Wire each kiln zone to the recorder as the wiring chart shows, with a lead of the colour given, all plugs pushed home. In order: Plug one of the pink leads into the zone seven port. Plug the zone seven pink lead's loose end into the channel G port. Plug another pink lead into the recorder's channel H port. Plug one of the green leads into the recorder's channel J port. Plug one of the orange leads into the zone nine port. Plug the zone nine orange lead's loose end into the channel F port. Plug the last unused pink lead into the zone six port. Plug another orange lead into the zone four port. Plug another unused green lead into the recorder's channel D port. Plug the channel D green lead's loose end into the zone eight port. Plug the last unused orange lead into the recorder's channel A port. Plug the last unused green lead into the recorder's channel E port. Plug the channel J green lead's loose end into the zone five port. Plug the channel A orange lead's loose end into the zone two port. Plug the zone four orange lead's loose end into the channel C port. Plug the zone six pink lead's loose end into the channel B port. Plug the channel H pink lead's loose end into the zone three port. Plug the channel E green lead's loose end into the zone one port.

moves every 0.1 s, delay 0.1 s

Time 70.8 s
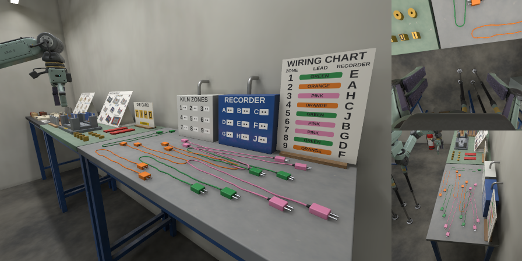C512 R357513444500600500565500424120e278482413

hold
R504501494501500499500
R511504484
R519507472502500497500e500507504
R525508463503500496500e501506504
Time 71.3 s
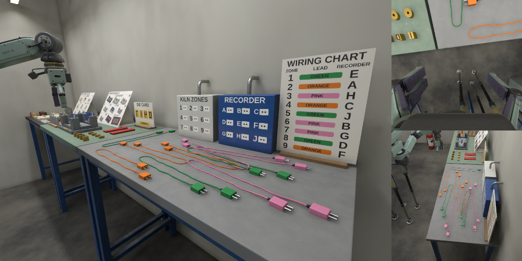C512 R361514438502600502565500424120e278483414

R528509457504500495500e505506506
R530510454504500495500
R531511454504500495500
R530510455504500495500
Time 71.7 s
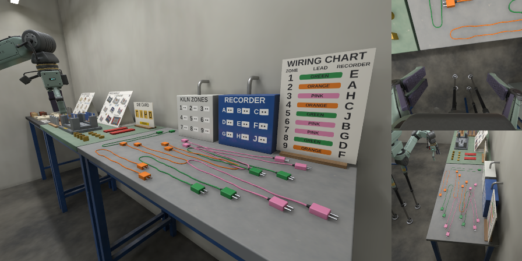C512 R373518419509599508565501424120e281483416

R529509457503501495500e520498509
R527508460502501496500e524502513
R522508467502500496500e523502511
R517506474502500497500e519502509
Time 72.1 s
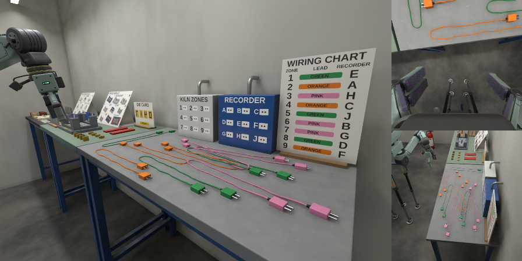C512 R384522403514598513565501424120e291482420

R511503484e514503507
R505501493e507504505
Re501503502
R500500500
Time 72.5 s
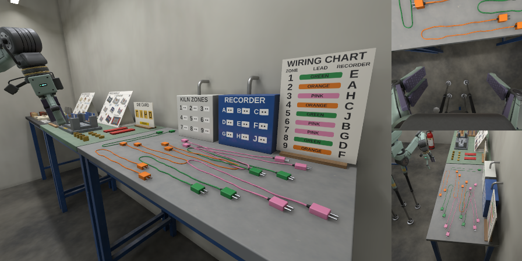C512 R386523398516598514565500424120e294483422

R500500500500500499500
B502498501
B507493502
B515487505
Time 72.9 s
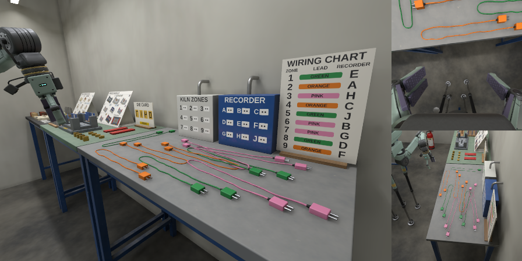C512 R387523399517598514565500424120e295483422

B523480507
B530474510
B535469512
B541464514
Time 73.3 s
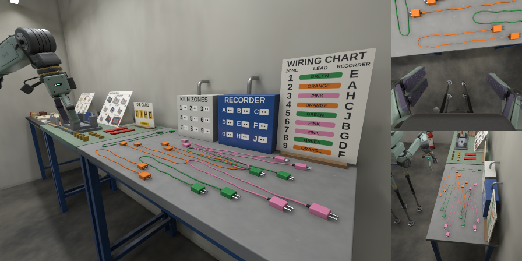C512 R400523401517598515567500426120e307483422

B545461515
B546460515
B547459515
B547459516
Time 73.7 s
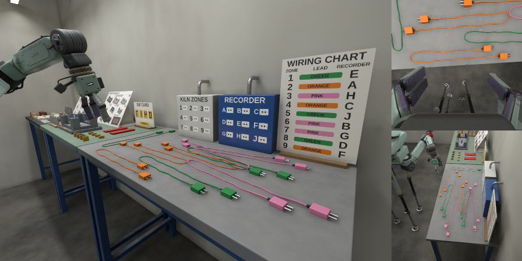C512 R421523406516598515570500429120e328483423

B547460516
B545462515
B540465513
B534470511
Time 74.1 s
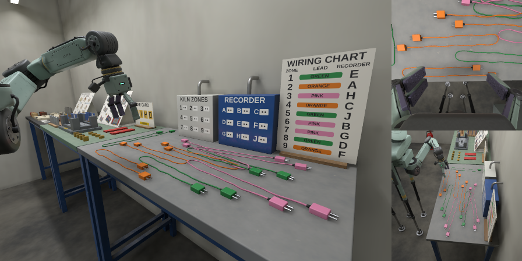C512 R442523413515598516573500432120e347483425

B528474509
B522480507
B514487505
B507494503
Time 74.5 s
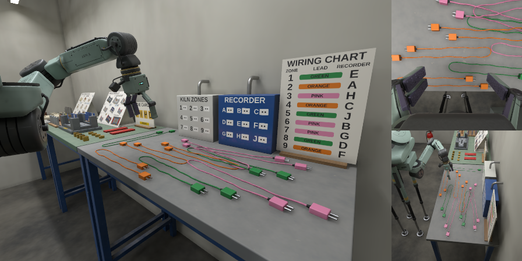C512 R452523416514598516575500434120e358483426

hold
hold
hold
hold
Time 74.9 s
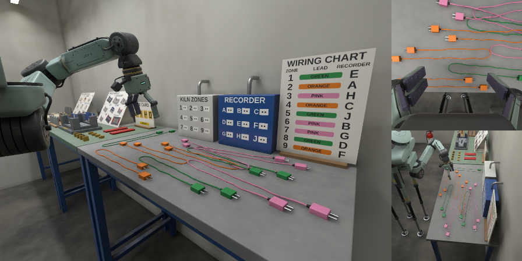C512 R452523416515598516575500434120e358483426

R506502510500493500460
R512504520500487500460e514500507
R516506525500483500460e521505512
R516506526500482500460e521502510
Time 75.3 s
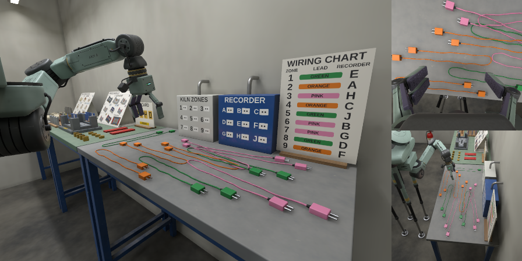C512 R457524423512598518584500446107e363484429

R516506527500481500460e519494505
R517505528501481500460e520493504
R517506528501481500460e523505510
R517506528501481499460e524509511
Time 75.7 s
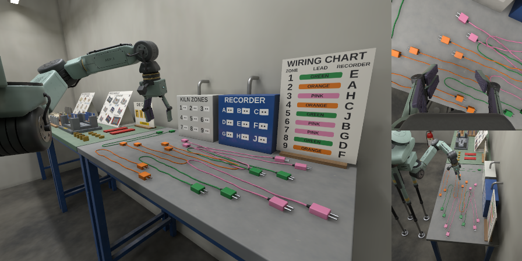C512 R464527434506598520596500471071e372483432

R517506527501481499467
R517506527501481500500
R517505527500481500500
R517506528500481500500
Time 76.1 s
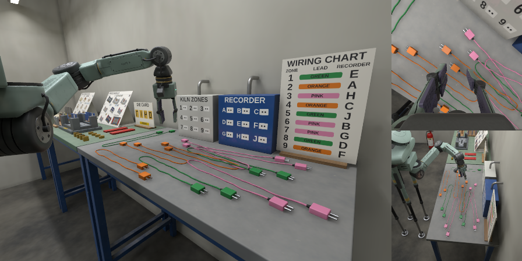C512 R471529445500598521600501498038e382484434

R516506527501482500500
R517506527501482500500
R517507527501481499500e525499502
R517509527501481499500
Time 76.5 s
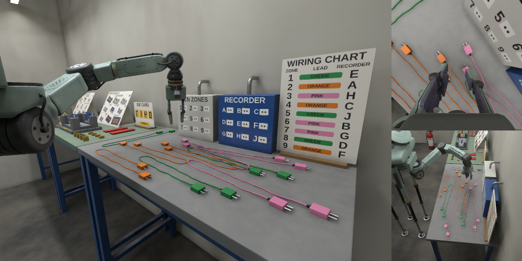C512 R478532456494598520597501525038e393484435

R516510525501481499500
R515514524501481500500
R513520522501481500500
R510524517501482500500
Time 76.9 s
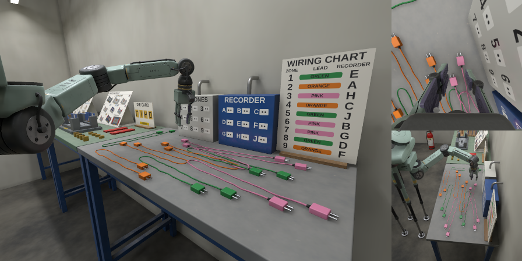C512 R485538466488598518586501550038e404488436

R506525510501485499500e511509502
R503522504500489499500
R500513500500494500500
R500505500
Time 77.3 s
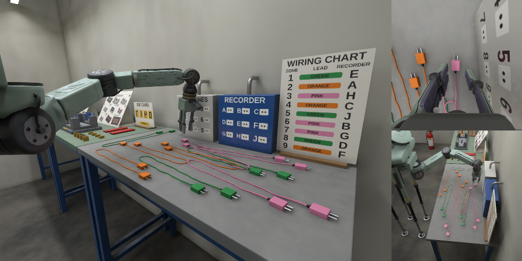C512 R486547469486598516577501564038e408491437

hold
hold
R499512499500501499500
R497524499500502499500
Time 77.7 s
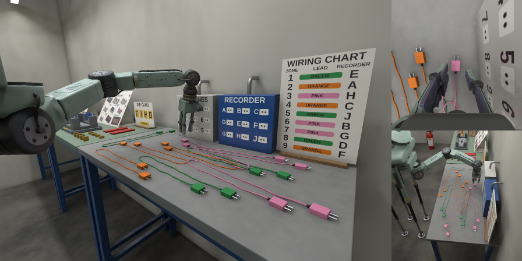C512 R486548469486598517577500564038e407492437

R497528499500502500500
R499522500
R501513500
R500507500
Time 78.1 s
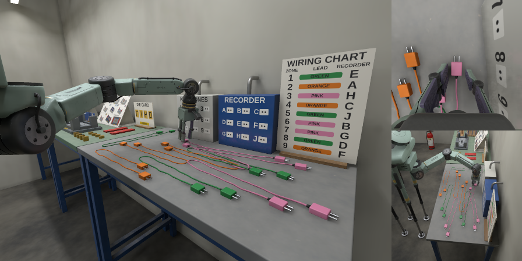C512 R486557469486598517578500563038e406497439

R499503500
hold
hold
R500500500500500500462
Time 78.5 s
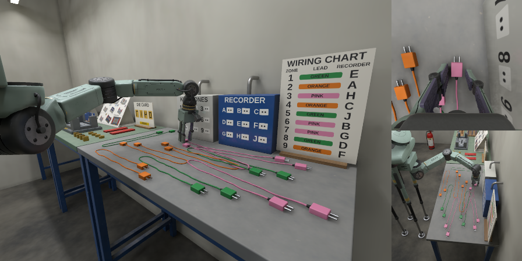C512 R485558469486598517578500563038e405497439

hold
hold
hold
hold
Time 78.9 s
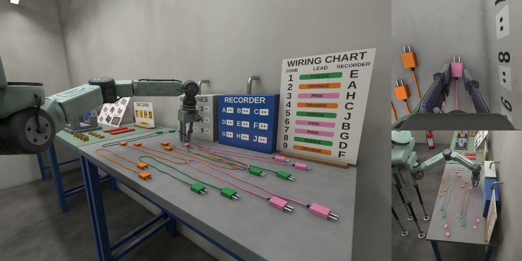C512 R485558469486598517578500563025e405497439

hold
hold
hold
hold
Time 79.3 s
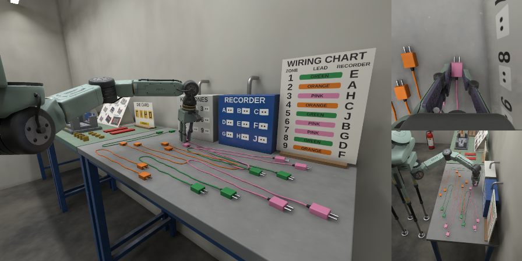C512 R485558469486598517578500563024e405497439

hold
R500491500500503500500e499493498
R500484500500506500500e498489497
R500482500500511500500
R499485500500515500500
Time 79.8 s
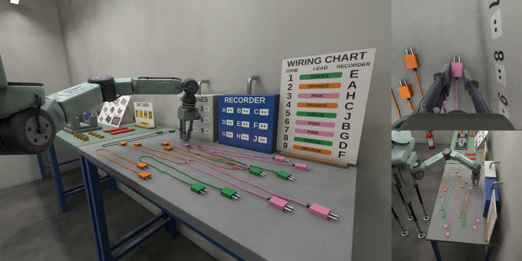C512 R485554469487598518581500558024e405494438

R498487502500518500500
R497487502500519500500
R496488503500518500500
R494489503500518500500e487495499
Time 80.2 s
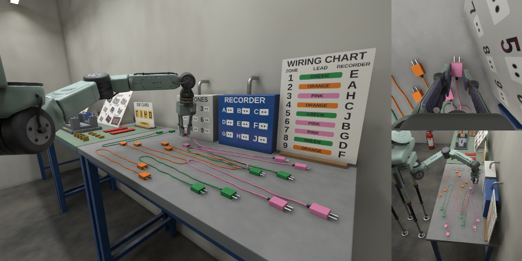C512 R485548469492598520594500535024e400493438

R493491504500518500500e485496499
R492492505500519500500e484497499
R491494506500519500500
R489494506500519500500
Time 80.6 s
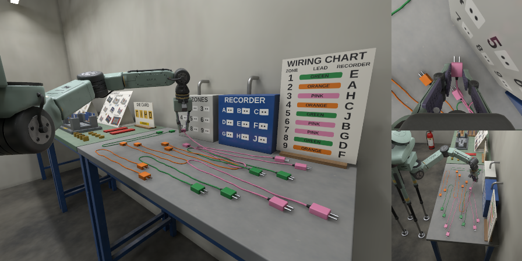C512 R482545471498598522600500509024e394492438

R489495506500518500500
R489497506500518500500
R489498506499519500500
R489499506500519500500e484503499
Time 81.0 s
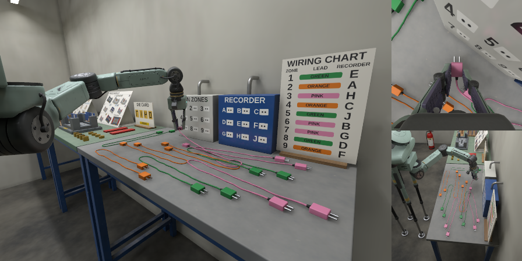C512 R477543474504598522598500483024e387494439

R489499508500519500500e485503499
R491499509500518500500e487504499
R492501510500518500500
R494503511500519500500
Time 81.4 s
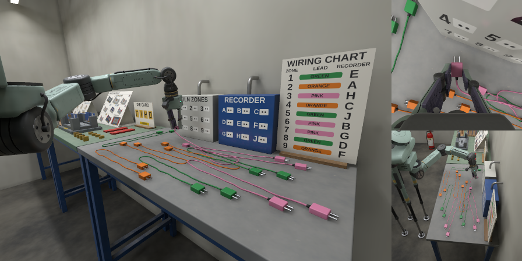C512 R473542477510598519590500457024e381496438

R498503511500519500500
R502504511500517500500
R506507512501512500500
R508508512501507500500
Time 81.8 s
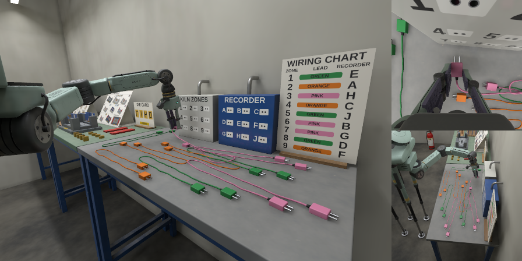C512 R473544482514598516576499435024e381500440

R506506508
hold
hold
hold
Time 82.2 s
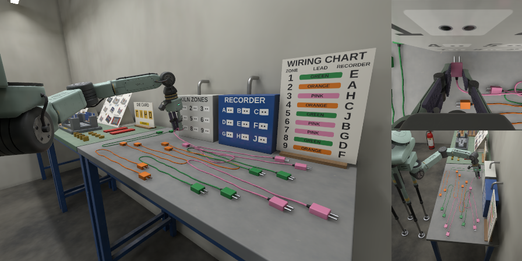C512 R475546484515598516574500432024e383501440

hold
hold
hold
R503498502497499503500
R505497505494499505500e522494501
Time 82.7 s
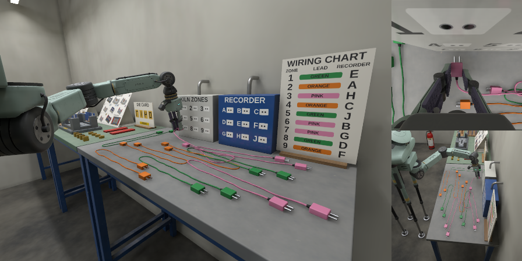C512 R475546485514598515574500433024e385501440

R506498506
R505499506
R505500506
R505500506500500500500
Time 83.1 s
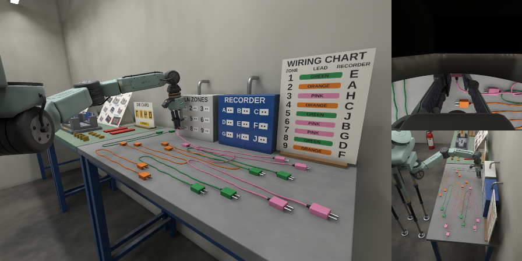C512 R477545487510599511574500433024e391500441

R504501504
hold
R501500501
hold
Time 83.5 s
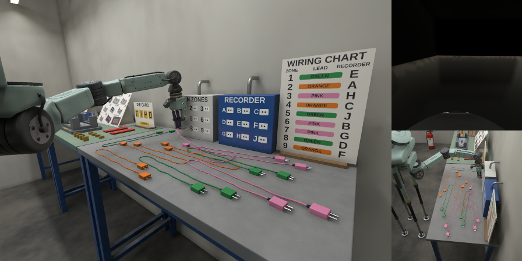C512 R478545488510599511574500433024e393500441

hold
R503500503502500499500
R504500505502500498500
R507500507502500497500
R509500509503500497500
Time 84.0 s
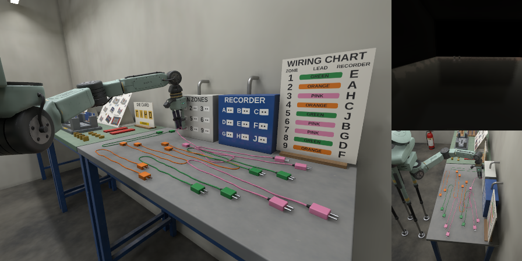C512 R478545488510599511574500433024e393500441

R509500510
hold
R506500507502500498500
R504500504500500499500
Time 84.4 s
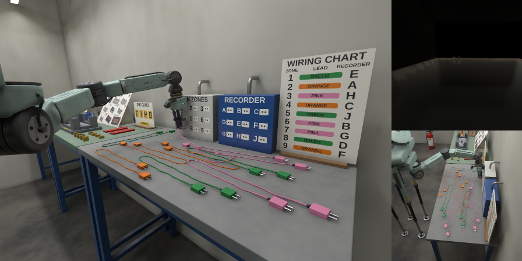C512 R479545489512598514574500433024e393501441

R501499501498500501500
R501499500498500502500
hold
hold
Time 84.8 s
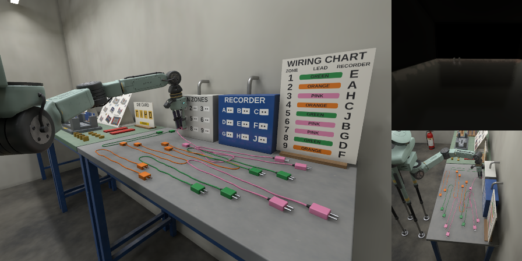C512 R479545489512599513574500433024e393501441

hold
R501500501501500500500
R503500502502500498500
R505500506502500498500e502498500
R508500509503500498500e505498500
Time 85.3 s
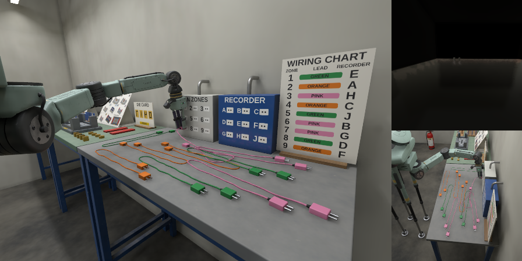C512 R479545489512598513574500433024e393501441

R509500510e505499500
R509500510
hold
hold
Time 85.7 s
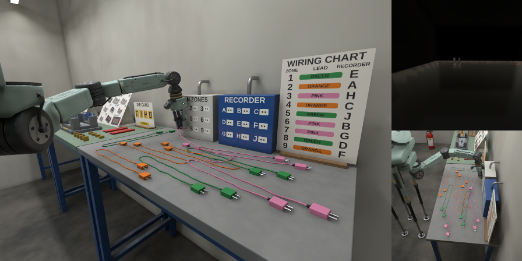C512 R480546490514598516574500433024e392501441

R505499505499500501500
R503499503499500501500
R501499501498500503500
R501499500
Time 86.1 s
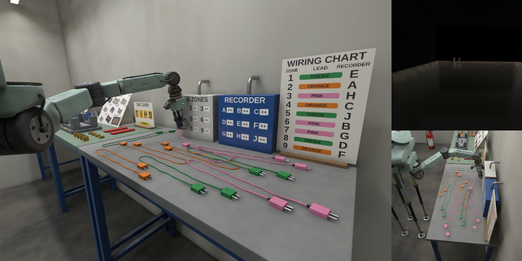C512 R480546490515598516575499434024e392501441

R501499500498500502500
R501499500498500503500
hold
hold
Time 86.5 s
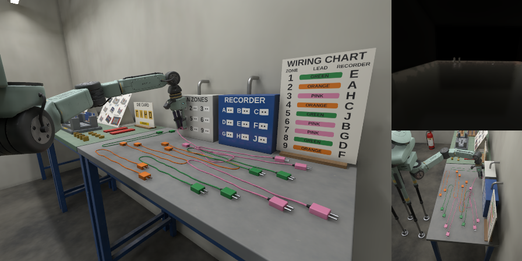C512 R479545490514598514575499433024e392501441

hold
hold
hold
hold
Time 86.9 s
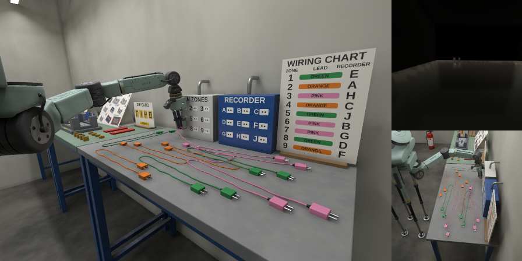C512 R479545490514598514575499433024e392501441

hold
R501500501499500502510
R501500501499500501509
R502500501499500501500
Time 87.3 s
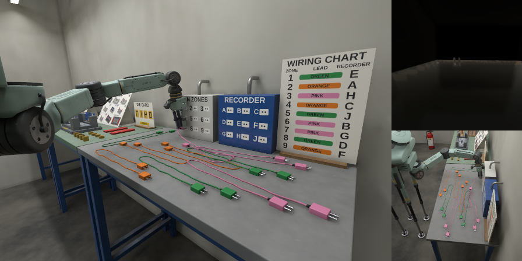C512 R479545490513598514575500433029e392501441

hold
R501500500
R499501498500501501500
R499502498501501501500
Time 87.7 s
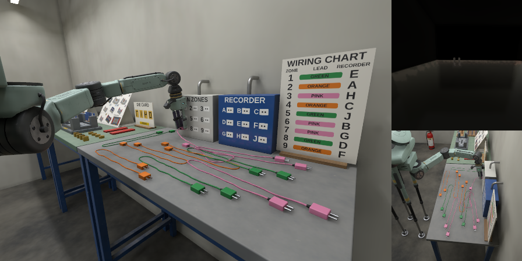C512 R480545489513598514574500433033e392501441

hold
R499500499500500501500
hold
hold
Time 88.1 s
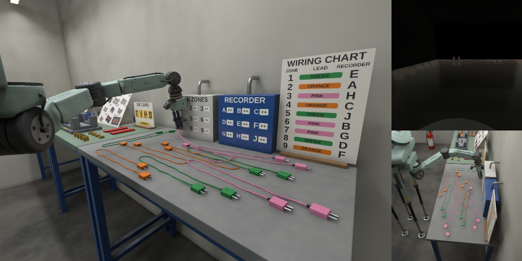C512 R479546489512598515574501432033e391501441

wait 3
R500500500500500499500
R499500500501500498467
R499500500501500498500
hold
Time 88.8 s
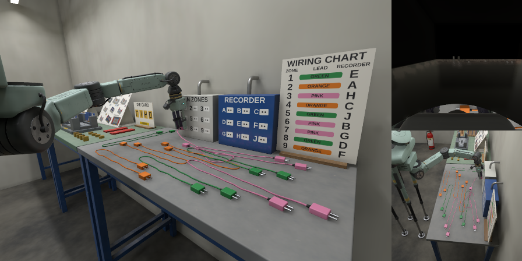C512 R479546489514598516574500432029e390501441

hold
hold
hold
hold
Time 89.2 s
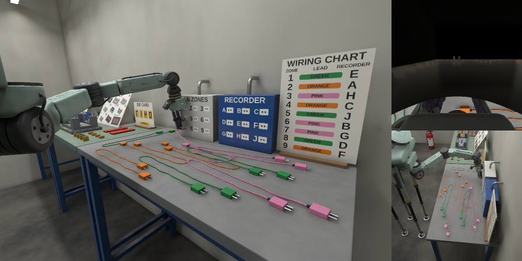C512 R479546489514598516574500433024e390501441

hold
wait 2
R504500504501500499500
R507500508502500498500
R508500509503500498500
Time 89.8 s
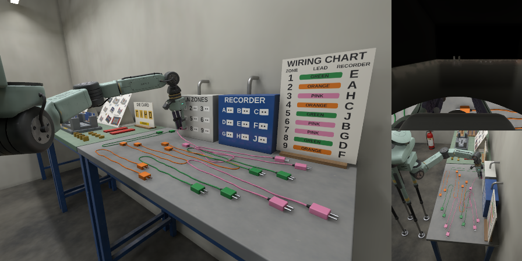C512 R479546489515598516574500433024e391501441

R506500508
R507500508503500497500
R507500508503500497500
R505500506502500498500
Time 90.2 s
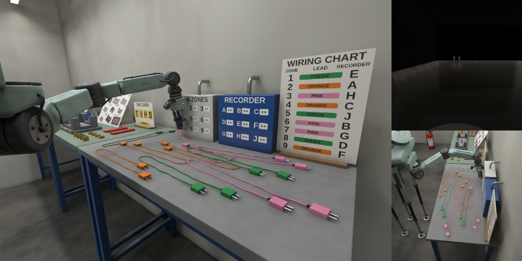C512 R480546490514598516574500432024e391502441

R502500503e498496500
R501500501501500499500
R500500500
R500500500500500500500
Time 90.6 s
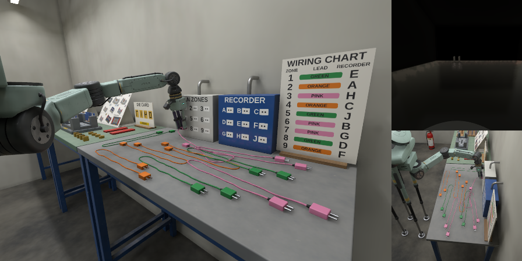C512 R479546490515598516574500433024e391500441

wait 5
R499500500
hold
hold
R499500500500500500514
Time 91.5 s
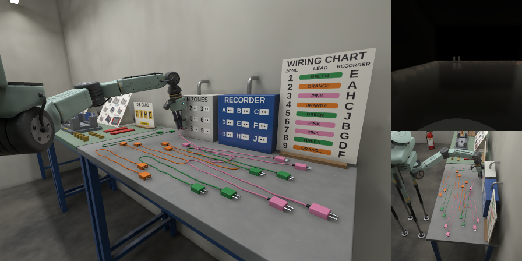C512 R479546490515598516574500432024e390501441

hold
hold
hold
hold
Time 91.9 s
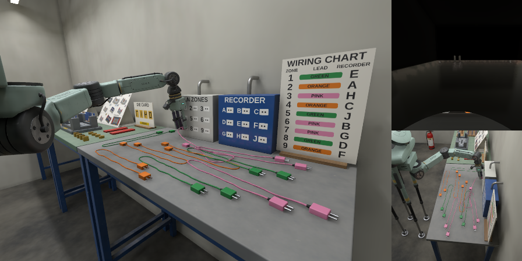C512 R479546490515598516574500433038e390501441

hold
R496497495
R489492487
R485487483500496500500
R485485483500490500500
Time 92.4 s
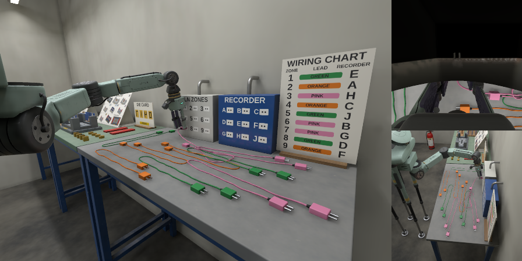C512 R476544486515598516574500433038e385499440

R489486484500485500500e488485494
R492488485500482500500e492484494
R496490483499481500500e499486496
R502493482499481500500e504488497
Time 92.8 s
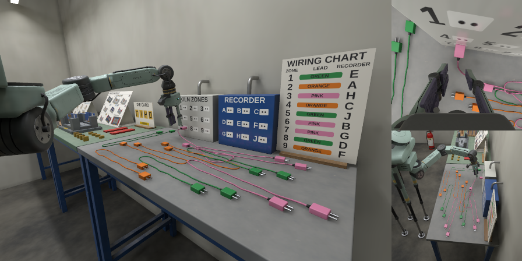C512 R472538480511597520587500451038e381493438

R506497481499481501500
R509499482500481501500
R510500482500482500500
R511501482500481500500
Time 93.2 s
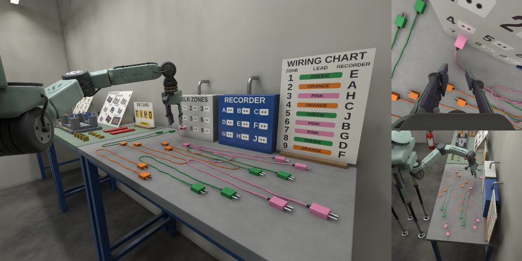C512 R474537472505598521597500477038e385490437

R511502483500481500500
R512502482499481500500e516491498
R511502482499481500500
R511502483500481500500
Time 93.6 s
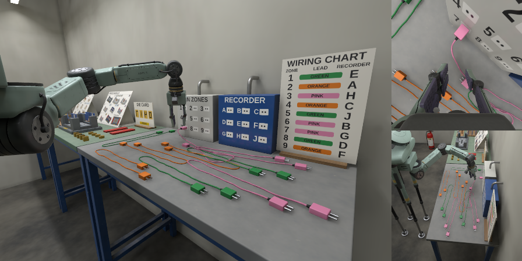C512 R479537465499598521600500504038e391486436

R511504483500481500500
R512504483500481500500
R511504483500481500500
R511505482500481500500e517495498
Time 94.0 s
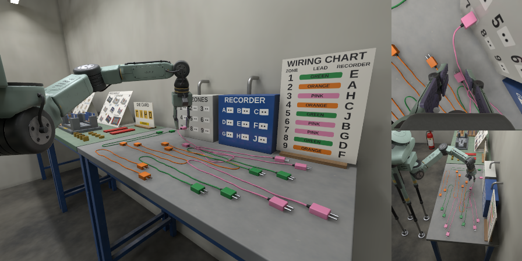C512 R483539457493598521595500531038e399485436

R510507484500482500500e516496498
R511509484500481500500e516499498
R508513488500482500500e513504500
R505517492500484500500e510505501
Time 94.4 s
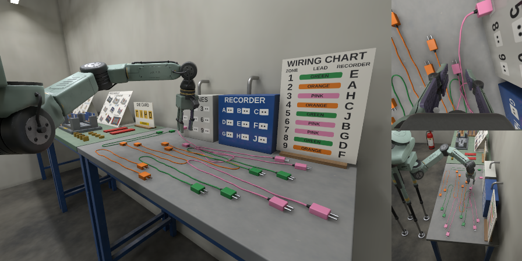C512 R487542450488598518583500556038e405485435

R502514496499489500500
R501508498
hold
hold
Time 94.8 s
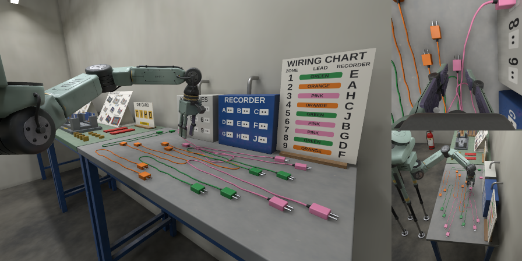C512 R488547449485598516575501566038e407486435

hold
R499511502501497500491
R499523503501495500500
R499527503
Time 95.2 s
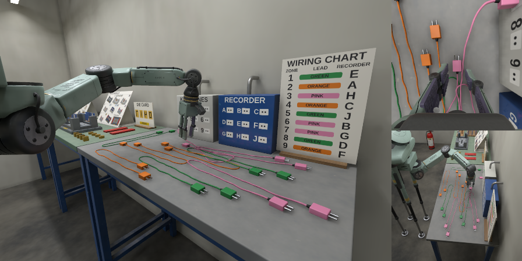C512 R488551449485598516573500569031e407488436

R500521501
R499512500
R500508499e499501500
hold
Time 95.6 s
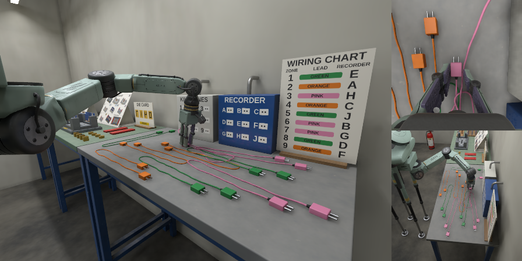C512 R488558450485598516572500569029e407491437

hold
hold
R500500501500500500471
hold
R500500500
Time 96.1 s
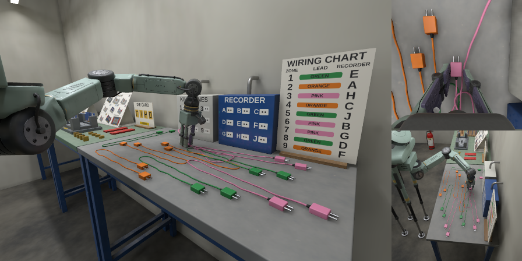C512 R488558450485598516572500569027e407491437

hold
hold
hold
hold
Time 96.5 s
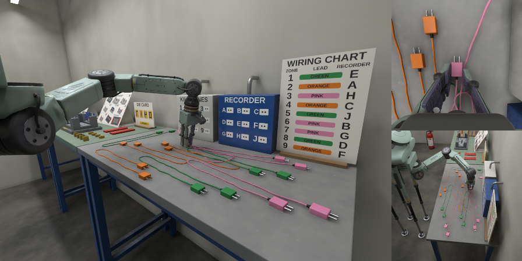C512 R488558450485598516572500569024e407491437

hold
hold
hold
R500490500500502500500
R500480500500506500500
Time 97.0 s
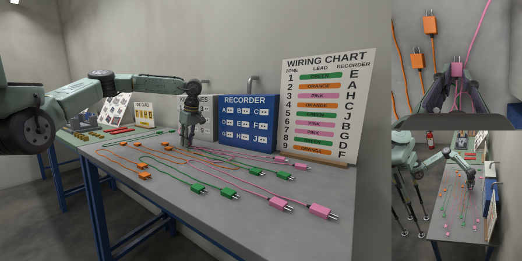C512 R488557450485598516573500569024e407491437

R500475500500512500500
R501476499500517500500
R504477498500519500500e496489496
R507477496500520500500e500489496
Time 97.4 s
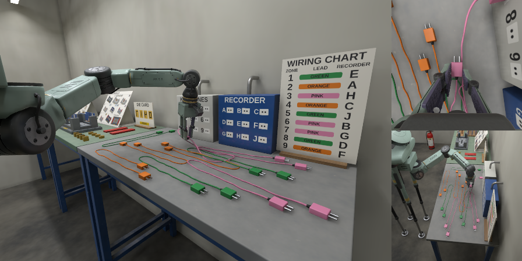C512 R489546449489598519586499551024e405487436

R511480494500519500500e503493497
R514484493500519500500e507496498
R518488491500520500500e510498498
R520490489500520500500e511499498
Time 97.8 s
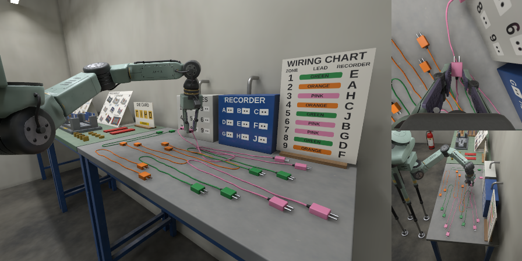C512 R494539446495598521597500525024e407484435

R520494489500519500500e512502499
R521497488500519500500e512503499
R521500488500520500500e512505500
R521500488500520500500e512504499
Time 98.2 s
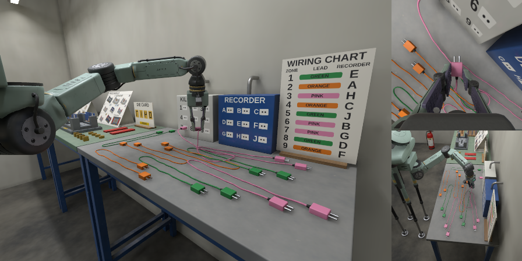C512 R503538441501598522600500497024e413485434

R521501489500519500500e512504499
R522502488500519499500
R522502489500519499500
R521503490500520500500
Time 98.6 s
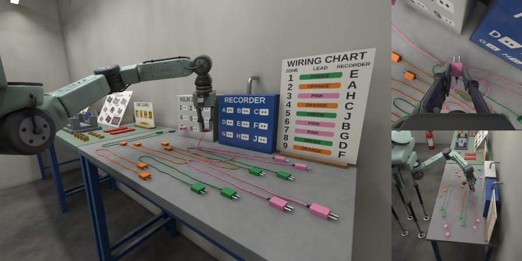C512 R511538436507598521595500470024e418488434

R522504492500520500500
R522506495500519500500
R522509499500520500500e512509499
R520512504500519499500e510509500
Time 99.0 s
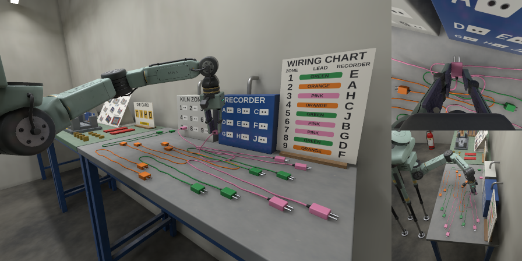C512 R521541434512598518583500444024e424492433

R516513508500513499500
R512513510500507499500
R507508507
R503503503500501500500
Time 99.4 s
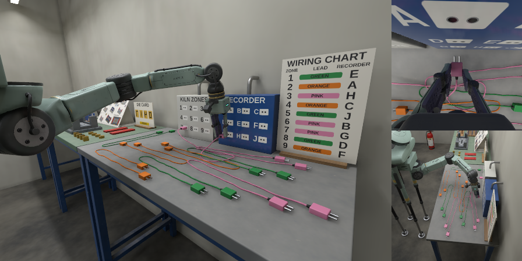C512 R526546437515598516574499433024e427496433

hold
hold
R503500503501500500500
R506500506
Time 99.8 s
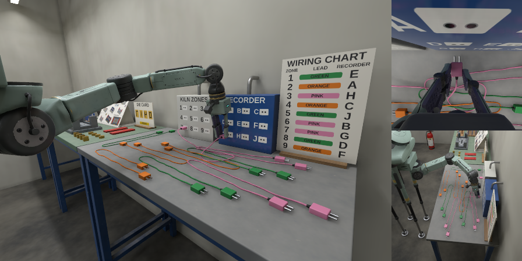C512 R527545438515598516574500433024e428496433

R507500507501499500500
R507500507501499499500
R507500507
R507500509501500498500
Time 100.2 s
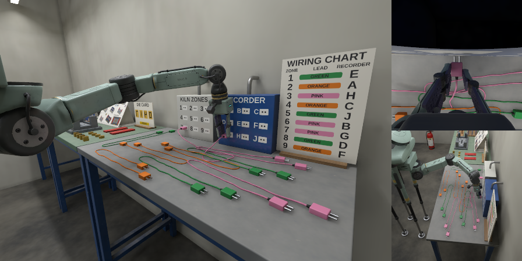C512 R529546440515597517575500434024e431497432

R508500510502500498500
R509500511
R508499510
hold
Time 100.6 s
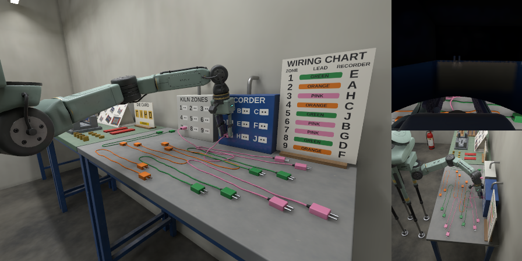C512 R531546442515597517575500433024e433497431

R503500504
R501500502501500498500
R500499500500500499500
R499499499500499500500e500495499
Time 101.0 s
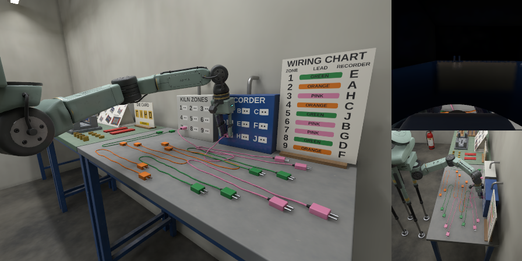C512 R531546442515597516574500433024e432498431

hold
hold
hold
R499499499500500501514
hold
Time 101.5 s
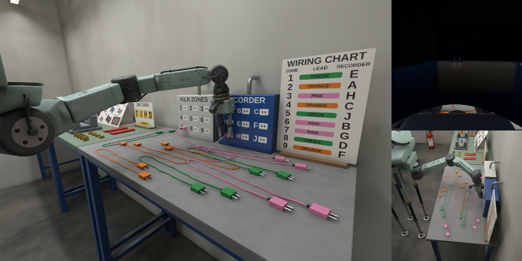C512 R531546442515597517575500434024e432496431

hold
hold
hold
hold
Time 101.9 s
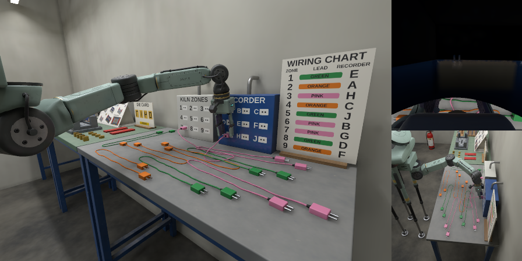C512 R531545442514598517575500434038e432496431

R496498496
R489494488
R481488478
R474485470e475487505
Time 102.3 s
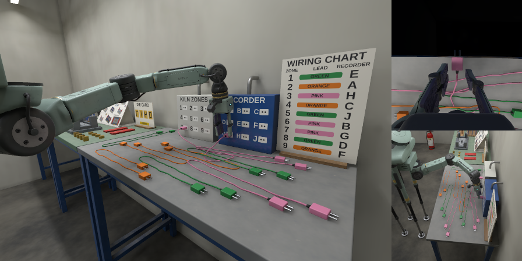C512 R527543438515597517575500434038e428495432

R469484465499501500500e473484504
R468483463e473485503
R470485465e478487502
R473487469e482490501
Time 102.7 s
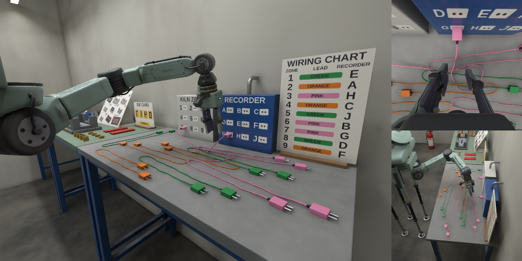C512 R514536423515597517574500433038e417488434

R481491478e488492500
R491496490
hold
hold
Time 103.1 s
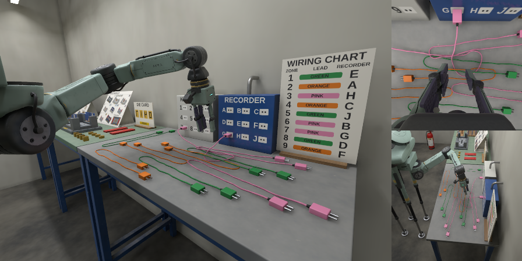C512 R509534418515597516574500433038e414486434

hold
hold
hold
B507498499
B517496497
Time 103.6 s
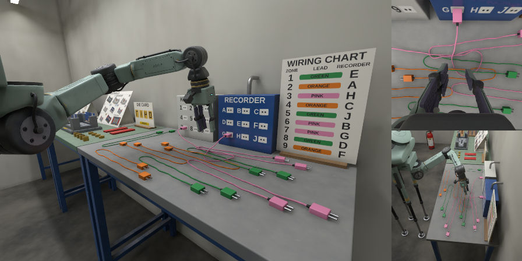C512 R509534418515598516574500433038e415486434

B522494496
B516496497
hold
hold
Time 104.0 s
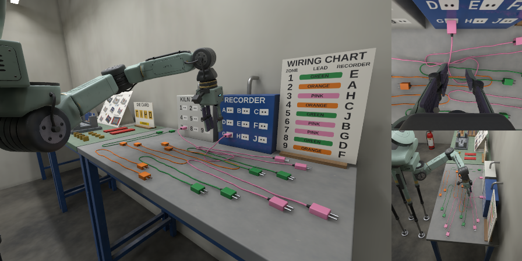C512 R516534421515598516574500432038e421486438

hold
hold
hold
hold
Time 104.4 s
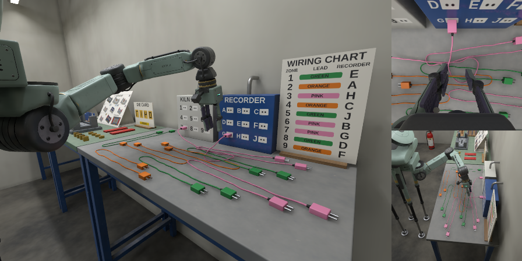C512 R515534420515598516574500432038e421486438

R510500497500507500500
R521501494500515500500
R527502491501519501500
R526502491501520501500
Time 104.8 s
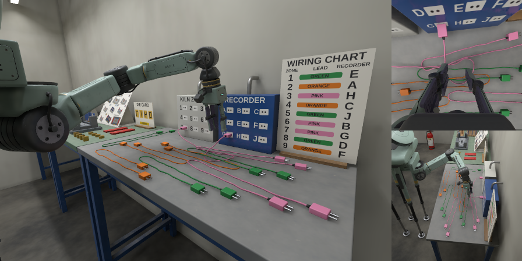C512 R522534418517598514561501421038e427489437

R527502491501520500500e521506495
R527502492501519500500e520505494
R527501492501519500500e521507494
R527501491500520500500e522507493
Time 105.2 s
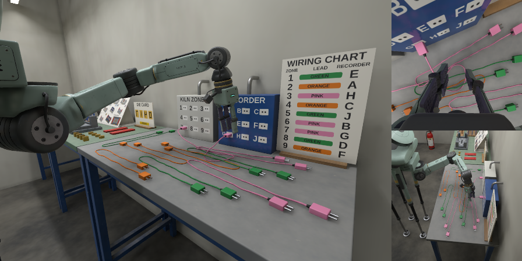C512 R533535414519598509536502407038e437491434

R527501491500520499500
R526501491501520499500
R526501491501520499500
R527502491501519500500
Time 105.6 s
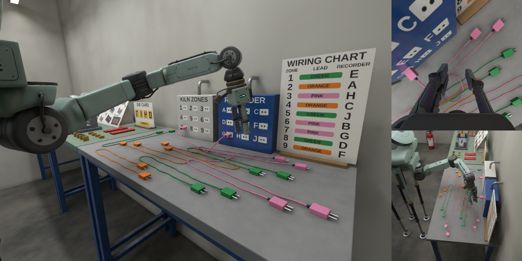C512 R544536410521598504508502400038e446495430

R527502492501519500500
R526502491501519499500e522505487
R526502491501520499500e523504485
R526503492501520499500e523505484
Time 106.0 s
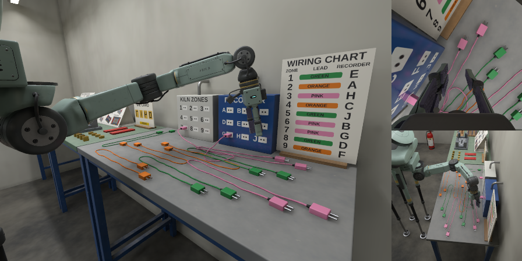C512 R555536407521598499480503402038e456497424

R527506492501520499500e525506482
R525508492501519499500
R523512492501519499500
R520516493501519499500
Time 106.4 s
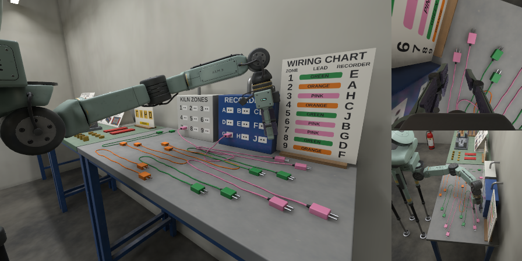C512 R566540403521598493453504412038e466500416

R514520496501517499500
R507520498501514499500
R502513500500508499500
R500505500
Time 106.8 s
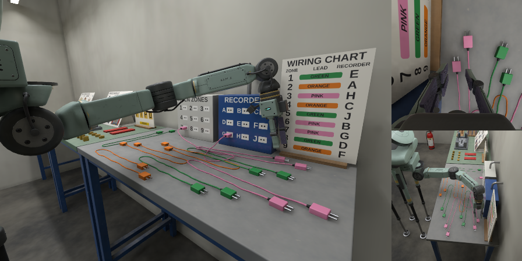C512 R570547402520597490436505423038e469505413

hold
hold
R499511499498494502503
R498522499496489503500e501507502
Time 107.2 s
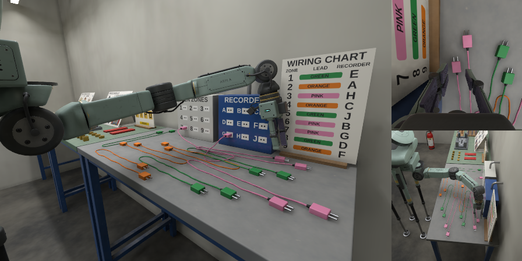C512 R569548402520597489438504421039e469506414

R498526499497491503500
R499520500
R500513499
R500507500
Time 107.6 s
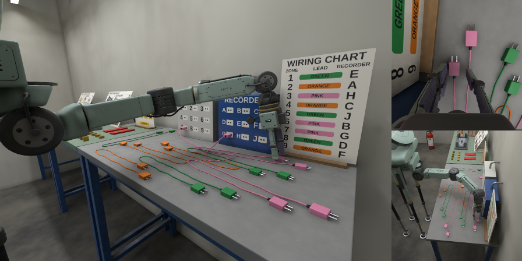C512 R569557401518598488445500417041e469510415

R500503500
hold
hold
R500500500500500500460
hold
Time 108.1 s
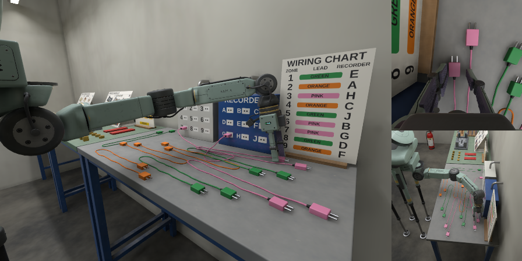C512 R569558401518598488445500417041e469510415

hold
hold
hold
hold
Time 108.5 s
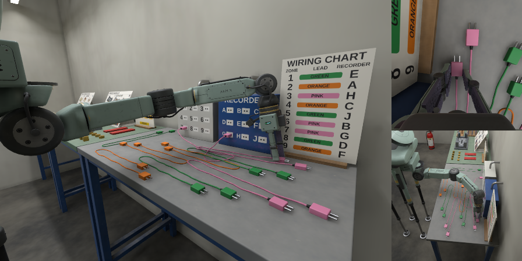C512 R569558402518598489445500417025e469510415

hold
hold
hold
hold
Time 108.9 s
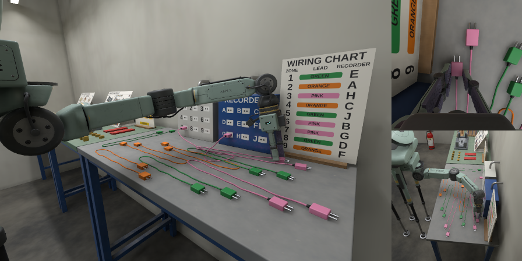C512 R569558402518598488445500417024e469510415

R498489497
R496479495500499500500
R495473495500494500500
R494474497500489500500
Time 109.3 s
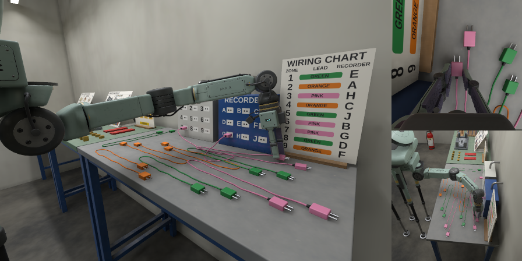C512 R568552400518598489446500416024e468507415

R493477498500485500500
R491479500499482500500e490484506
R488482501499481500500
R486483503500481500500
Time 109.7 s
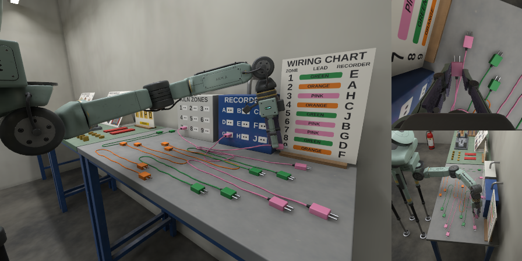C512 R565543400521598493466500406024e464501418

R483487505500481501500
R482490507500481501500
R481494508500482500500
R481495509500482500500e483491511
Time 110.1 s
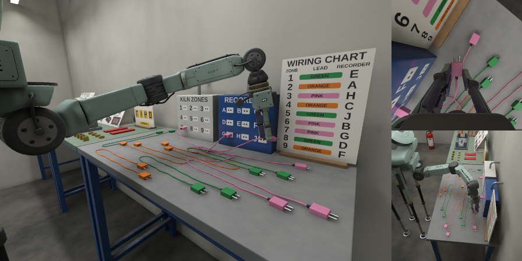C512 R558538402522598499493500400024e457498423

R480497510499481500500e482491511
R481500510499481501500e484493509
R481501510500481501500
R481501510500482501500
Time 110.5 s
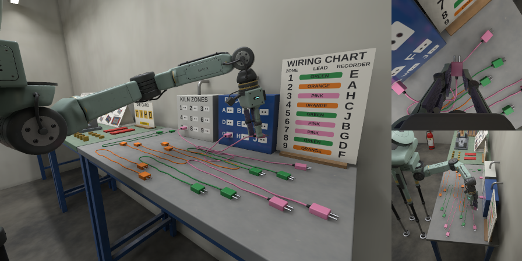C512 R550537406521598504520500402024e450494427

R480501511500482500500
R480502512500481500500
R482503512500481501500e486494506
R483504512500481501500e487494505
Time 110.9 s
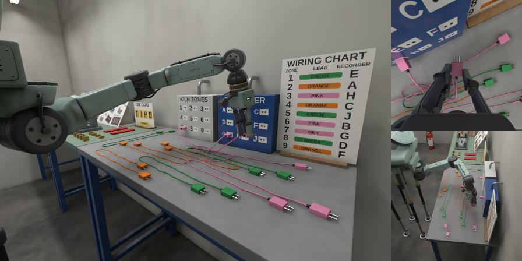C512 R542538411520598510546500411024e444493431

R486505515500481500500e489495504
R490508517500482500500
R497510519499483501500
R503512519500486501500
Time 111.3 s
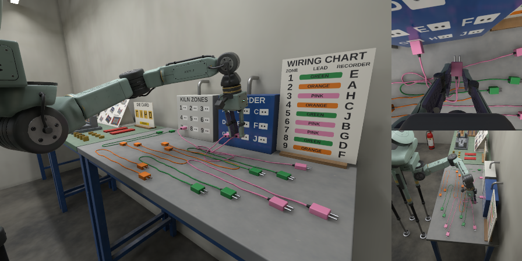C512 R537541418516598515568500426024e441492432

R508513517500492500500
R510512514
R507507509
hold
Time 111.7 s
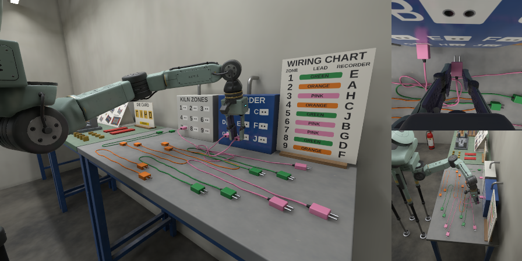C512 R540546424514598516575500434024e443495432

hold
hold
R503500503500499500500
R506500506
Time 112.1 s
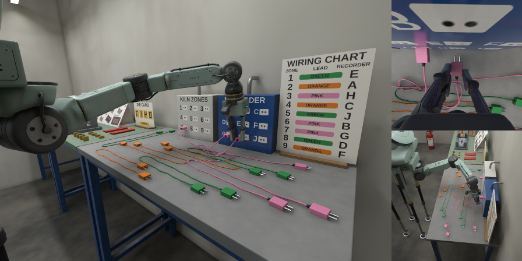C512 R540546425514598516575500434024e444495432

R507500507501499500500
R506500508e503497497
R506500508502500498500
R507500508
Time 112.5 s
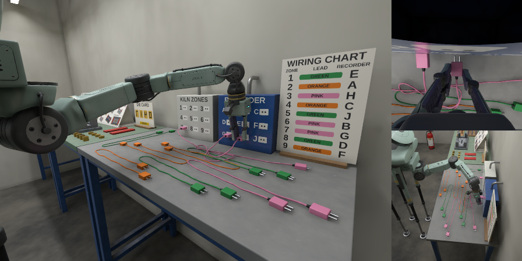C512 R543546427514598517576500435024e446495431

R509500510
R509499511502500498500
R508500510
hold
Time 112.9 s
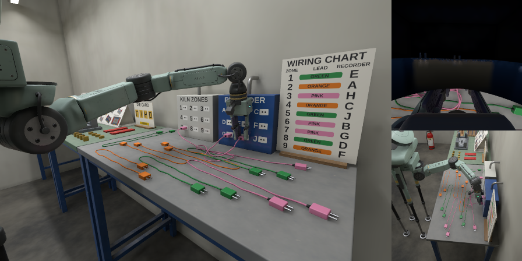C512 R545546430515597517575500434024e447496430

R503499504501499498500
R501499502501499499500
R500499500500499499500
R499499499500500500500
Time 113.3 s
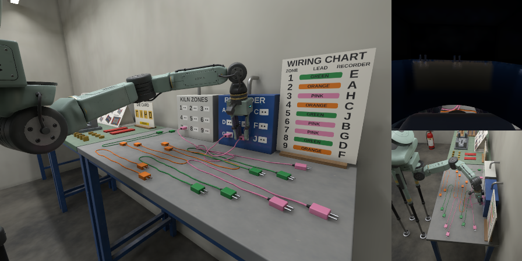C512 R545546430514598517575500434024e447496430

hold
hold
R499499500499499500514
hold
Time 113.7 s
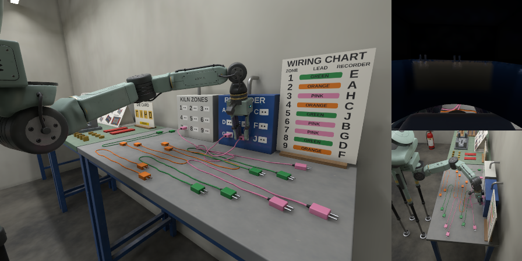C512 R545546430514598517575500434024e447496430

R499500500500500500500
hold
R499499498
R492494491
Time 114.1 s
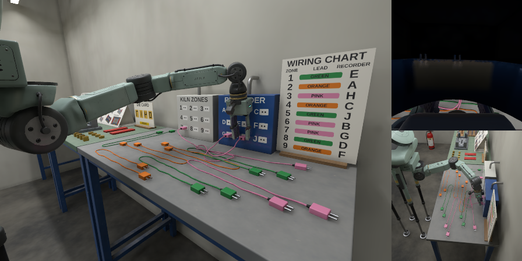C512 R545546430514598516576500435038e447496430

R486489484500501500500e488489503
R484486482500507500500
R487486483500514500500
R490488485500519501500
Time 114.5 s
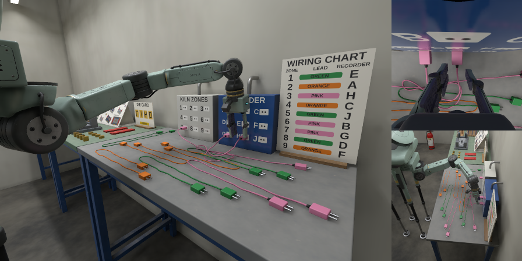C512 R539541424516598516571500430038e441492432

R493489485499520501500
R495492482499520500500
R498495481500520500500e497501502
R500498479500520500500
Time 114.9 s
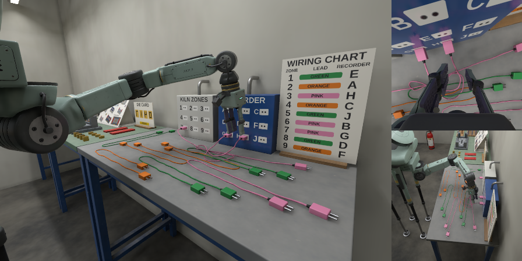C512 R536537417519598511549500413038e439493433

R502500479500520500500
R502502480500520500500e503504500
R503502480500520500500e504503499
R503502479499520501500e506504498
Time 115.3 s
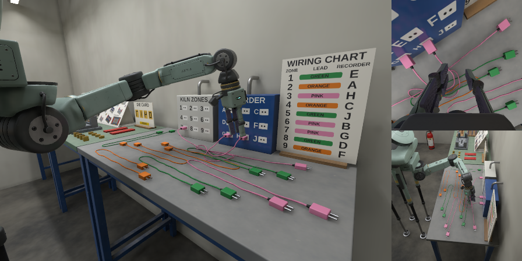C512 R537537408521598505521501402038e440494433

R504502479499520500500
R504502480500520500500
R503503480500520500500
R503503480500519500500
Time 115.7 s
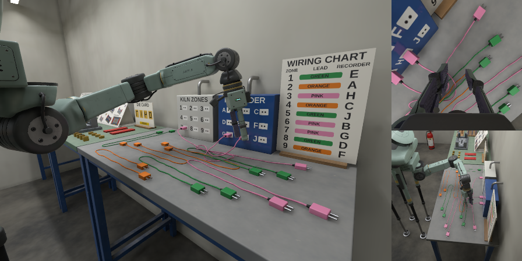C512 R538538400522598499492500400038e443497433

R503503480500520500500
R503503479500520500500e510504496
R503504480500520500500e509504496
R503505480500520500500e509505496
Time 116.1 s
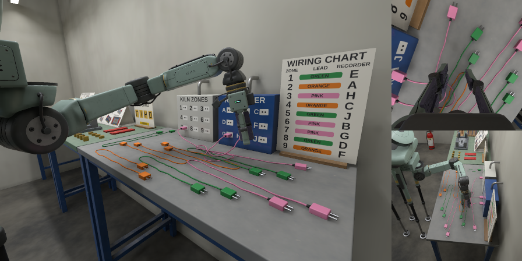C512 R539539391520598493464500407038e447499431

R503506481500519500500
R503507481500520500500
R502509482499520500500
R502513486499518500500
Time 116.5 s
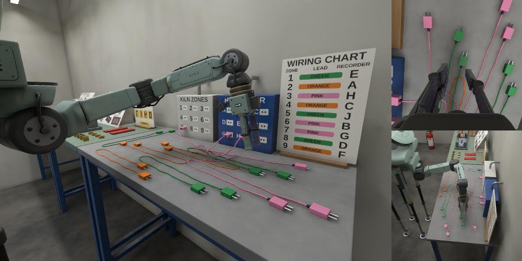C512 R540542383517598487439500421038e451503429

R501515491500515500500
R501511496500509500500
R500504499
hold
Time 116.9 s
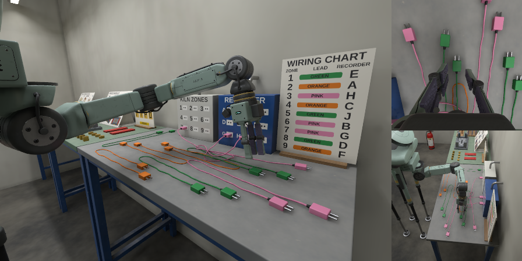C512 R541547380515598484426500433038e453507429

hold
R500510500e499501501
R500520500500501500500
R500526500
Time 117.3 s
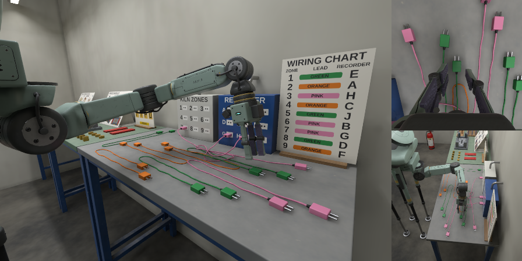C512 R541549380514598484426500433038e452508429

R500523500
R499516500
R500509500
hold
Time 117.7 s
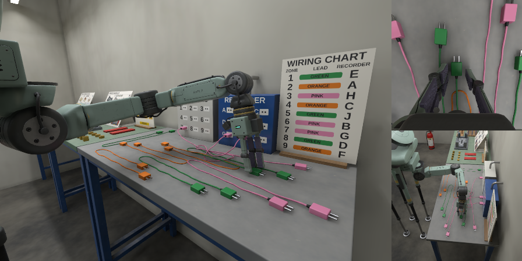C512 R541558380514598484426500433038e452512430

hold
R500500500500500500462
hold
hold
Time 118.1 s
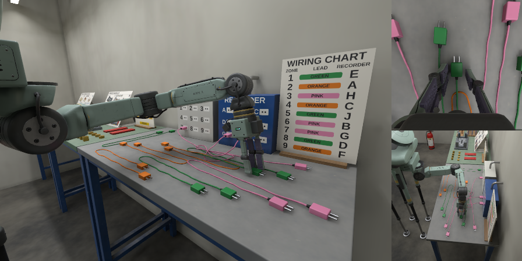C512 R541558380514598484426500433034e452512430

hold
hold
hold
hold
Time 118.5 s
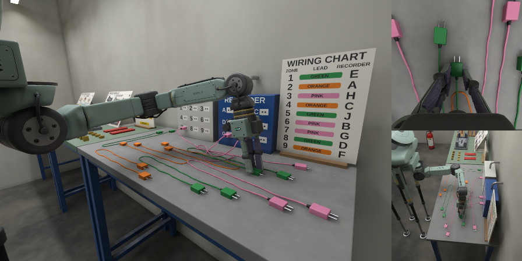C512 R541558380514598484426500433024e452512430

hold
hold
hold
R500490500500497500500
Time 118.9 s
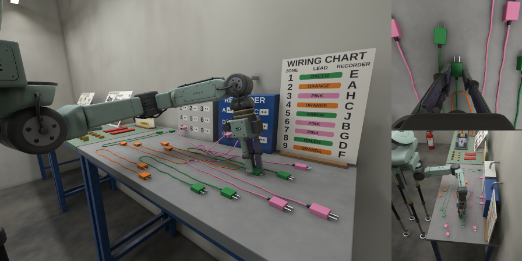C512 R541558380514598484426500433024e452512430

R500482500500493500500e499486499
R500478500500488500500
R500481501500483500500
R501482503500481500500
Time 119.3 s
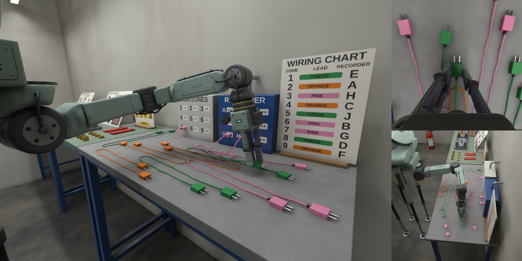C512 R541550380517598486437500422024e452507430

R502483505500480500500
R502483507500480500500
R502484509500480500500e497484498
R503487511500480500500e498483497
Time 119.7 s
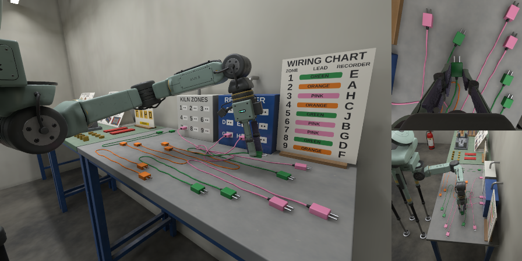C512 R541543383520598492462500407024e451501429

R504489513500480500500
R505491515500480500500
R505494516500481500500
R505496517501480500500
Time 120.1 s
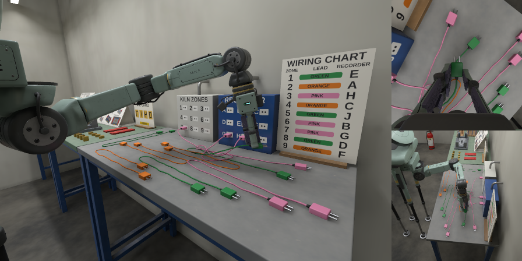C512 R543540388522598497490500401024e450497428

R505498517501480500500
R505499517500480500500
R505499518500480500500e499493498
R505500518500481500500e501492497
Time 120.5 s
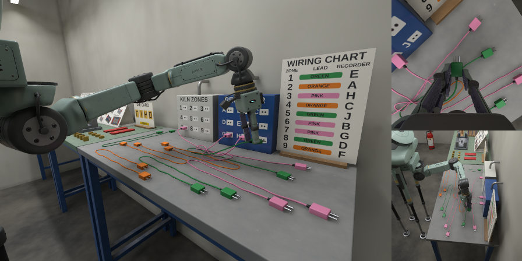C512 R546539396521598504519500402024e451495427

R505501517500481500500
R506502517500480500500
R506504517501480500500
R507505516501480500500
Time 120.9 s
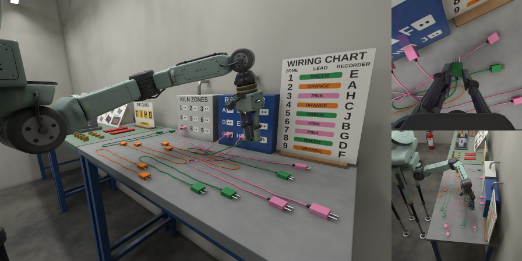C512 R548540403519598510546500411024e452494426

R508506515500480499500
R508507514500481499500e507499494
R508508514500482500500
R509510513501486500500
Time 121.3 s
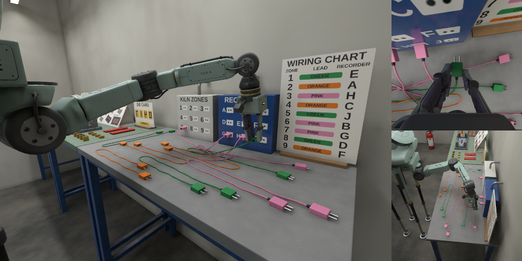C512 R552543409516598515569500427024e456494423

R509511512501492500500
R506508507
hold
R500500500500500499500
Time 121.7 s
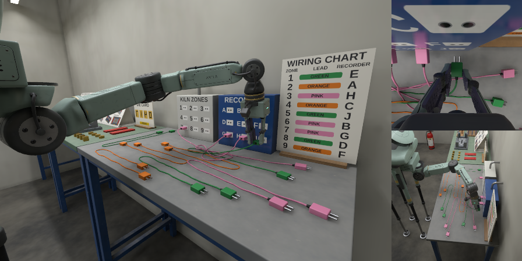C512 R554546412514598517574501432024e458496422

hold
hold
hold
hold
R503499503500499500500
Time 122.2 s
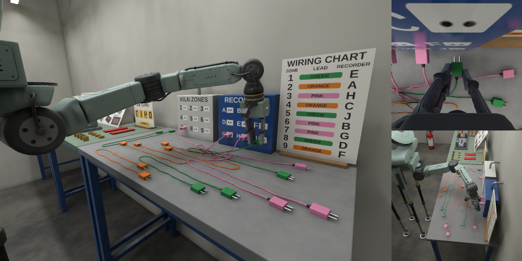C512 R554546412515597516574500433024e457496422

R505499506500498500500
R507500507
R507501507
R507500507501500499500
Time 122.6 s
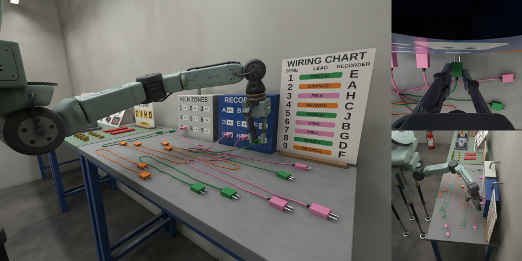C512 R557546415514598516575500434024e460497421

R507500508502500498500
R508500510
R509499511502500498500
R508499510
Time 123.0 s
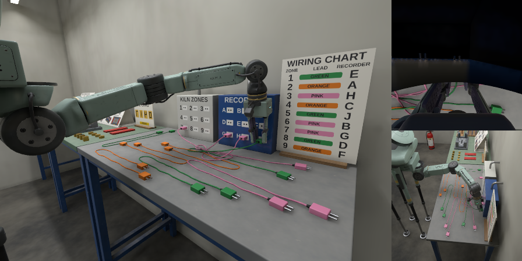C512 R559546417515597517575500434024e461498419

hold
R504499504502500498500e501495499
R502499502501500499500
R500499500500500499500
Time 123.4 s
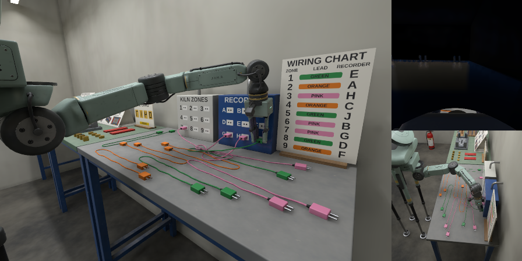C512 R559546417514598517575500434024e462497419

R499499499
R499499499500499500500
hold
hold
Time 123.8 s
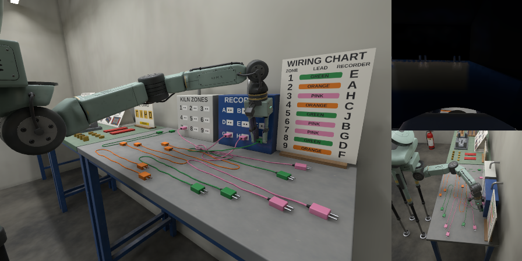C512 R559546417514598517575500434024e461497419

R499499499500500500514
hold
hold
hold
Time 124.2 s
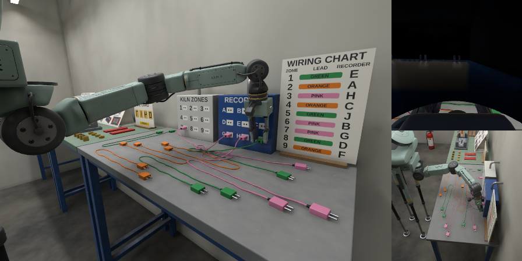C512 R559546417515598517575500434037e461497419

hold
hold
R499499499
R493495492
R485489484500499500500
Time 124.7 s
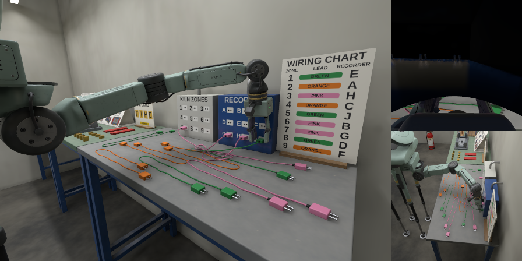C512 R558545416514598517575500434038e460496420

R477481480500493500500
R472477482500487500500e484480505
R466483495500483501500e477481509
R460491509499481501500e471487515
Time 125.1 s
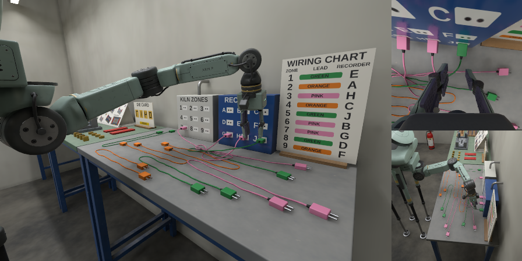C512 R546537410512597519584500446038e453489423

R457498519499481501500e467491518
R458501522499481500500
R458502524499480500500
R458502524499480501500
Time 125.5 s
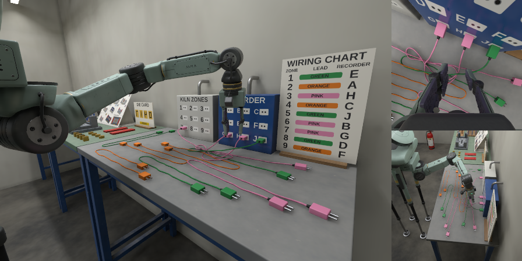C512 R529537418507598521596499471038e439487431

R458502524500480501500e465494512
R458502523500480501500e465494510
R458503523500481501500e465494508
R458503524499481501500e464495507
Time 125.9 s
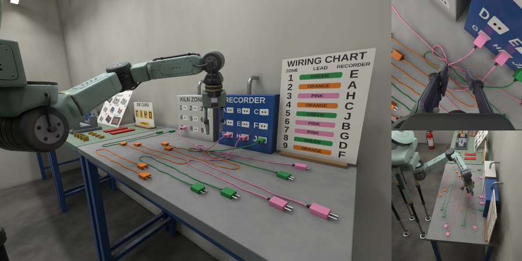C512 R512538428501598522600500499038e424485436

R459502524500480500500
R459501523500480500500
R459502522500481501500
R458502523499481501500e465497501
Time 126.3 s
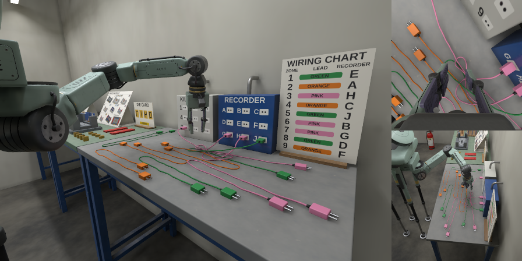C512 R495539438495598521596499527038e409484439

R459502523499481501500e466496499
R459502523500481501500e466497498
R459503522500481501500e467498497
R458504522500481500500e467499496
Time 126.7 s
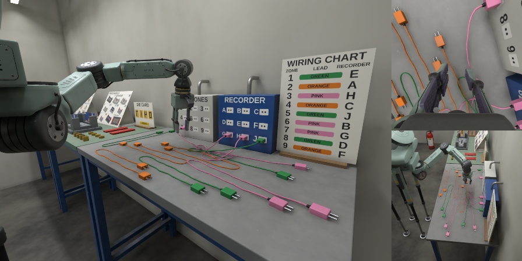C512 R478540448489598518585500552038e394482438

R461506521500482500500e470501496
R465510519500483500500e474503496
R476515513500487501500
R486517508500490501500
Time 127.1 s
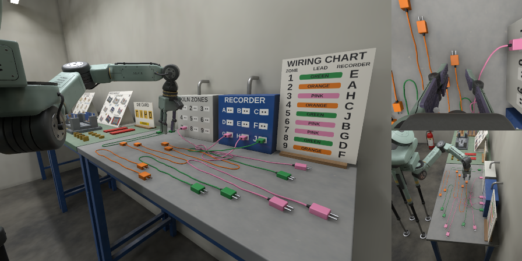C512 R464544456485598515571500571038e383484437

R494512503
hold
R500500500500500500500
hold
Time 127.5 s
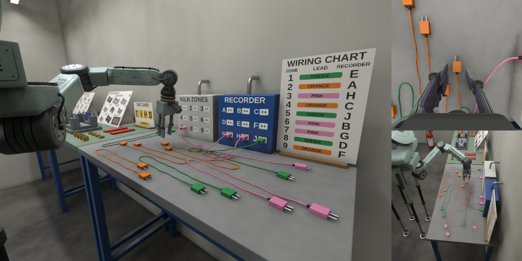C512 R462547457484598514568500574038e382485437

R500501501
R500510500
R501519500
R501525500
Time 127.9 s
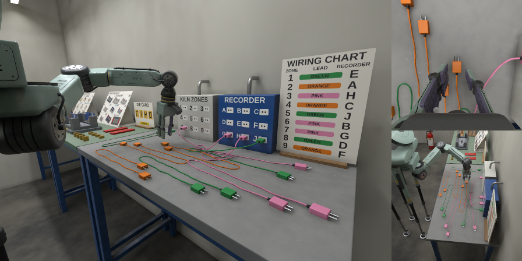C512 R462551457484598514567500574038e383487438

R500523500
R500516499e500504502
R500509500
hold
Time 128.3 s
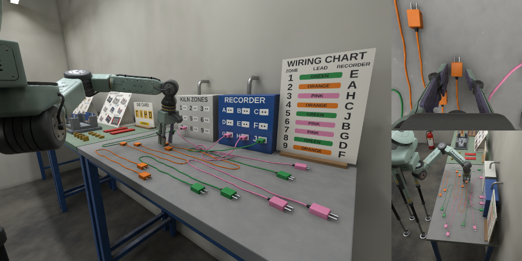C512 R463558457484598514567500574038e383489439

R500501500
R500500500500500500462
hold
hold
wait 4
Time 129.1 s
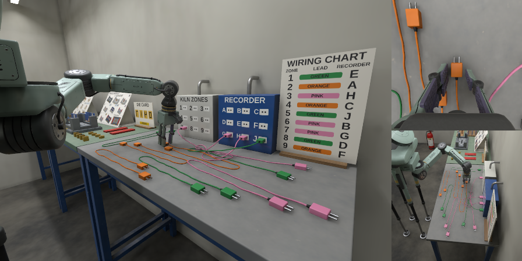C512 R462558457484598514567500574034e383490439

hold
hold
hold
hold
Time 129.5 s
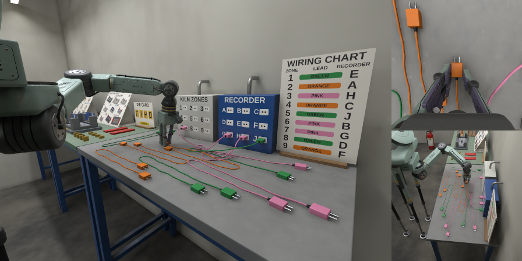C512 R462558457484598514567500574024e383490439

hold
hold
hold
R500491500500502500500
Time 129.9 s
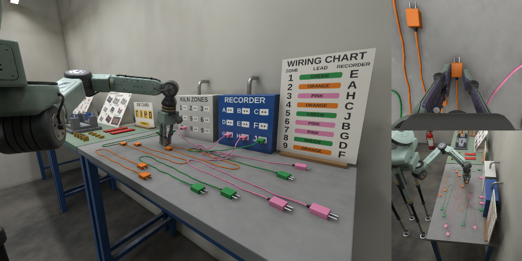C512 R462558457484598514567500574024e383490439

R500481500500505500500
R501477500500511500500
R502479500500516500500
R504480500500518500500
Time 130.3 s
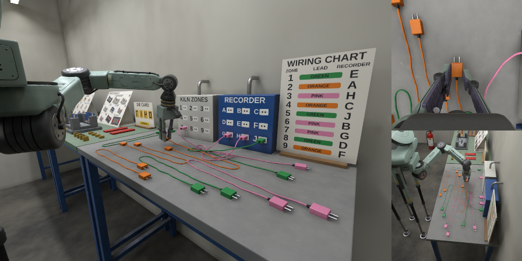C512 R463550457486598517578500563024e381487438

R506481500500519500500e498494497
R510482499500519500500e502494498
R513484499500519500500e505495499
R516487498500518500500
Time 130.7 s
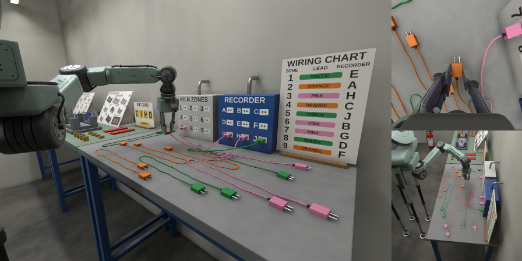C512 R467542457491598520592500540024e382485437

R517490498500519500500
R519493498500519500500
R520495498500519500500
R521497498500518500500
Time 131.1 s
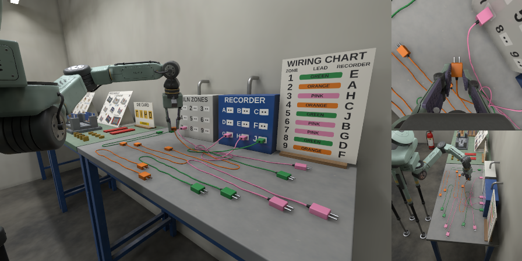C512 R474539456497598521599500514024e386486439

R522498498500519499500
R521499499500519499500e511503503
R521500498500519500500
R521501498501519500500
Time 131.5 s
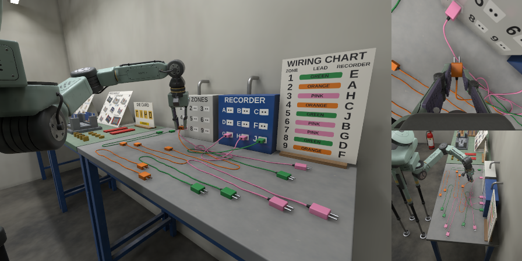C512 R483538455503598521599500487024e392488440

R522501498501519500500
R521501500500519499500
R520502500500518499500
R520505502500519500500
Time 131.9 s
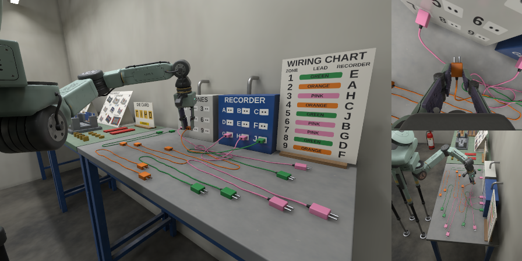C512 R492539454509598520592500460024e397492442

R519507504500519500500e512507503
R518509507500519500500
R516510508500518499500
R513512509500512499500
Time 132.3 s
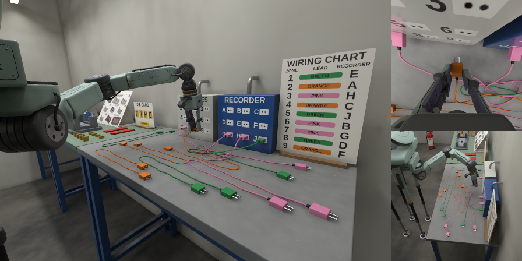C512 R500543456513598516578500437024e402496443

R511512510501506500500
R507508507501502500500
R503502503500501500500
hold
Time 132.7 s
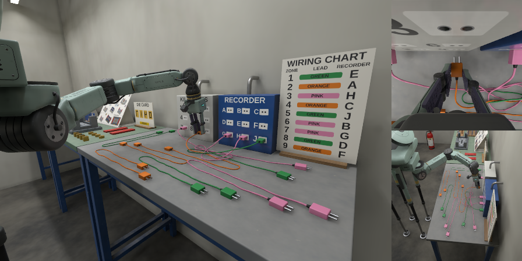C512 R503546459514598516574500433024e405498444

hold
R502500503
R505500506501500499500
R506500507
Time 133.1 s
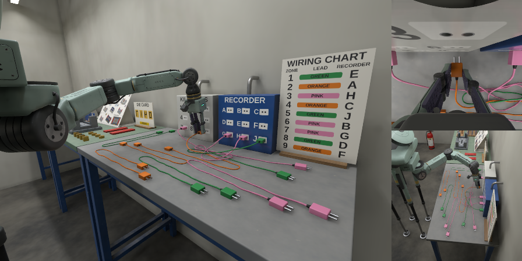C512 R504546460515598516574500432024e405499444

R506500507
R507500507501500499500
R508500508e505498499
R509499510502500498500
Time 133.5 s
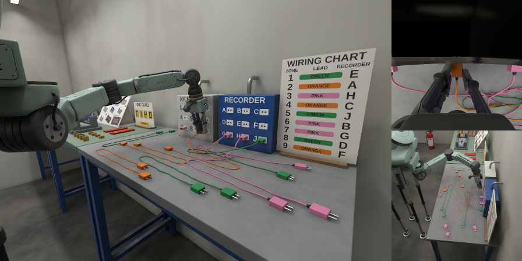C512 R506546463515597517574500432024e408499444

R509499510
R508499509
hold
R503499504502500498500
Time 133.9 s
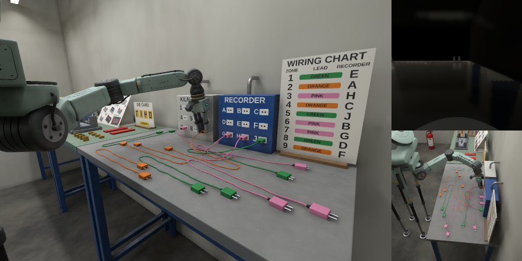C512 R507546464515598516574500432024e410499444

R501499502501500499500
R500499500
R499499499500500500500
hold
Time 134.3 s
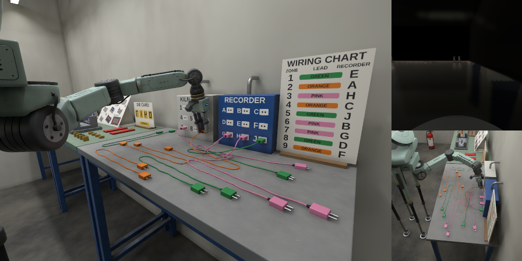C512 R507546464515598516574500432024e409499444

hold
R499499499500500500514
hold
hold
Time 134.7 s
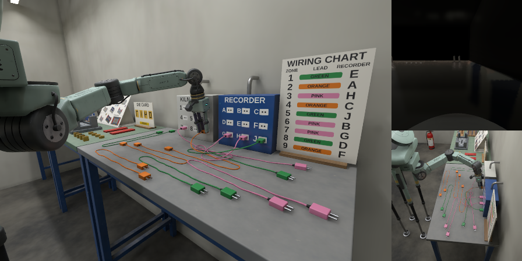C512 R507546464515598516574500432032e409499444

hold
R499500499
R493495492
R487490485500499500500
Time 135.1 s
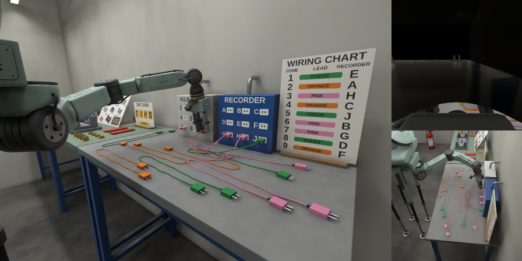C512 R506545463514598516574500432038e408498444

R485487483500494500500e485488497
R486487485500488500500
R488488488499483500500
R489489489499481500500
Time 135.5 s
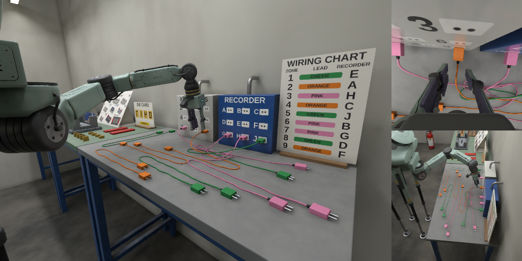C512 R500540457512598518583500444038e403494443

R489492490500481500500
R487494489500481501500
R486496490500481500500e493488496
R485499490499481500500e492489496
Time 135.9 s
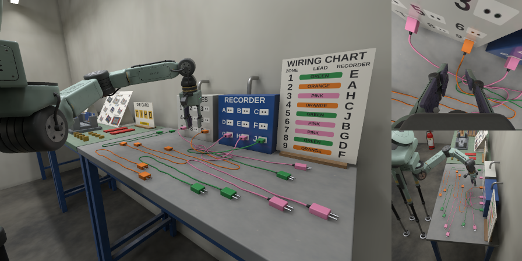C512 R495537453507597521595500469038e401489441

R484500490499482500500
R484501491499482501500
R484502491500481501500
R485503491500481500500
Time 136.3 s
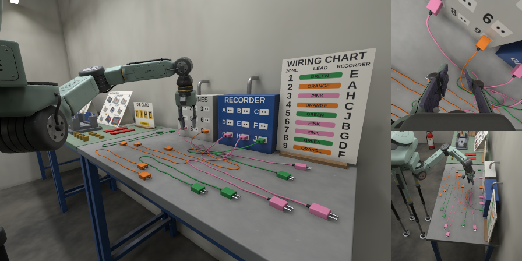C512 R488537449501598522600500495038e398486440

R485503491500481500500
R484502491500481500500e493491496
R485503491500481500500e493491496
R485503491499482500500
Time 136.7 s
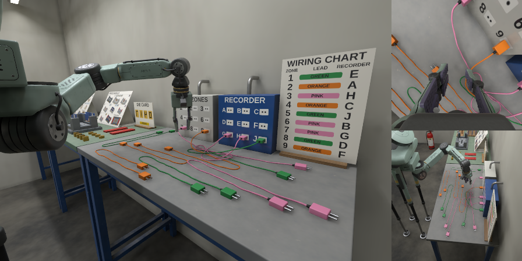C512 R482539445496598522597499523038e394483439

R485504491499482501500e494504501
R485505491500482501500e495511504
R485506491500481500500
R485506491500481500500
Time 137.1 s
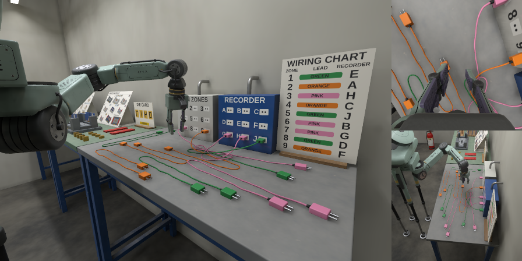C512 R475541442490598520588499548038e392486439

R486507492499481500500
R487509492499482500500
R491512495500484500500
R494514496500486501500
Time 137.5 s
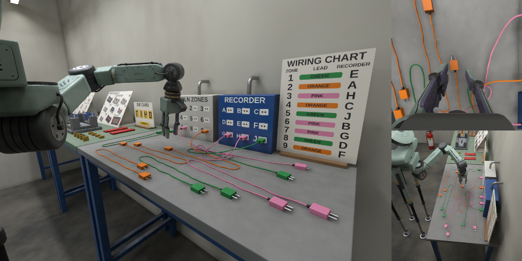C512 R470544439486598516573499569038e389486439

R498510498
R499504499500497500500
hold
R500499500
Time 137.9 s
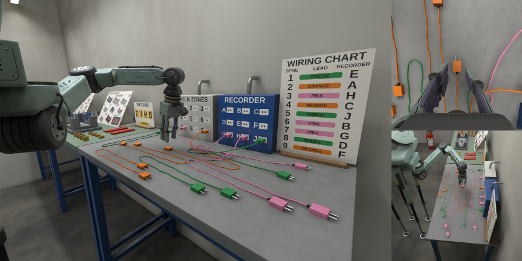C512 R469547438484598515567500574038e389486439

hold
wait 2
R501500501
hold
hold
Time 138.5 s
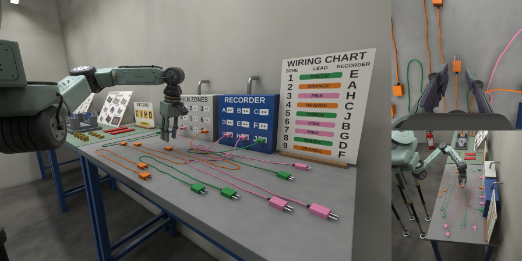C512 R470547438484598515567500574038e390486439

hold
R500510500
R500520500
R500525500499500500500e500508503
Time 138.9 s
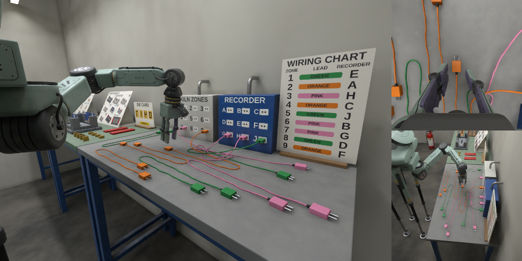C512 R470551438484598515567500574038e390488440

R500524500
R499516500
R500508500
R500503500
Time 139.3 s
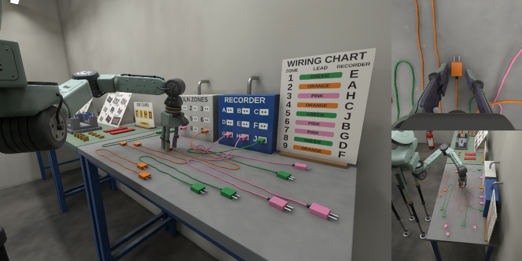C512 R470558438484598514567500574038e390491441

hold
hold
R500500500500500500462
hold
hold
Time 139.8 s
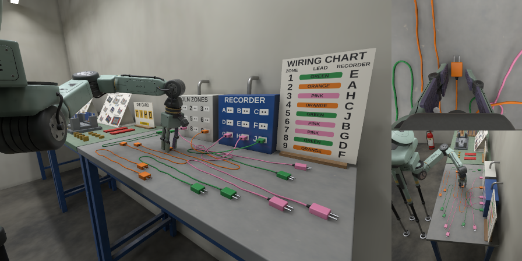C512 R470558438484598514567500574036e390491441

hold
hold
hold
hold
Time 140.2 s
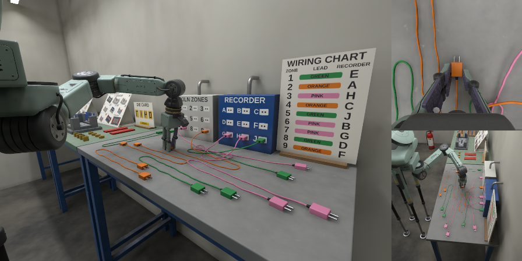C512 R470558438484598514567500574024e390491441

hold
hold
hold
R500488500500502500500
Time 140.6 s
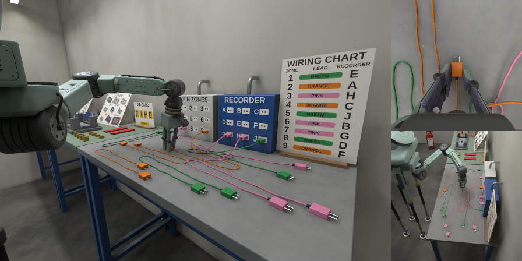C512 R470558438484598514567500574024e390491441

R501476500500505500500
R505467498500511500500
R511465496500516500500
R521468492500519500500e516487497
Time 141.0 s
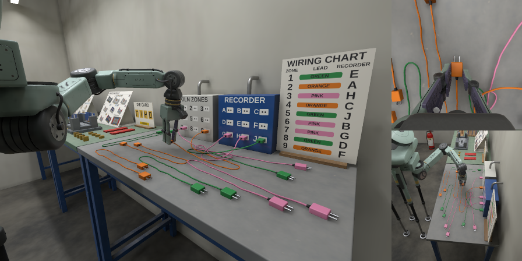C512 R472546437487598516577500563024e390487440

R529475489500519500500
R535483486500519500500
R537488486500519500500
R538492486501519500500
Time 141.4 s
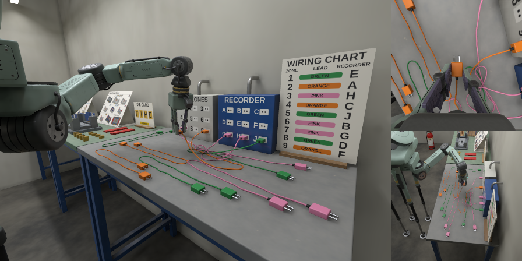C512 R485538432491598519592501540024e403485439

R538493485501519500500e533499498
R539494484500519499500e533499496
R538494485500519499500e532500495
R539494485500519499500e533502495
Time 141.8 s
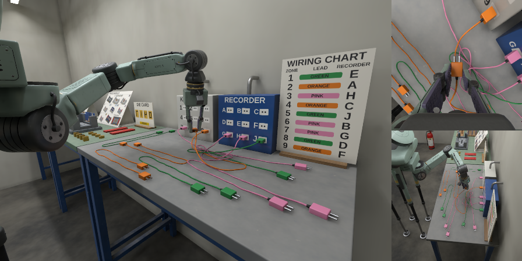C512 R501535425497598521599500514024e417485438

R540494485500519500500e533502494
R540494485500519500500e533502492
R539494485500519499500e531502491
R538494485500519499500e530503490
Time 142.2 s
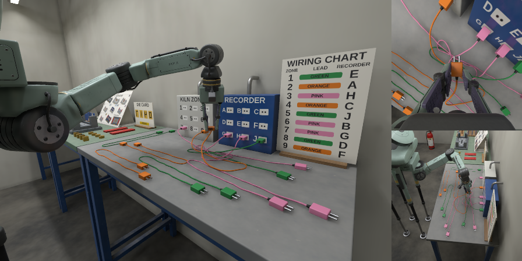C512 R517532419502598521599501486024e431485434

R538494485500519499500e530503489
R539495484500520499500e531503487
R539494484500520499500
R539495486500519499500
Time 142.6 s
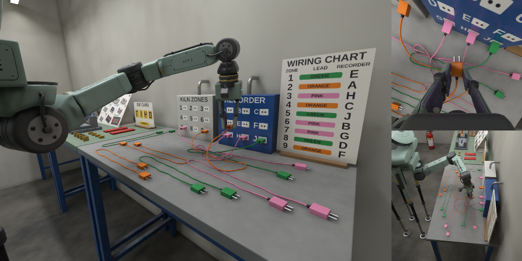C512 R533530412508598519591500459024e444487428

R539495488500519499500
R538500494501518499500
R536504501501517499500
R528508508500511499500e517506489
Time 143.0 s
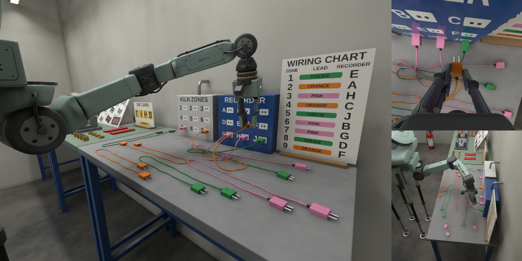C512 R549530409513598516577500436024e456490421

R519508512500506499500
R509505509
R502502504
hold
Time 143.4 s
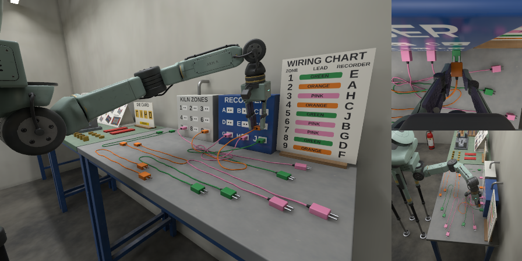C512 R554532412514598516574500432024e459491419

hold
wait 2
R503500503
R506501506
R507501507501500500500
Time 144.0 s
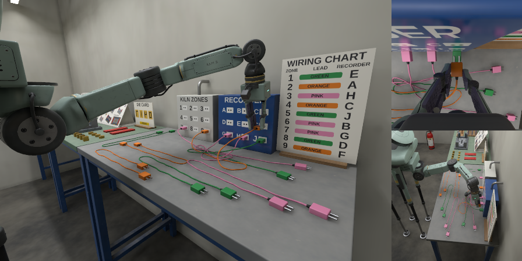C512 R555532413514598515574500433024e460492419

R507500507
R507499507501500499500
R507500509501500498500
R509500510502500498500
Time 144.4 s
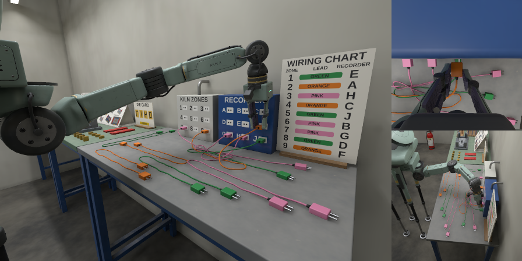C512 R558532416515598516574500432024e461493417

R509500510
R509500510502500498500
hold
R504500504501500497500
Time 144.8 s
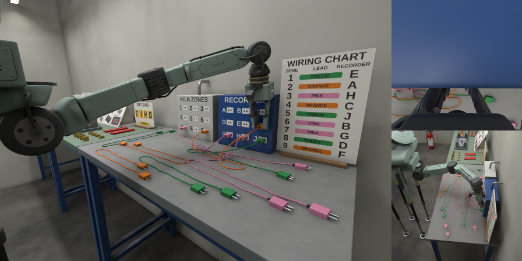C512 R559532417514598517574501433024e463493415

R502500502501500498500
R500499500500500499500
R500499499
R499499499499500500500
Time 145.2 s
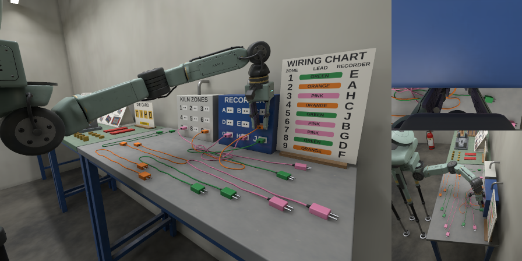C512 R559532417514598516574500433024e463493416

hold
R500499499500500500500
hold
R500500499500500500514
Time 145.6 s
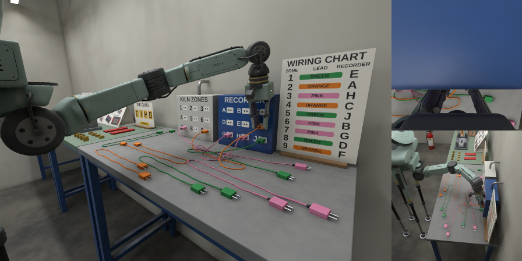C512 R559532417514598516574500433024e463493416

hold
hold
hold
hold
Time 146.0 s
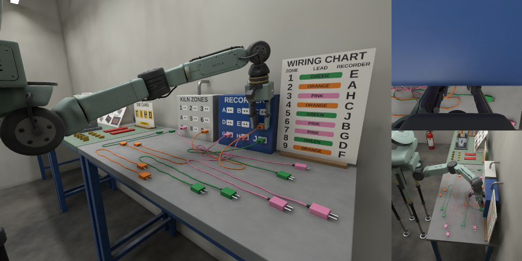C512 R559532417514598516574500433038e463493416

hold
R498499499
R492494492e493493504
R486489484500501500500e489488506
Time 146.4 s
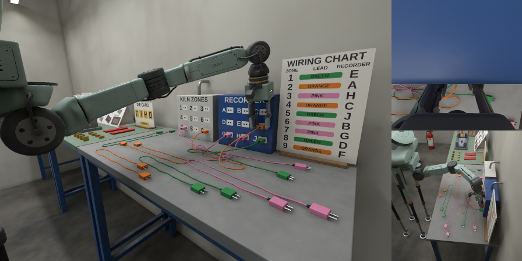C512 R558532416514598516574500433038e462492417

R483484480500507500500
R483483479500513500500
R486486477500517500500
R489491474499519501500
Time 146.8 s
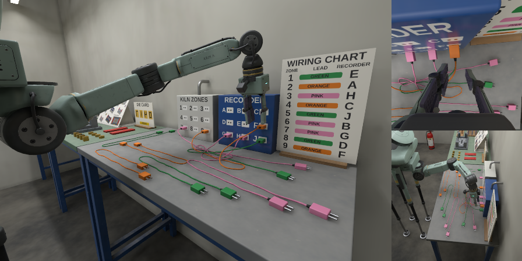C512 R551525407517597514562500422038e456488420

R492498472499519501500
R494503470500519501500e498501502
R496507471500519500500e501502501
R497507470500519500500e501504501
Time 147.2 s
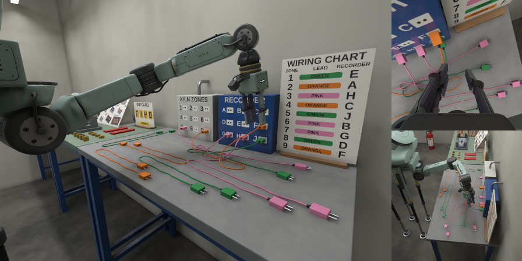C512 R548525395520598509539501408038e455489422

R497509470499519500500e503507501
R497508470499519500500
R496508471499519500500
R496508470500519500500
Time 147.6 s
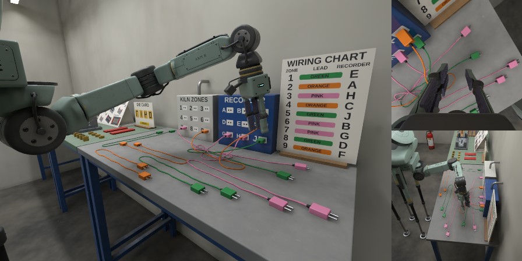C512 R546529383522598503513500401038e456492422

R497508469500519500500
R497508470500519501500
R496509471500519501500e507505496
R496508471500519500500e506503496
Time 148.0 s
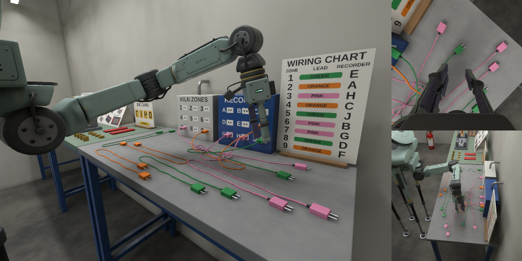C512 R545532371521598497485500401038e459495421

R496508470500519500500
R497508470499519500500
R497509471499519500500
R497509470500519500500
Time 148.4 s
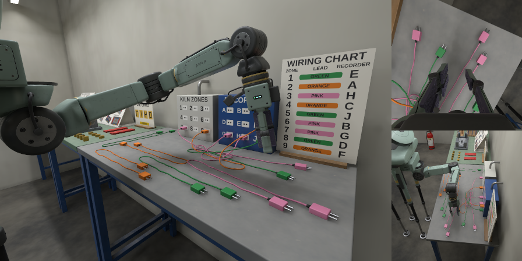C512 R543536358520598491458500409038e463498418

R496509471500518500500
R496511471500519500500
R497513473500519500500e510508492
R497515474500519500500e509507492
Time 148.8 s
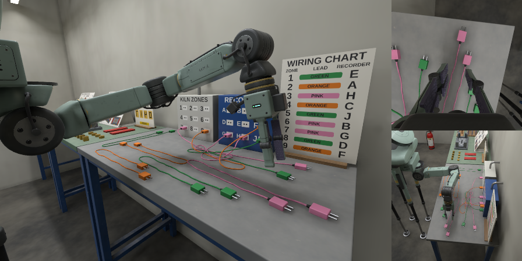C512 R541540346517598487436500423038e467502415

R497517480500516500500
R498518488499512500500
R500512496499507500500
R500505498
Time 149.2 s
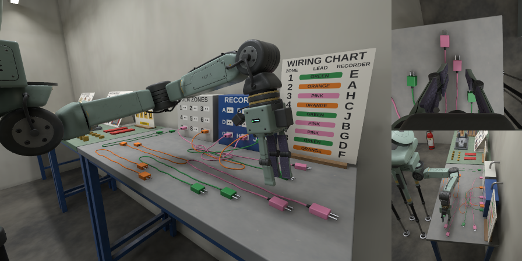C512 R540547341514598483423500436038e469506413

hold
hold
R500510500500499500500
R500520500
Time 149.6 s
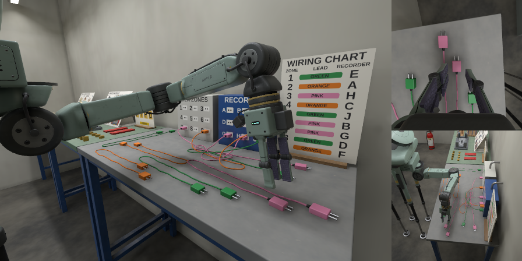C512 R540548340514598483423500437038e470507413

R500525500
R500523500
R500516500e499505502
R500509500
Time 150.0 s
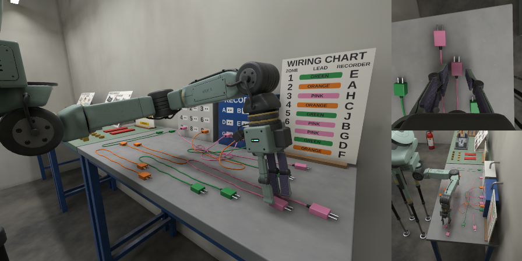C512 R540557340514598483423500436038e469512414

hold
hold
R500500501
R500500501500500500462
R500500500
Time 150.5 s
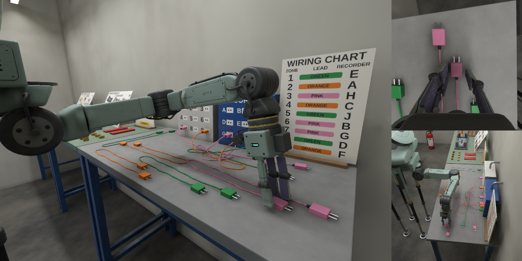C512 R540558340514598483423500436038e469511414

hold
hold
hold
hold
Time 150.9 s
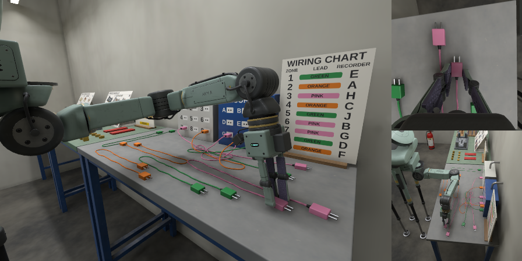C512 R540558340514598483423500436025e469512414

hold
hold
hold
hold
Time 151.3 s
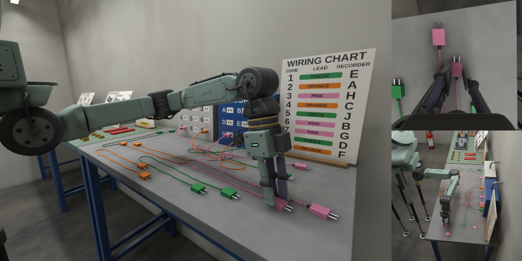C512 R540558340514598483423500436024e469511414

R500488500500498500500
R499475501500495500500
R497463507500490500500
R494458514500485500500e490474505
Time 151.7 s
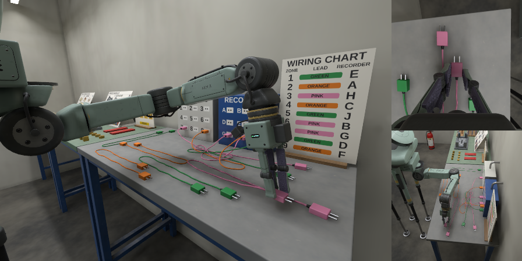C512 R540549341515598484428500431024e469507414

R489463527500481500500e482476513
R484472538500481501500e474481520
R482483547500481501500
R481490549500481501500
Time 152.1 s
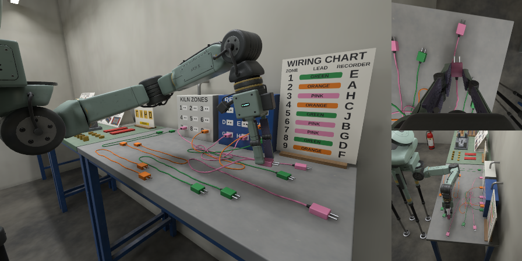C512 R534537356519598489449500414024e459499422

R480494550500480500500
R479494550500480500500e463495523
R479494550500481501500e463493520
R480494549500481501500e464494517
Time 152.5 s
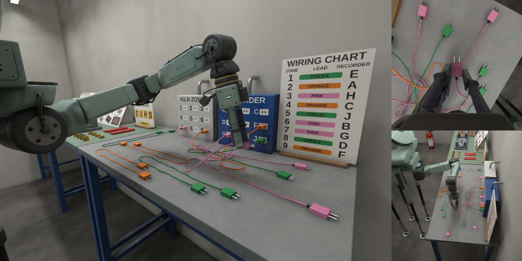C512 R526534377521598494476500403024e443498433

R480494550501481501500
R479494550501480500500
R479493551500480500500
R479494551500480500500e466496509
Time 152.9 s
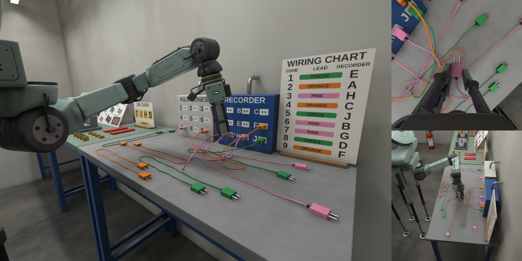C512 R518531398522598501504500400024e428497439

R480494550500481501500e467495507
R479494550501481501500e469494505
R479493550500480500500e471496504
R479494550500480500500e472496503
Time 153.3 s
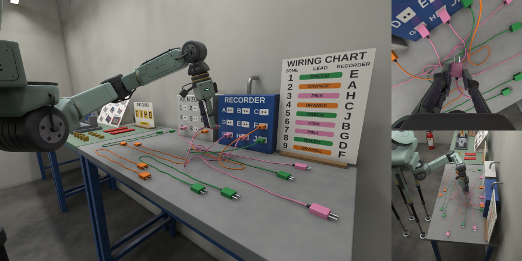C512 R510529419521598506532500405024e415496442

R480494550500481500500e474497502
R480494551501481501500e478497501
R480495550501481501500e481497500
R482497550501480500500e484496499
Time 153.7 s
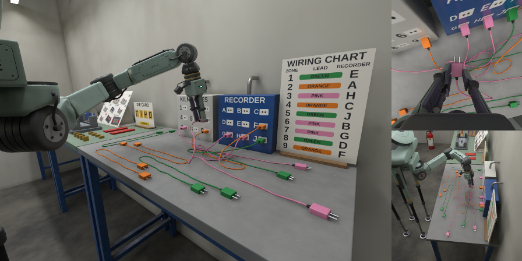C512 R502526440518598512556500417024e406494443

R490504547501481500500e492499500
R499510541501484500500e502503501
R507514529500490500500e507504501
R509514518500495500500e509506501
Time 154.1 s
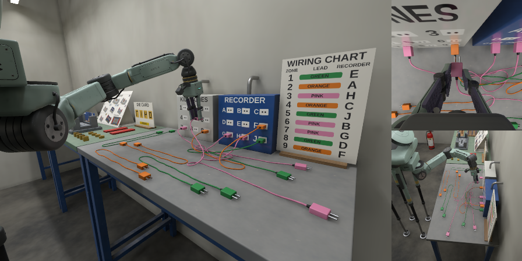C512 R501530457514598515573500432024e405495443

R507509508
hold
hold
hold
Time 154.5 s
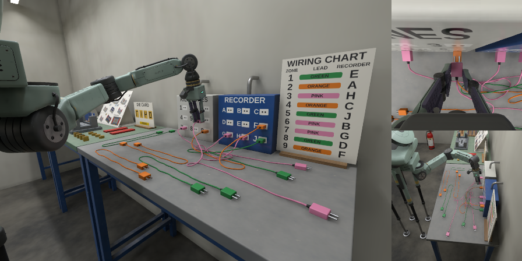C512 R502532459514598516575500433024e407496443

R503500503
R506500506501500499500
R507500507
R507500507
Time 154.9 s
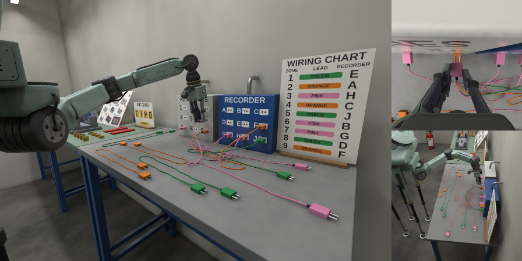C512 R504532461515598516575500433024e408497443

R507500508501500499500
R508501508502500499500
R508499510
R509499510502500498500
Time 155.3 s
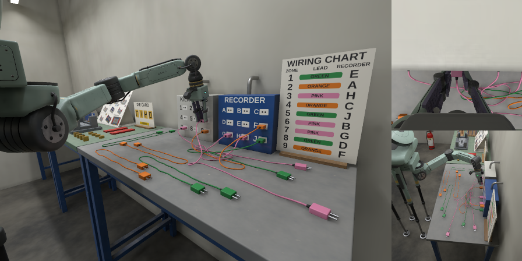C512 R507532463514597517574500433024e411497443

R508499510
hold
R504499504502500498500
R502499502501500499500
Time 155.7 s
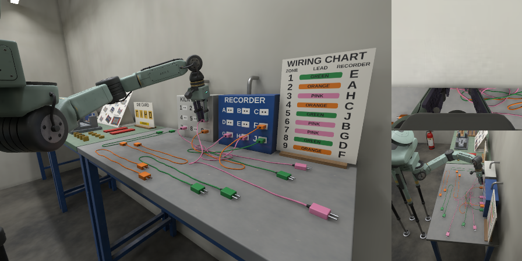C512 R507532464515598516574500433024e412497443

R500499501
R499499500500500500500
hold
R500499499
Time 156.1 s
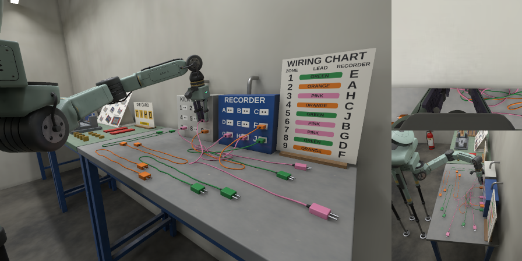C512 R507532464514598516574500433024e412497443

hold
hold
R499499499500500500514
hold
hold
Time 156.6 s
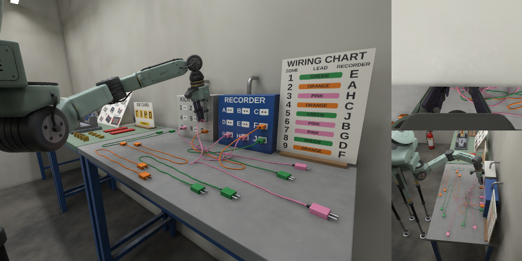C512 R507532464514598516574500433031e412497443

hold
hold
hold
R496497496e494494499
R489492488
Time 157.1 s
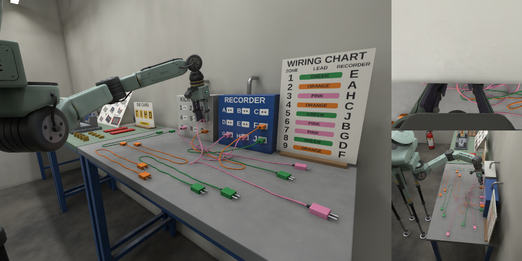C512 R507532464514598516574500433038e411496443

R482485481500496500500
R478481478500489500500
R472482482500484500500
R465490489499481500500e472489496
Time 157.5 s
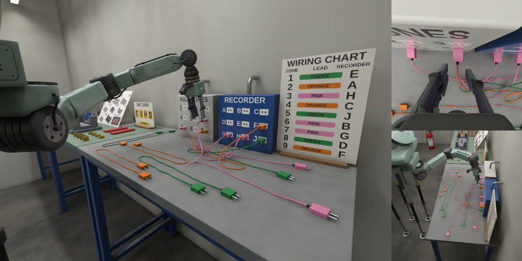C512 R499526456513597518581500441038e404492442

R460498496499480500500
R459504501499480500500
R459507502499480501500
R459509503499480501500e468499495
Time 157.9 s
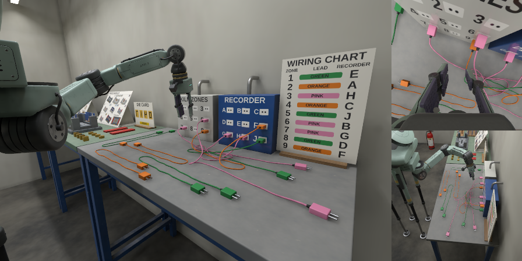C512 R483525455508597521594499465038e390491441

R459509503500480501500e467499493
R459508504500481500500e467500492
R459508503499481500500e468501491
R459508503499480501500
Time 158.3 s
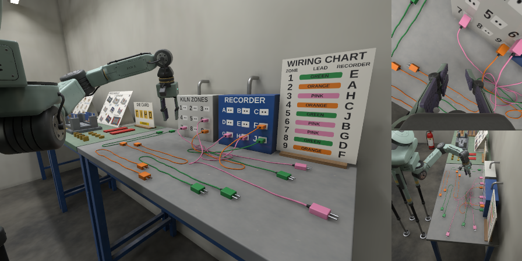C512 R466529457502597522600499493038e375491438

R460509503500481501500
R460509503500481501500
R459509503499480500500
R460508503499480500500e471501485
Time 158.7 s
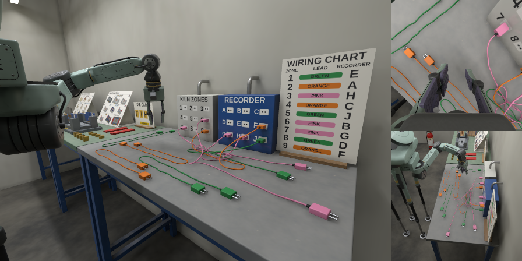C512 R449532458496598522598500521038e363492433

R460508503500481500500e472499483
R459508503500480501500
R459509502500480501500
R459510503500480501500
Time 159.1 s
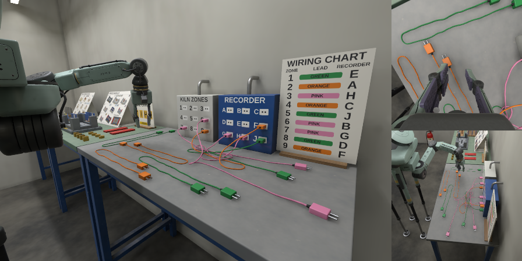C512 R432536460490598519588500548038e351493427

R461512503500481500500e476503481
R463515503499481500500e478492477
R470518502499483500500e484488479
R481519501500487500500e490495488
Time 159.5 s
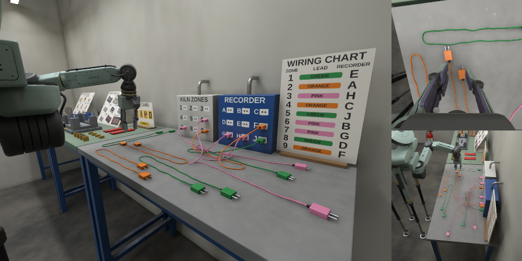C512 R416541461485598515572500570038e341491418

R491516500500492500500
R497509500
R500502500500499501500
hold
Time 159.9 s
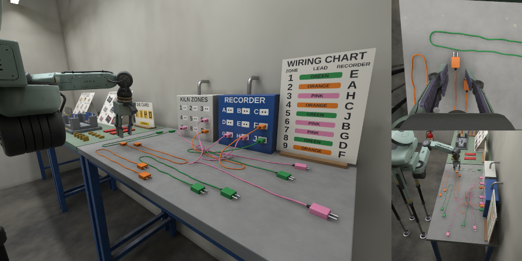C512 R413547462484598514564500577038e340492417

hold
R497506501
R494512502
R493516503
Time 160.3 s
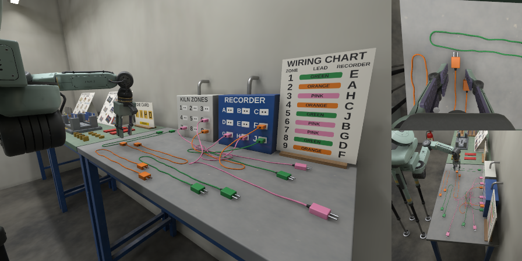C512 R412548462483598513564501577038e340493417

R494516503500501499500
R497517502
R499516501
R500513500
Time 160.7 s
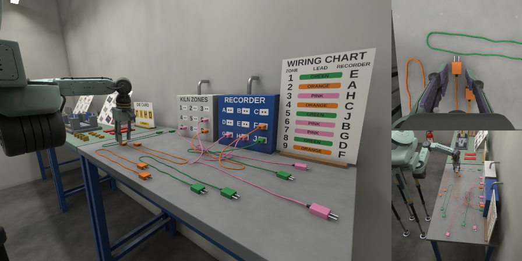C512 R410555463484598513565500576038e338498417

R500508500
hold
hold
R500500500501500500462
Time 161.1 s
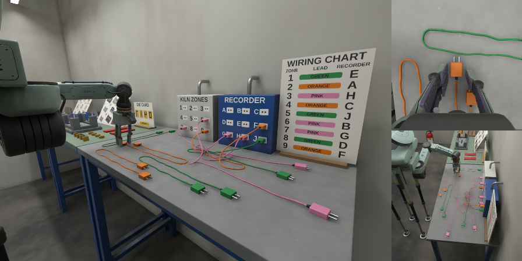C512 R410558463484598514565500576038e338499418

hold
hold
hold
hold
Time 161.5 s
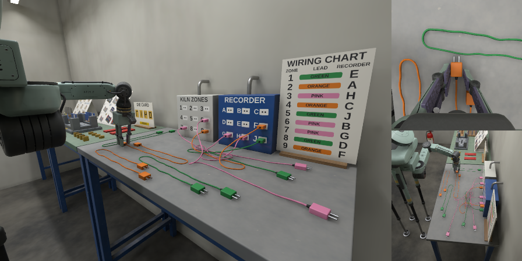C512 R410558463484598514565499576025e338499417

hold
hold
hold
hold
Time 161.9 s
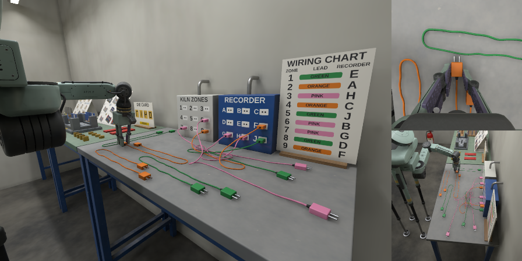C512 R410558463484598514565499576024e338499417

hold
R503490497e504491500
R506480495500502500500
R507472497500509500500
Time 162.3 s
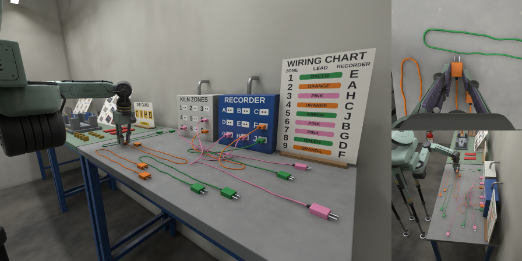C512 R411554462484598515565499576024e338496417

R506470500499516500500
R509470503499519501500
R514472505500519500500
R520475507500520500500e512491508
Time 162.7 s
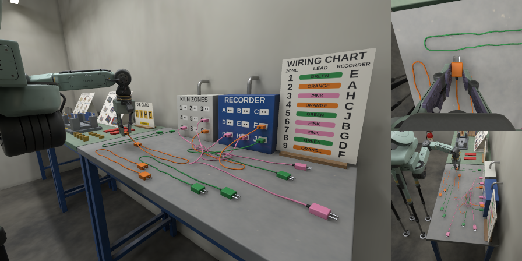C512 R415542463488598518582500557024e340493418

R523480508500520500500
R527484508500520500500
R529488509500519500500
R531490510501520500500
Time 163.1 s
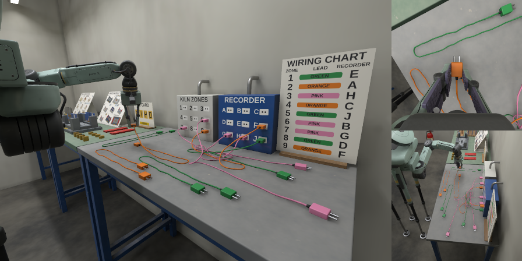C512 R426535466493598520595500532024e347491423

R531492510501520500500
R531493509500519500500e520499514
R531493509500519499500e520499513
R532493509500520499500e520500513
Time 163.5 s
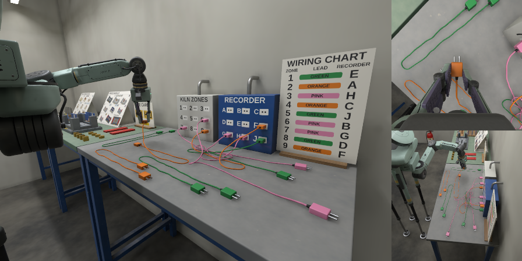C512 R439531470499598521600500504024e356491429

R530493510501520500500
R531494510501520500500
R531494509500520500500
R531493509500519499500
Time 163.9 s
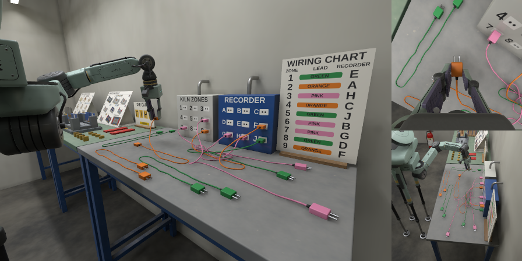C512 R452529473505598521597501475024e366492435

R531493510500520499500
R530496511501519500500e523502509
R530499512501520500500e525502509
R528504514501519500500e523506509
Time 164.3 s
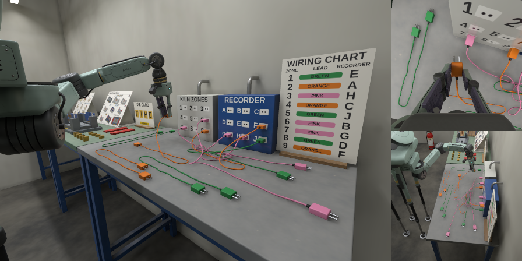C512 R465527477511598518586500449024e377493439

R525509516500518499500e521509509
R520513515500513499500
R515513513501508500500
R508509508501503500500
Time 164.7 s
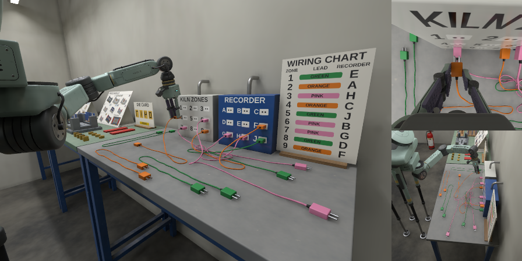C512 R474531483514598516574500433024e385497442

hold
hold
R500499500
hold
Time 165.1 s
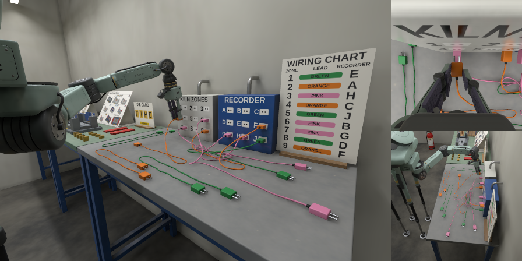C512 R475532484515598516574500433024e385498442

hold
R502500503501501499500
R505501506502501498500
R507501508
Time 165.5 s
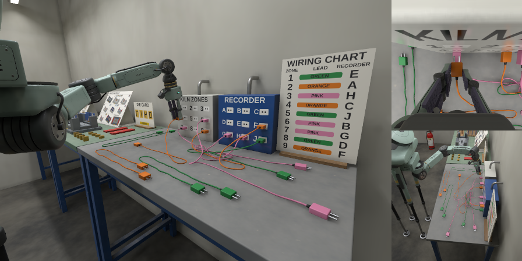C512 R476532485516597517573500432024e386498442

R507500508501500499500
R507500508501500499500
R508500508502500498500
R509500510
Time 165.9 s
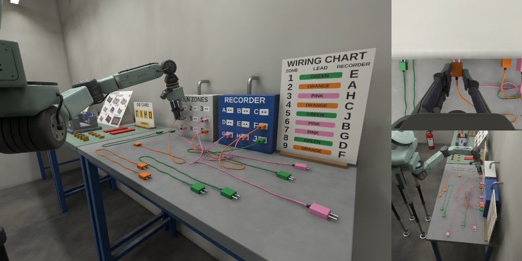C512 R478532488517597518573500432024e388499443

R509499510503500498500
R509499510
hold
R505500505502500498500
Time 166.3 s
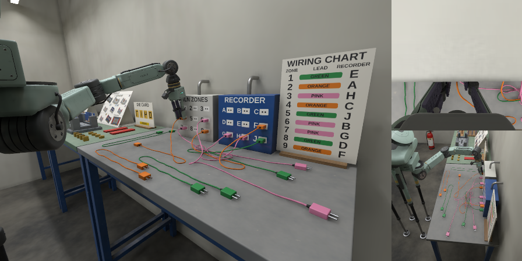C512 R479532489516597517573500432024e391499443

R502500503502500499500
R501500501501500499500
R500499500
Re498496499
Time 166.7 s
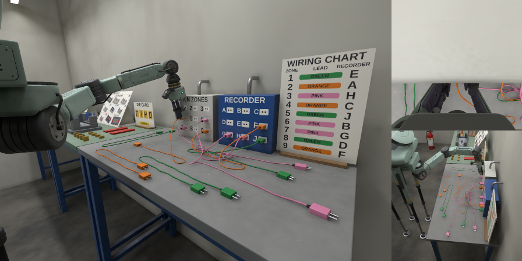C512 R479532489516597517574500432024e390499443

hold
hold
hold
R500499500500501500514
hold
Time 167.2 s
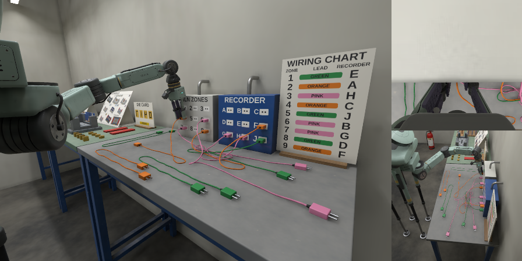C512 R479532489516597517574500432024e390498443

hold
hold
hold
hold
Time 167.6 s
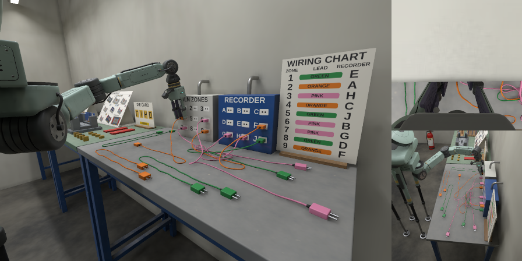C512 R479532489516597517573500432038e390498443

R496498495
R489492486
R479484482
R470475485
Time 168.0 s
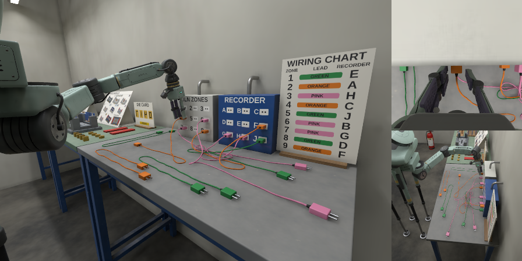C512 R476530486516597517573500432038e385497442

R465478500e475490491
R464488523e483495494
R463498540499500501500e490502498
R463502547499501501500e495506500
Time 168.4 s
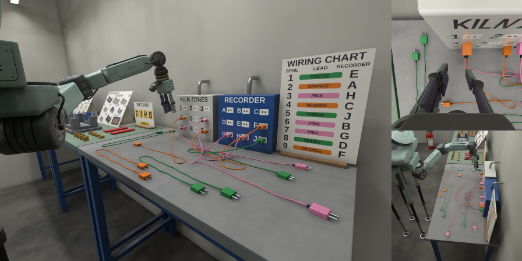C512 R462523490516597517573500432038e377495440

R464504546e500504502
R465505546e503504502
R467512544500500501500e505506503
R470524541e504511504
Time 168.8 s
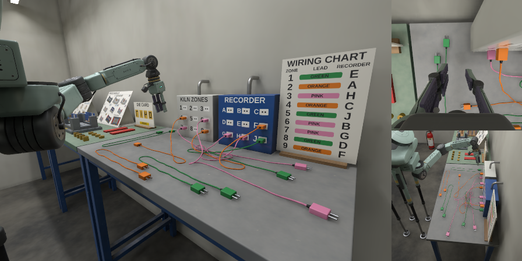C512 R448525509516597516572499431038e378497441

R476535532
R485542520
R493539510501501501500
R497534504
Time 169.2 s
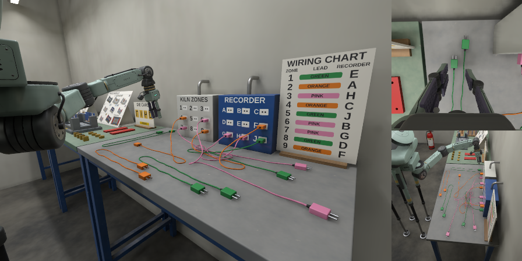C512 R440539520515598515572499431038e377506442

R499522501
R500510500
hold
hold
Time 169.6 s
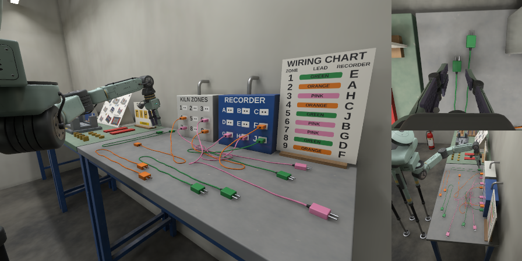C512 R439547521515598516572500430038e376509442

R501510500500502500500e499502500
R501520500500504500500e497508500
R500526500e495512500
R500523500e497512501
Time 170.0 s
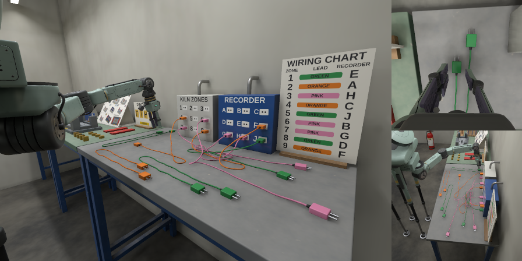C512 R440552521515598515569500428038e375512442

R499517500e496509499
R500509500
R500502500
hold
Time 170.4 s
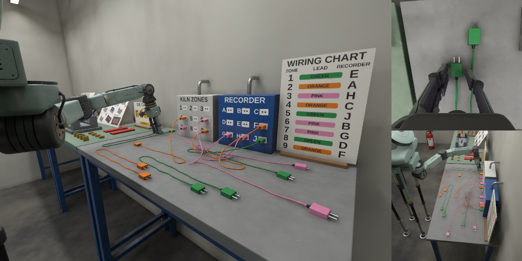C512 R439558521515598515569500428038e374514442

R499500500500500500462
hold
R500500500
hold
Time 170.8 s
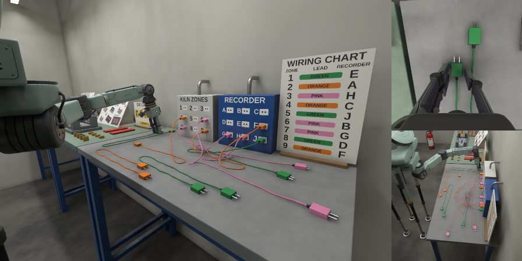C512 R439558521515598515569500428027e374514442

hold
hold
hold
hold
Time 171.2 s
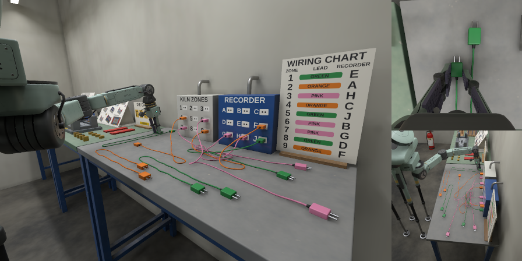C512 R439558521515598515569500428024e374514442

hold
hold
R500489500
R500475500
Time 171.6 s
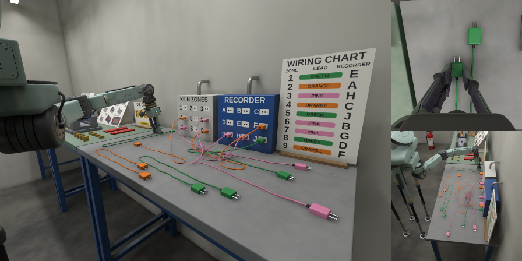C512 R439557521515598515569500428024e374514442

R500461500
R501454499499499500500e510474499
R503448497e512470498
R507446493500499500500e512470497
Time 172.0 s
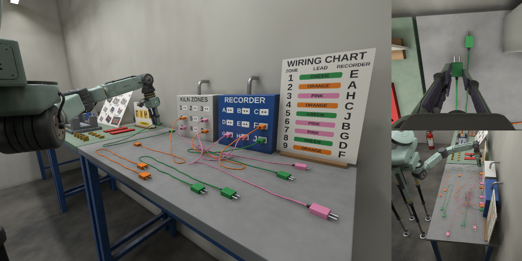C512 R440539521515598515570500428024e378504442

R516453484
R525464474
R533480466
R537491461500499500500e500494498
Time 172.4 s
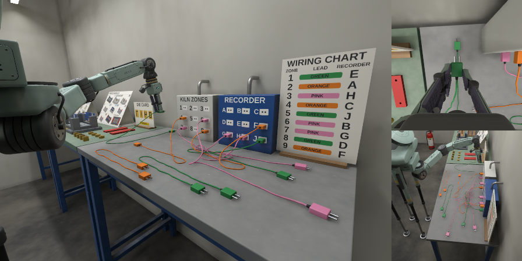C512 R449523511515598516570500429024e380496441

R538499460e501495499
R537501460e504497500
R538502460499499499500e507498501
R539502459e511498502
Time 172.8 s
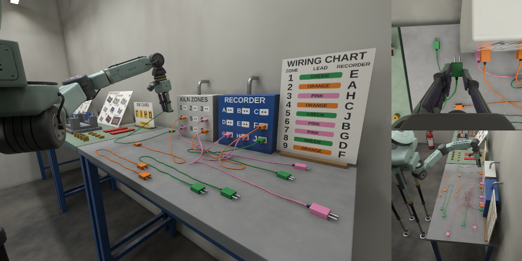C512 R464523493515598516571501430024e382495441

R538501460e514496502
R539501459e519496503
R538501460499499500500e520495502
R539501459e523495502
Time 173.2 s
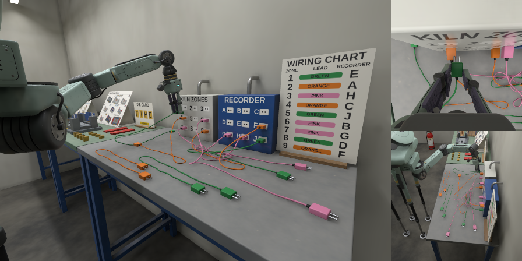C512 R480524476515598516572500431024e389493442

R538501460e525494501
R538502461e527495501
R538501460500499500500e530495500
R538501460e531494498
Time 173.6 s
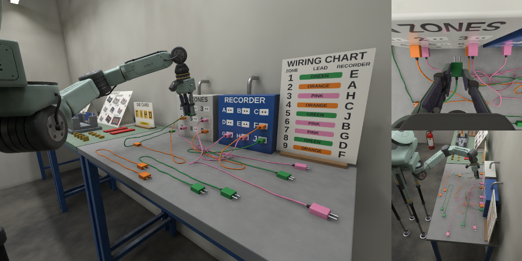C512 R495524459515598516573500431024e400490442

R538501459e533494497
R538501460e534495496
R539501461500499499500e536495494
R539503463e537496492
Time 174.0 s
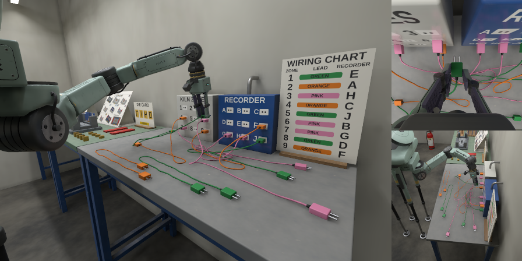C512 R511525442514598516573501432024e415488439

R538510474e536501493
R534515489e531506495
R525517502e521510498
R516515508e513508499
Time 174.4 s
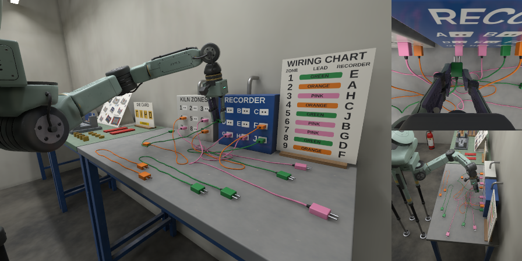C512 R525530435514598516574500432024e428489437

R507509507
hold
R499500501500499500500
hold
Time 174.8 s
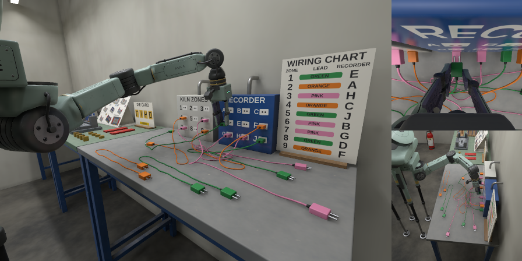C512 R527532437515598516574500433024e430490437

hold
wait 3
R503500503
R506500506500500499500
R507500507
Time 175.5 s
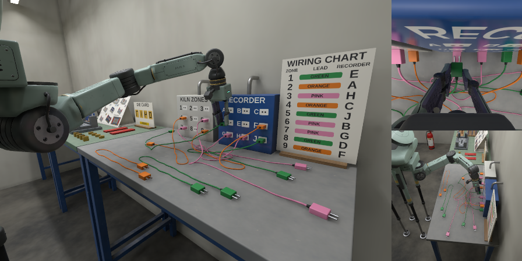C512 R527532438515598516574500433024e431491436

R506500507501500499500
R506500507502500499500
R507500508
R509500510502500498500
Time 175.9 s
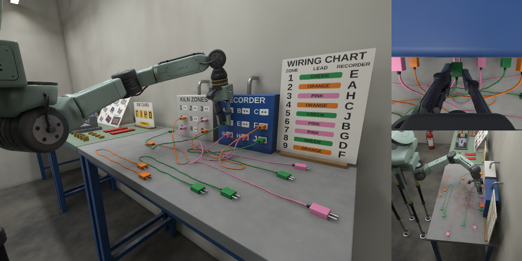C512 R530532441516597517574500433024e432492436

R510500511
R509500510
hold
R504500504502500498500
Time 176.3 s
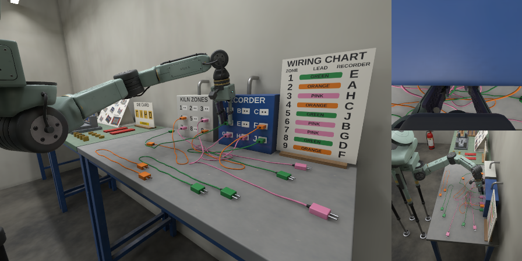C512 R531532442515598517574500433024e435492435

R502500502501500498500
R501500500500500499500
R500500499
hold
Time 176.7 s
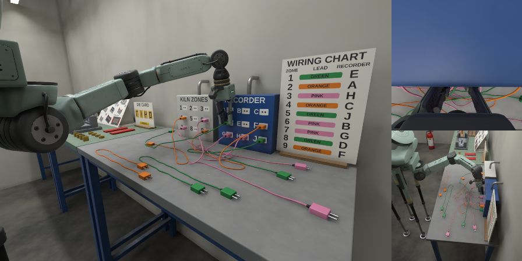C512 R531532442515598517574500433024e434492435

hold
R500499500499501500500
hold
R500500499500500500514
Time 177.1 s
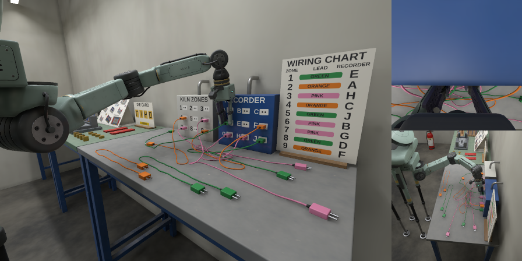C512 R531532443515598516574500433024e434492436

R500500499
hold
hold
hold
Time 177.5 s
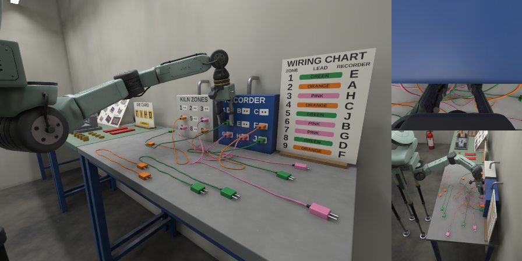C512 R531532442515597516574500433038e434492435

hold
R496497495e495495500
R488493487e489491501
R479488477e481489503
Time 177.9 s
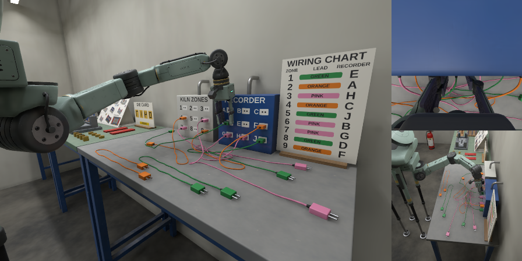C512 R529531440515597517574500433038e432490436

R471486467e476489504
R466485462e473488503
R462485461e471488502
R461487478e468492503
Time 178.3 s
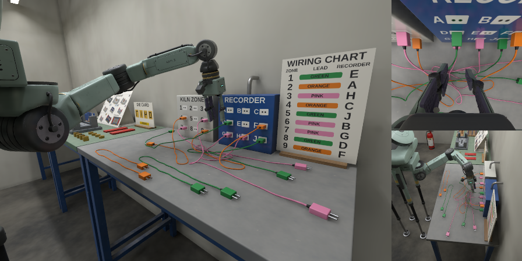C512 R516525426516597517574500433038e421485437

R460491506499501501500e463499506
R461497530e460506507
R466500544e463511507
R470501549e467511505
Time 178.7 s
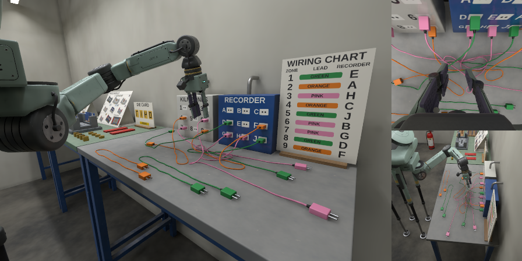C512 R500523434516597516574499432038e405487440

R471501551500501501500e470509503
R472502550e474509502
R471502551e476511502
R471501551500500500500e479509501
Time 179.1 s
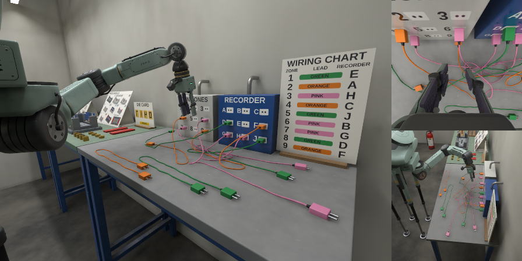C512 R489523456515598516573500431038e394491442

R472501549500501500500e481508500
R472501550e484505499
R473502549
R471501551
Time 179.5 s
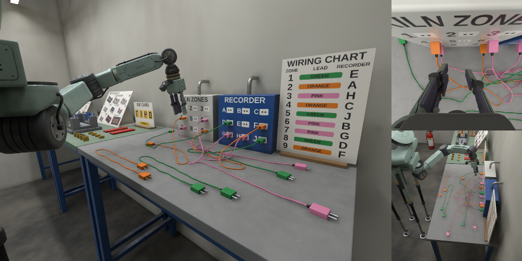C512 R477524477515598515572499431038e387494442

R472501548501501500500
R472501549e496503500
R473501549e501500500
R473502549e505500501
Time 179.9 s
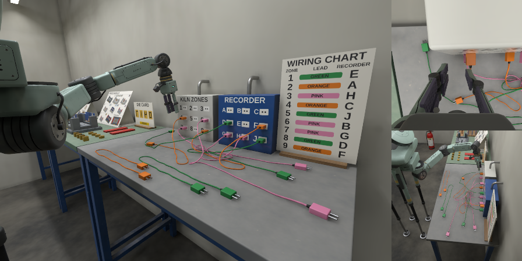C512 R466524497516598515571499430038e386496442

R474505550e511503503
R477513549501501500500e515506505
R484525545e518511506
R492534537
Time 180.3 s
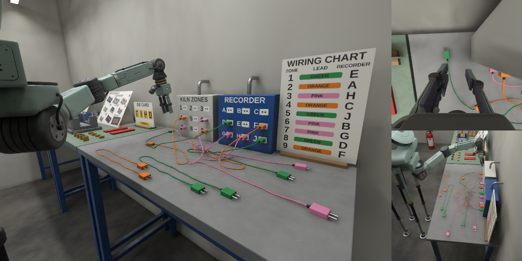C512 R457530518516598514571499429038e392499444

R500539526
R505536516
R506531510
R505520505
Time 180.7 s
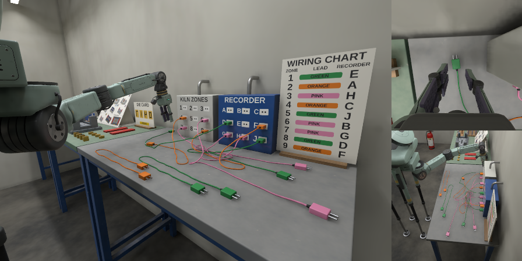C512 R457545526516598515571499429038e397506445

R503509502
hold
hold
R500506499500496500500
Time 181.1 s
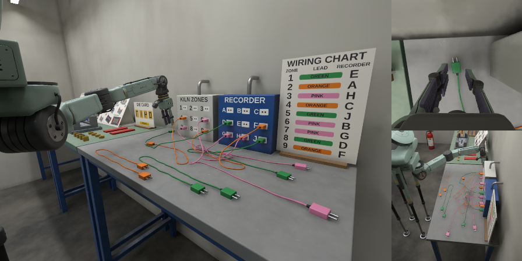C512 R458547526516598515571500429038e397508446

R499512499500492501500
R499515499500489501500e493504499
R500515498500490500500e492504499
R500516499500494500500
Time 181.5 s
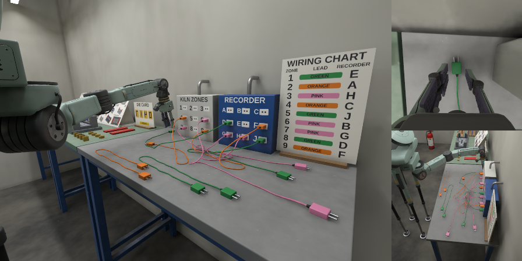C512 R458552526513598517579500439038e395509446

R500518500
R500513500
R499507499
R500502500
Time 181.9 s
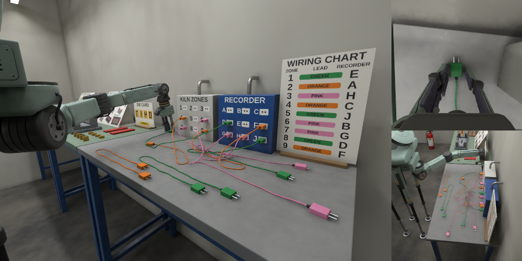C512 R458558526512598518580500440038e393512446

R500501500
hold
R500500500500500500462
hold
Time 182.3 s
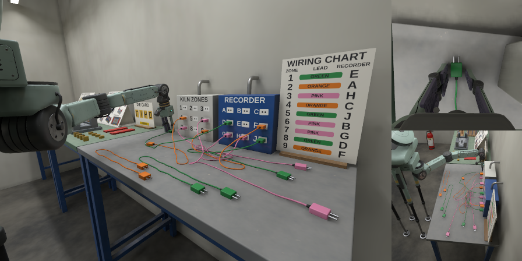C512 R458558526512598518580500440038e394513446

hold
hold
hold
hold
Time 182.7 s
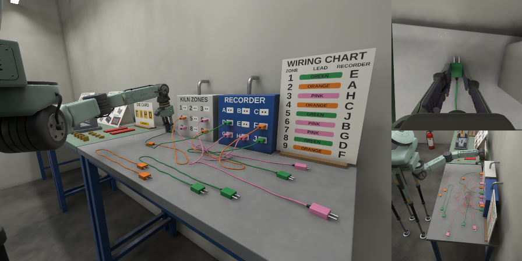C512 R458558526512598518580500440025e394513446

hold
hold
hold
hold
R495490495
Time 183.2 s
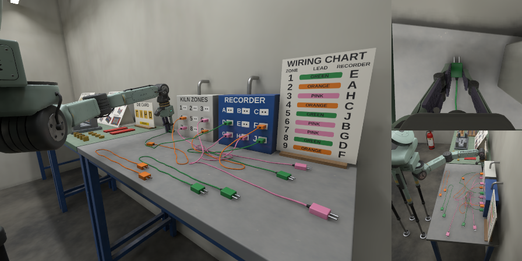C512 R458558526512598518580500440024e394513446

R491479490
R486465484e477483494
R483459481e477479493
R481454478499501500500e476477491
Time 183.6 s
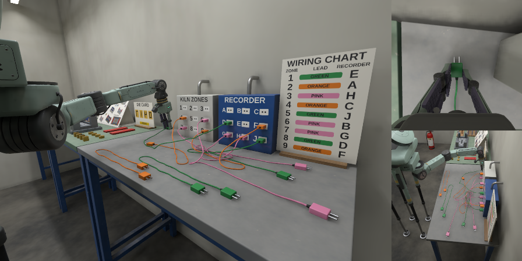C512 R454548521513597518580501441024e385507444

R483452475499502500500e479477491
R490455469499502500500e480478490
R499460463499502500500
R513473458499502500500
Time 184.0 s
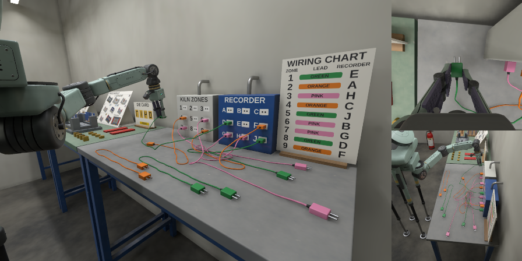C512 R448529510513597518579501439024e376498440

R525485455499502500500e497491497
R534495454499502500500e502495499
R538499455499502500500e508495501
R539502456499502500500e513497503
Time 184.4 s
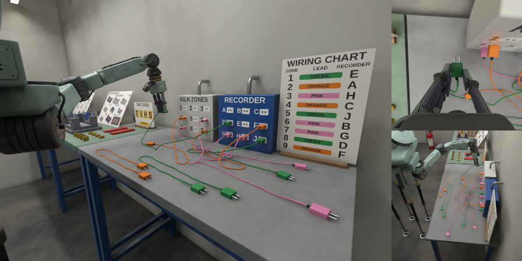C512 R458523491514597518578501437024e376495439

R539503456499502500500e516497504
R539504457499502500500e518497504
R539507459499502500500e522498505
R537519472499502500500e522505506
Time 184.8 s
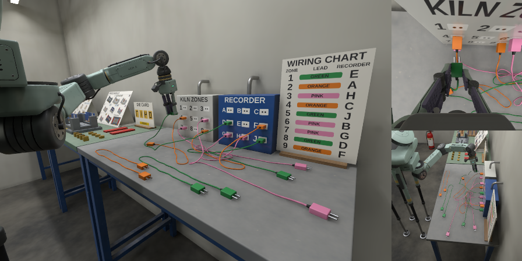C512 R473525473513598517576501435024e383494441

R535532485499502499500e522513508
R526538501499502499500e517518508
R518538510e513520507
R511531513e509517505
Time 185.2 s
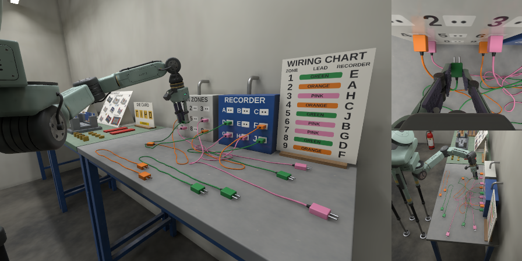C512 R486537468514598515574500433024e391500444

R508524511e506512503
R504512506
hold
hold
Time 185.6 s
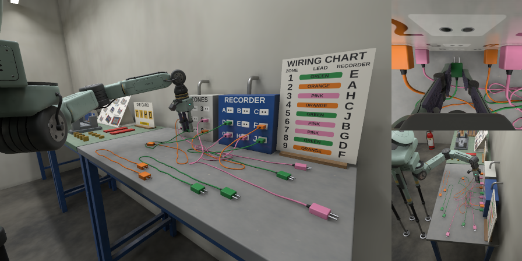C512 R489546472515598516574500433024e393503445

hold
R503500503501501500500
R505500506
R507500508
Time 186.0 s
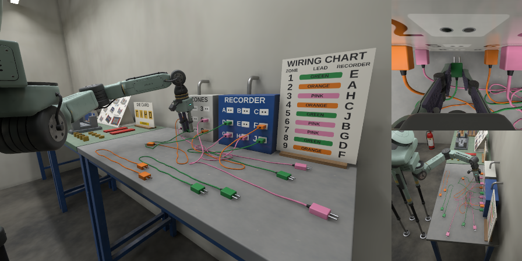C512 R489546472515598516574500432024e394503445

R506500508
R507500508501500499500
R507500508502500498500
R509500510
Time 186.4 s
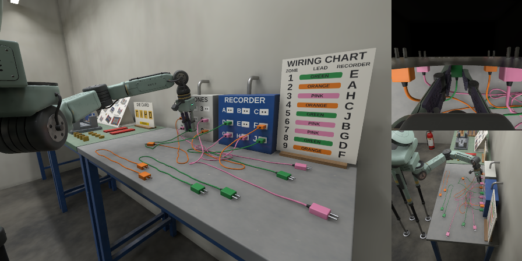C512 R492546475515598516573500432024e397504445

R509499510502500498500
R508500509
R506500506
R504500505502500498500
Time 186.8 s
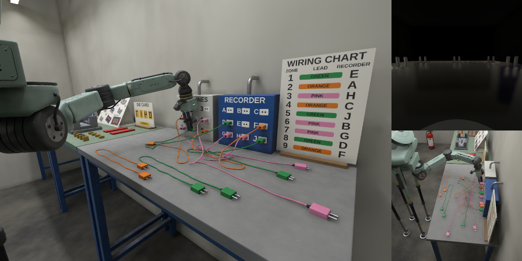C512 R493546477515598516574500432024e399504445

R502499502501500499500
R501499501
R500499500500500500500
R500499499
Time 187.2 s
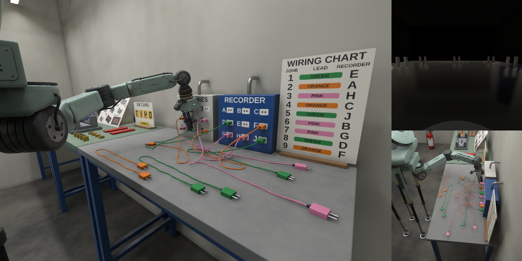C512 R493546477515598516574500433024e399504445

hold
hold
R500499500500501500514
hold
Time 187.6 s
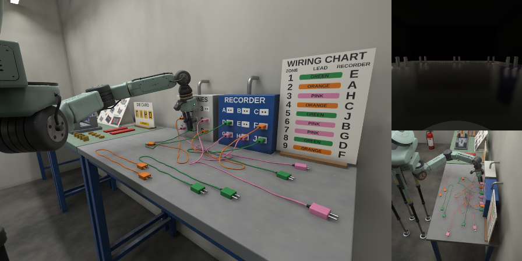C512 R493546477514598516574500433024e399504445

hold
hold
hold
hold
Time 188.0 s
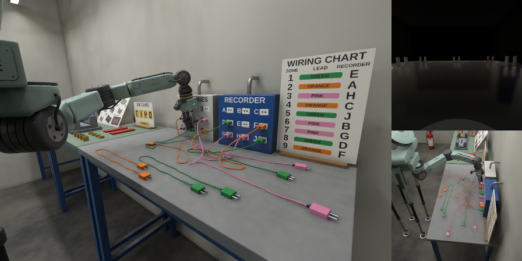C512 R493546477514598516573501432038e399504445

R496497495e495495499
R489492488e487493498
R485482483500503500500e483491497
R485472483500510500500e483489496
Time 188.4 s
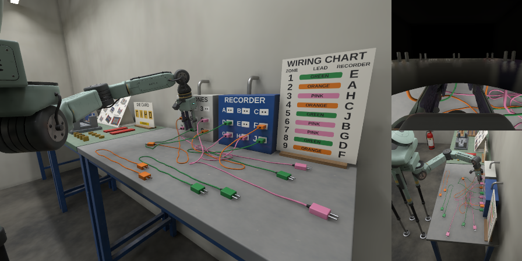C512 R491544474514598516573501432038e394502444

R487466483499515500500e485487495
R487465482499518500500e486488495
R486472478500519500500
R484483472500519500500
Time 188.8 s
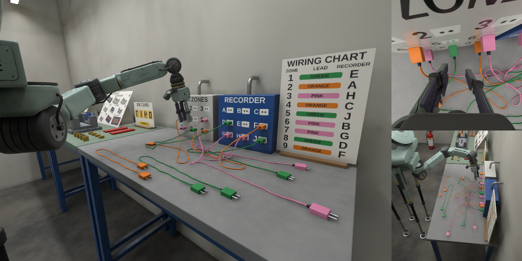C512 R485530467518597513557500418038e388497443

R482493466500519500500
R482502464499519501500e479507497
R483507463499520501500e479510497
R483509463499520500500e481511497
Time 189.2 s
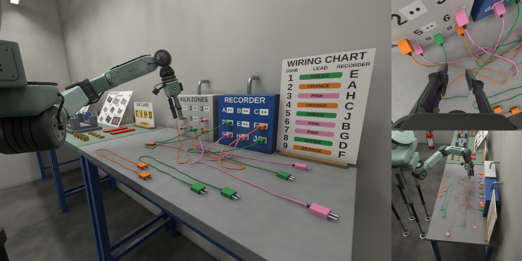C512 R477528453521598508532501405038e379500441

R483509463499519500500
R483509464499519501500
R483509463499519501500
R483508463499519500500
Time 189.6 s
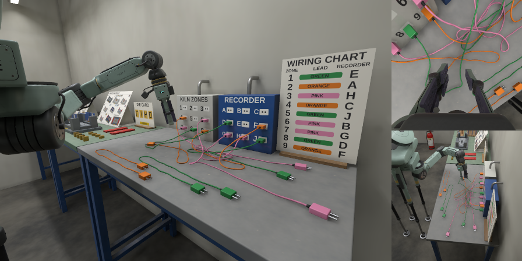C512 R470531437522598502505501400038e372506441

R482508463499519500500e487514497
R482509464499519501500e488512497
R483509463499520501500e491513498
R483509463499519500500e491509496
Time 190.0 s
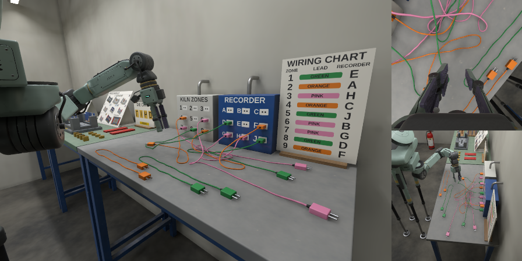C512 R462535422521598496478501402038e367511439

R483509462500520500500e487497493
R483509463500519500500e487496493
R483511464499519501500e493505497
R483514466499519501500e495516500
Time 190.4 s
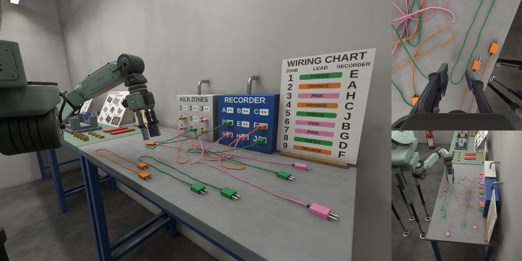C512 R454539407520598491452501412038e362512437

R487517473499517500500e498518500
R492519482499513500500
R496516491499508500500
hold
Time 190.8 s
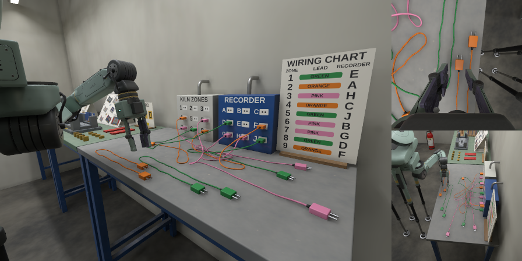C512 R449546397517598486434501425038e361519437

R500502499
hold
hold
R501510500
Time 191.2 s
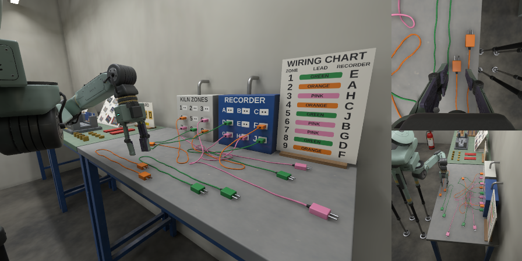C512 R449547397517598486433500426038e361520437

R501520500500501501500
R501523501
R501513501
hold
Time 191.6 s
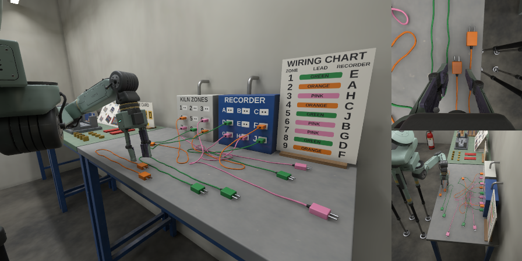C512 R450554397515598485432500426038e361525437

R500500500
hold
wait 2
R499500502 B499499500
R499500504 B498497500
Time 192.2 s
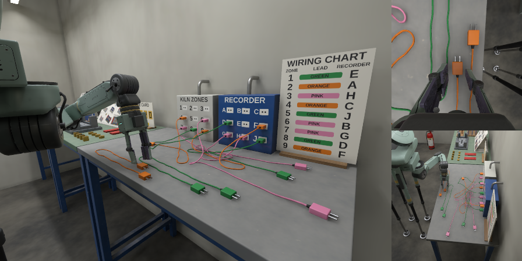C512 R450554397516598486432500426038e361525437

R498500506 B497495500
R497500507 B497493500
R496500509 B496491500
R496500510 B495490499
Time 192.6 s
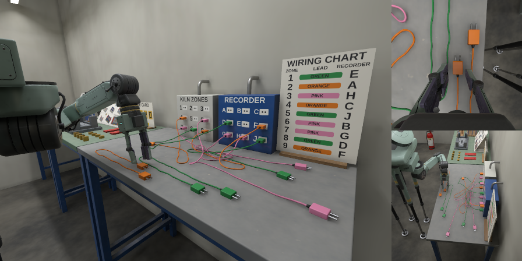C512 R450554397516598485433500426038e360526433

R495500512e490501494 B494489499
R494500513 B493488499
R494500514 B493487500
R494500514 B493486500
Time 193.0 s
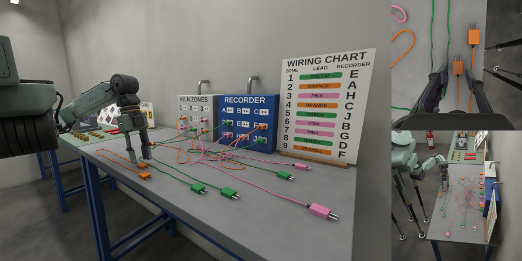C512 R450554397516598485432500426038e358527425

R494500516500499500500 B493485500
R494500516 B492485499
R494500515 B492485499
R493500516 B492485499
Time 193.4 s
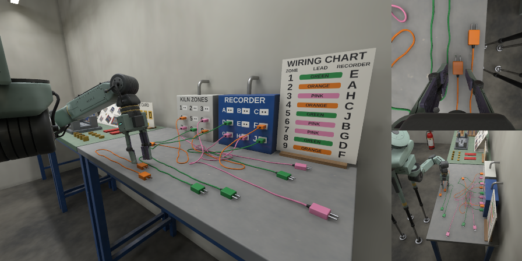C512 R450554397516598485433500426038e357530417

R493500516 B492485500
R494500515 B493486500
R494500515 B493486500
R494500513 B494488499
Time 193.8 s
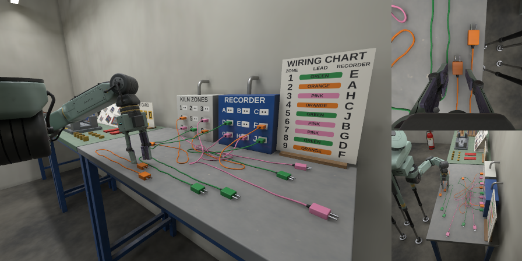C512 R450554397516598485433500426038e357531408

R495500512e496497497 B494489499
R495500512 B494490500
R496500510 B495491500
R497500507 B496492500
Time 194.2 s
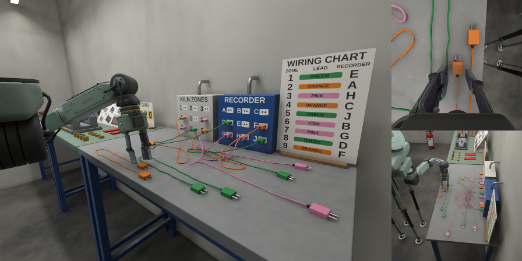C512 R449554397516598485433500426038e357531403

R498500506 B497494500
R498500505 B498496500
B499498500
hold
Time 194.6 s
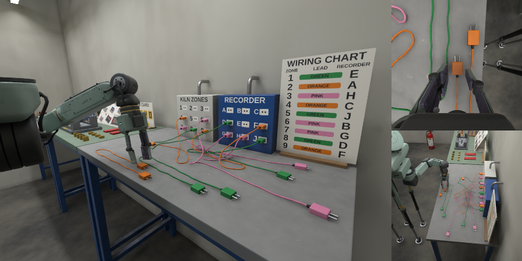C512 R449554397516598485433500426038e357532400

hold
R500503500500500500493e496496498
R500507499e495496497
R500509498e494493496
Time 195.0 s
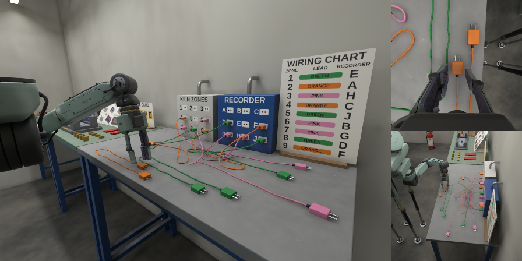C512 R449555397516598485433500426036e356530400

R500508498e493495496
R500505500e494497497
hold
hold
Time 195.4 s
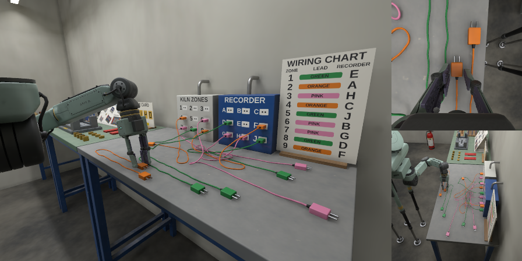C512 R449558397516598485433500426031e355529399

R500501500500500500469
hold
hold
hold
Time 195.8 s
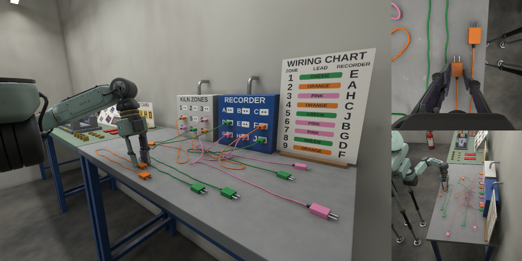C512 R449558397516598486433500426025e355529398

hold
hold
hold
hold
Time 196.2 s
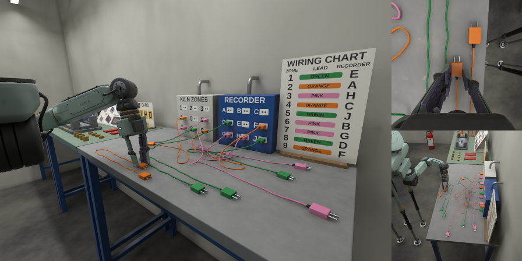C512 R449558397516598486433500426024e355529398

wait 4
R499501499
hold
hold
R500501500
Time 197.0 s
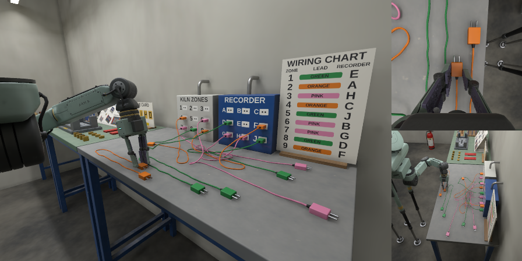C512 R449558396516598486433500426024e355529398

hold
R500499500500499500500
R500490500500498500500e497482499
R502479501500495500500e496466499
R508470504500489500500e502462503
R515467508500484500500e509467507
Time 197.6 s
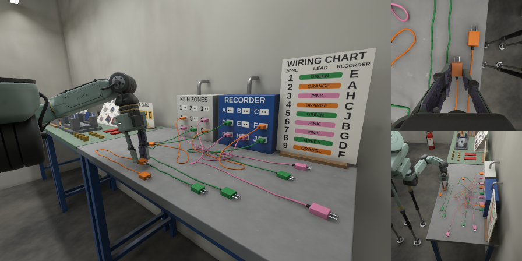C512 R450550397517598487439500421024e354518399

R523470512500482500500e516469511
R529475514500481500500
R532479516500481499500
R534483517500481499500
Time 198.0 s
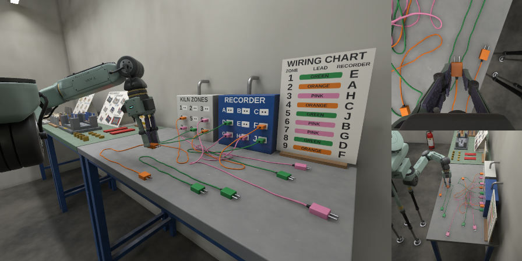C512 R462539402520598492462500407024e363506404

R534485517500481499500e527476511
R534486517500481500500e528476510
R534485517501481500500e530480510
R534486517501481500500e532486511
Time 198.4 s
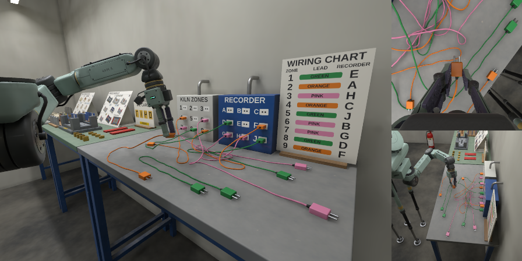C512 R476533409521598497489499401024e376497408

R534486517501481499500e532485508
R534486517501481499500e531482505
R533485517501481499500e532481503
R534485517500481499500
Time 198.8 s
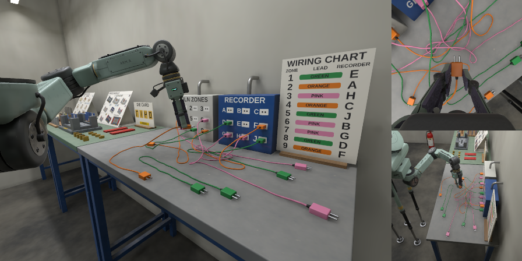C512 R491527416521598504517500401024e390489411

R534486517500481500500e536489504
R534485518501481500500e539490503
R534485517501481500500e540498504
R533486517501482499500e540500503
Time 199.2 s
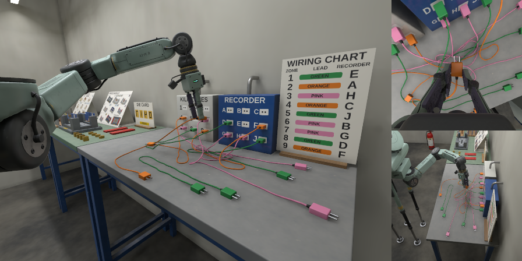C512 R505521423519598509543500410024e407486412

R533488518501482499500e540495499
R534489519501481500500e541490494
R533493520501481500500e541492493
R531499522501482500500e538497493
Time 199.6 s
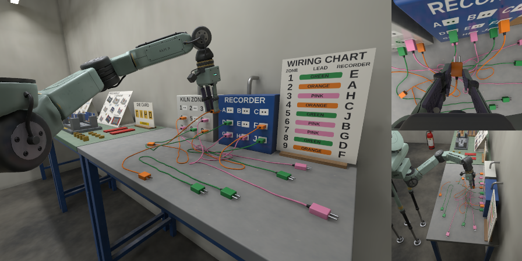C512 R519516430516598514565500424024e424483410

R523505520501488499500e528501496
R516508516501494499500e519504498
R508506510
hold
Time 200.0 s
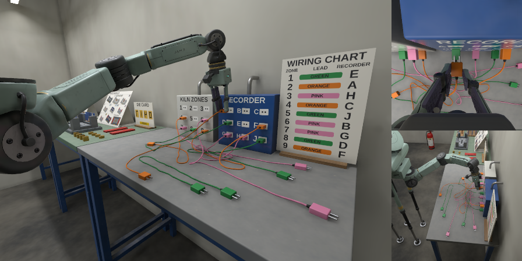C512 R527518437515598516574500432024e433484408

hold
hold
R502500504
R505500507500499500500
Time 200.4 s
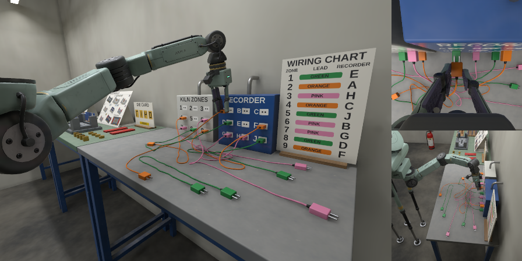C512 R527518437515598516574500432024e433484408

R506500508
R506500508
R507500508501500499500
R508500508502500498500
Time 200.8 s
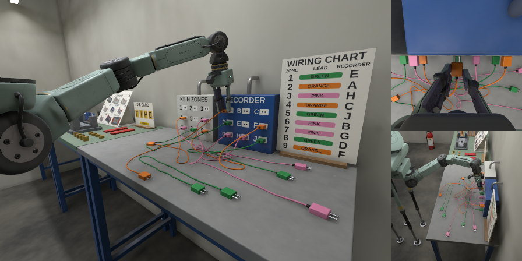C512 R529518440515598517574500433024e437485407

R508500510
R509500510
R508500509502500498500
hold
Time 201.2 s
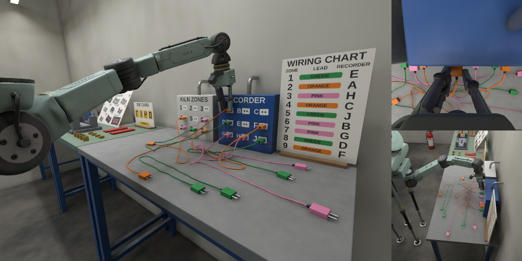C512 R531518442514598516574500433024e441486406

R504501504502500498500
R502500502501500499500
R500500500
R499500499500501499500
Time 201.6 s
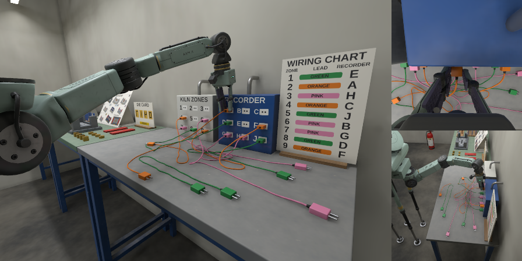C512 R531518442515598516574500433024e440486407

R499500499500501500500
hold
hold
R500500499499500500514
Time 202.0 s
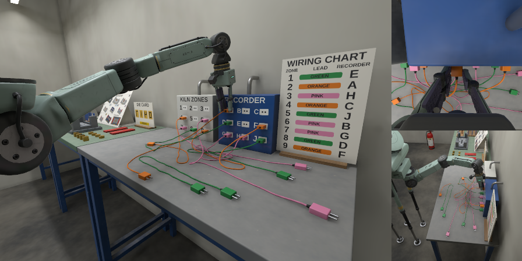C512 R531518442515597517574500433024e440486407

hold
hold
hold
hold
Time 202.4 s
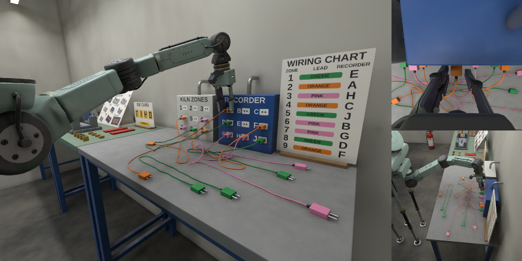C512 R531518442515598516574500433038e440486407

hold
R495497496e493494500
R488492487
R482485480501504500500
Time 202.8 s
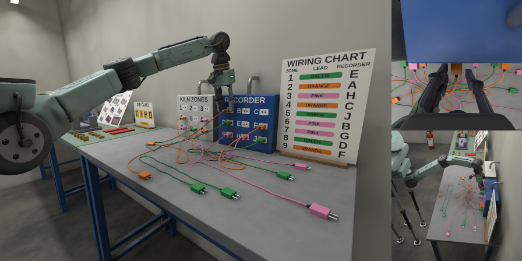C512 R529517440515598516574500433038e437484407

R480480475500511500500
R481484472500516500500
R483494467499519501500e473497503
R485504465499520501500
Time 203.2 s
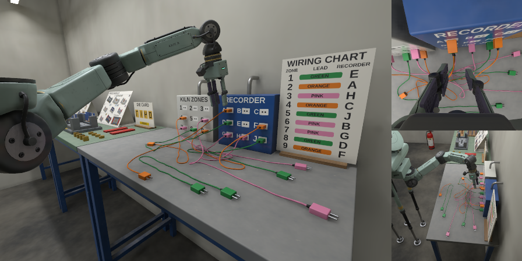C512 R521511429518597514559500420038e426482409

R487511464499521501500
R488515464499521500500
R489516464499520500500e483511506
R489515463499520500500e485510505
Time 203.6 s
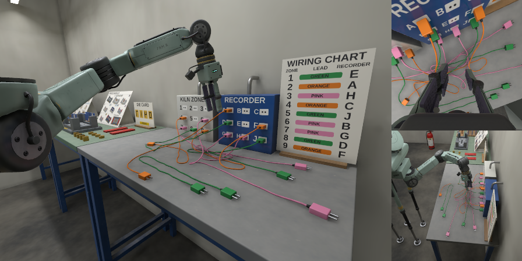C512 R516517414521597508534500406038e417486412

R489515463500521501500e488511505
R489516465499520501500e490513505
R489516464499521500500e492514505
R489515464499520500500e493515505
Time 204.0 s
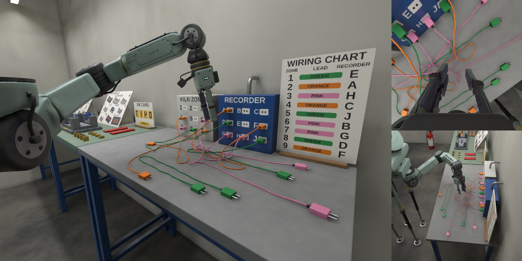C512 R511523399522598502505501400038e412490414

R489515464499520500500e496513504
R489516464499520501500
R489515465500520501500
R489515465500520500500
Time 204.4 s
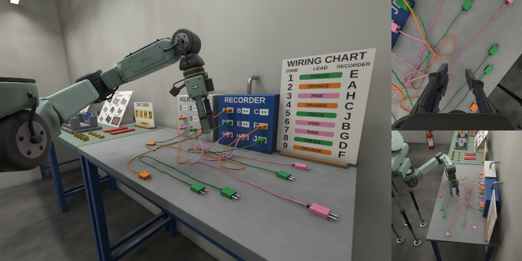C512 R506529384521598495477501403038e411496415

R489515465500520500500
R489516465499520501500e503511503
R489517465499520501500
R489518467499519500500
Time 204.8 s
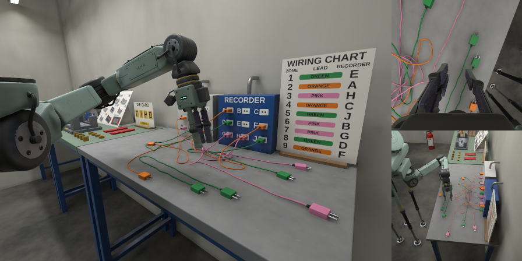C512 R501536370519598490450500413038e412501417

R489520467500520500500
R491522473500518500500
R495522483499514501500
R497518491499509501500
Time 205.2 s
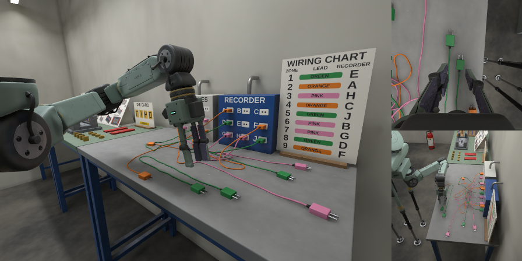C512 R497545359516598485430500429038e416508418

hold
hold
hold
hold
R500510501e496503501
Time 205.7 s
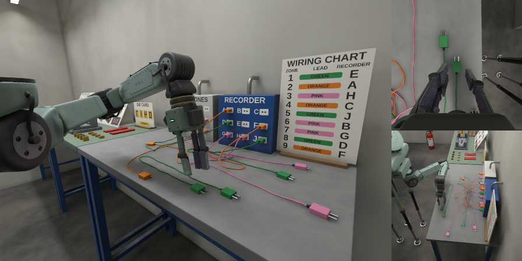C512 R497547358515598484428500431038e416510418

R499520501e494506501
R499525501
R499523500
R500516500
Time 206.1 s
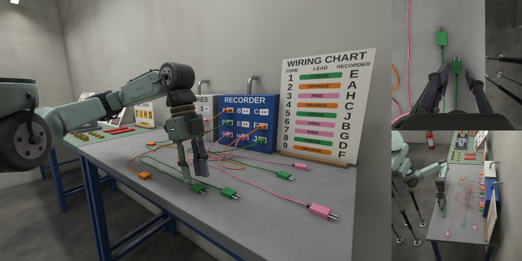C512 R496555358515598484428500431038e414514418

R500509500
hold
hold
hold
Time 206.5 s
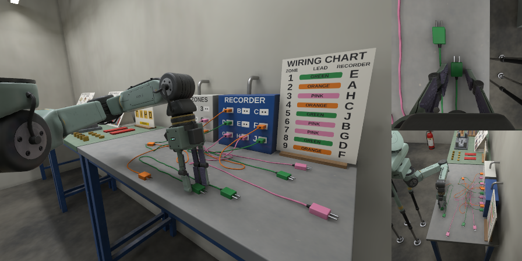C512 R496558358515598484428500431038e414515418

R500500500500500499462
hold
hold
hold
hold
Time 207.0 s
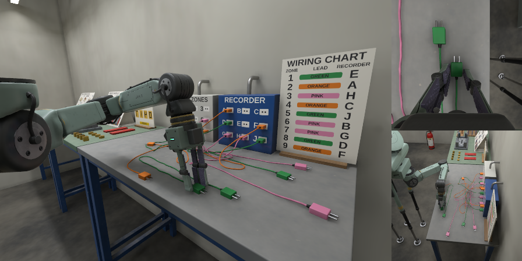C512 R496558358515598484428500431025e414515418

hold
hold
hold
hold
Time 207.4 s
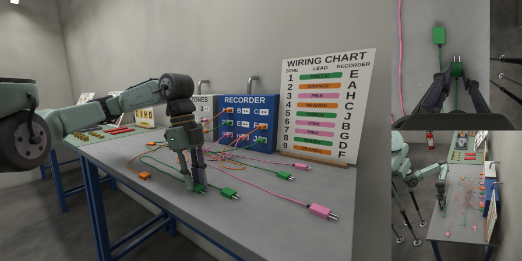C512 R496558358515598484428500431024e414515418

hold
R500488500500497500500
R501475501500494500500
R503466505500489501500
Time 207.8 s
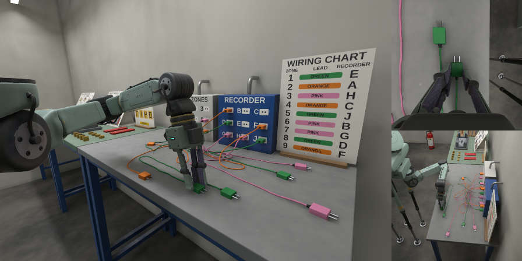C512 R496555358516598485430500429024e414513418

R507464511500484501500e501473497
R512465519500480500500e499472496
R515470525500480500500e499476496
R518475529500480500500
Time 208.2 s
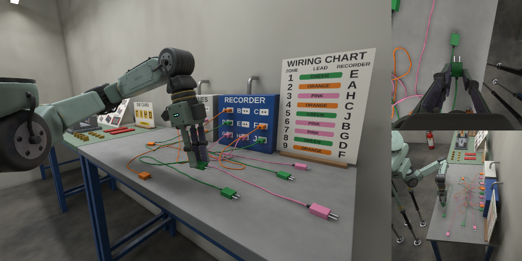C512 R500541364519598489448500414024e414502417

R520480532500480500500
R521482534501480500500
R521483534501480499500e506483495
R520483533501480499500e506483495
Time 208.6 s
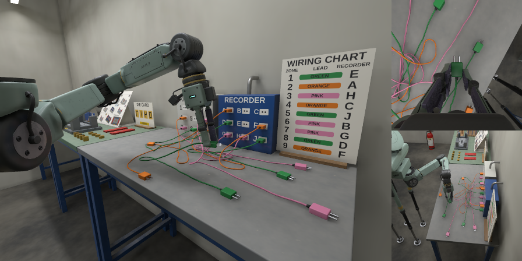C512 R508532377520598494474500403024e417496415

R520483534500480499500e508485495
R520484533500481500500e511486495
R521484534501481500500e513485494
R521483534501480500500e515485493
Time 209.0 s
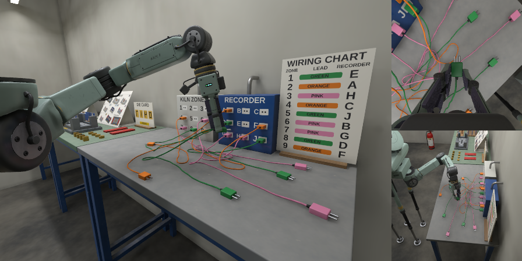C512 R517525391521598500503499400024e421490413

R520483533501480499500e516485492
R521483534501480499500
R521484534501480499500
R521487534501480500500
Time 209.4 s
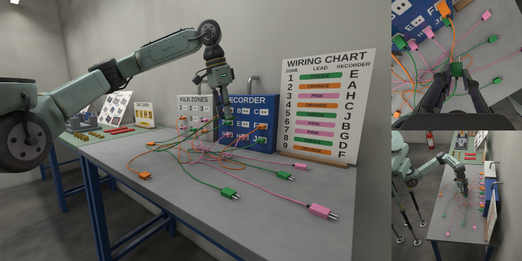C512 R526518405520598506531500405024e429484409

R521492534501480500500e524492491
R521505532501480500500e523496492
R519519527501481499500
R516531521501481499500
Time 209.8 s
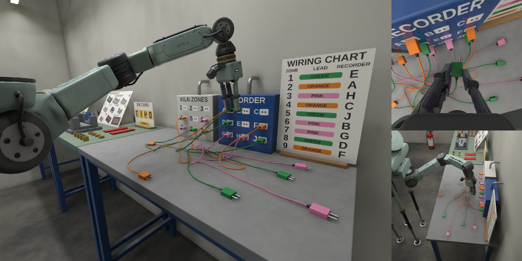C512 R535517418517598512557500418024e439484406

R512535514501482499500
R509533510500487500500
R506525507500494500500
R503513504
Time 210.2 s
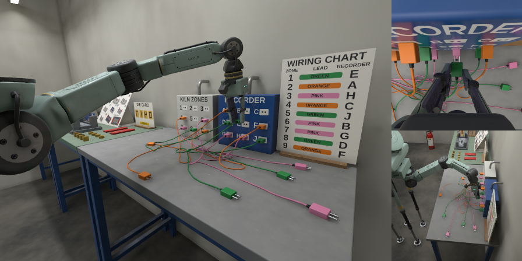C512 R540530424514598516573500432024e443489407

R501505501
R500500500500500500500
hold
hold
R503500502500499500500
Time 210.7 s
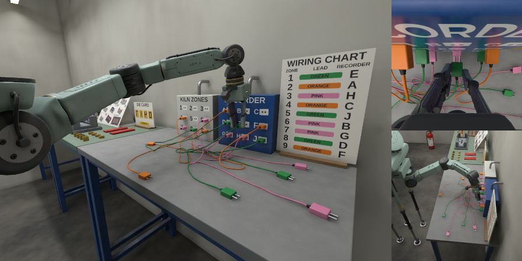C512 R540532425515598516574500433024e443490407

R505500505e505498497
R506500507501499499500
R507499508
R507500508501500499500
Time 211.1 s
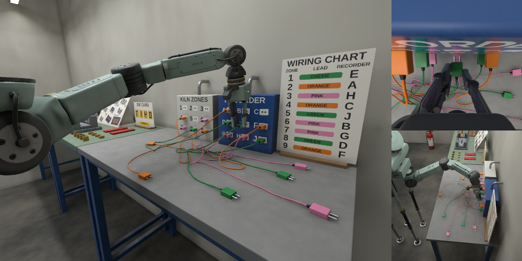C512 R542532427515597517575500433024e445490406

R508501509502500499500
R509500510
R509500510502500498500
R508500510
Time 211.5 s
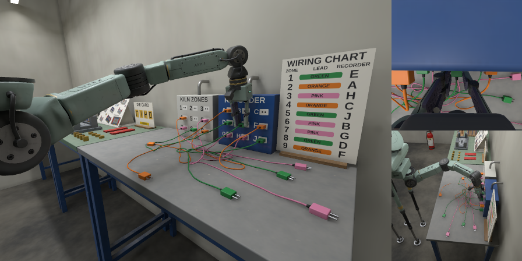C512 R545532429515597517575500433024e449491405

hold
R504500504502500498500
R502500502501500499500
R500500500500500499500
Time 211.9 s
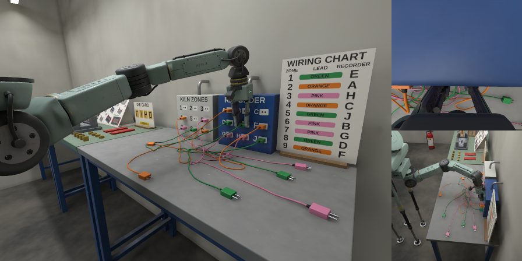C512 R545532430515597517575500433024e449491405

R499500499500500500500
hold
hold
hold
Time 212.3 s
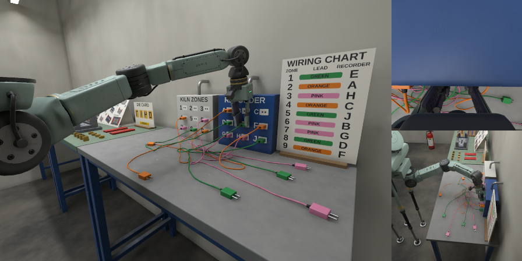C512 R545532430515597517575500433024e449491405

hold
R499500499500500500514
hold
hold
hold
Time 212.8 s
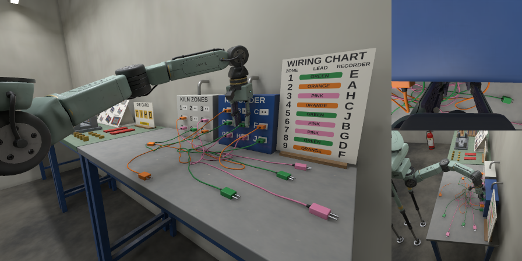C512 R545532430515597517575500433038e448491405

hold
hold
R497497496
R490491488e488491502
R485482483500504500500e482486502
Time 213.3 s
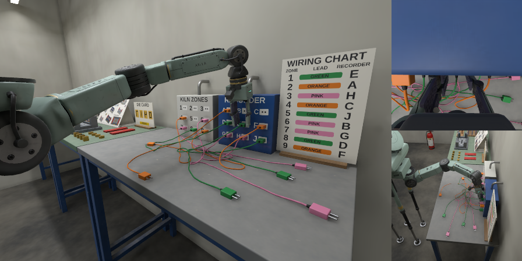C512 R543531427515597517575500433038e446490406

R485474484500511500500e483486501
R489470486499517500500e488488500
R492469487499519501500
R495471483499520501500
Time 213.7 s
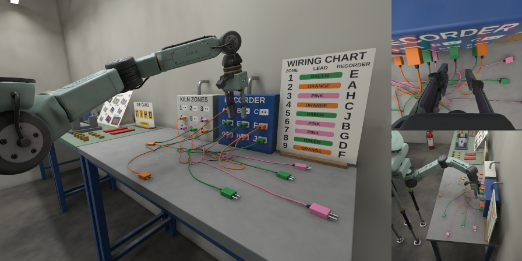C512 R538519421518597513560500420038e440484406

R501476477500520500500
R507485473500520500500
R513494470500520500500
R516501469500520501500e513502495
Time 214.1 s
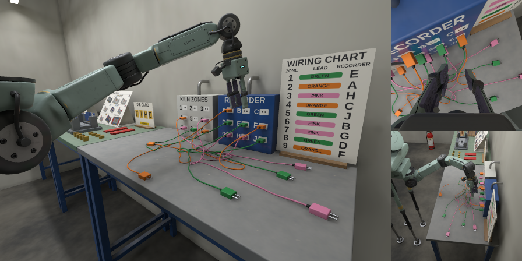C512 R540512411521597508534500406038e442483405

R517504469500520500500e514502495
R516504470500519500500e514505496
R516504470499520500500e516505495
R517504469499520500500
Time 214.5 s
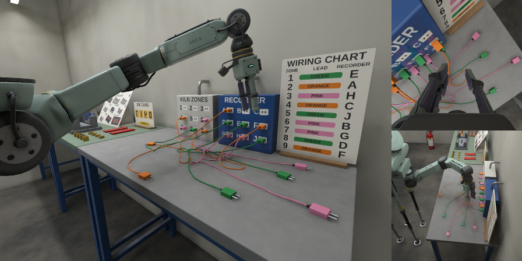C512 R547514398522598502506500400038e448485403

R517504469500520500500
R516505470500519500500
R516507470500519500500
R515511472500519500500e515508494
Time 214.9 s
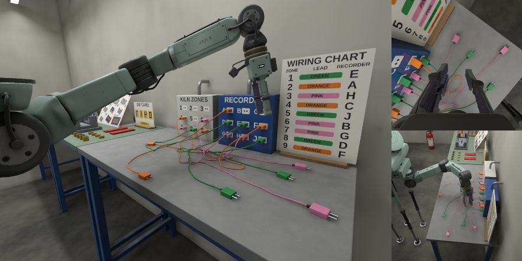C512 R553516385521598495478500402038e456488399

R514516474500520500500e514510495
R512521477500520500500e513514497
R510526481500520500500e513516498
R508530485500520500500e509517500
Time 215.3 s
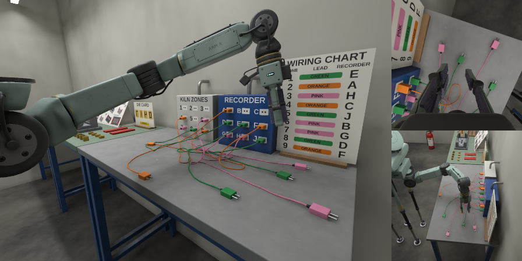C512 R558524375519598490451500413038e462493398

R505533490500520500500
R502534495499519500500
R501534498499519500500
R500532500500518500500
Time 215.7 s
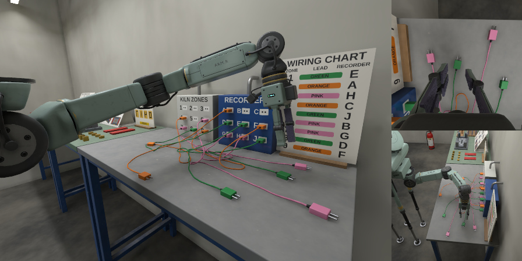C512 R559538372515598484428500430038e465502399

R500528500500515499500e501514503
R499520500500509499500
R499510500500504500500
hold
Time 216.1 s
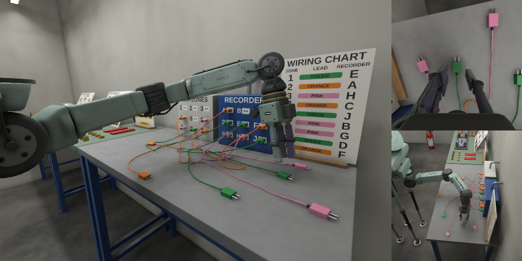C512 R559547372513598482419500442038e465506400

hold
hold
hold
R500510501
R499520502500499500500
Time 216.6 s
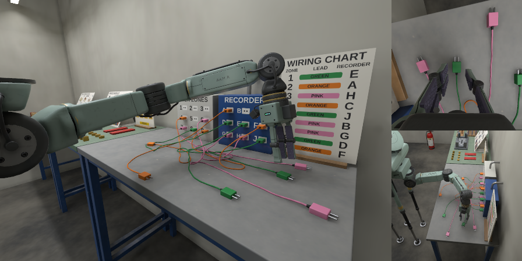C512 R559548372513598482419500442038e465507400

R499525501
R499523500
R500515500
R500509500
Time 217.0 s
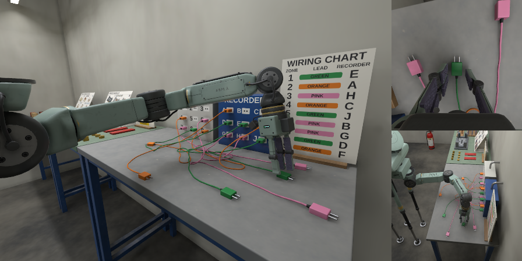C512 R559557373513598482419500441038e464512401

hold
hold
R500500501500500500462
hold
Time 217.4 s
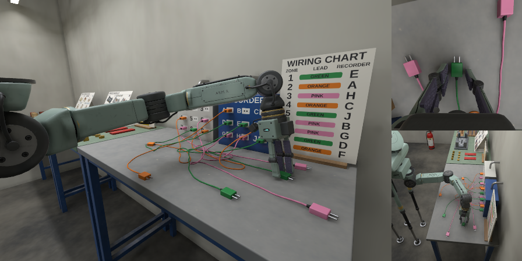C512 R559558373513598482419500441038e464513401

R500500500
hold
hold
hold
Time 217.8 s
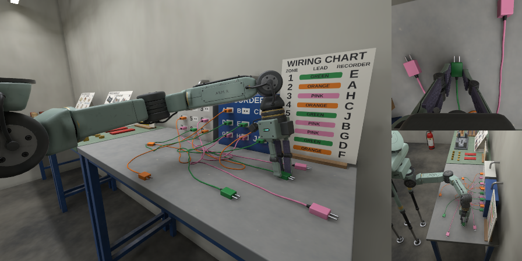C512 R559558373513598482419500441025e464513401

hold
hold
hold
hold
R500488500500498500500e500490499
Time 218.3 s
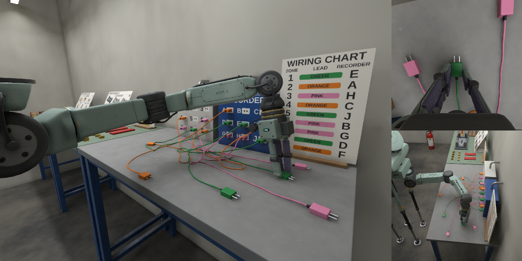C512 R559558373513598482419500441024e464513401

R500474500500496500500
R500459500500491500500
R500452500500487500500
R500445500500484500500e500468493
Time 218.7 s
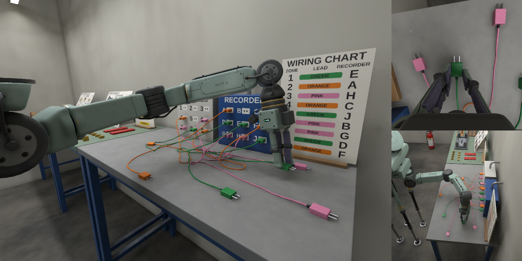C512 R559546373515598484425500434024e464505400

R499443502500483500500e500465491
R493445508500483500500e494467494
R487451516500483500500e488473498
R477463527500483500500e477479507
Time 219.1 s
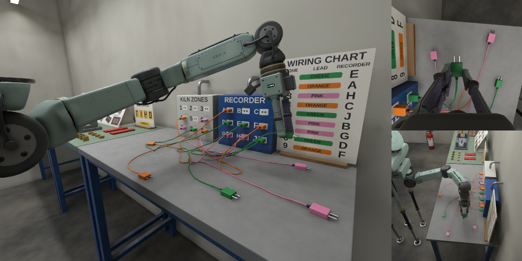C512 R557523375518598488443500418024e461491398

R469476536500482500500e468487514
R465488541500483500500e462493518
R463495543500483501500e460498518
R462498544500483501500e460498516
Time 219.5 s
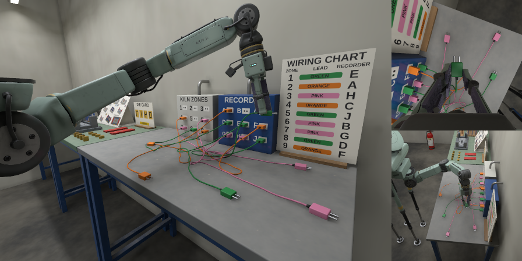C512 R545514390521597493466501406024e446488405

R462499544500482501500e461500514
R463498544500482500500e462499511
R463498544500483500500e463499509
R462498545500483501500e464498506
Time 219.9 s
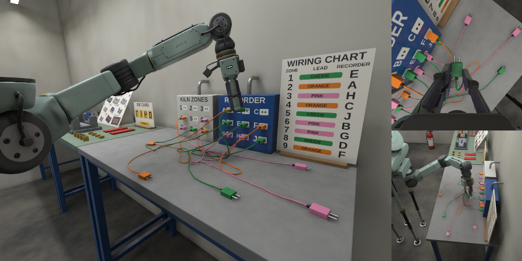C512 R530513409522597498491501400024e430487410

R462499543500483501500e468499505
R462499544500482501500e468499503
R462498544500483500500e470499502
R462498544500483500500e472498500
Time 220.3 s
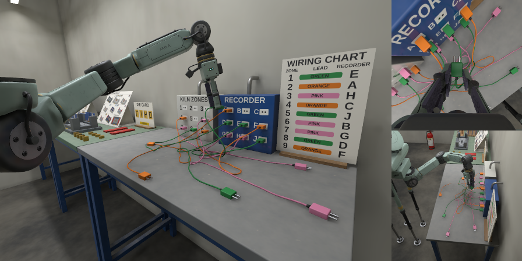C512 R514513427522598504516500401024e417487412

R463498543500483500500e475499500
R462498544500482501500e478498499
R462498544500482501500e480499498
R462499544501482500500e483500499
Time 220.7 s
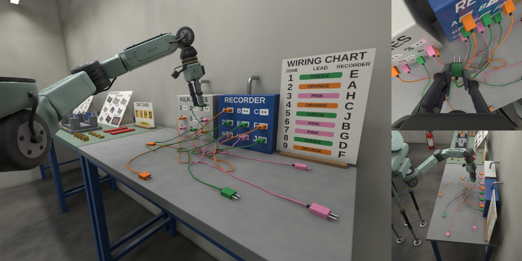C512 R499512446520598508540500408024e407487412

R465502543501483500500e486500499
R472515543500482500500e491505501
R483528538500483500500
R496537528501485501500
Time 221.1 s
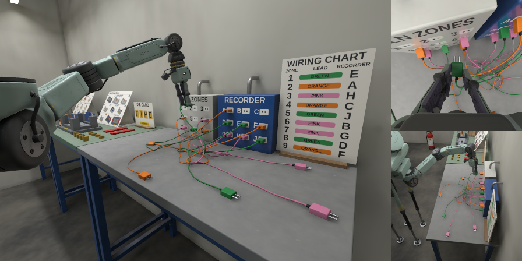C512 R486515464518598513562499421024e403489413

R505539518501487501500
R509533510501491500500
R508525507501495500500e504509503
R504513504
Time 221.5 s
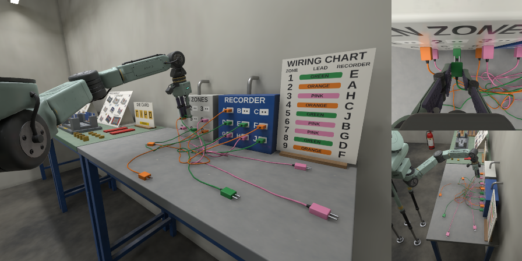C512 R488530471514598516574500432024e406495415

hold
hold
hold
hold
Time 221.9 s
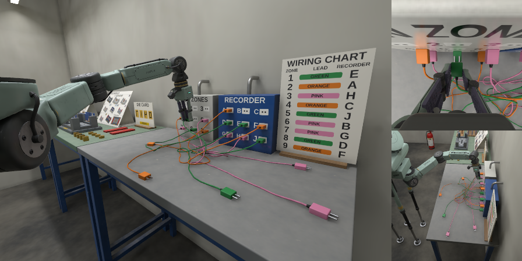C512 R488532472514598517574501433024e406495415

R503500503
R506501506500501499500
R507501507
R507500507501500499500
R507500508
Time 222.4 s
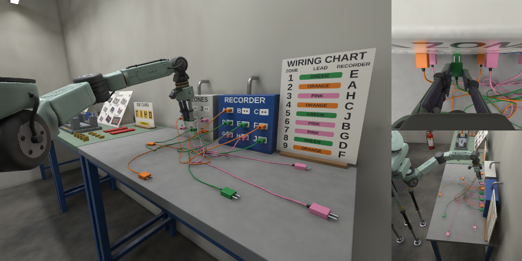C512 R491532474515597516574500432024e409496415

R508500509502500499500
R509500510
R509500510502500498500
R509500509
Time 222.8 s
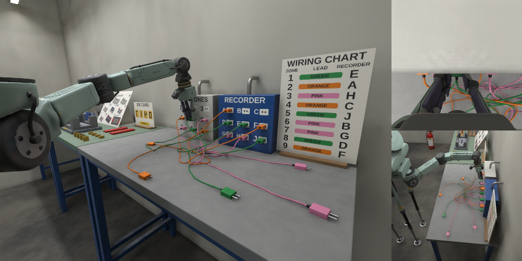C512 R493532477515597517574500432024e414497415

hold
R504500504
R502500502502501499500
R501500501501501500500
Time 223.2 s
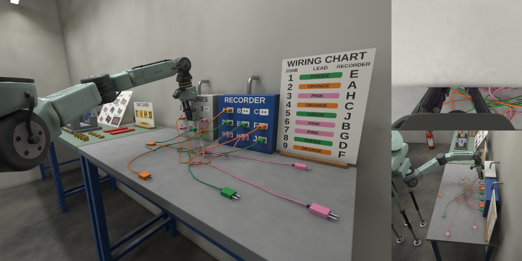C512 R493532477515597517574500433024e414497415

R500499500500501500500
R500500499
hold
hold
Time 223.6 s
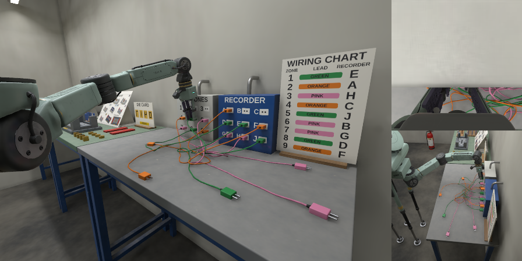C512 R493532477515597517574500433024e413497416

hold
R500499500499500500514
hold
hold
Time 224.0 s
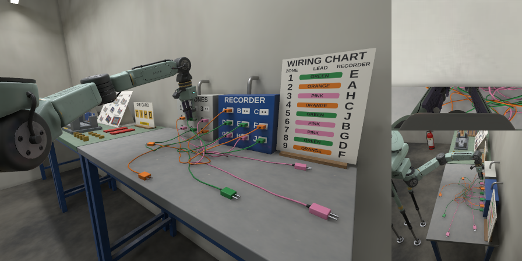C512 R493532477515598516574500433030e414497416

hold
R499500498
R493495492e487494498
R486487485500501500500e479490497
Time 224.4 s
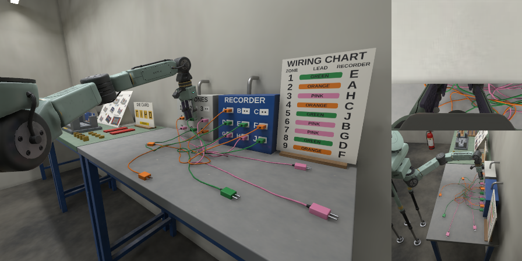C512 R492532475515598516574500432038e412496415

R483474482500506500500e478487495
R484464481500513500500e482485494
R485462477500517500500e483484493
R485468471500518500500e480489494
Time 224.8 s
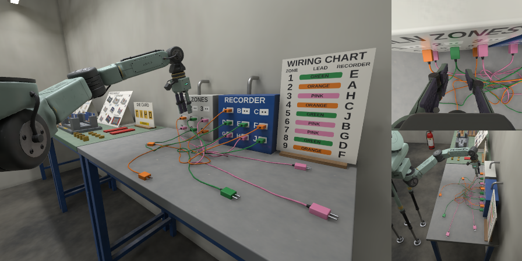C512 R485519467517597514563500422038e403490413

R485483463499519500500e473496494
R486500457499519501500e468504495
R486511454499519501500e466509495
R487514453499519500500
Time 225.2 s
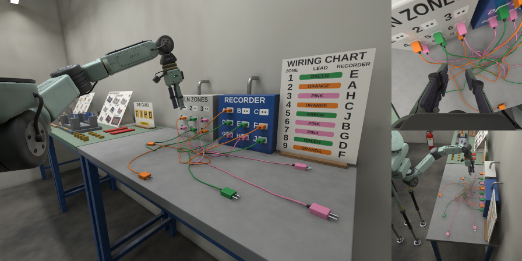C512 R479516451520597510540501408038e390490411

R487516453499519500500
R487516453499520500500
R487515454499519500500e477514495
R487516453499520501500e479514495
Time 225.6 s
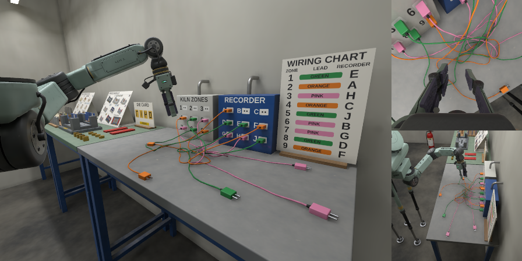C512 R473523431522597504514501401038e378497409

R488516454499519501500e482516496
R488516454498519500500e484517496
R487516454498519500500e485518496
R487515453499519500500e486517496
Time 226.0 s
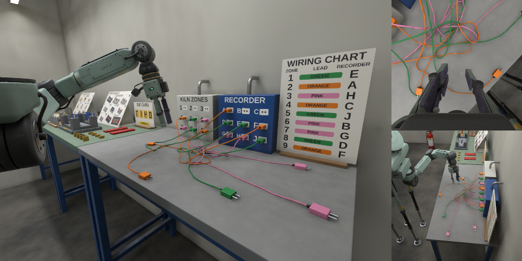C512 R467529412522598498487501401038e370504407

R487515453499519500500e489515496
R487516452499520501500
R487516453499520501500
R488517455499519500500
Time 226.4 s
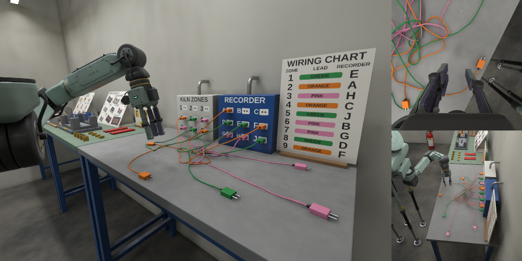C512 R461535393520598492460501408038e366510406

R488519459499518500500e496519499
R490521465499516500500e498517499
R494521476499512501500e497514500
R497520486499509500500
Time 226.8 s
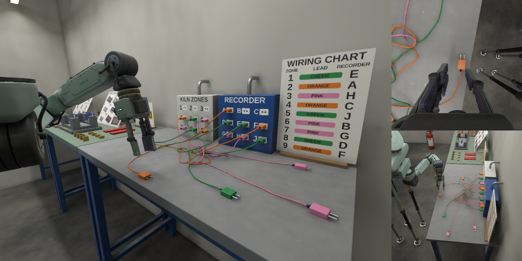C512 R457544379518598488441501419038e364517406

R499512495
hold
hold
R500500500
R500502500
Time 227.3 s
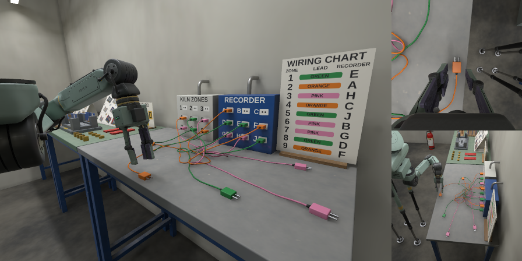C512 R457547377517598487438500422038e364520406

R499511500500501501500
R499520501500502501500
R499524501
R499523501
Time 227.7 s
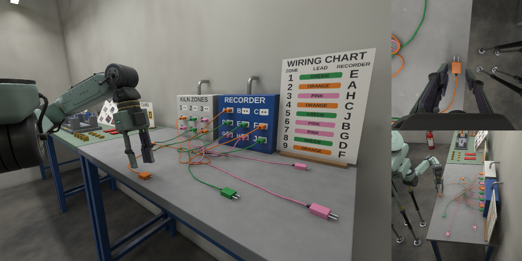C512 R456552378516598486437499423038e364525405

R499515500
R500509500
hold
hold
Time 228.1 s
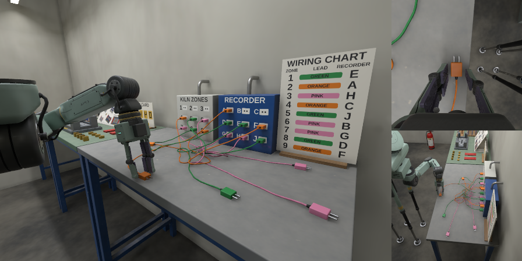C512 R456558378516598486437499423038e363528404

hold
R500500500500500500462
hold
hold
hold
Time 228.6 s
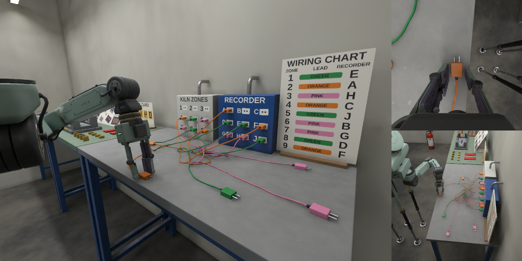C512 R456558378516598486437500423029e363528404

hold
hold
hold
hold
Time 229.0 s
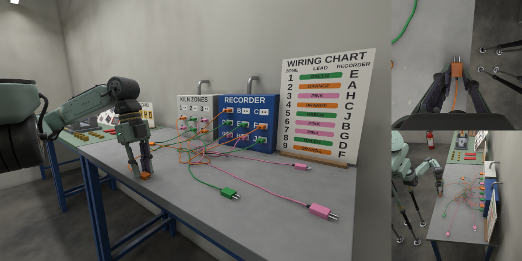C512 R456558378516598486437500423024e363528404

hold
hold
R500489500500498500500
R500477502500496500500e501483502
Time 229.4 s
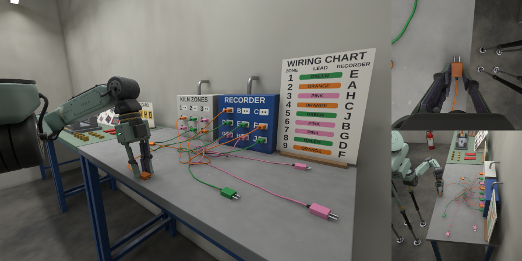C512 R456557378516598486438500422024e363527405

R503468510500491500500e501473503
R506465519500485500500
R509468529500482500500
R510474536500481500500
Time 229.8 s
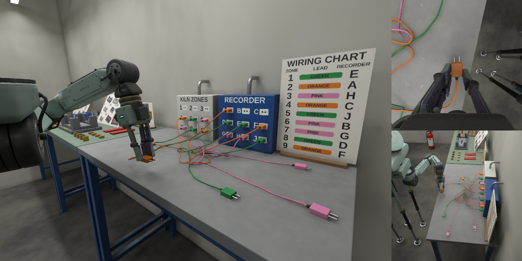C512 R459543385518598490453500412024e364516405

R511479541500481500500
R512482543500481499500e505481501
R512484543501481499500
R512484542501481500500
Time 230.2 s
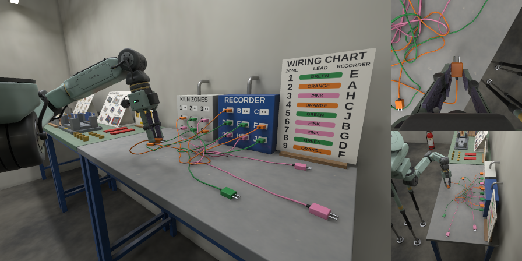C512 R464535402521598494478499402024e367509406

R512484543501481500500
R513484543501481500500e514482504
R512485542501481500500e514481503
R512484543501481500500e517481504
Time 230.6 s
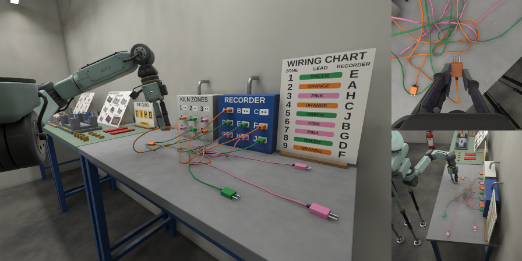C512 R469528420521598500506499400024e373501408

R512484543501481500500e518482504
R512484543501481500500e519484504
R512485543501481500500e521485504
R512485542501482500500e523485504
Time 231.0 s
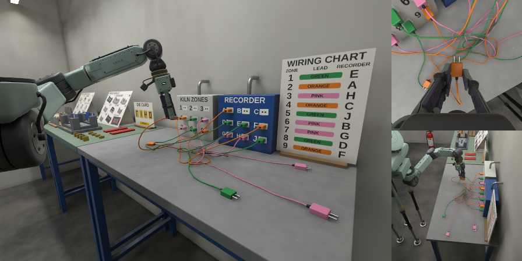C512 R475522438520598506533499405024e382494410

R512484542501482500500e525484503
R512484543501481500500
R512487543501481500500
R514490543501481500500
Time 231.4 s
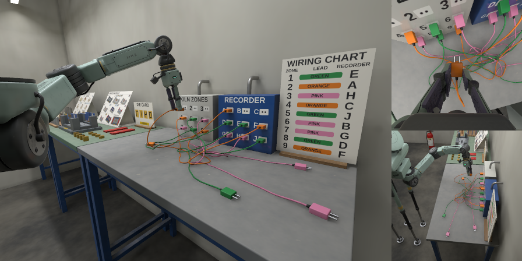C512 R480515455517598510556499417024e394489411

R516498541502482500500
R518506535502484500500e532497503
R516512526501489500500
R512513517501494500500
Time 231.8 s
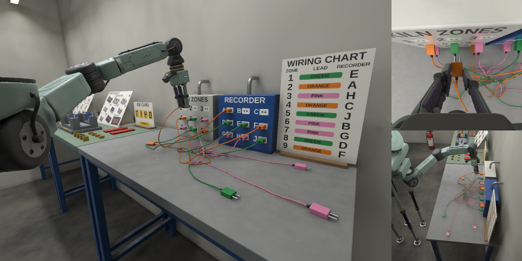C512 R487516469514598514573499432024e408488413

R506510508
R502504503
hold
hold
R503500503
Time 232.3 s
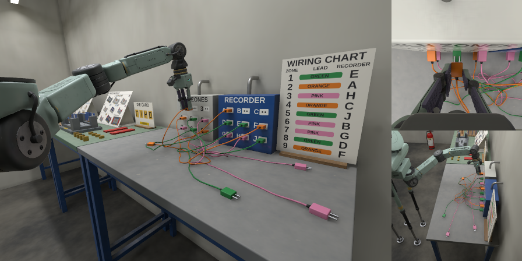C512 R488519472514598516574500433024e410489413

R506500506
R508501508501500499500
R507501508
R507500508502500499500
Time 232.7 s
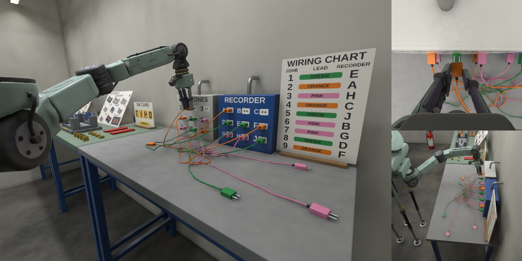C512 R491519474515598516574500433024e414489413

R507499508
R509500510502500498500
R509500510
R509500509
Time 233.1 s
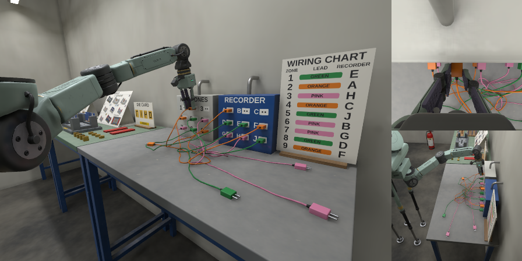C512 R493519477515597516574500433024e418490413

hold
R504500504502501498500
R502500502502501499500
R501500500501501500500
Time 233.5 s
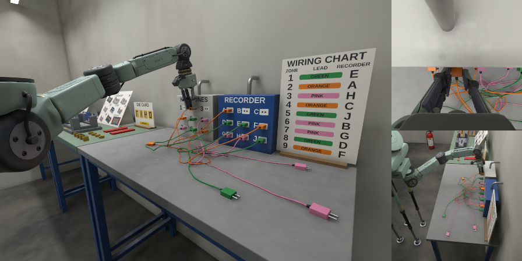C512 R493519477515598516574500433024e419490413

R500500499500501500500
hold
hold
R500500499500500500514
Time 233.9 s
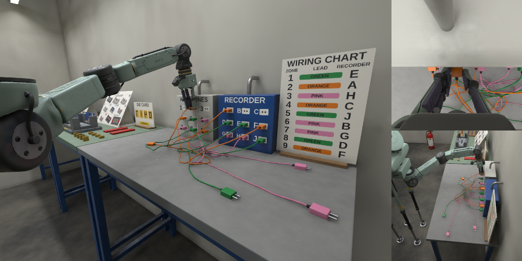C512 R493519477515598516574500433024e419490413

hold
hold
hold
R499499499
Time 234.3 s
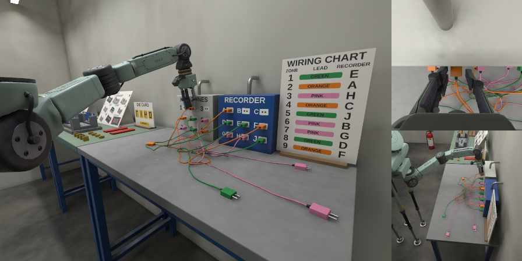C512 R493519477514598516574500433038e419490413

R493494491e487494498
R486489484500499500500e476490497
R482485482500493500500
R484485483499486500500
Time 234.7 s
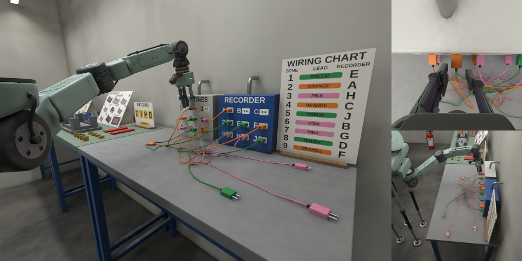C512 R488515472514598517577500436038e411487412

R485488486499482500500
R484491488500481500500
R480496490500480500500
R479500492499480500500e482492494
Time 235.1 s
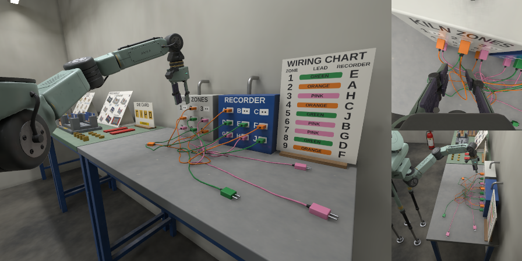C512 R481511466509597520591500458038e403483411

R478504493499480500500
R479506494499480500500
R479508495500480500500
R479508495500480500500
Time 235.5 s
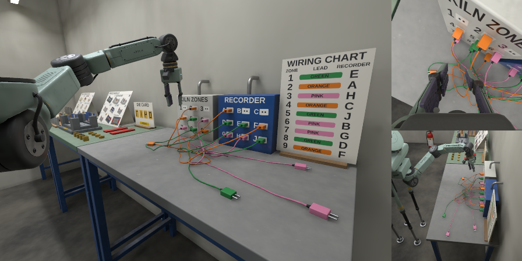C512 R472513464503598522599500486038e396482409

R478508495500480500500
R479508495499481500500e486496494
R479509496499481500500e487495494
R479510495499480501500
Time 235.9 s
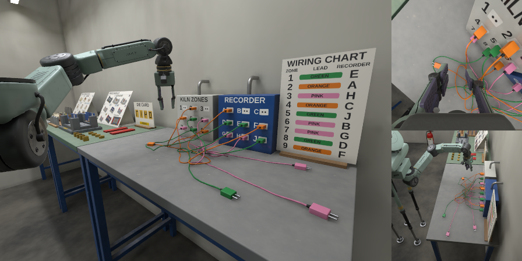C512 R464517462497598522599499515038e389481406

R480511495500480500500
R481513495500480500500
R482515496499480500500
R484516496499481500500e492500497
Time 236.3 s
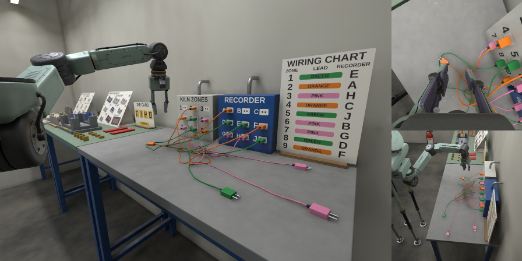C512 R455522460491598520590499543038e384481405

R485517497500481500500
R487518497500480501500
R489520497500480500500
R491521498500480500500
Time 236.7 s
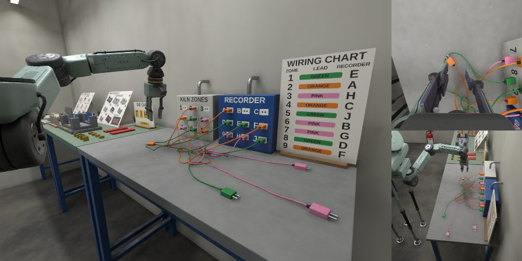C512 R450530459486598517575500566038e381482405

R493522498500480500500e498504501
R495522498499480500500e502504503
R497523499500480500500e503505504
R498523500500481500500e504507505
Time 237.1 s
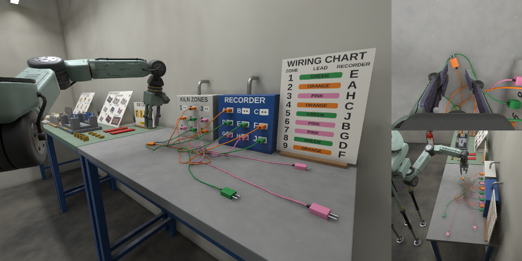C512 R448539459482598511552500585038e381484406

R499521500500483500500
R500520499500485500500
R500513500500491500500
hold
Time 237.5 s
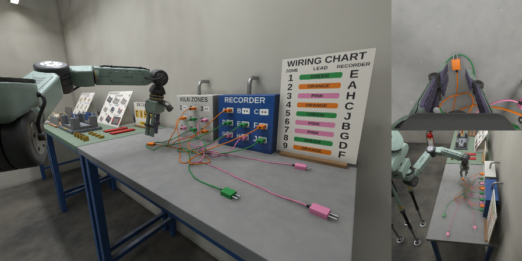C512 R447547458480598507534500594038e382487407

R500500500
hold
R500501500500500500491
R498510500500496500500
R497519500500493500500
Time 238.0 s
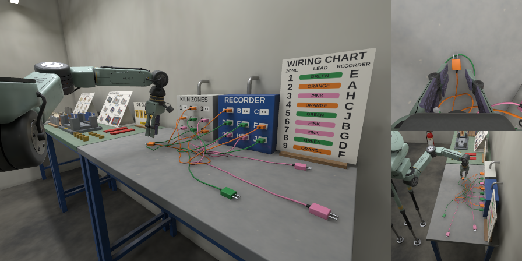C512 R447547459480598507533500594035e382488408

R497523500500494500500
R499520500e499506502
R500513500
R500507500
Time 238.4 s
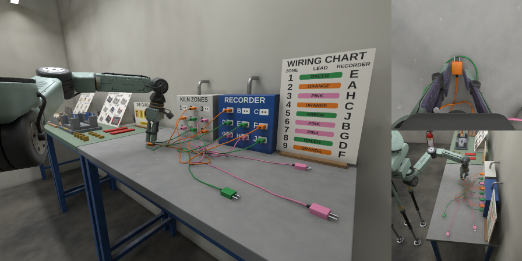C512 R446556459479598506527500596029e382491409

hold
hold
R500500500500500500471
hold
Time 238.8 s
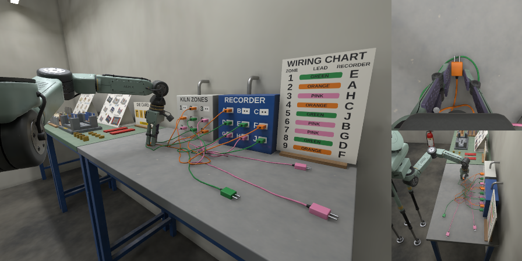C512 R446557459479598506527500596029e382492409

R500500500
hold
hold
hold
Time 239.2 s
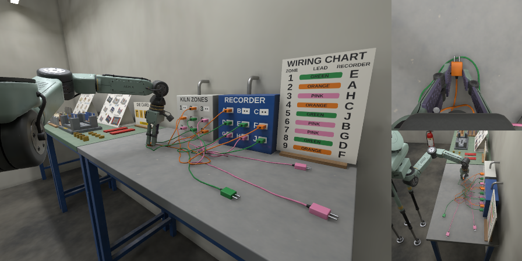C512 R446557459479598506527500596024e382492409

hold
hold
R500488500500502500500
R500474500500505500500
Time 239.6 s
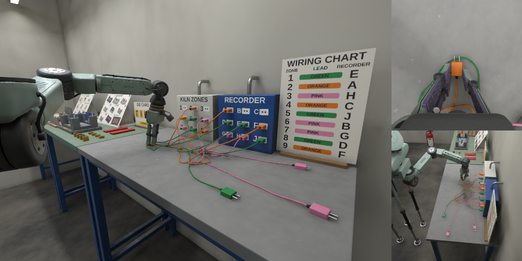C512 R446557458479598506527500596024e382491409

R500461500500511500500
R500456500500516500500e499480491
R502453499500519500500e501478491
R505451498500520500500e503480492
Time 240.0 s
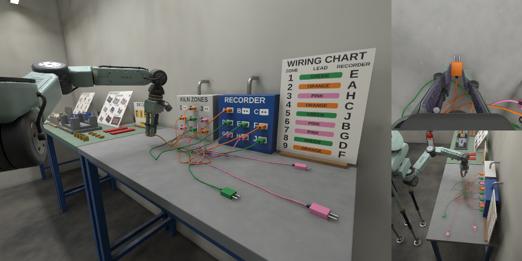C512 R446541459481598510544500590024e381483405

R513455494500519500500e508483495
R522461490500519501500e513485497
R532471485500520501500e518489500
R539481481500520500500e520493503
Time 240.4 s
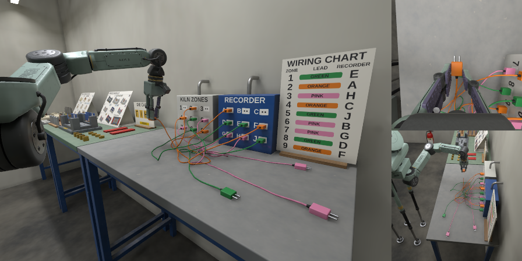C512 R453523455484598515567500574024e386477404

R542490479500519500500e521496504
R544494478500520500500e523497506
R545496478500520500500e525507510
R545496479500520499500e527513513
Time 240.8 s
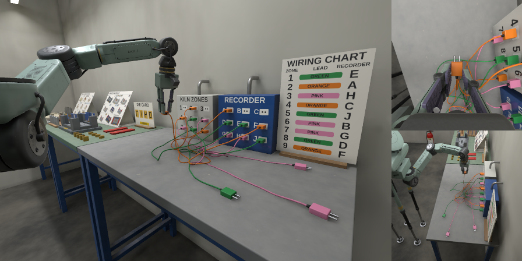C512 R470518446488597519585500552024e395477406

R545497479499520500500
R544496479500519500500
R545496477500520500500
R545496478500520499500e531500502
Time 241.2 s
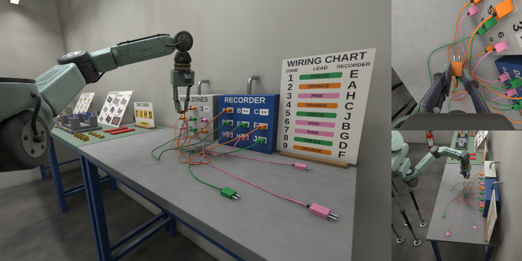C512 R489517437494598521597500526024e408480409

R543496479500519499500e530499500
R544496478500520499500e532499499
R545496478500520500500e534501498
R544496479500519500500e534501496
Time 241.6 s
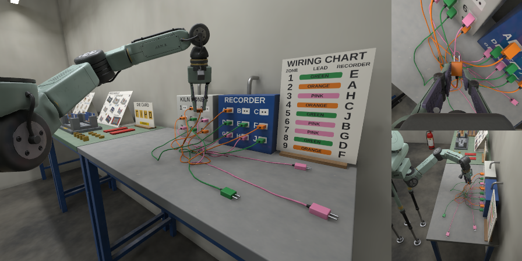C512 R507515427500598522600500498024e422480408

R545496478500520499500e535502495
R544496478500520499500e535502493
R543496478500519499500e535502492
R544496478500519499500e536502490
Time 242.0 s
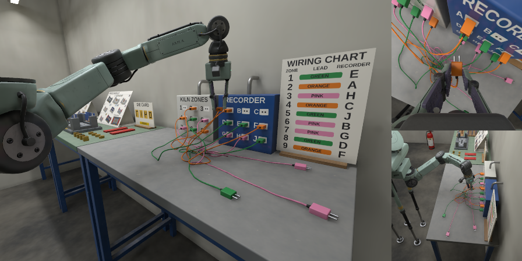C512 R525513418506598520595500470024e437480405

R545497479501520499500e538503488
R544499482501520500500e537505486
R543505489500519500500e536508486
R540511498500517499500
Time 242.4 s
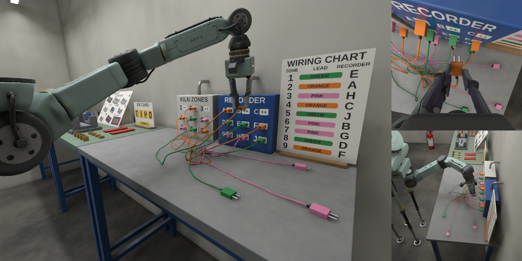C512 R543512410511598518583500444024e453482399

R529515507500512499500
R518514511501506499500
R508508508
hold
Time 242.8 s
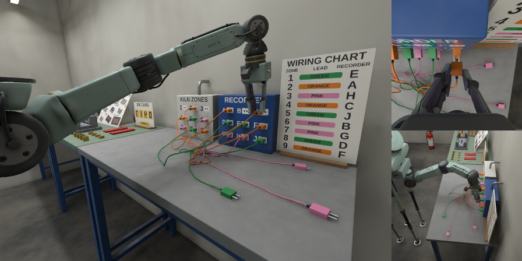C512 R554518412514598516574500433024e460486397

hold
R499500501
hold
hold
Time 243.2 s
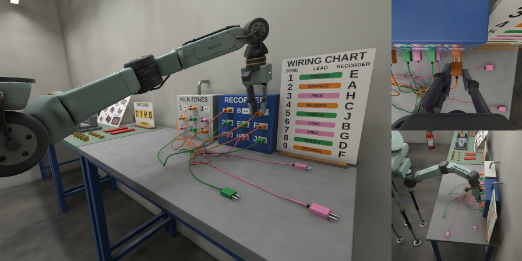C512 R554518412515598516574500433024e460487397

hold
R503499503
R505499506
R506500507500500499500
R506500508
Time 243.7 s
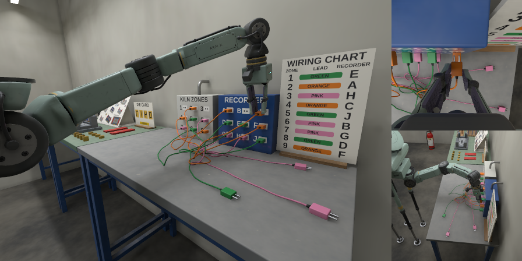C512 R556518414515598516574500433024e462487396

R507500508501500499500
R508500508502500499500
R509501510
R509501511502500498500
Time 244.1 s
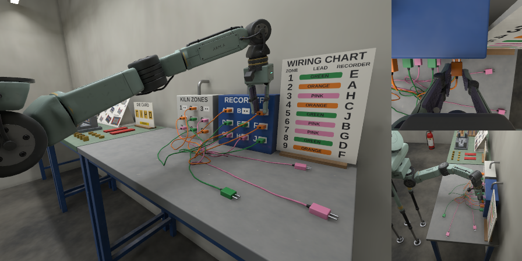C512 R558518416515597517574500433024e465488393

R509501511
R507502508
R505502505502500498500
R503502503501500499500
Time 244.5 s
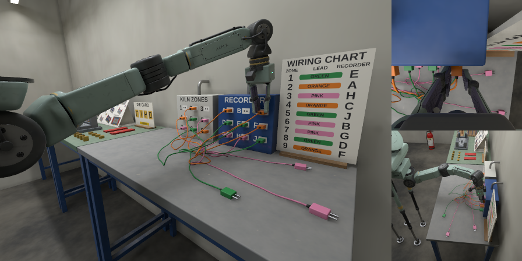C512 R559518417515598517574500433024e466488392

R501502501500500499500
R500502500
R500502500500500500500
hold
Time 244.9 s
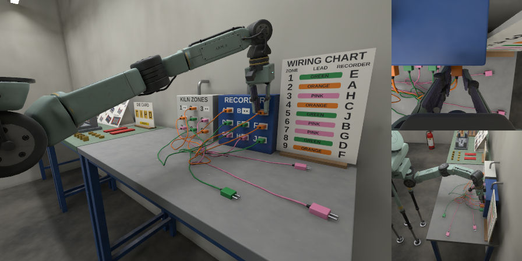C512 R559518417516597517574500433024e465488393

hold
R500502499502500498500
R499502499503500497500e487496508
R502502502503500497500
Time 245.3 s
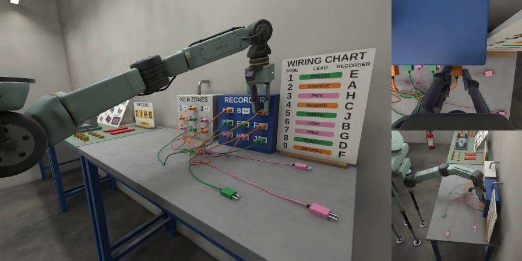C512 R559518417517597519574500433024e463487395

R505501506
R506501507
R507501507
R507502507
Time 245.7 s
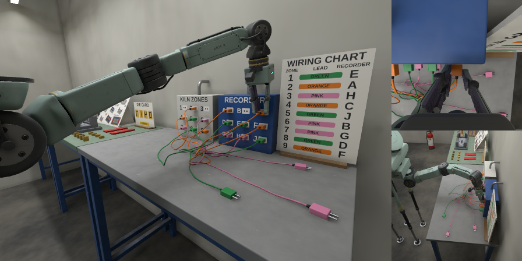C512 R559518417517597519574500433024e464487393

hold
R504502505
R502502502501500498500
R501502501500500499500
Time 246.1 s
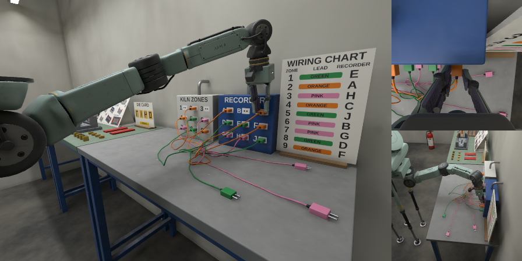C512 R559518417517597519574500433024e464487394

R500502500499500500500
R500502499
hold
hold
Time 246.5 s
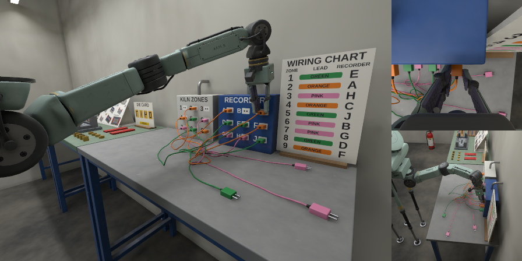C512 R559518417517597519574500433024e463487394

R500502500499500501514
hold
hold
hold
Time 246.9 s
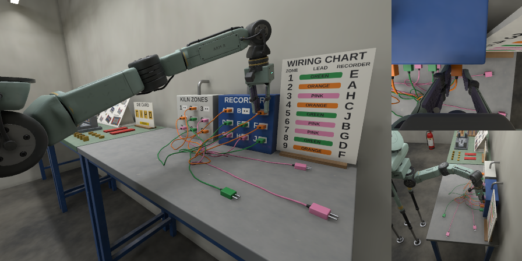C512 R559518417517597518574500433030e464487394

hold
hold
R496497495
R489492487
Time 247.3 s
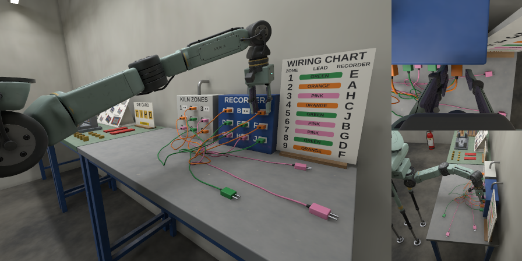C512 R559518417517597518574500433038e463487394

R483486481500504500500
R481481477500510500500e478488508
R485483474500515500500e482489506
R491490469500518501500e488495504
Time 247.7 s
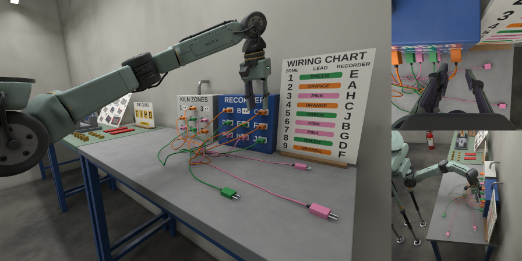C512 R552512409519597517568500427038e455483398

R497499465499519501500e495501504
R502507463499519501500e500505503
R505511465499519501500e502506502
R505511465499519500500
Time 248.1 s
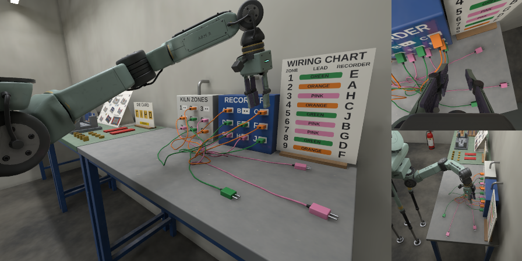C512 R551512394522597511545500411038e454484399

R505511465499519500500
R505512464499519501500
R506512464500519501500
R506511464500519500500
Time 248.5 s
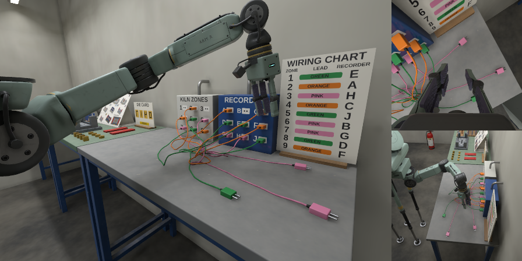C512 R553517380523597504519500402038e457488399

R505511466500519500500e509507497
R505511466499519501500e510506495
R505511465499519501500
R505511464500519500500
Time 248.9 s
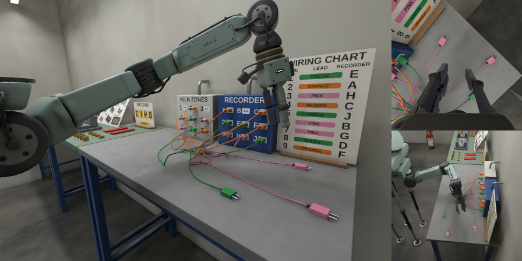C512 R555522365523597498492500400038e462491397

R505511464500519500500
R505512465500519500500
R505513465500519501500
R505514467500519500500e514506491
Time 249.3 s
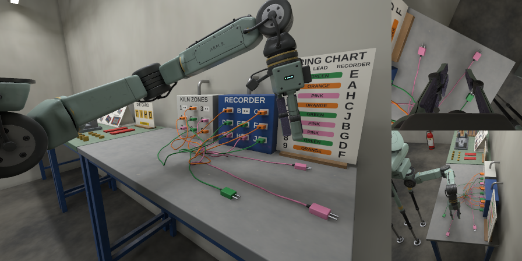C512 R556527350521597492465500406038e468495394

R504516467500519500500
R504520469500519500500
R503524474500519501500
R503529480500519500500
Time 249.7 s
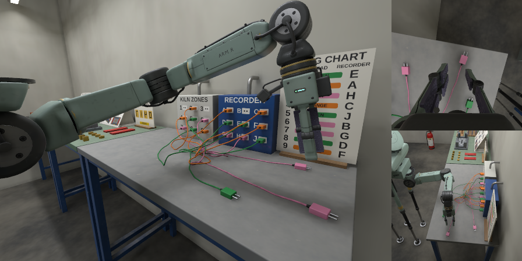C512 R558534337518598487441500419038e474499390

R502531488499517500500
R501528494499513500500
R500519499500508500500e500509502
hold
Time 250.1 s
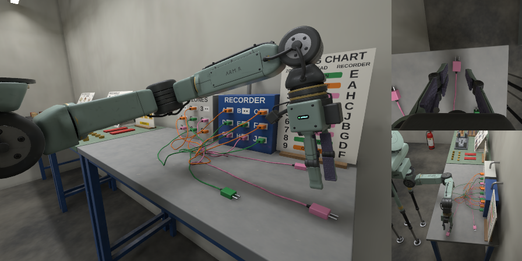C512 R558546333514598483425499434038e476507390

R500501501500501500500
hold
R500500500
R499506500
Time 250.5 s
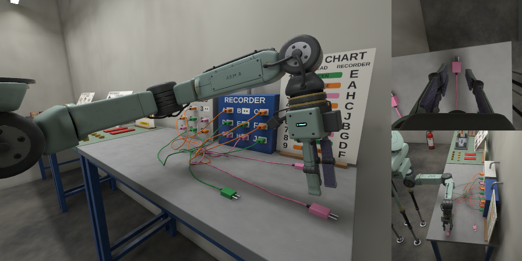C512 R558547333514598483423500436038e476507390

R499515501
R499523502
R500525501500501500500
R500520500
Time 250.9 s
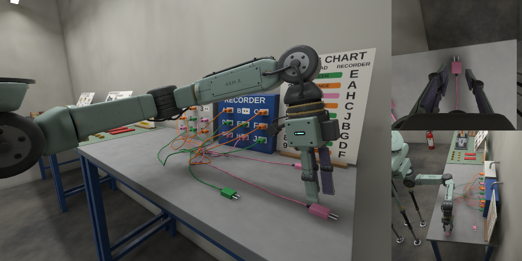C512 R558553333514598483423500436038e475511391

R500513500
R500505500
hold
R500500500
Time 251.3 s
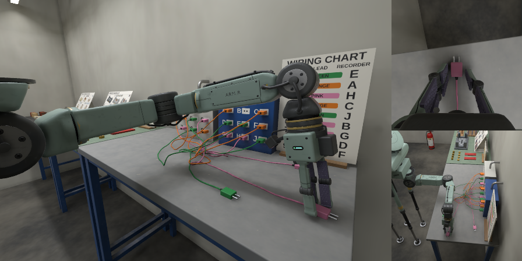C512 R558558333513598483423500436038e475513392

R500500500500500500462
hold
hold
hold
hold
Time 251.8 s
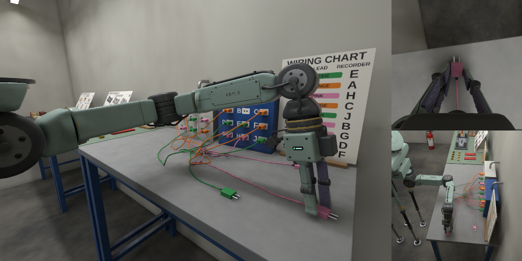C512 R558558333513598483423500436025e475513392

hold
hold
hold
hold
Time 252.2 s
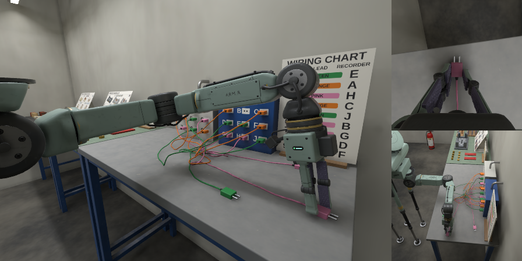C512 R558558333513598483423500436024e475513392

hold
R500488500500498500500e500490499
R500476500500495500500e500484498
R500464500500489500500e499477497
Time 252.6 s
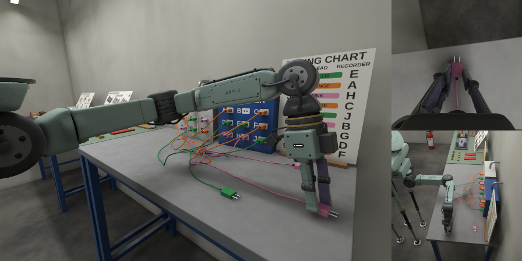C512 R558553333514598483425500434024e475510391

R499459502500484500500e498475497
R498457507500481500500e496474498
R497458513500481500500e494475499
R494463522500481500500e488478504
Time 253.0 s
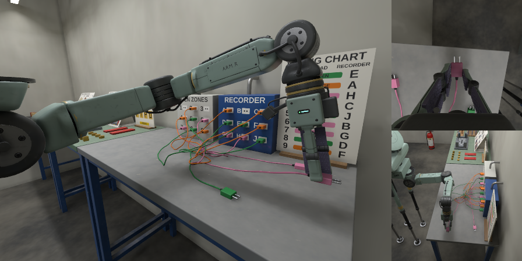C512 R558536336518598488444500417024e473500391

R491470529500481500500e484481508
R489477537500480500500e480485512
R488484540500480500500e479488513
R488489542500481501500e477492514
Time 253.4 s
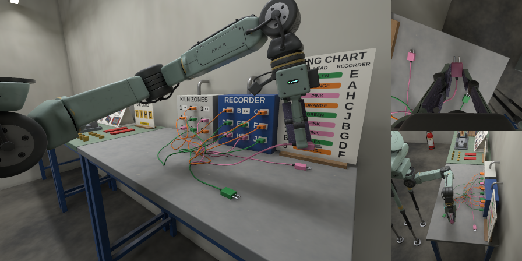C512 R554526350521598493469500405024e465493396

R488490542500481501500e477493513
R488491542500481500500e478493512
R488491541501481500500
R487491542501481500500
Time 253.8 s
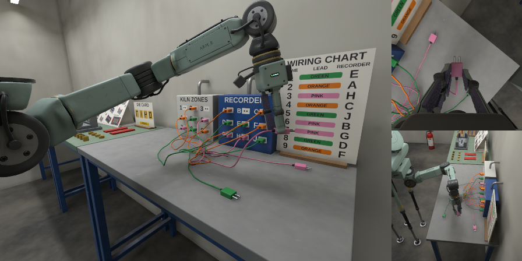C512 R549522368522598499497500400024e456490401

R487491542500481500500
R488491542500481500500e482492506
R488491542500481501500e483491504
R487491542500481501500e484492504
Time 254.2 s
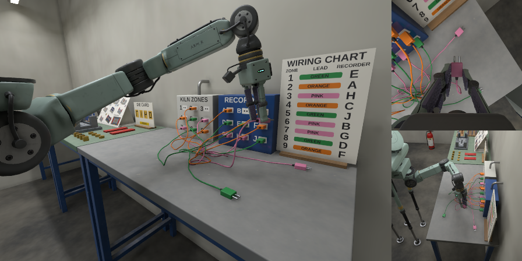C512 R544518385521598505524499403024e448488404

R487491542500481500500e485493504
R487491543501481500500
R488491541501481500500
R489492542501481500500
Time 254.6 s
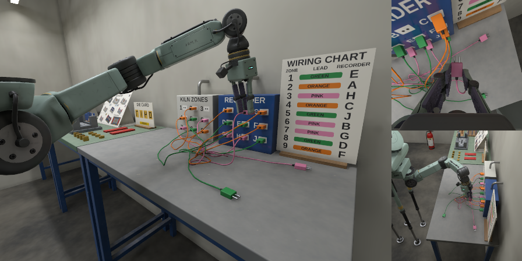C512 R539514403519598510550500413024e443485406

R491495542500481500500
R496502541500481500500e501499499
R503509537501483500500e507500497
R508513527501489500500
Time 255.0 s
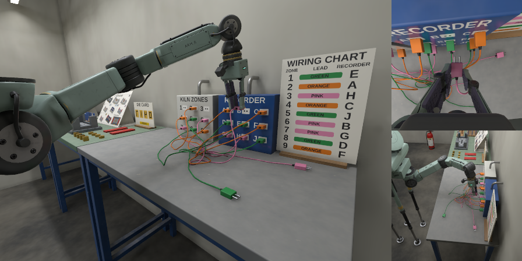C512 R537515420515598515571499429024e443485405

R510513517501494500500
R507509508
hold
hold
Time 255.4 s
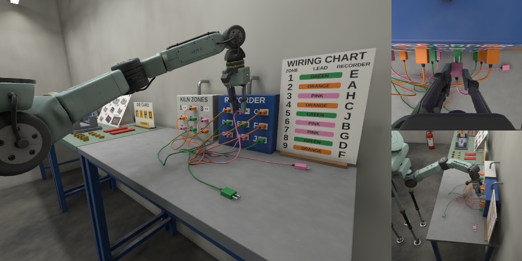C512 R540519425514598516574500433024e446487405

hold
R503499503
R506500506500499499500
R507500507
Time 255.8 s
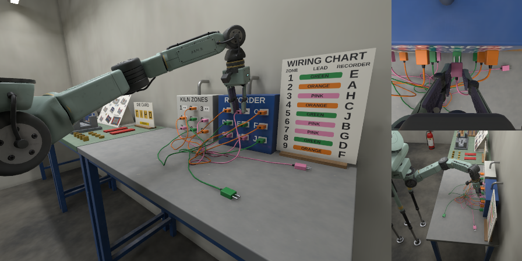C512 R542518426515598516575500434024e448487404

R507500507
R507500507501500499500
R507500509502500499500
R509500510
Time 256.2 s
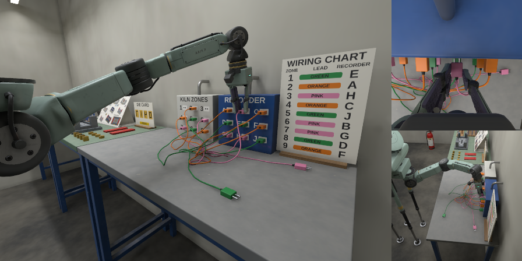C512 R544519429515597517575500434024e451488403

R509500510502500498500
R508500509
hold
R504500504502500498500
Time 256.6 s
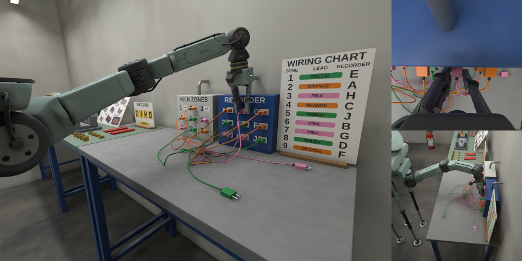C512 R545519430515598516575500434024e453488402

R502500502501500499500
R500499500
R499499499500500500500
hold
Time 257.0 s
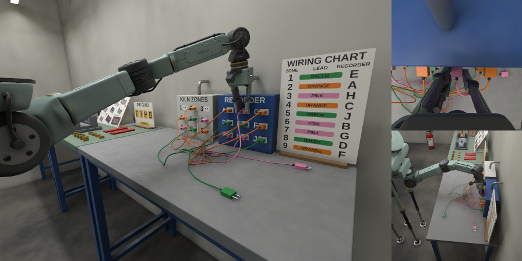C512 R545519430515598516575500434024e453488402

hold
R500500499500500500514
hold
hold
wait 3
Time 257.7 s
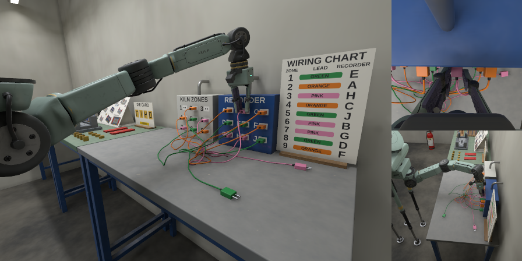C512 R545519430515598516575500434024e453488402

hold
hold
R498499499
R492494492e489493503
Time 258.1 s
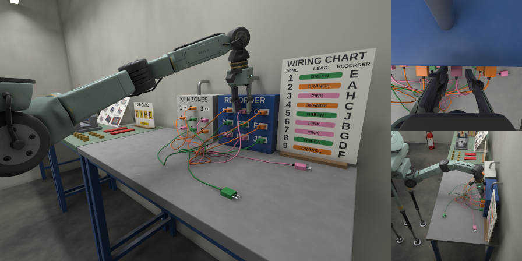C512 R545518430515598516575500434038e453488402

R486488483500501500500e481489505
R483481477500507500500e479488505
R486478474500513500500e483490503
R501483472500517500500e498494498
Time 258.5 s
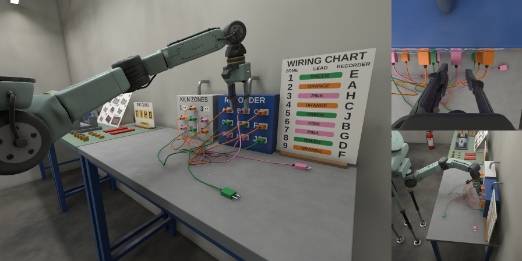C512 R540513422516598515570500429038e445484404

R518490471499519500500e515498492
R530497471499520501500e526500487
R533501474500520501500
R533502475500519500500
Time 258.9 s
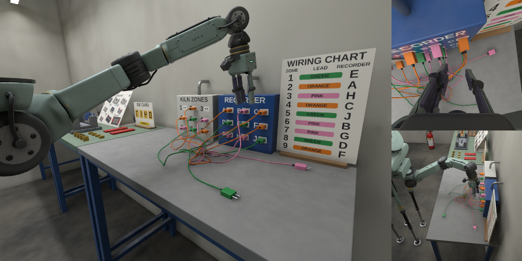C512 R547509411519598510549500413038e453483399

R533502475500519499500
R533502476500519499500
R533502476500519500500
R533505475500519500500
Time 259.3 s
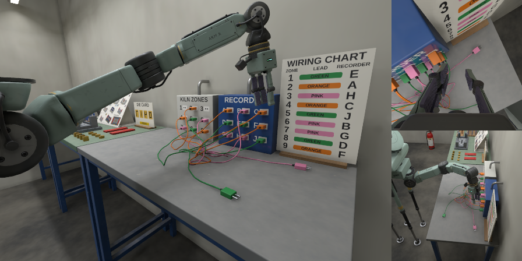C512 R560510400521598504523499403038e467486391

R533508475501519499500e529503475
R530514477501519499500e525507478
R526520481500519499500e521511482
R520530486500519499500e516515491
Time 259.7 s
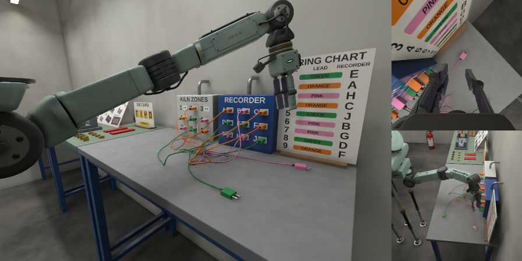C512 R573514390521598499495500400038e478489381

R515536490500519500500e508518498
R508539494500519500500
R504540496500519499500
R501541499500519499500
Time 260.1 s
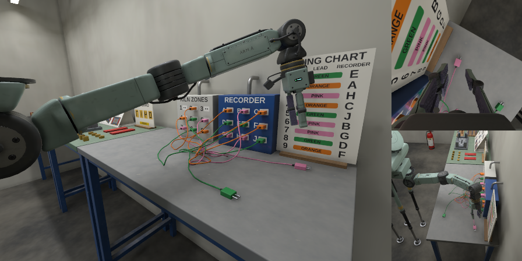C512 R578529386520598493468499405038e480497382

R500539500500518500500
R500534500500515500500
R500526500500511500500
R499514500
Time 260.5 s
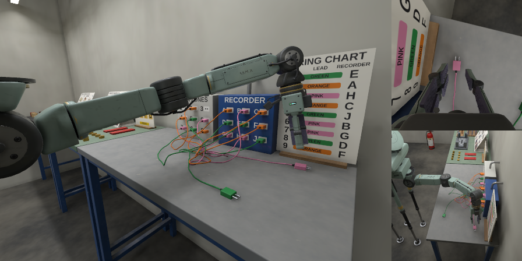C512 R579544386518598488447500415038e480506385

R499505500
hold
R500500501500500500500
hold
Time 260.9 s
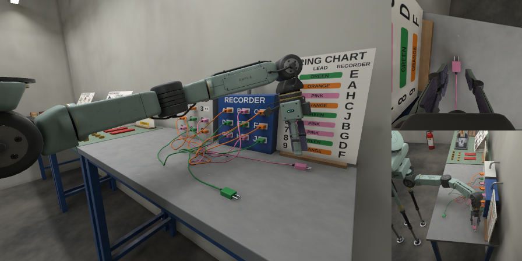C512 R578547386518598488444500417038e480507386

hold
R500510499
R500520500e497507505
R500526501
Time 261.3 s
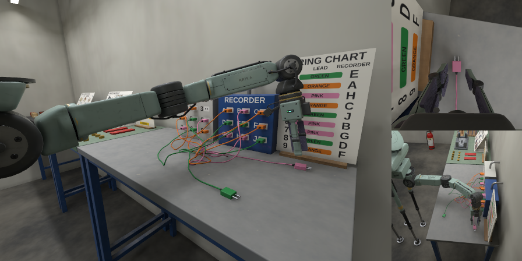C512 R578549386518598488444500417038e479508387

R500523501
R500516499
R500509500
R500503500
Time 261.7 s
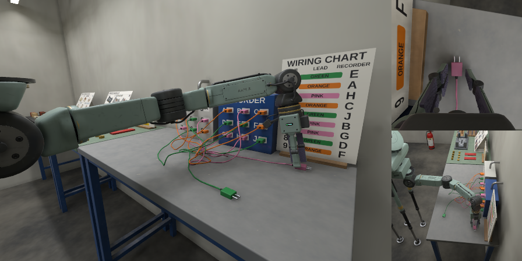C512 R578558386518598488444500417038e479512388

hold
R500500500500501500462
hold
hold
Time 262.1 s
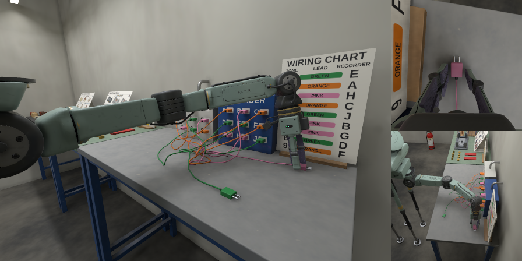C512 R578558386518598488443500418037e479512388

hold
hold
hold
hold
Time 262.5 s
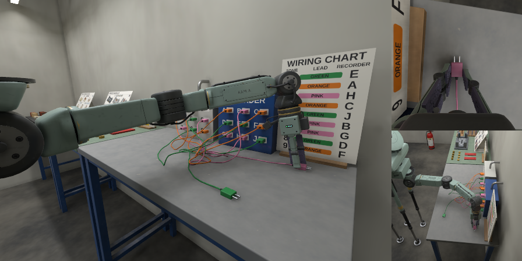C512 R578558386518598487443500418024e479512388

hold
hold
hold
R500488500500498500500
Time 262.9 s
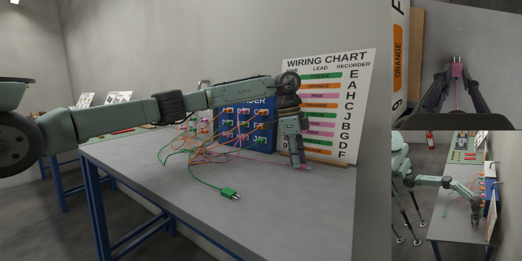C512 R578558386518598487443500418024e479512388

R500474500500496500500
R500458500500491500500
R500450499500487500500e502471491
R500443500500485500500e504465486
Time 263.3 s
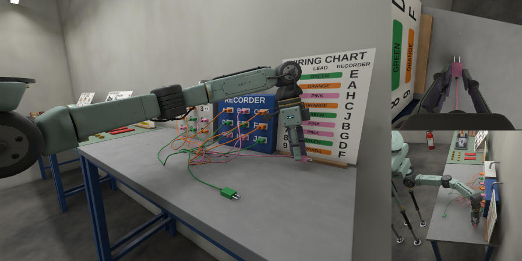C512 R578546386519598489451500413024e479504386

R500440501500484500500
R497442503500483500500
R492445506501483500500
R480453515501484500500
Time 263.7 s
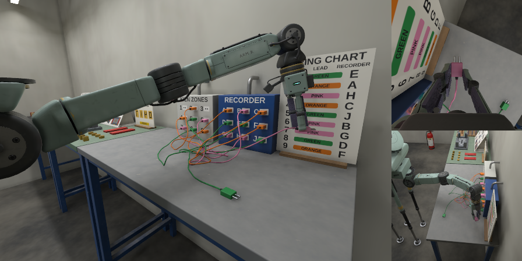C512 R578522387521598494473500404024e480491379

R468464525500484500500
R459480534499483500500e461489536
R455494536499484501500e455494539
R453500536500484501500e454497537
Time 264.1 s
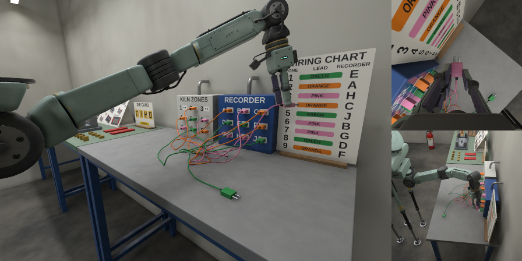C512 R564509398522597499496500400024e466486391

R453502536499484501500e454500532
R452503537499483501500e455501527
R453503537499484501500e457502523
R454502536500484501500e458502519
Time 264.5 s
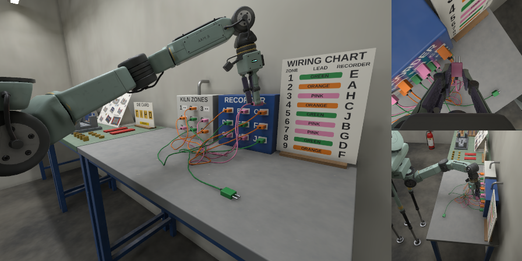C512 R545509413522598504520500402024e448486404

R452502537500483501500e457500516
R452502537500483500500e458499513
R453501537499484500500e460500510
R454501536499484501500e464500507
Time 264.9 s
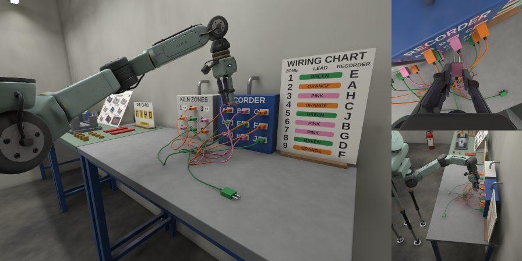C512 R526510429520597509543500410024e430486410

R453502537500483501500e465501506
R453502537500483501500e465501504
R455503538500484500500e469501503
R468509537500486500500e481503502
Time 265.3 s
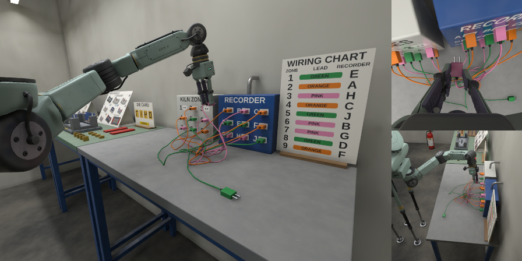C512 R507511444517598513563499422024e416486412

R481515535500487501500
R496518528500491501500
R506515519
R507509509501499500500
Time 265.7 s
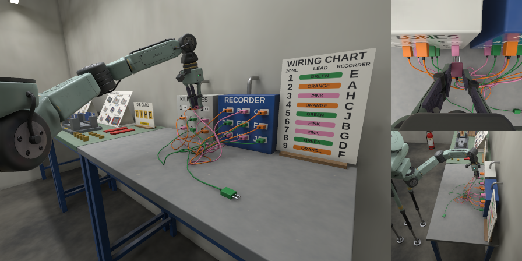C512 R501517457514598515574499433024e416490413

hold
hold
hold
R503500503
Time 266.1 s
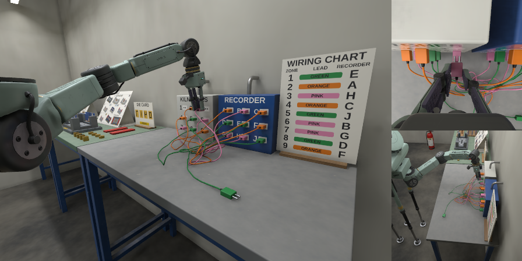C512 R502518459514598516575500433024e417490413

R506500506501499500500
R507500507
R506500507501499499500
R506500508501500499500
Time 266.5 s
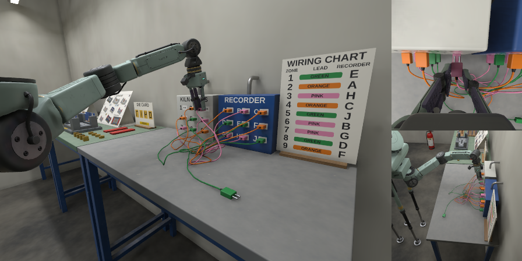C512 R505518461514598517575500434024e420490413

R507500509502500499500
R509500511502500498500
R509499510502500498500
R508499509
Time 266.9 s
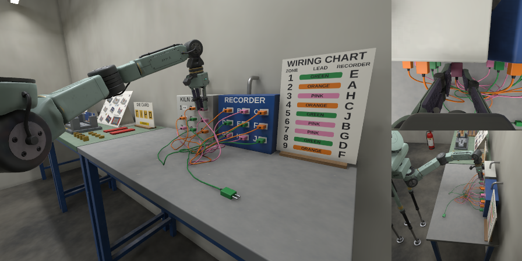C512 R507518464515598516575500434024e425491413

R506499506
R504499504
R502499501502500498500
R500499500501500499500
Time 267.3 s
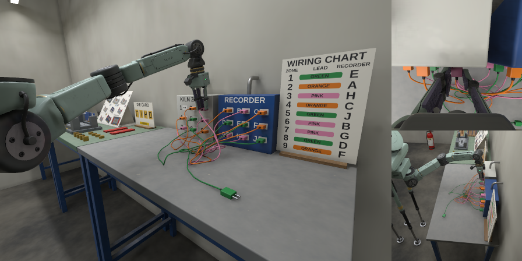C512 R507518464514598516575500434024e425491413

R499499499500500500500
hold
hold
R500499499500500500514
hold
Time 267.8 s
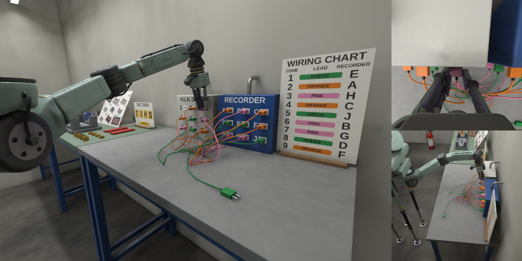C512 R507518464514598516575500434024e425491413

hold
hold
hold
hold
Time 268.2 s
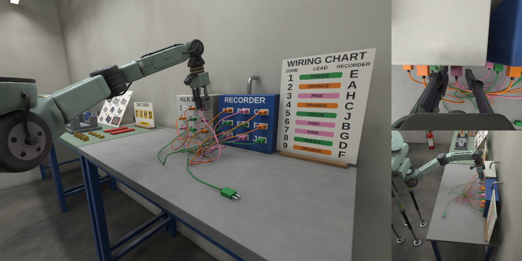C512 R507518464514598516575500434038e425491413

R498499498e497496499
R492495491e488494500
R486489483500501500500e479493500
R481482476500506500500e473492499
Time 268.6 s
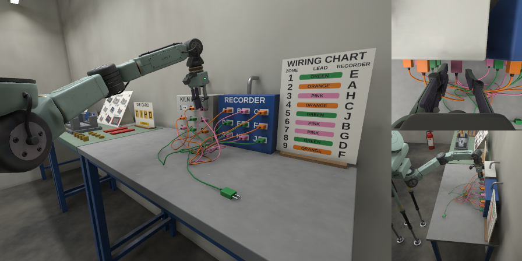C512 R504516461514598517575500433038e420489413

R482479470499512500500e471492497
R490487463499517500500
R499499457499518500500
R505509455499519500500
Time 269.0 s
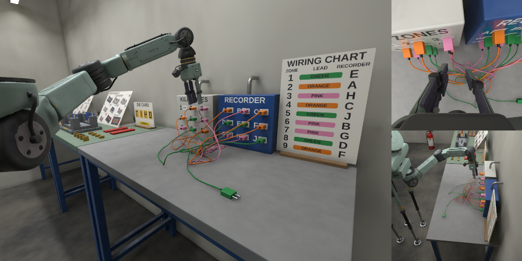C512 R499511446518597513559500420038e410487413

R508513455499519501500
R509514455499519501500e495507502
R509514455499519500500
R508513455499520500500
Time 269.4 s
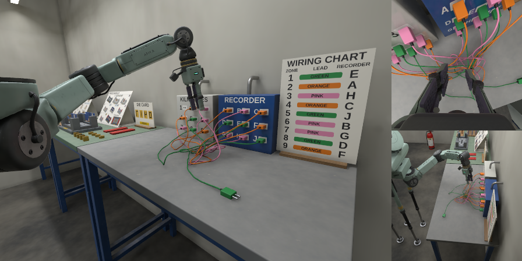C512 R502517427520598508536501407038e407491414

R509513455499520500500
R510515455499520500500
R509514456499519500500e507508503
R509514456499519500500e508506502
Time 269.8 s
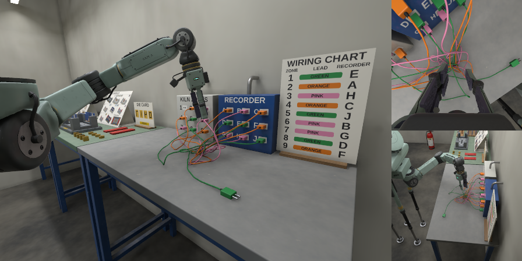C512 R505522409522598502508500400038e408496415

R509513456500518500500
R509514456500518500500
R508514455499519500500
R508514455499519500500
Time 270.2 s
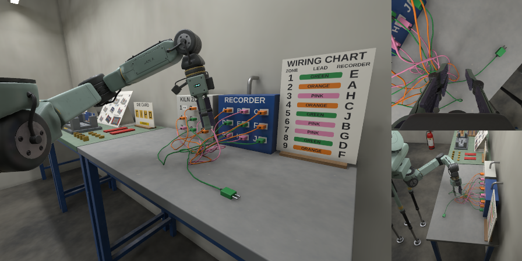C512 R509528390521598496482500402038e414499416

R509513455499519500500e520507501
R509513456500519500500e522505500
R508513456500519500500e524506499
R508515456499519500500e526508498
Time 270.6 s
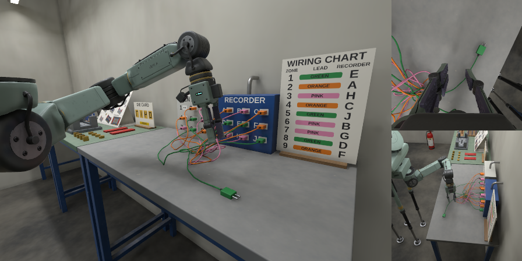C512 R512534372520598491456501410038e423502416

R508516456499519500500e526509498
R507518461500518500500e526509497
R506521465500517500500e524511497
R504522477499513500500
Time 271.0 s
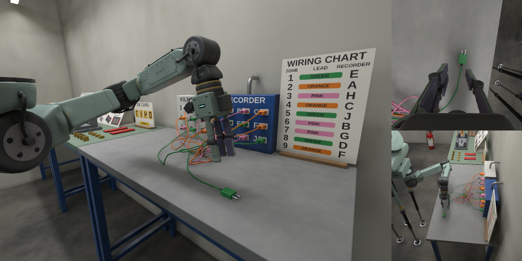C512 R514541355516598486434500425038e434505414

R503520488499509500500
R501512497
hold
hold
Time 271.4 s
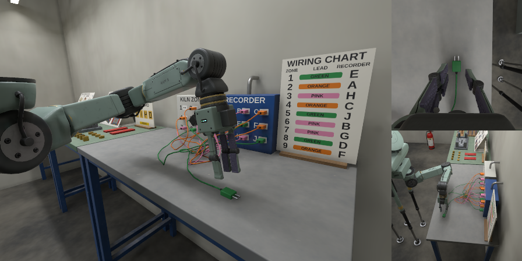C512 R515547352515598484428500430038e436509414

R500500500
R500502500
R500510500
R500519500
R500524500
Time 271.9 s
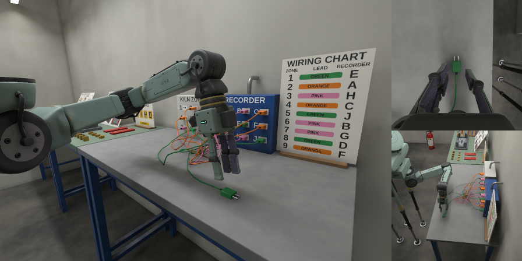C512 R515549352515598484428500430038e436511415

R500524500e496509502
R500517500e498506501
R500508501
hold
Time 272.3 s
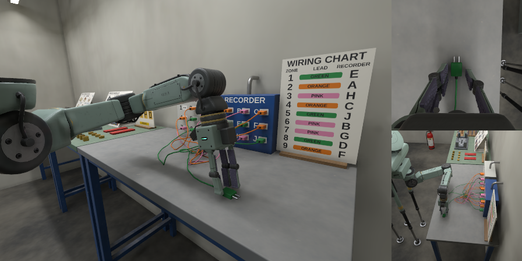C512 R515558352515598484428500430038e435515415

R500501500
R500500500500500500462
hold
hold
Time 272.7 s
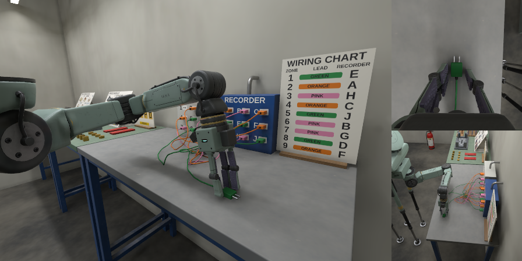C512 R515558352515598484428500430035e435515415

hold
hold
hold
hold
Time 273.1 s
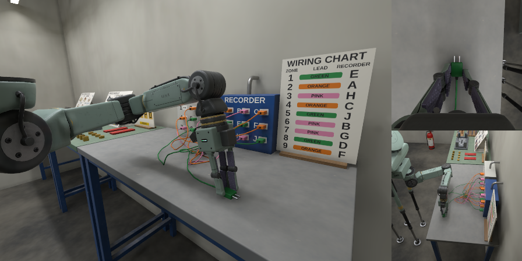C512 R515558352515598484428500430024e435515415

hold
hold
hold
R500488500500498500500
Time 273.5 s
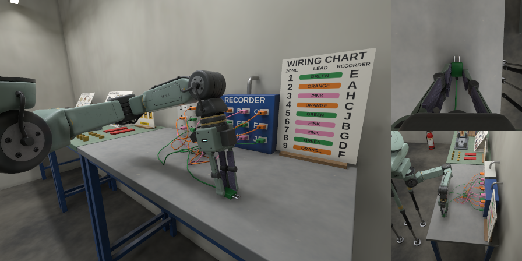C512 R515558352515598484428500430024e435515415

R500475501500496500500
R498462505500491500500e498478498
R496457512500487500500e490472499
R490459525500484500500
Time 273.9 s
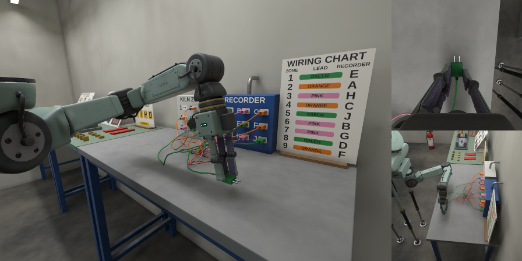C512 R514544354517598486437500422024e433507415

R486466537500483500500
R482476547500483500500
R481484550500483500500e461495503
R480488552500482500500e461495501
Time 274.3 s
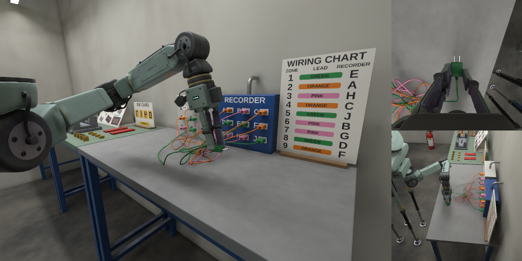C512 R508533372520597490458500409024e419503417

R480489553501482501500
R480489552501483501500
R480489553500483500500
R479490553500482500500e471495496
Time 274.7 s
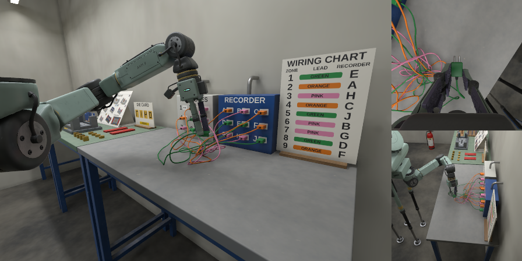C512 R500528394522598495481500402024e405502417

R479490553501482500500
R480489552501482501500
R480489553501482500500
R480489553500483500500e484493495
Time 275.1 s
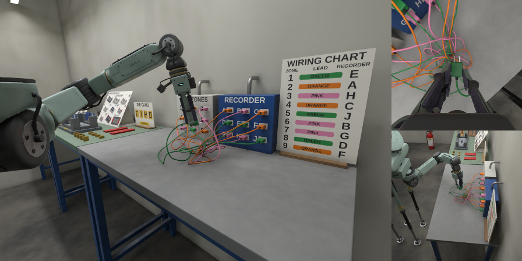C512 R492524416522598501507499400024e396501415

R479489552501483500500e486491495
R479489552501483501500e491491496
R480490551501482500500e495492497
R480489553501482500500e498491497
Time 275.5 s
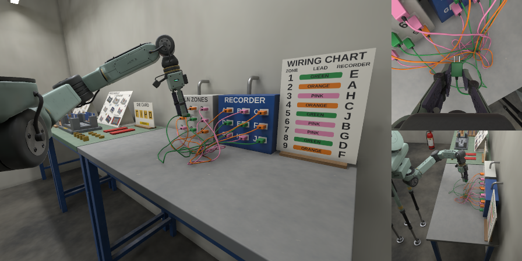C512 R484519438520598506532499405024e392497414

R480489551501483500500e501492498
R480489552501483500500e504490498
R481490551501483500500e508489499
R481490552501482500500e512490500
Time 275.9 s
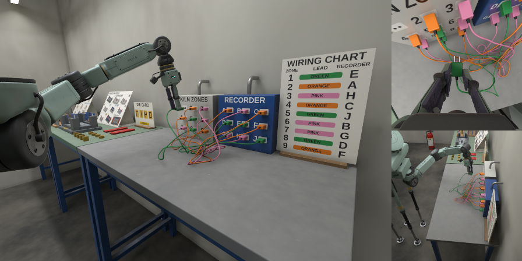C512 R476515459518598511554499416024e393494413

R483492552501483500500e517492501
R492500547501485500500e522495502
R501508541501486501500
R508514530501491501500
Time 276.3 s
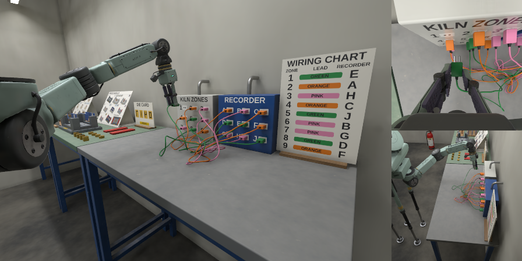C512 R472514479515598514571499430024e402491414

R511514519502495500500
R508509509
R504503503501500500500
hold
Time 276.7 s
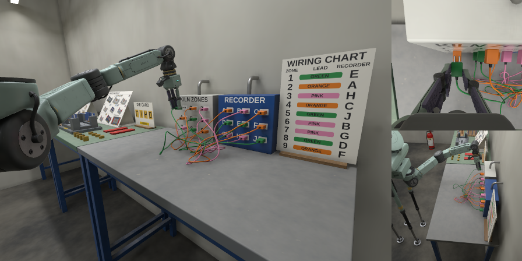C512 R474518484514598516575500433024e407493414

hold
R503501502
R506501505
R507501507500501499500
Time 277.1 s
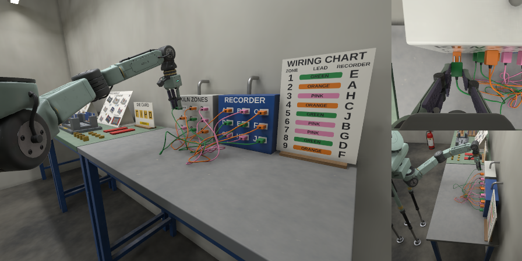C512 R476518485514598516574500433024e409493415

R507500507501501499500
R507500508502500499500
R508500508
R510500510502500499500
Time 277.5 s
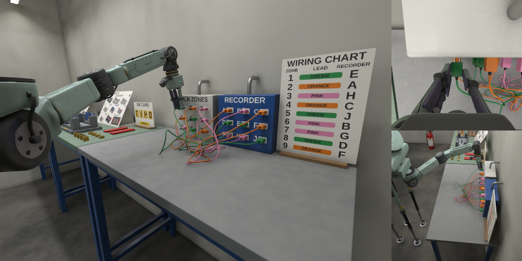C512 R478518488515597517574500433024e414493414

R510500510
R509500509502500498500
hold
R504500504
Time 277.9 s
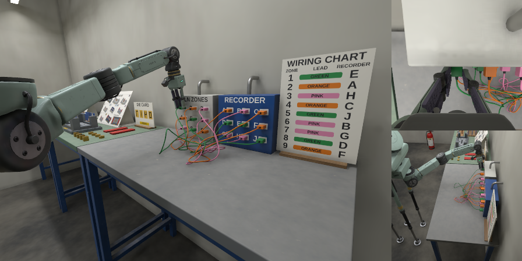C512 R479518489515598516574500433024e419493414

R502500502502501499500
R501500500501501500500
R501500499500500500500
R501500499
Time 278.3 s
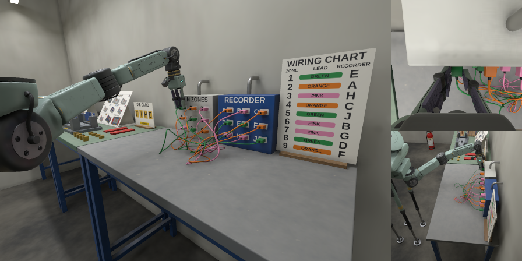C512 R479518489515598516574500433024e418493414

hold
R500500499500501500500
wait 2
R500500499499500500514
hold
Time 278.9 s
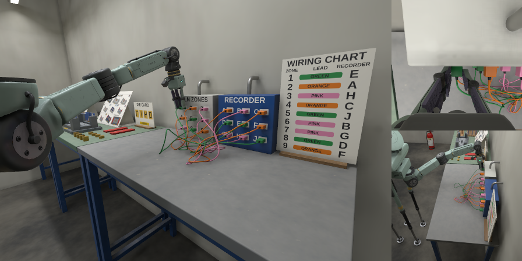C512 R479518489515598516574500433024e418493414

hold
hold
hold
hold
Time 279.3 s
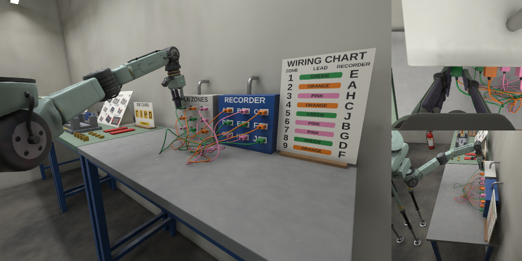C512 R479518489515598516574500433028e418493414

hold
R500500500
R499499498
R493494491
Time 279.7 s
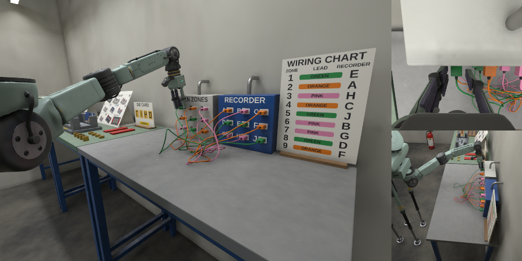C512 R479518489515598516574500433038e417493414

R485488483500500500540e469494497
R479480473500500500540
R479477464500500500540
R486483454500501500540
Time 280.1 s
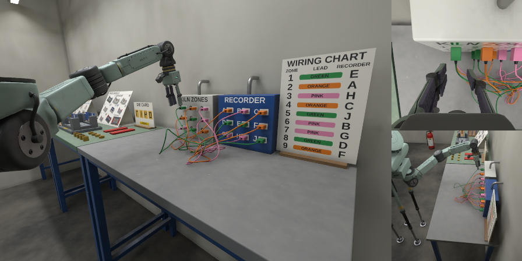C512 R472511479515597517574500433053e403490413

R493492446499501500540e461497492
R498499444499500500540e467499492
R500502442499500500540e471500492
R500503442498500500540e476501493
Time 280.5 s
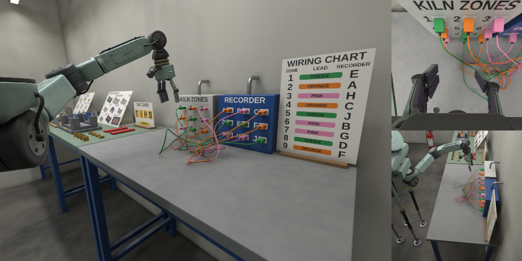C512 R470510456515597518574501433088e387490410

R500503442498500500533e480500493
R500503443e484500494
R501503442e486499494
R501503441e489497494
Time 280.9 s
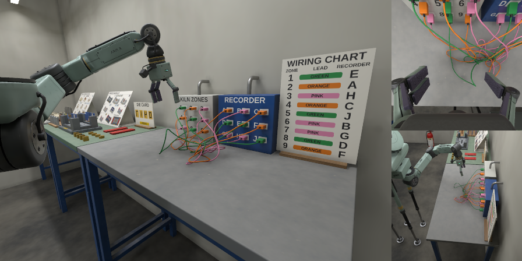C512 R469511433515597517574501433120e379489407

R501503442e492495494
R501503447e495494495
R501502453e497495497
R500502462e499496498
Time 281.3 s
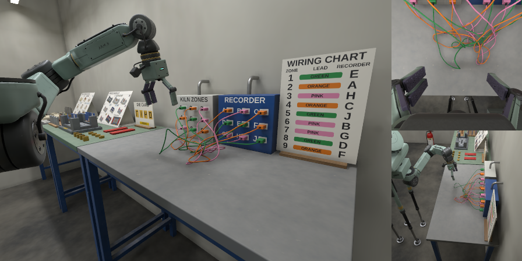C512 R469512410515597517574500433120e376487405

R500502472e500496498
R500501484
hold
hold
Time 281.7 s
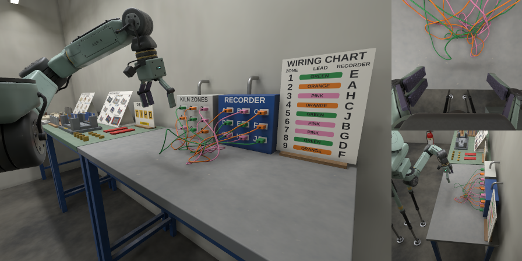C512 R469513403515597517574500433120e376486404

hold
hold
hold
hold
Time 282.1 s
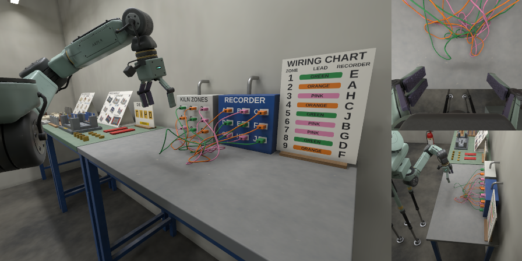C512 R469513403515598516574500433120e376486404

hold
hold
hold
hold
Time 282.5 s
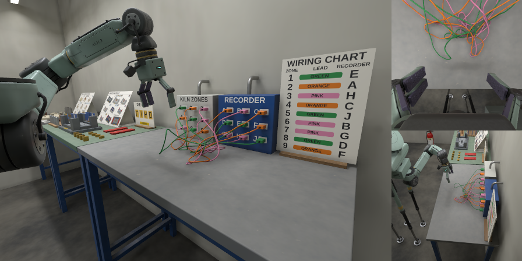C512 R469513403515598516574500433120e376486404

done
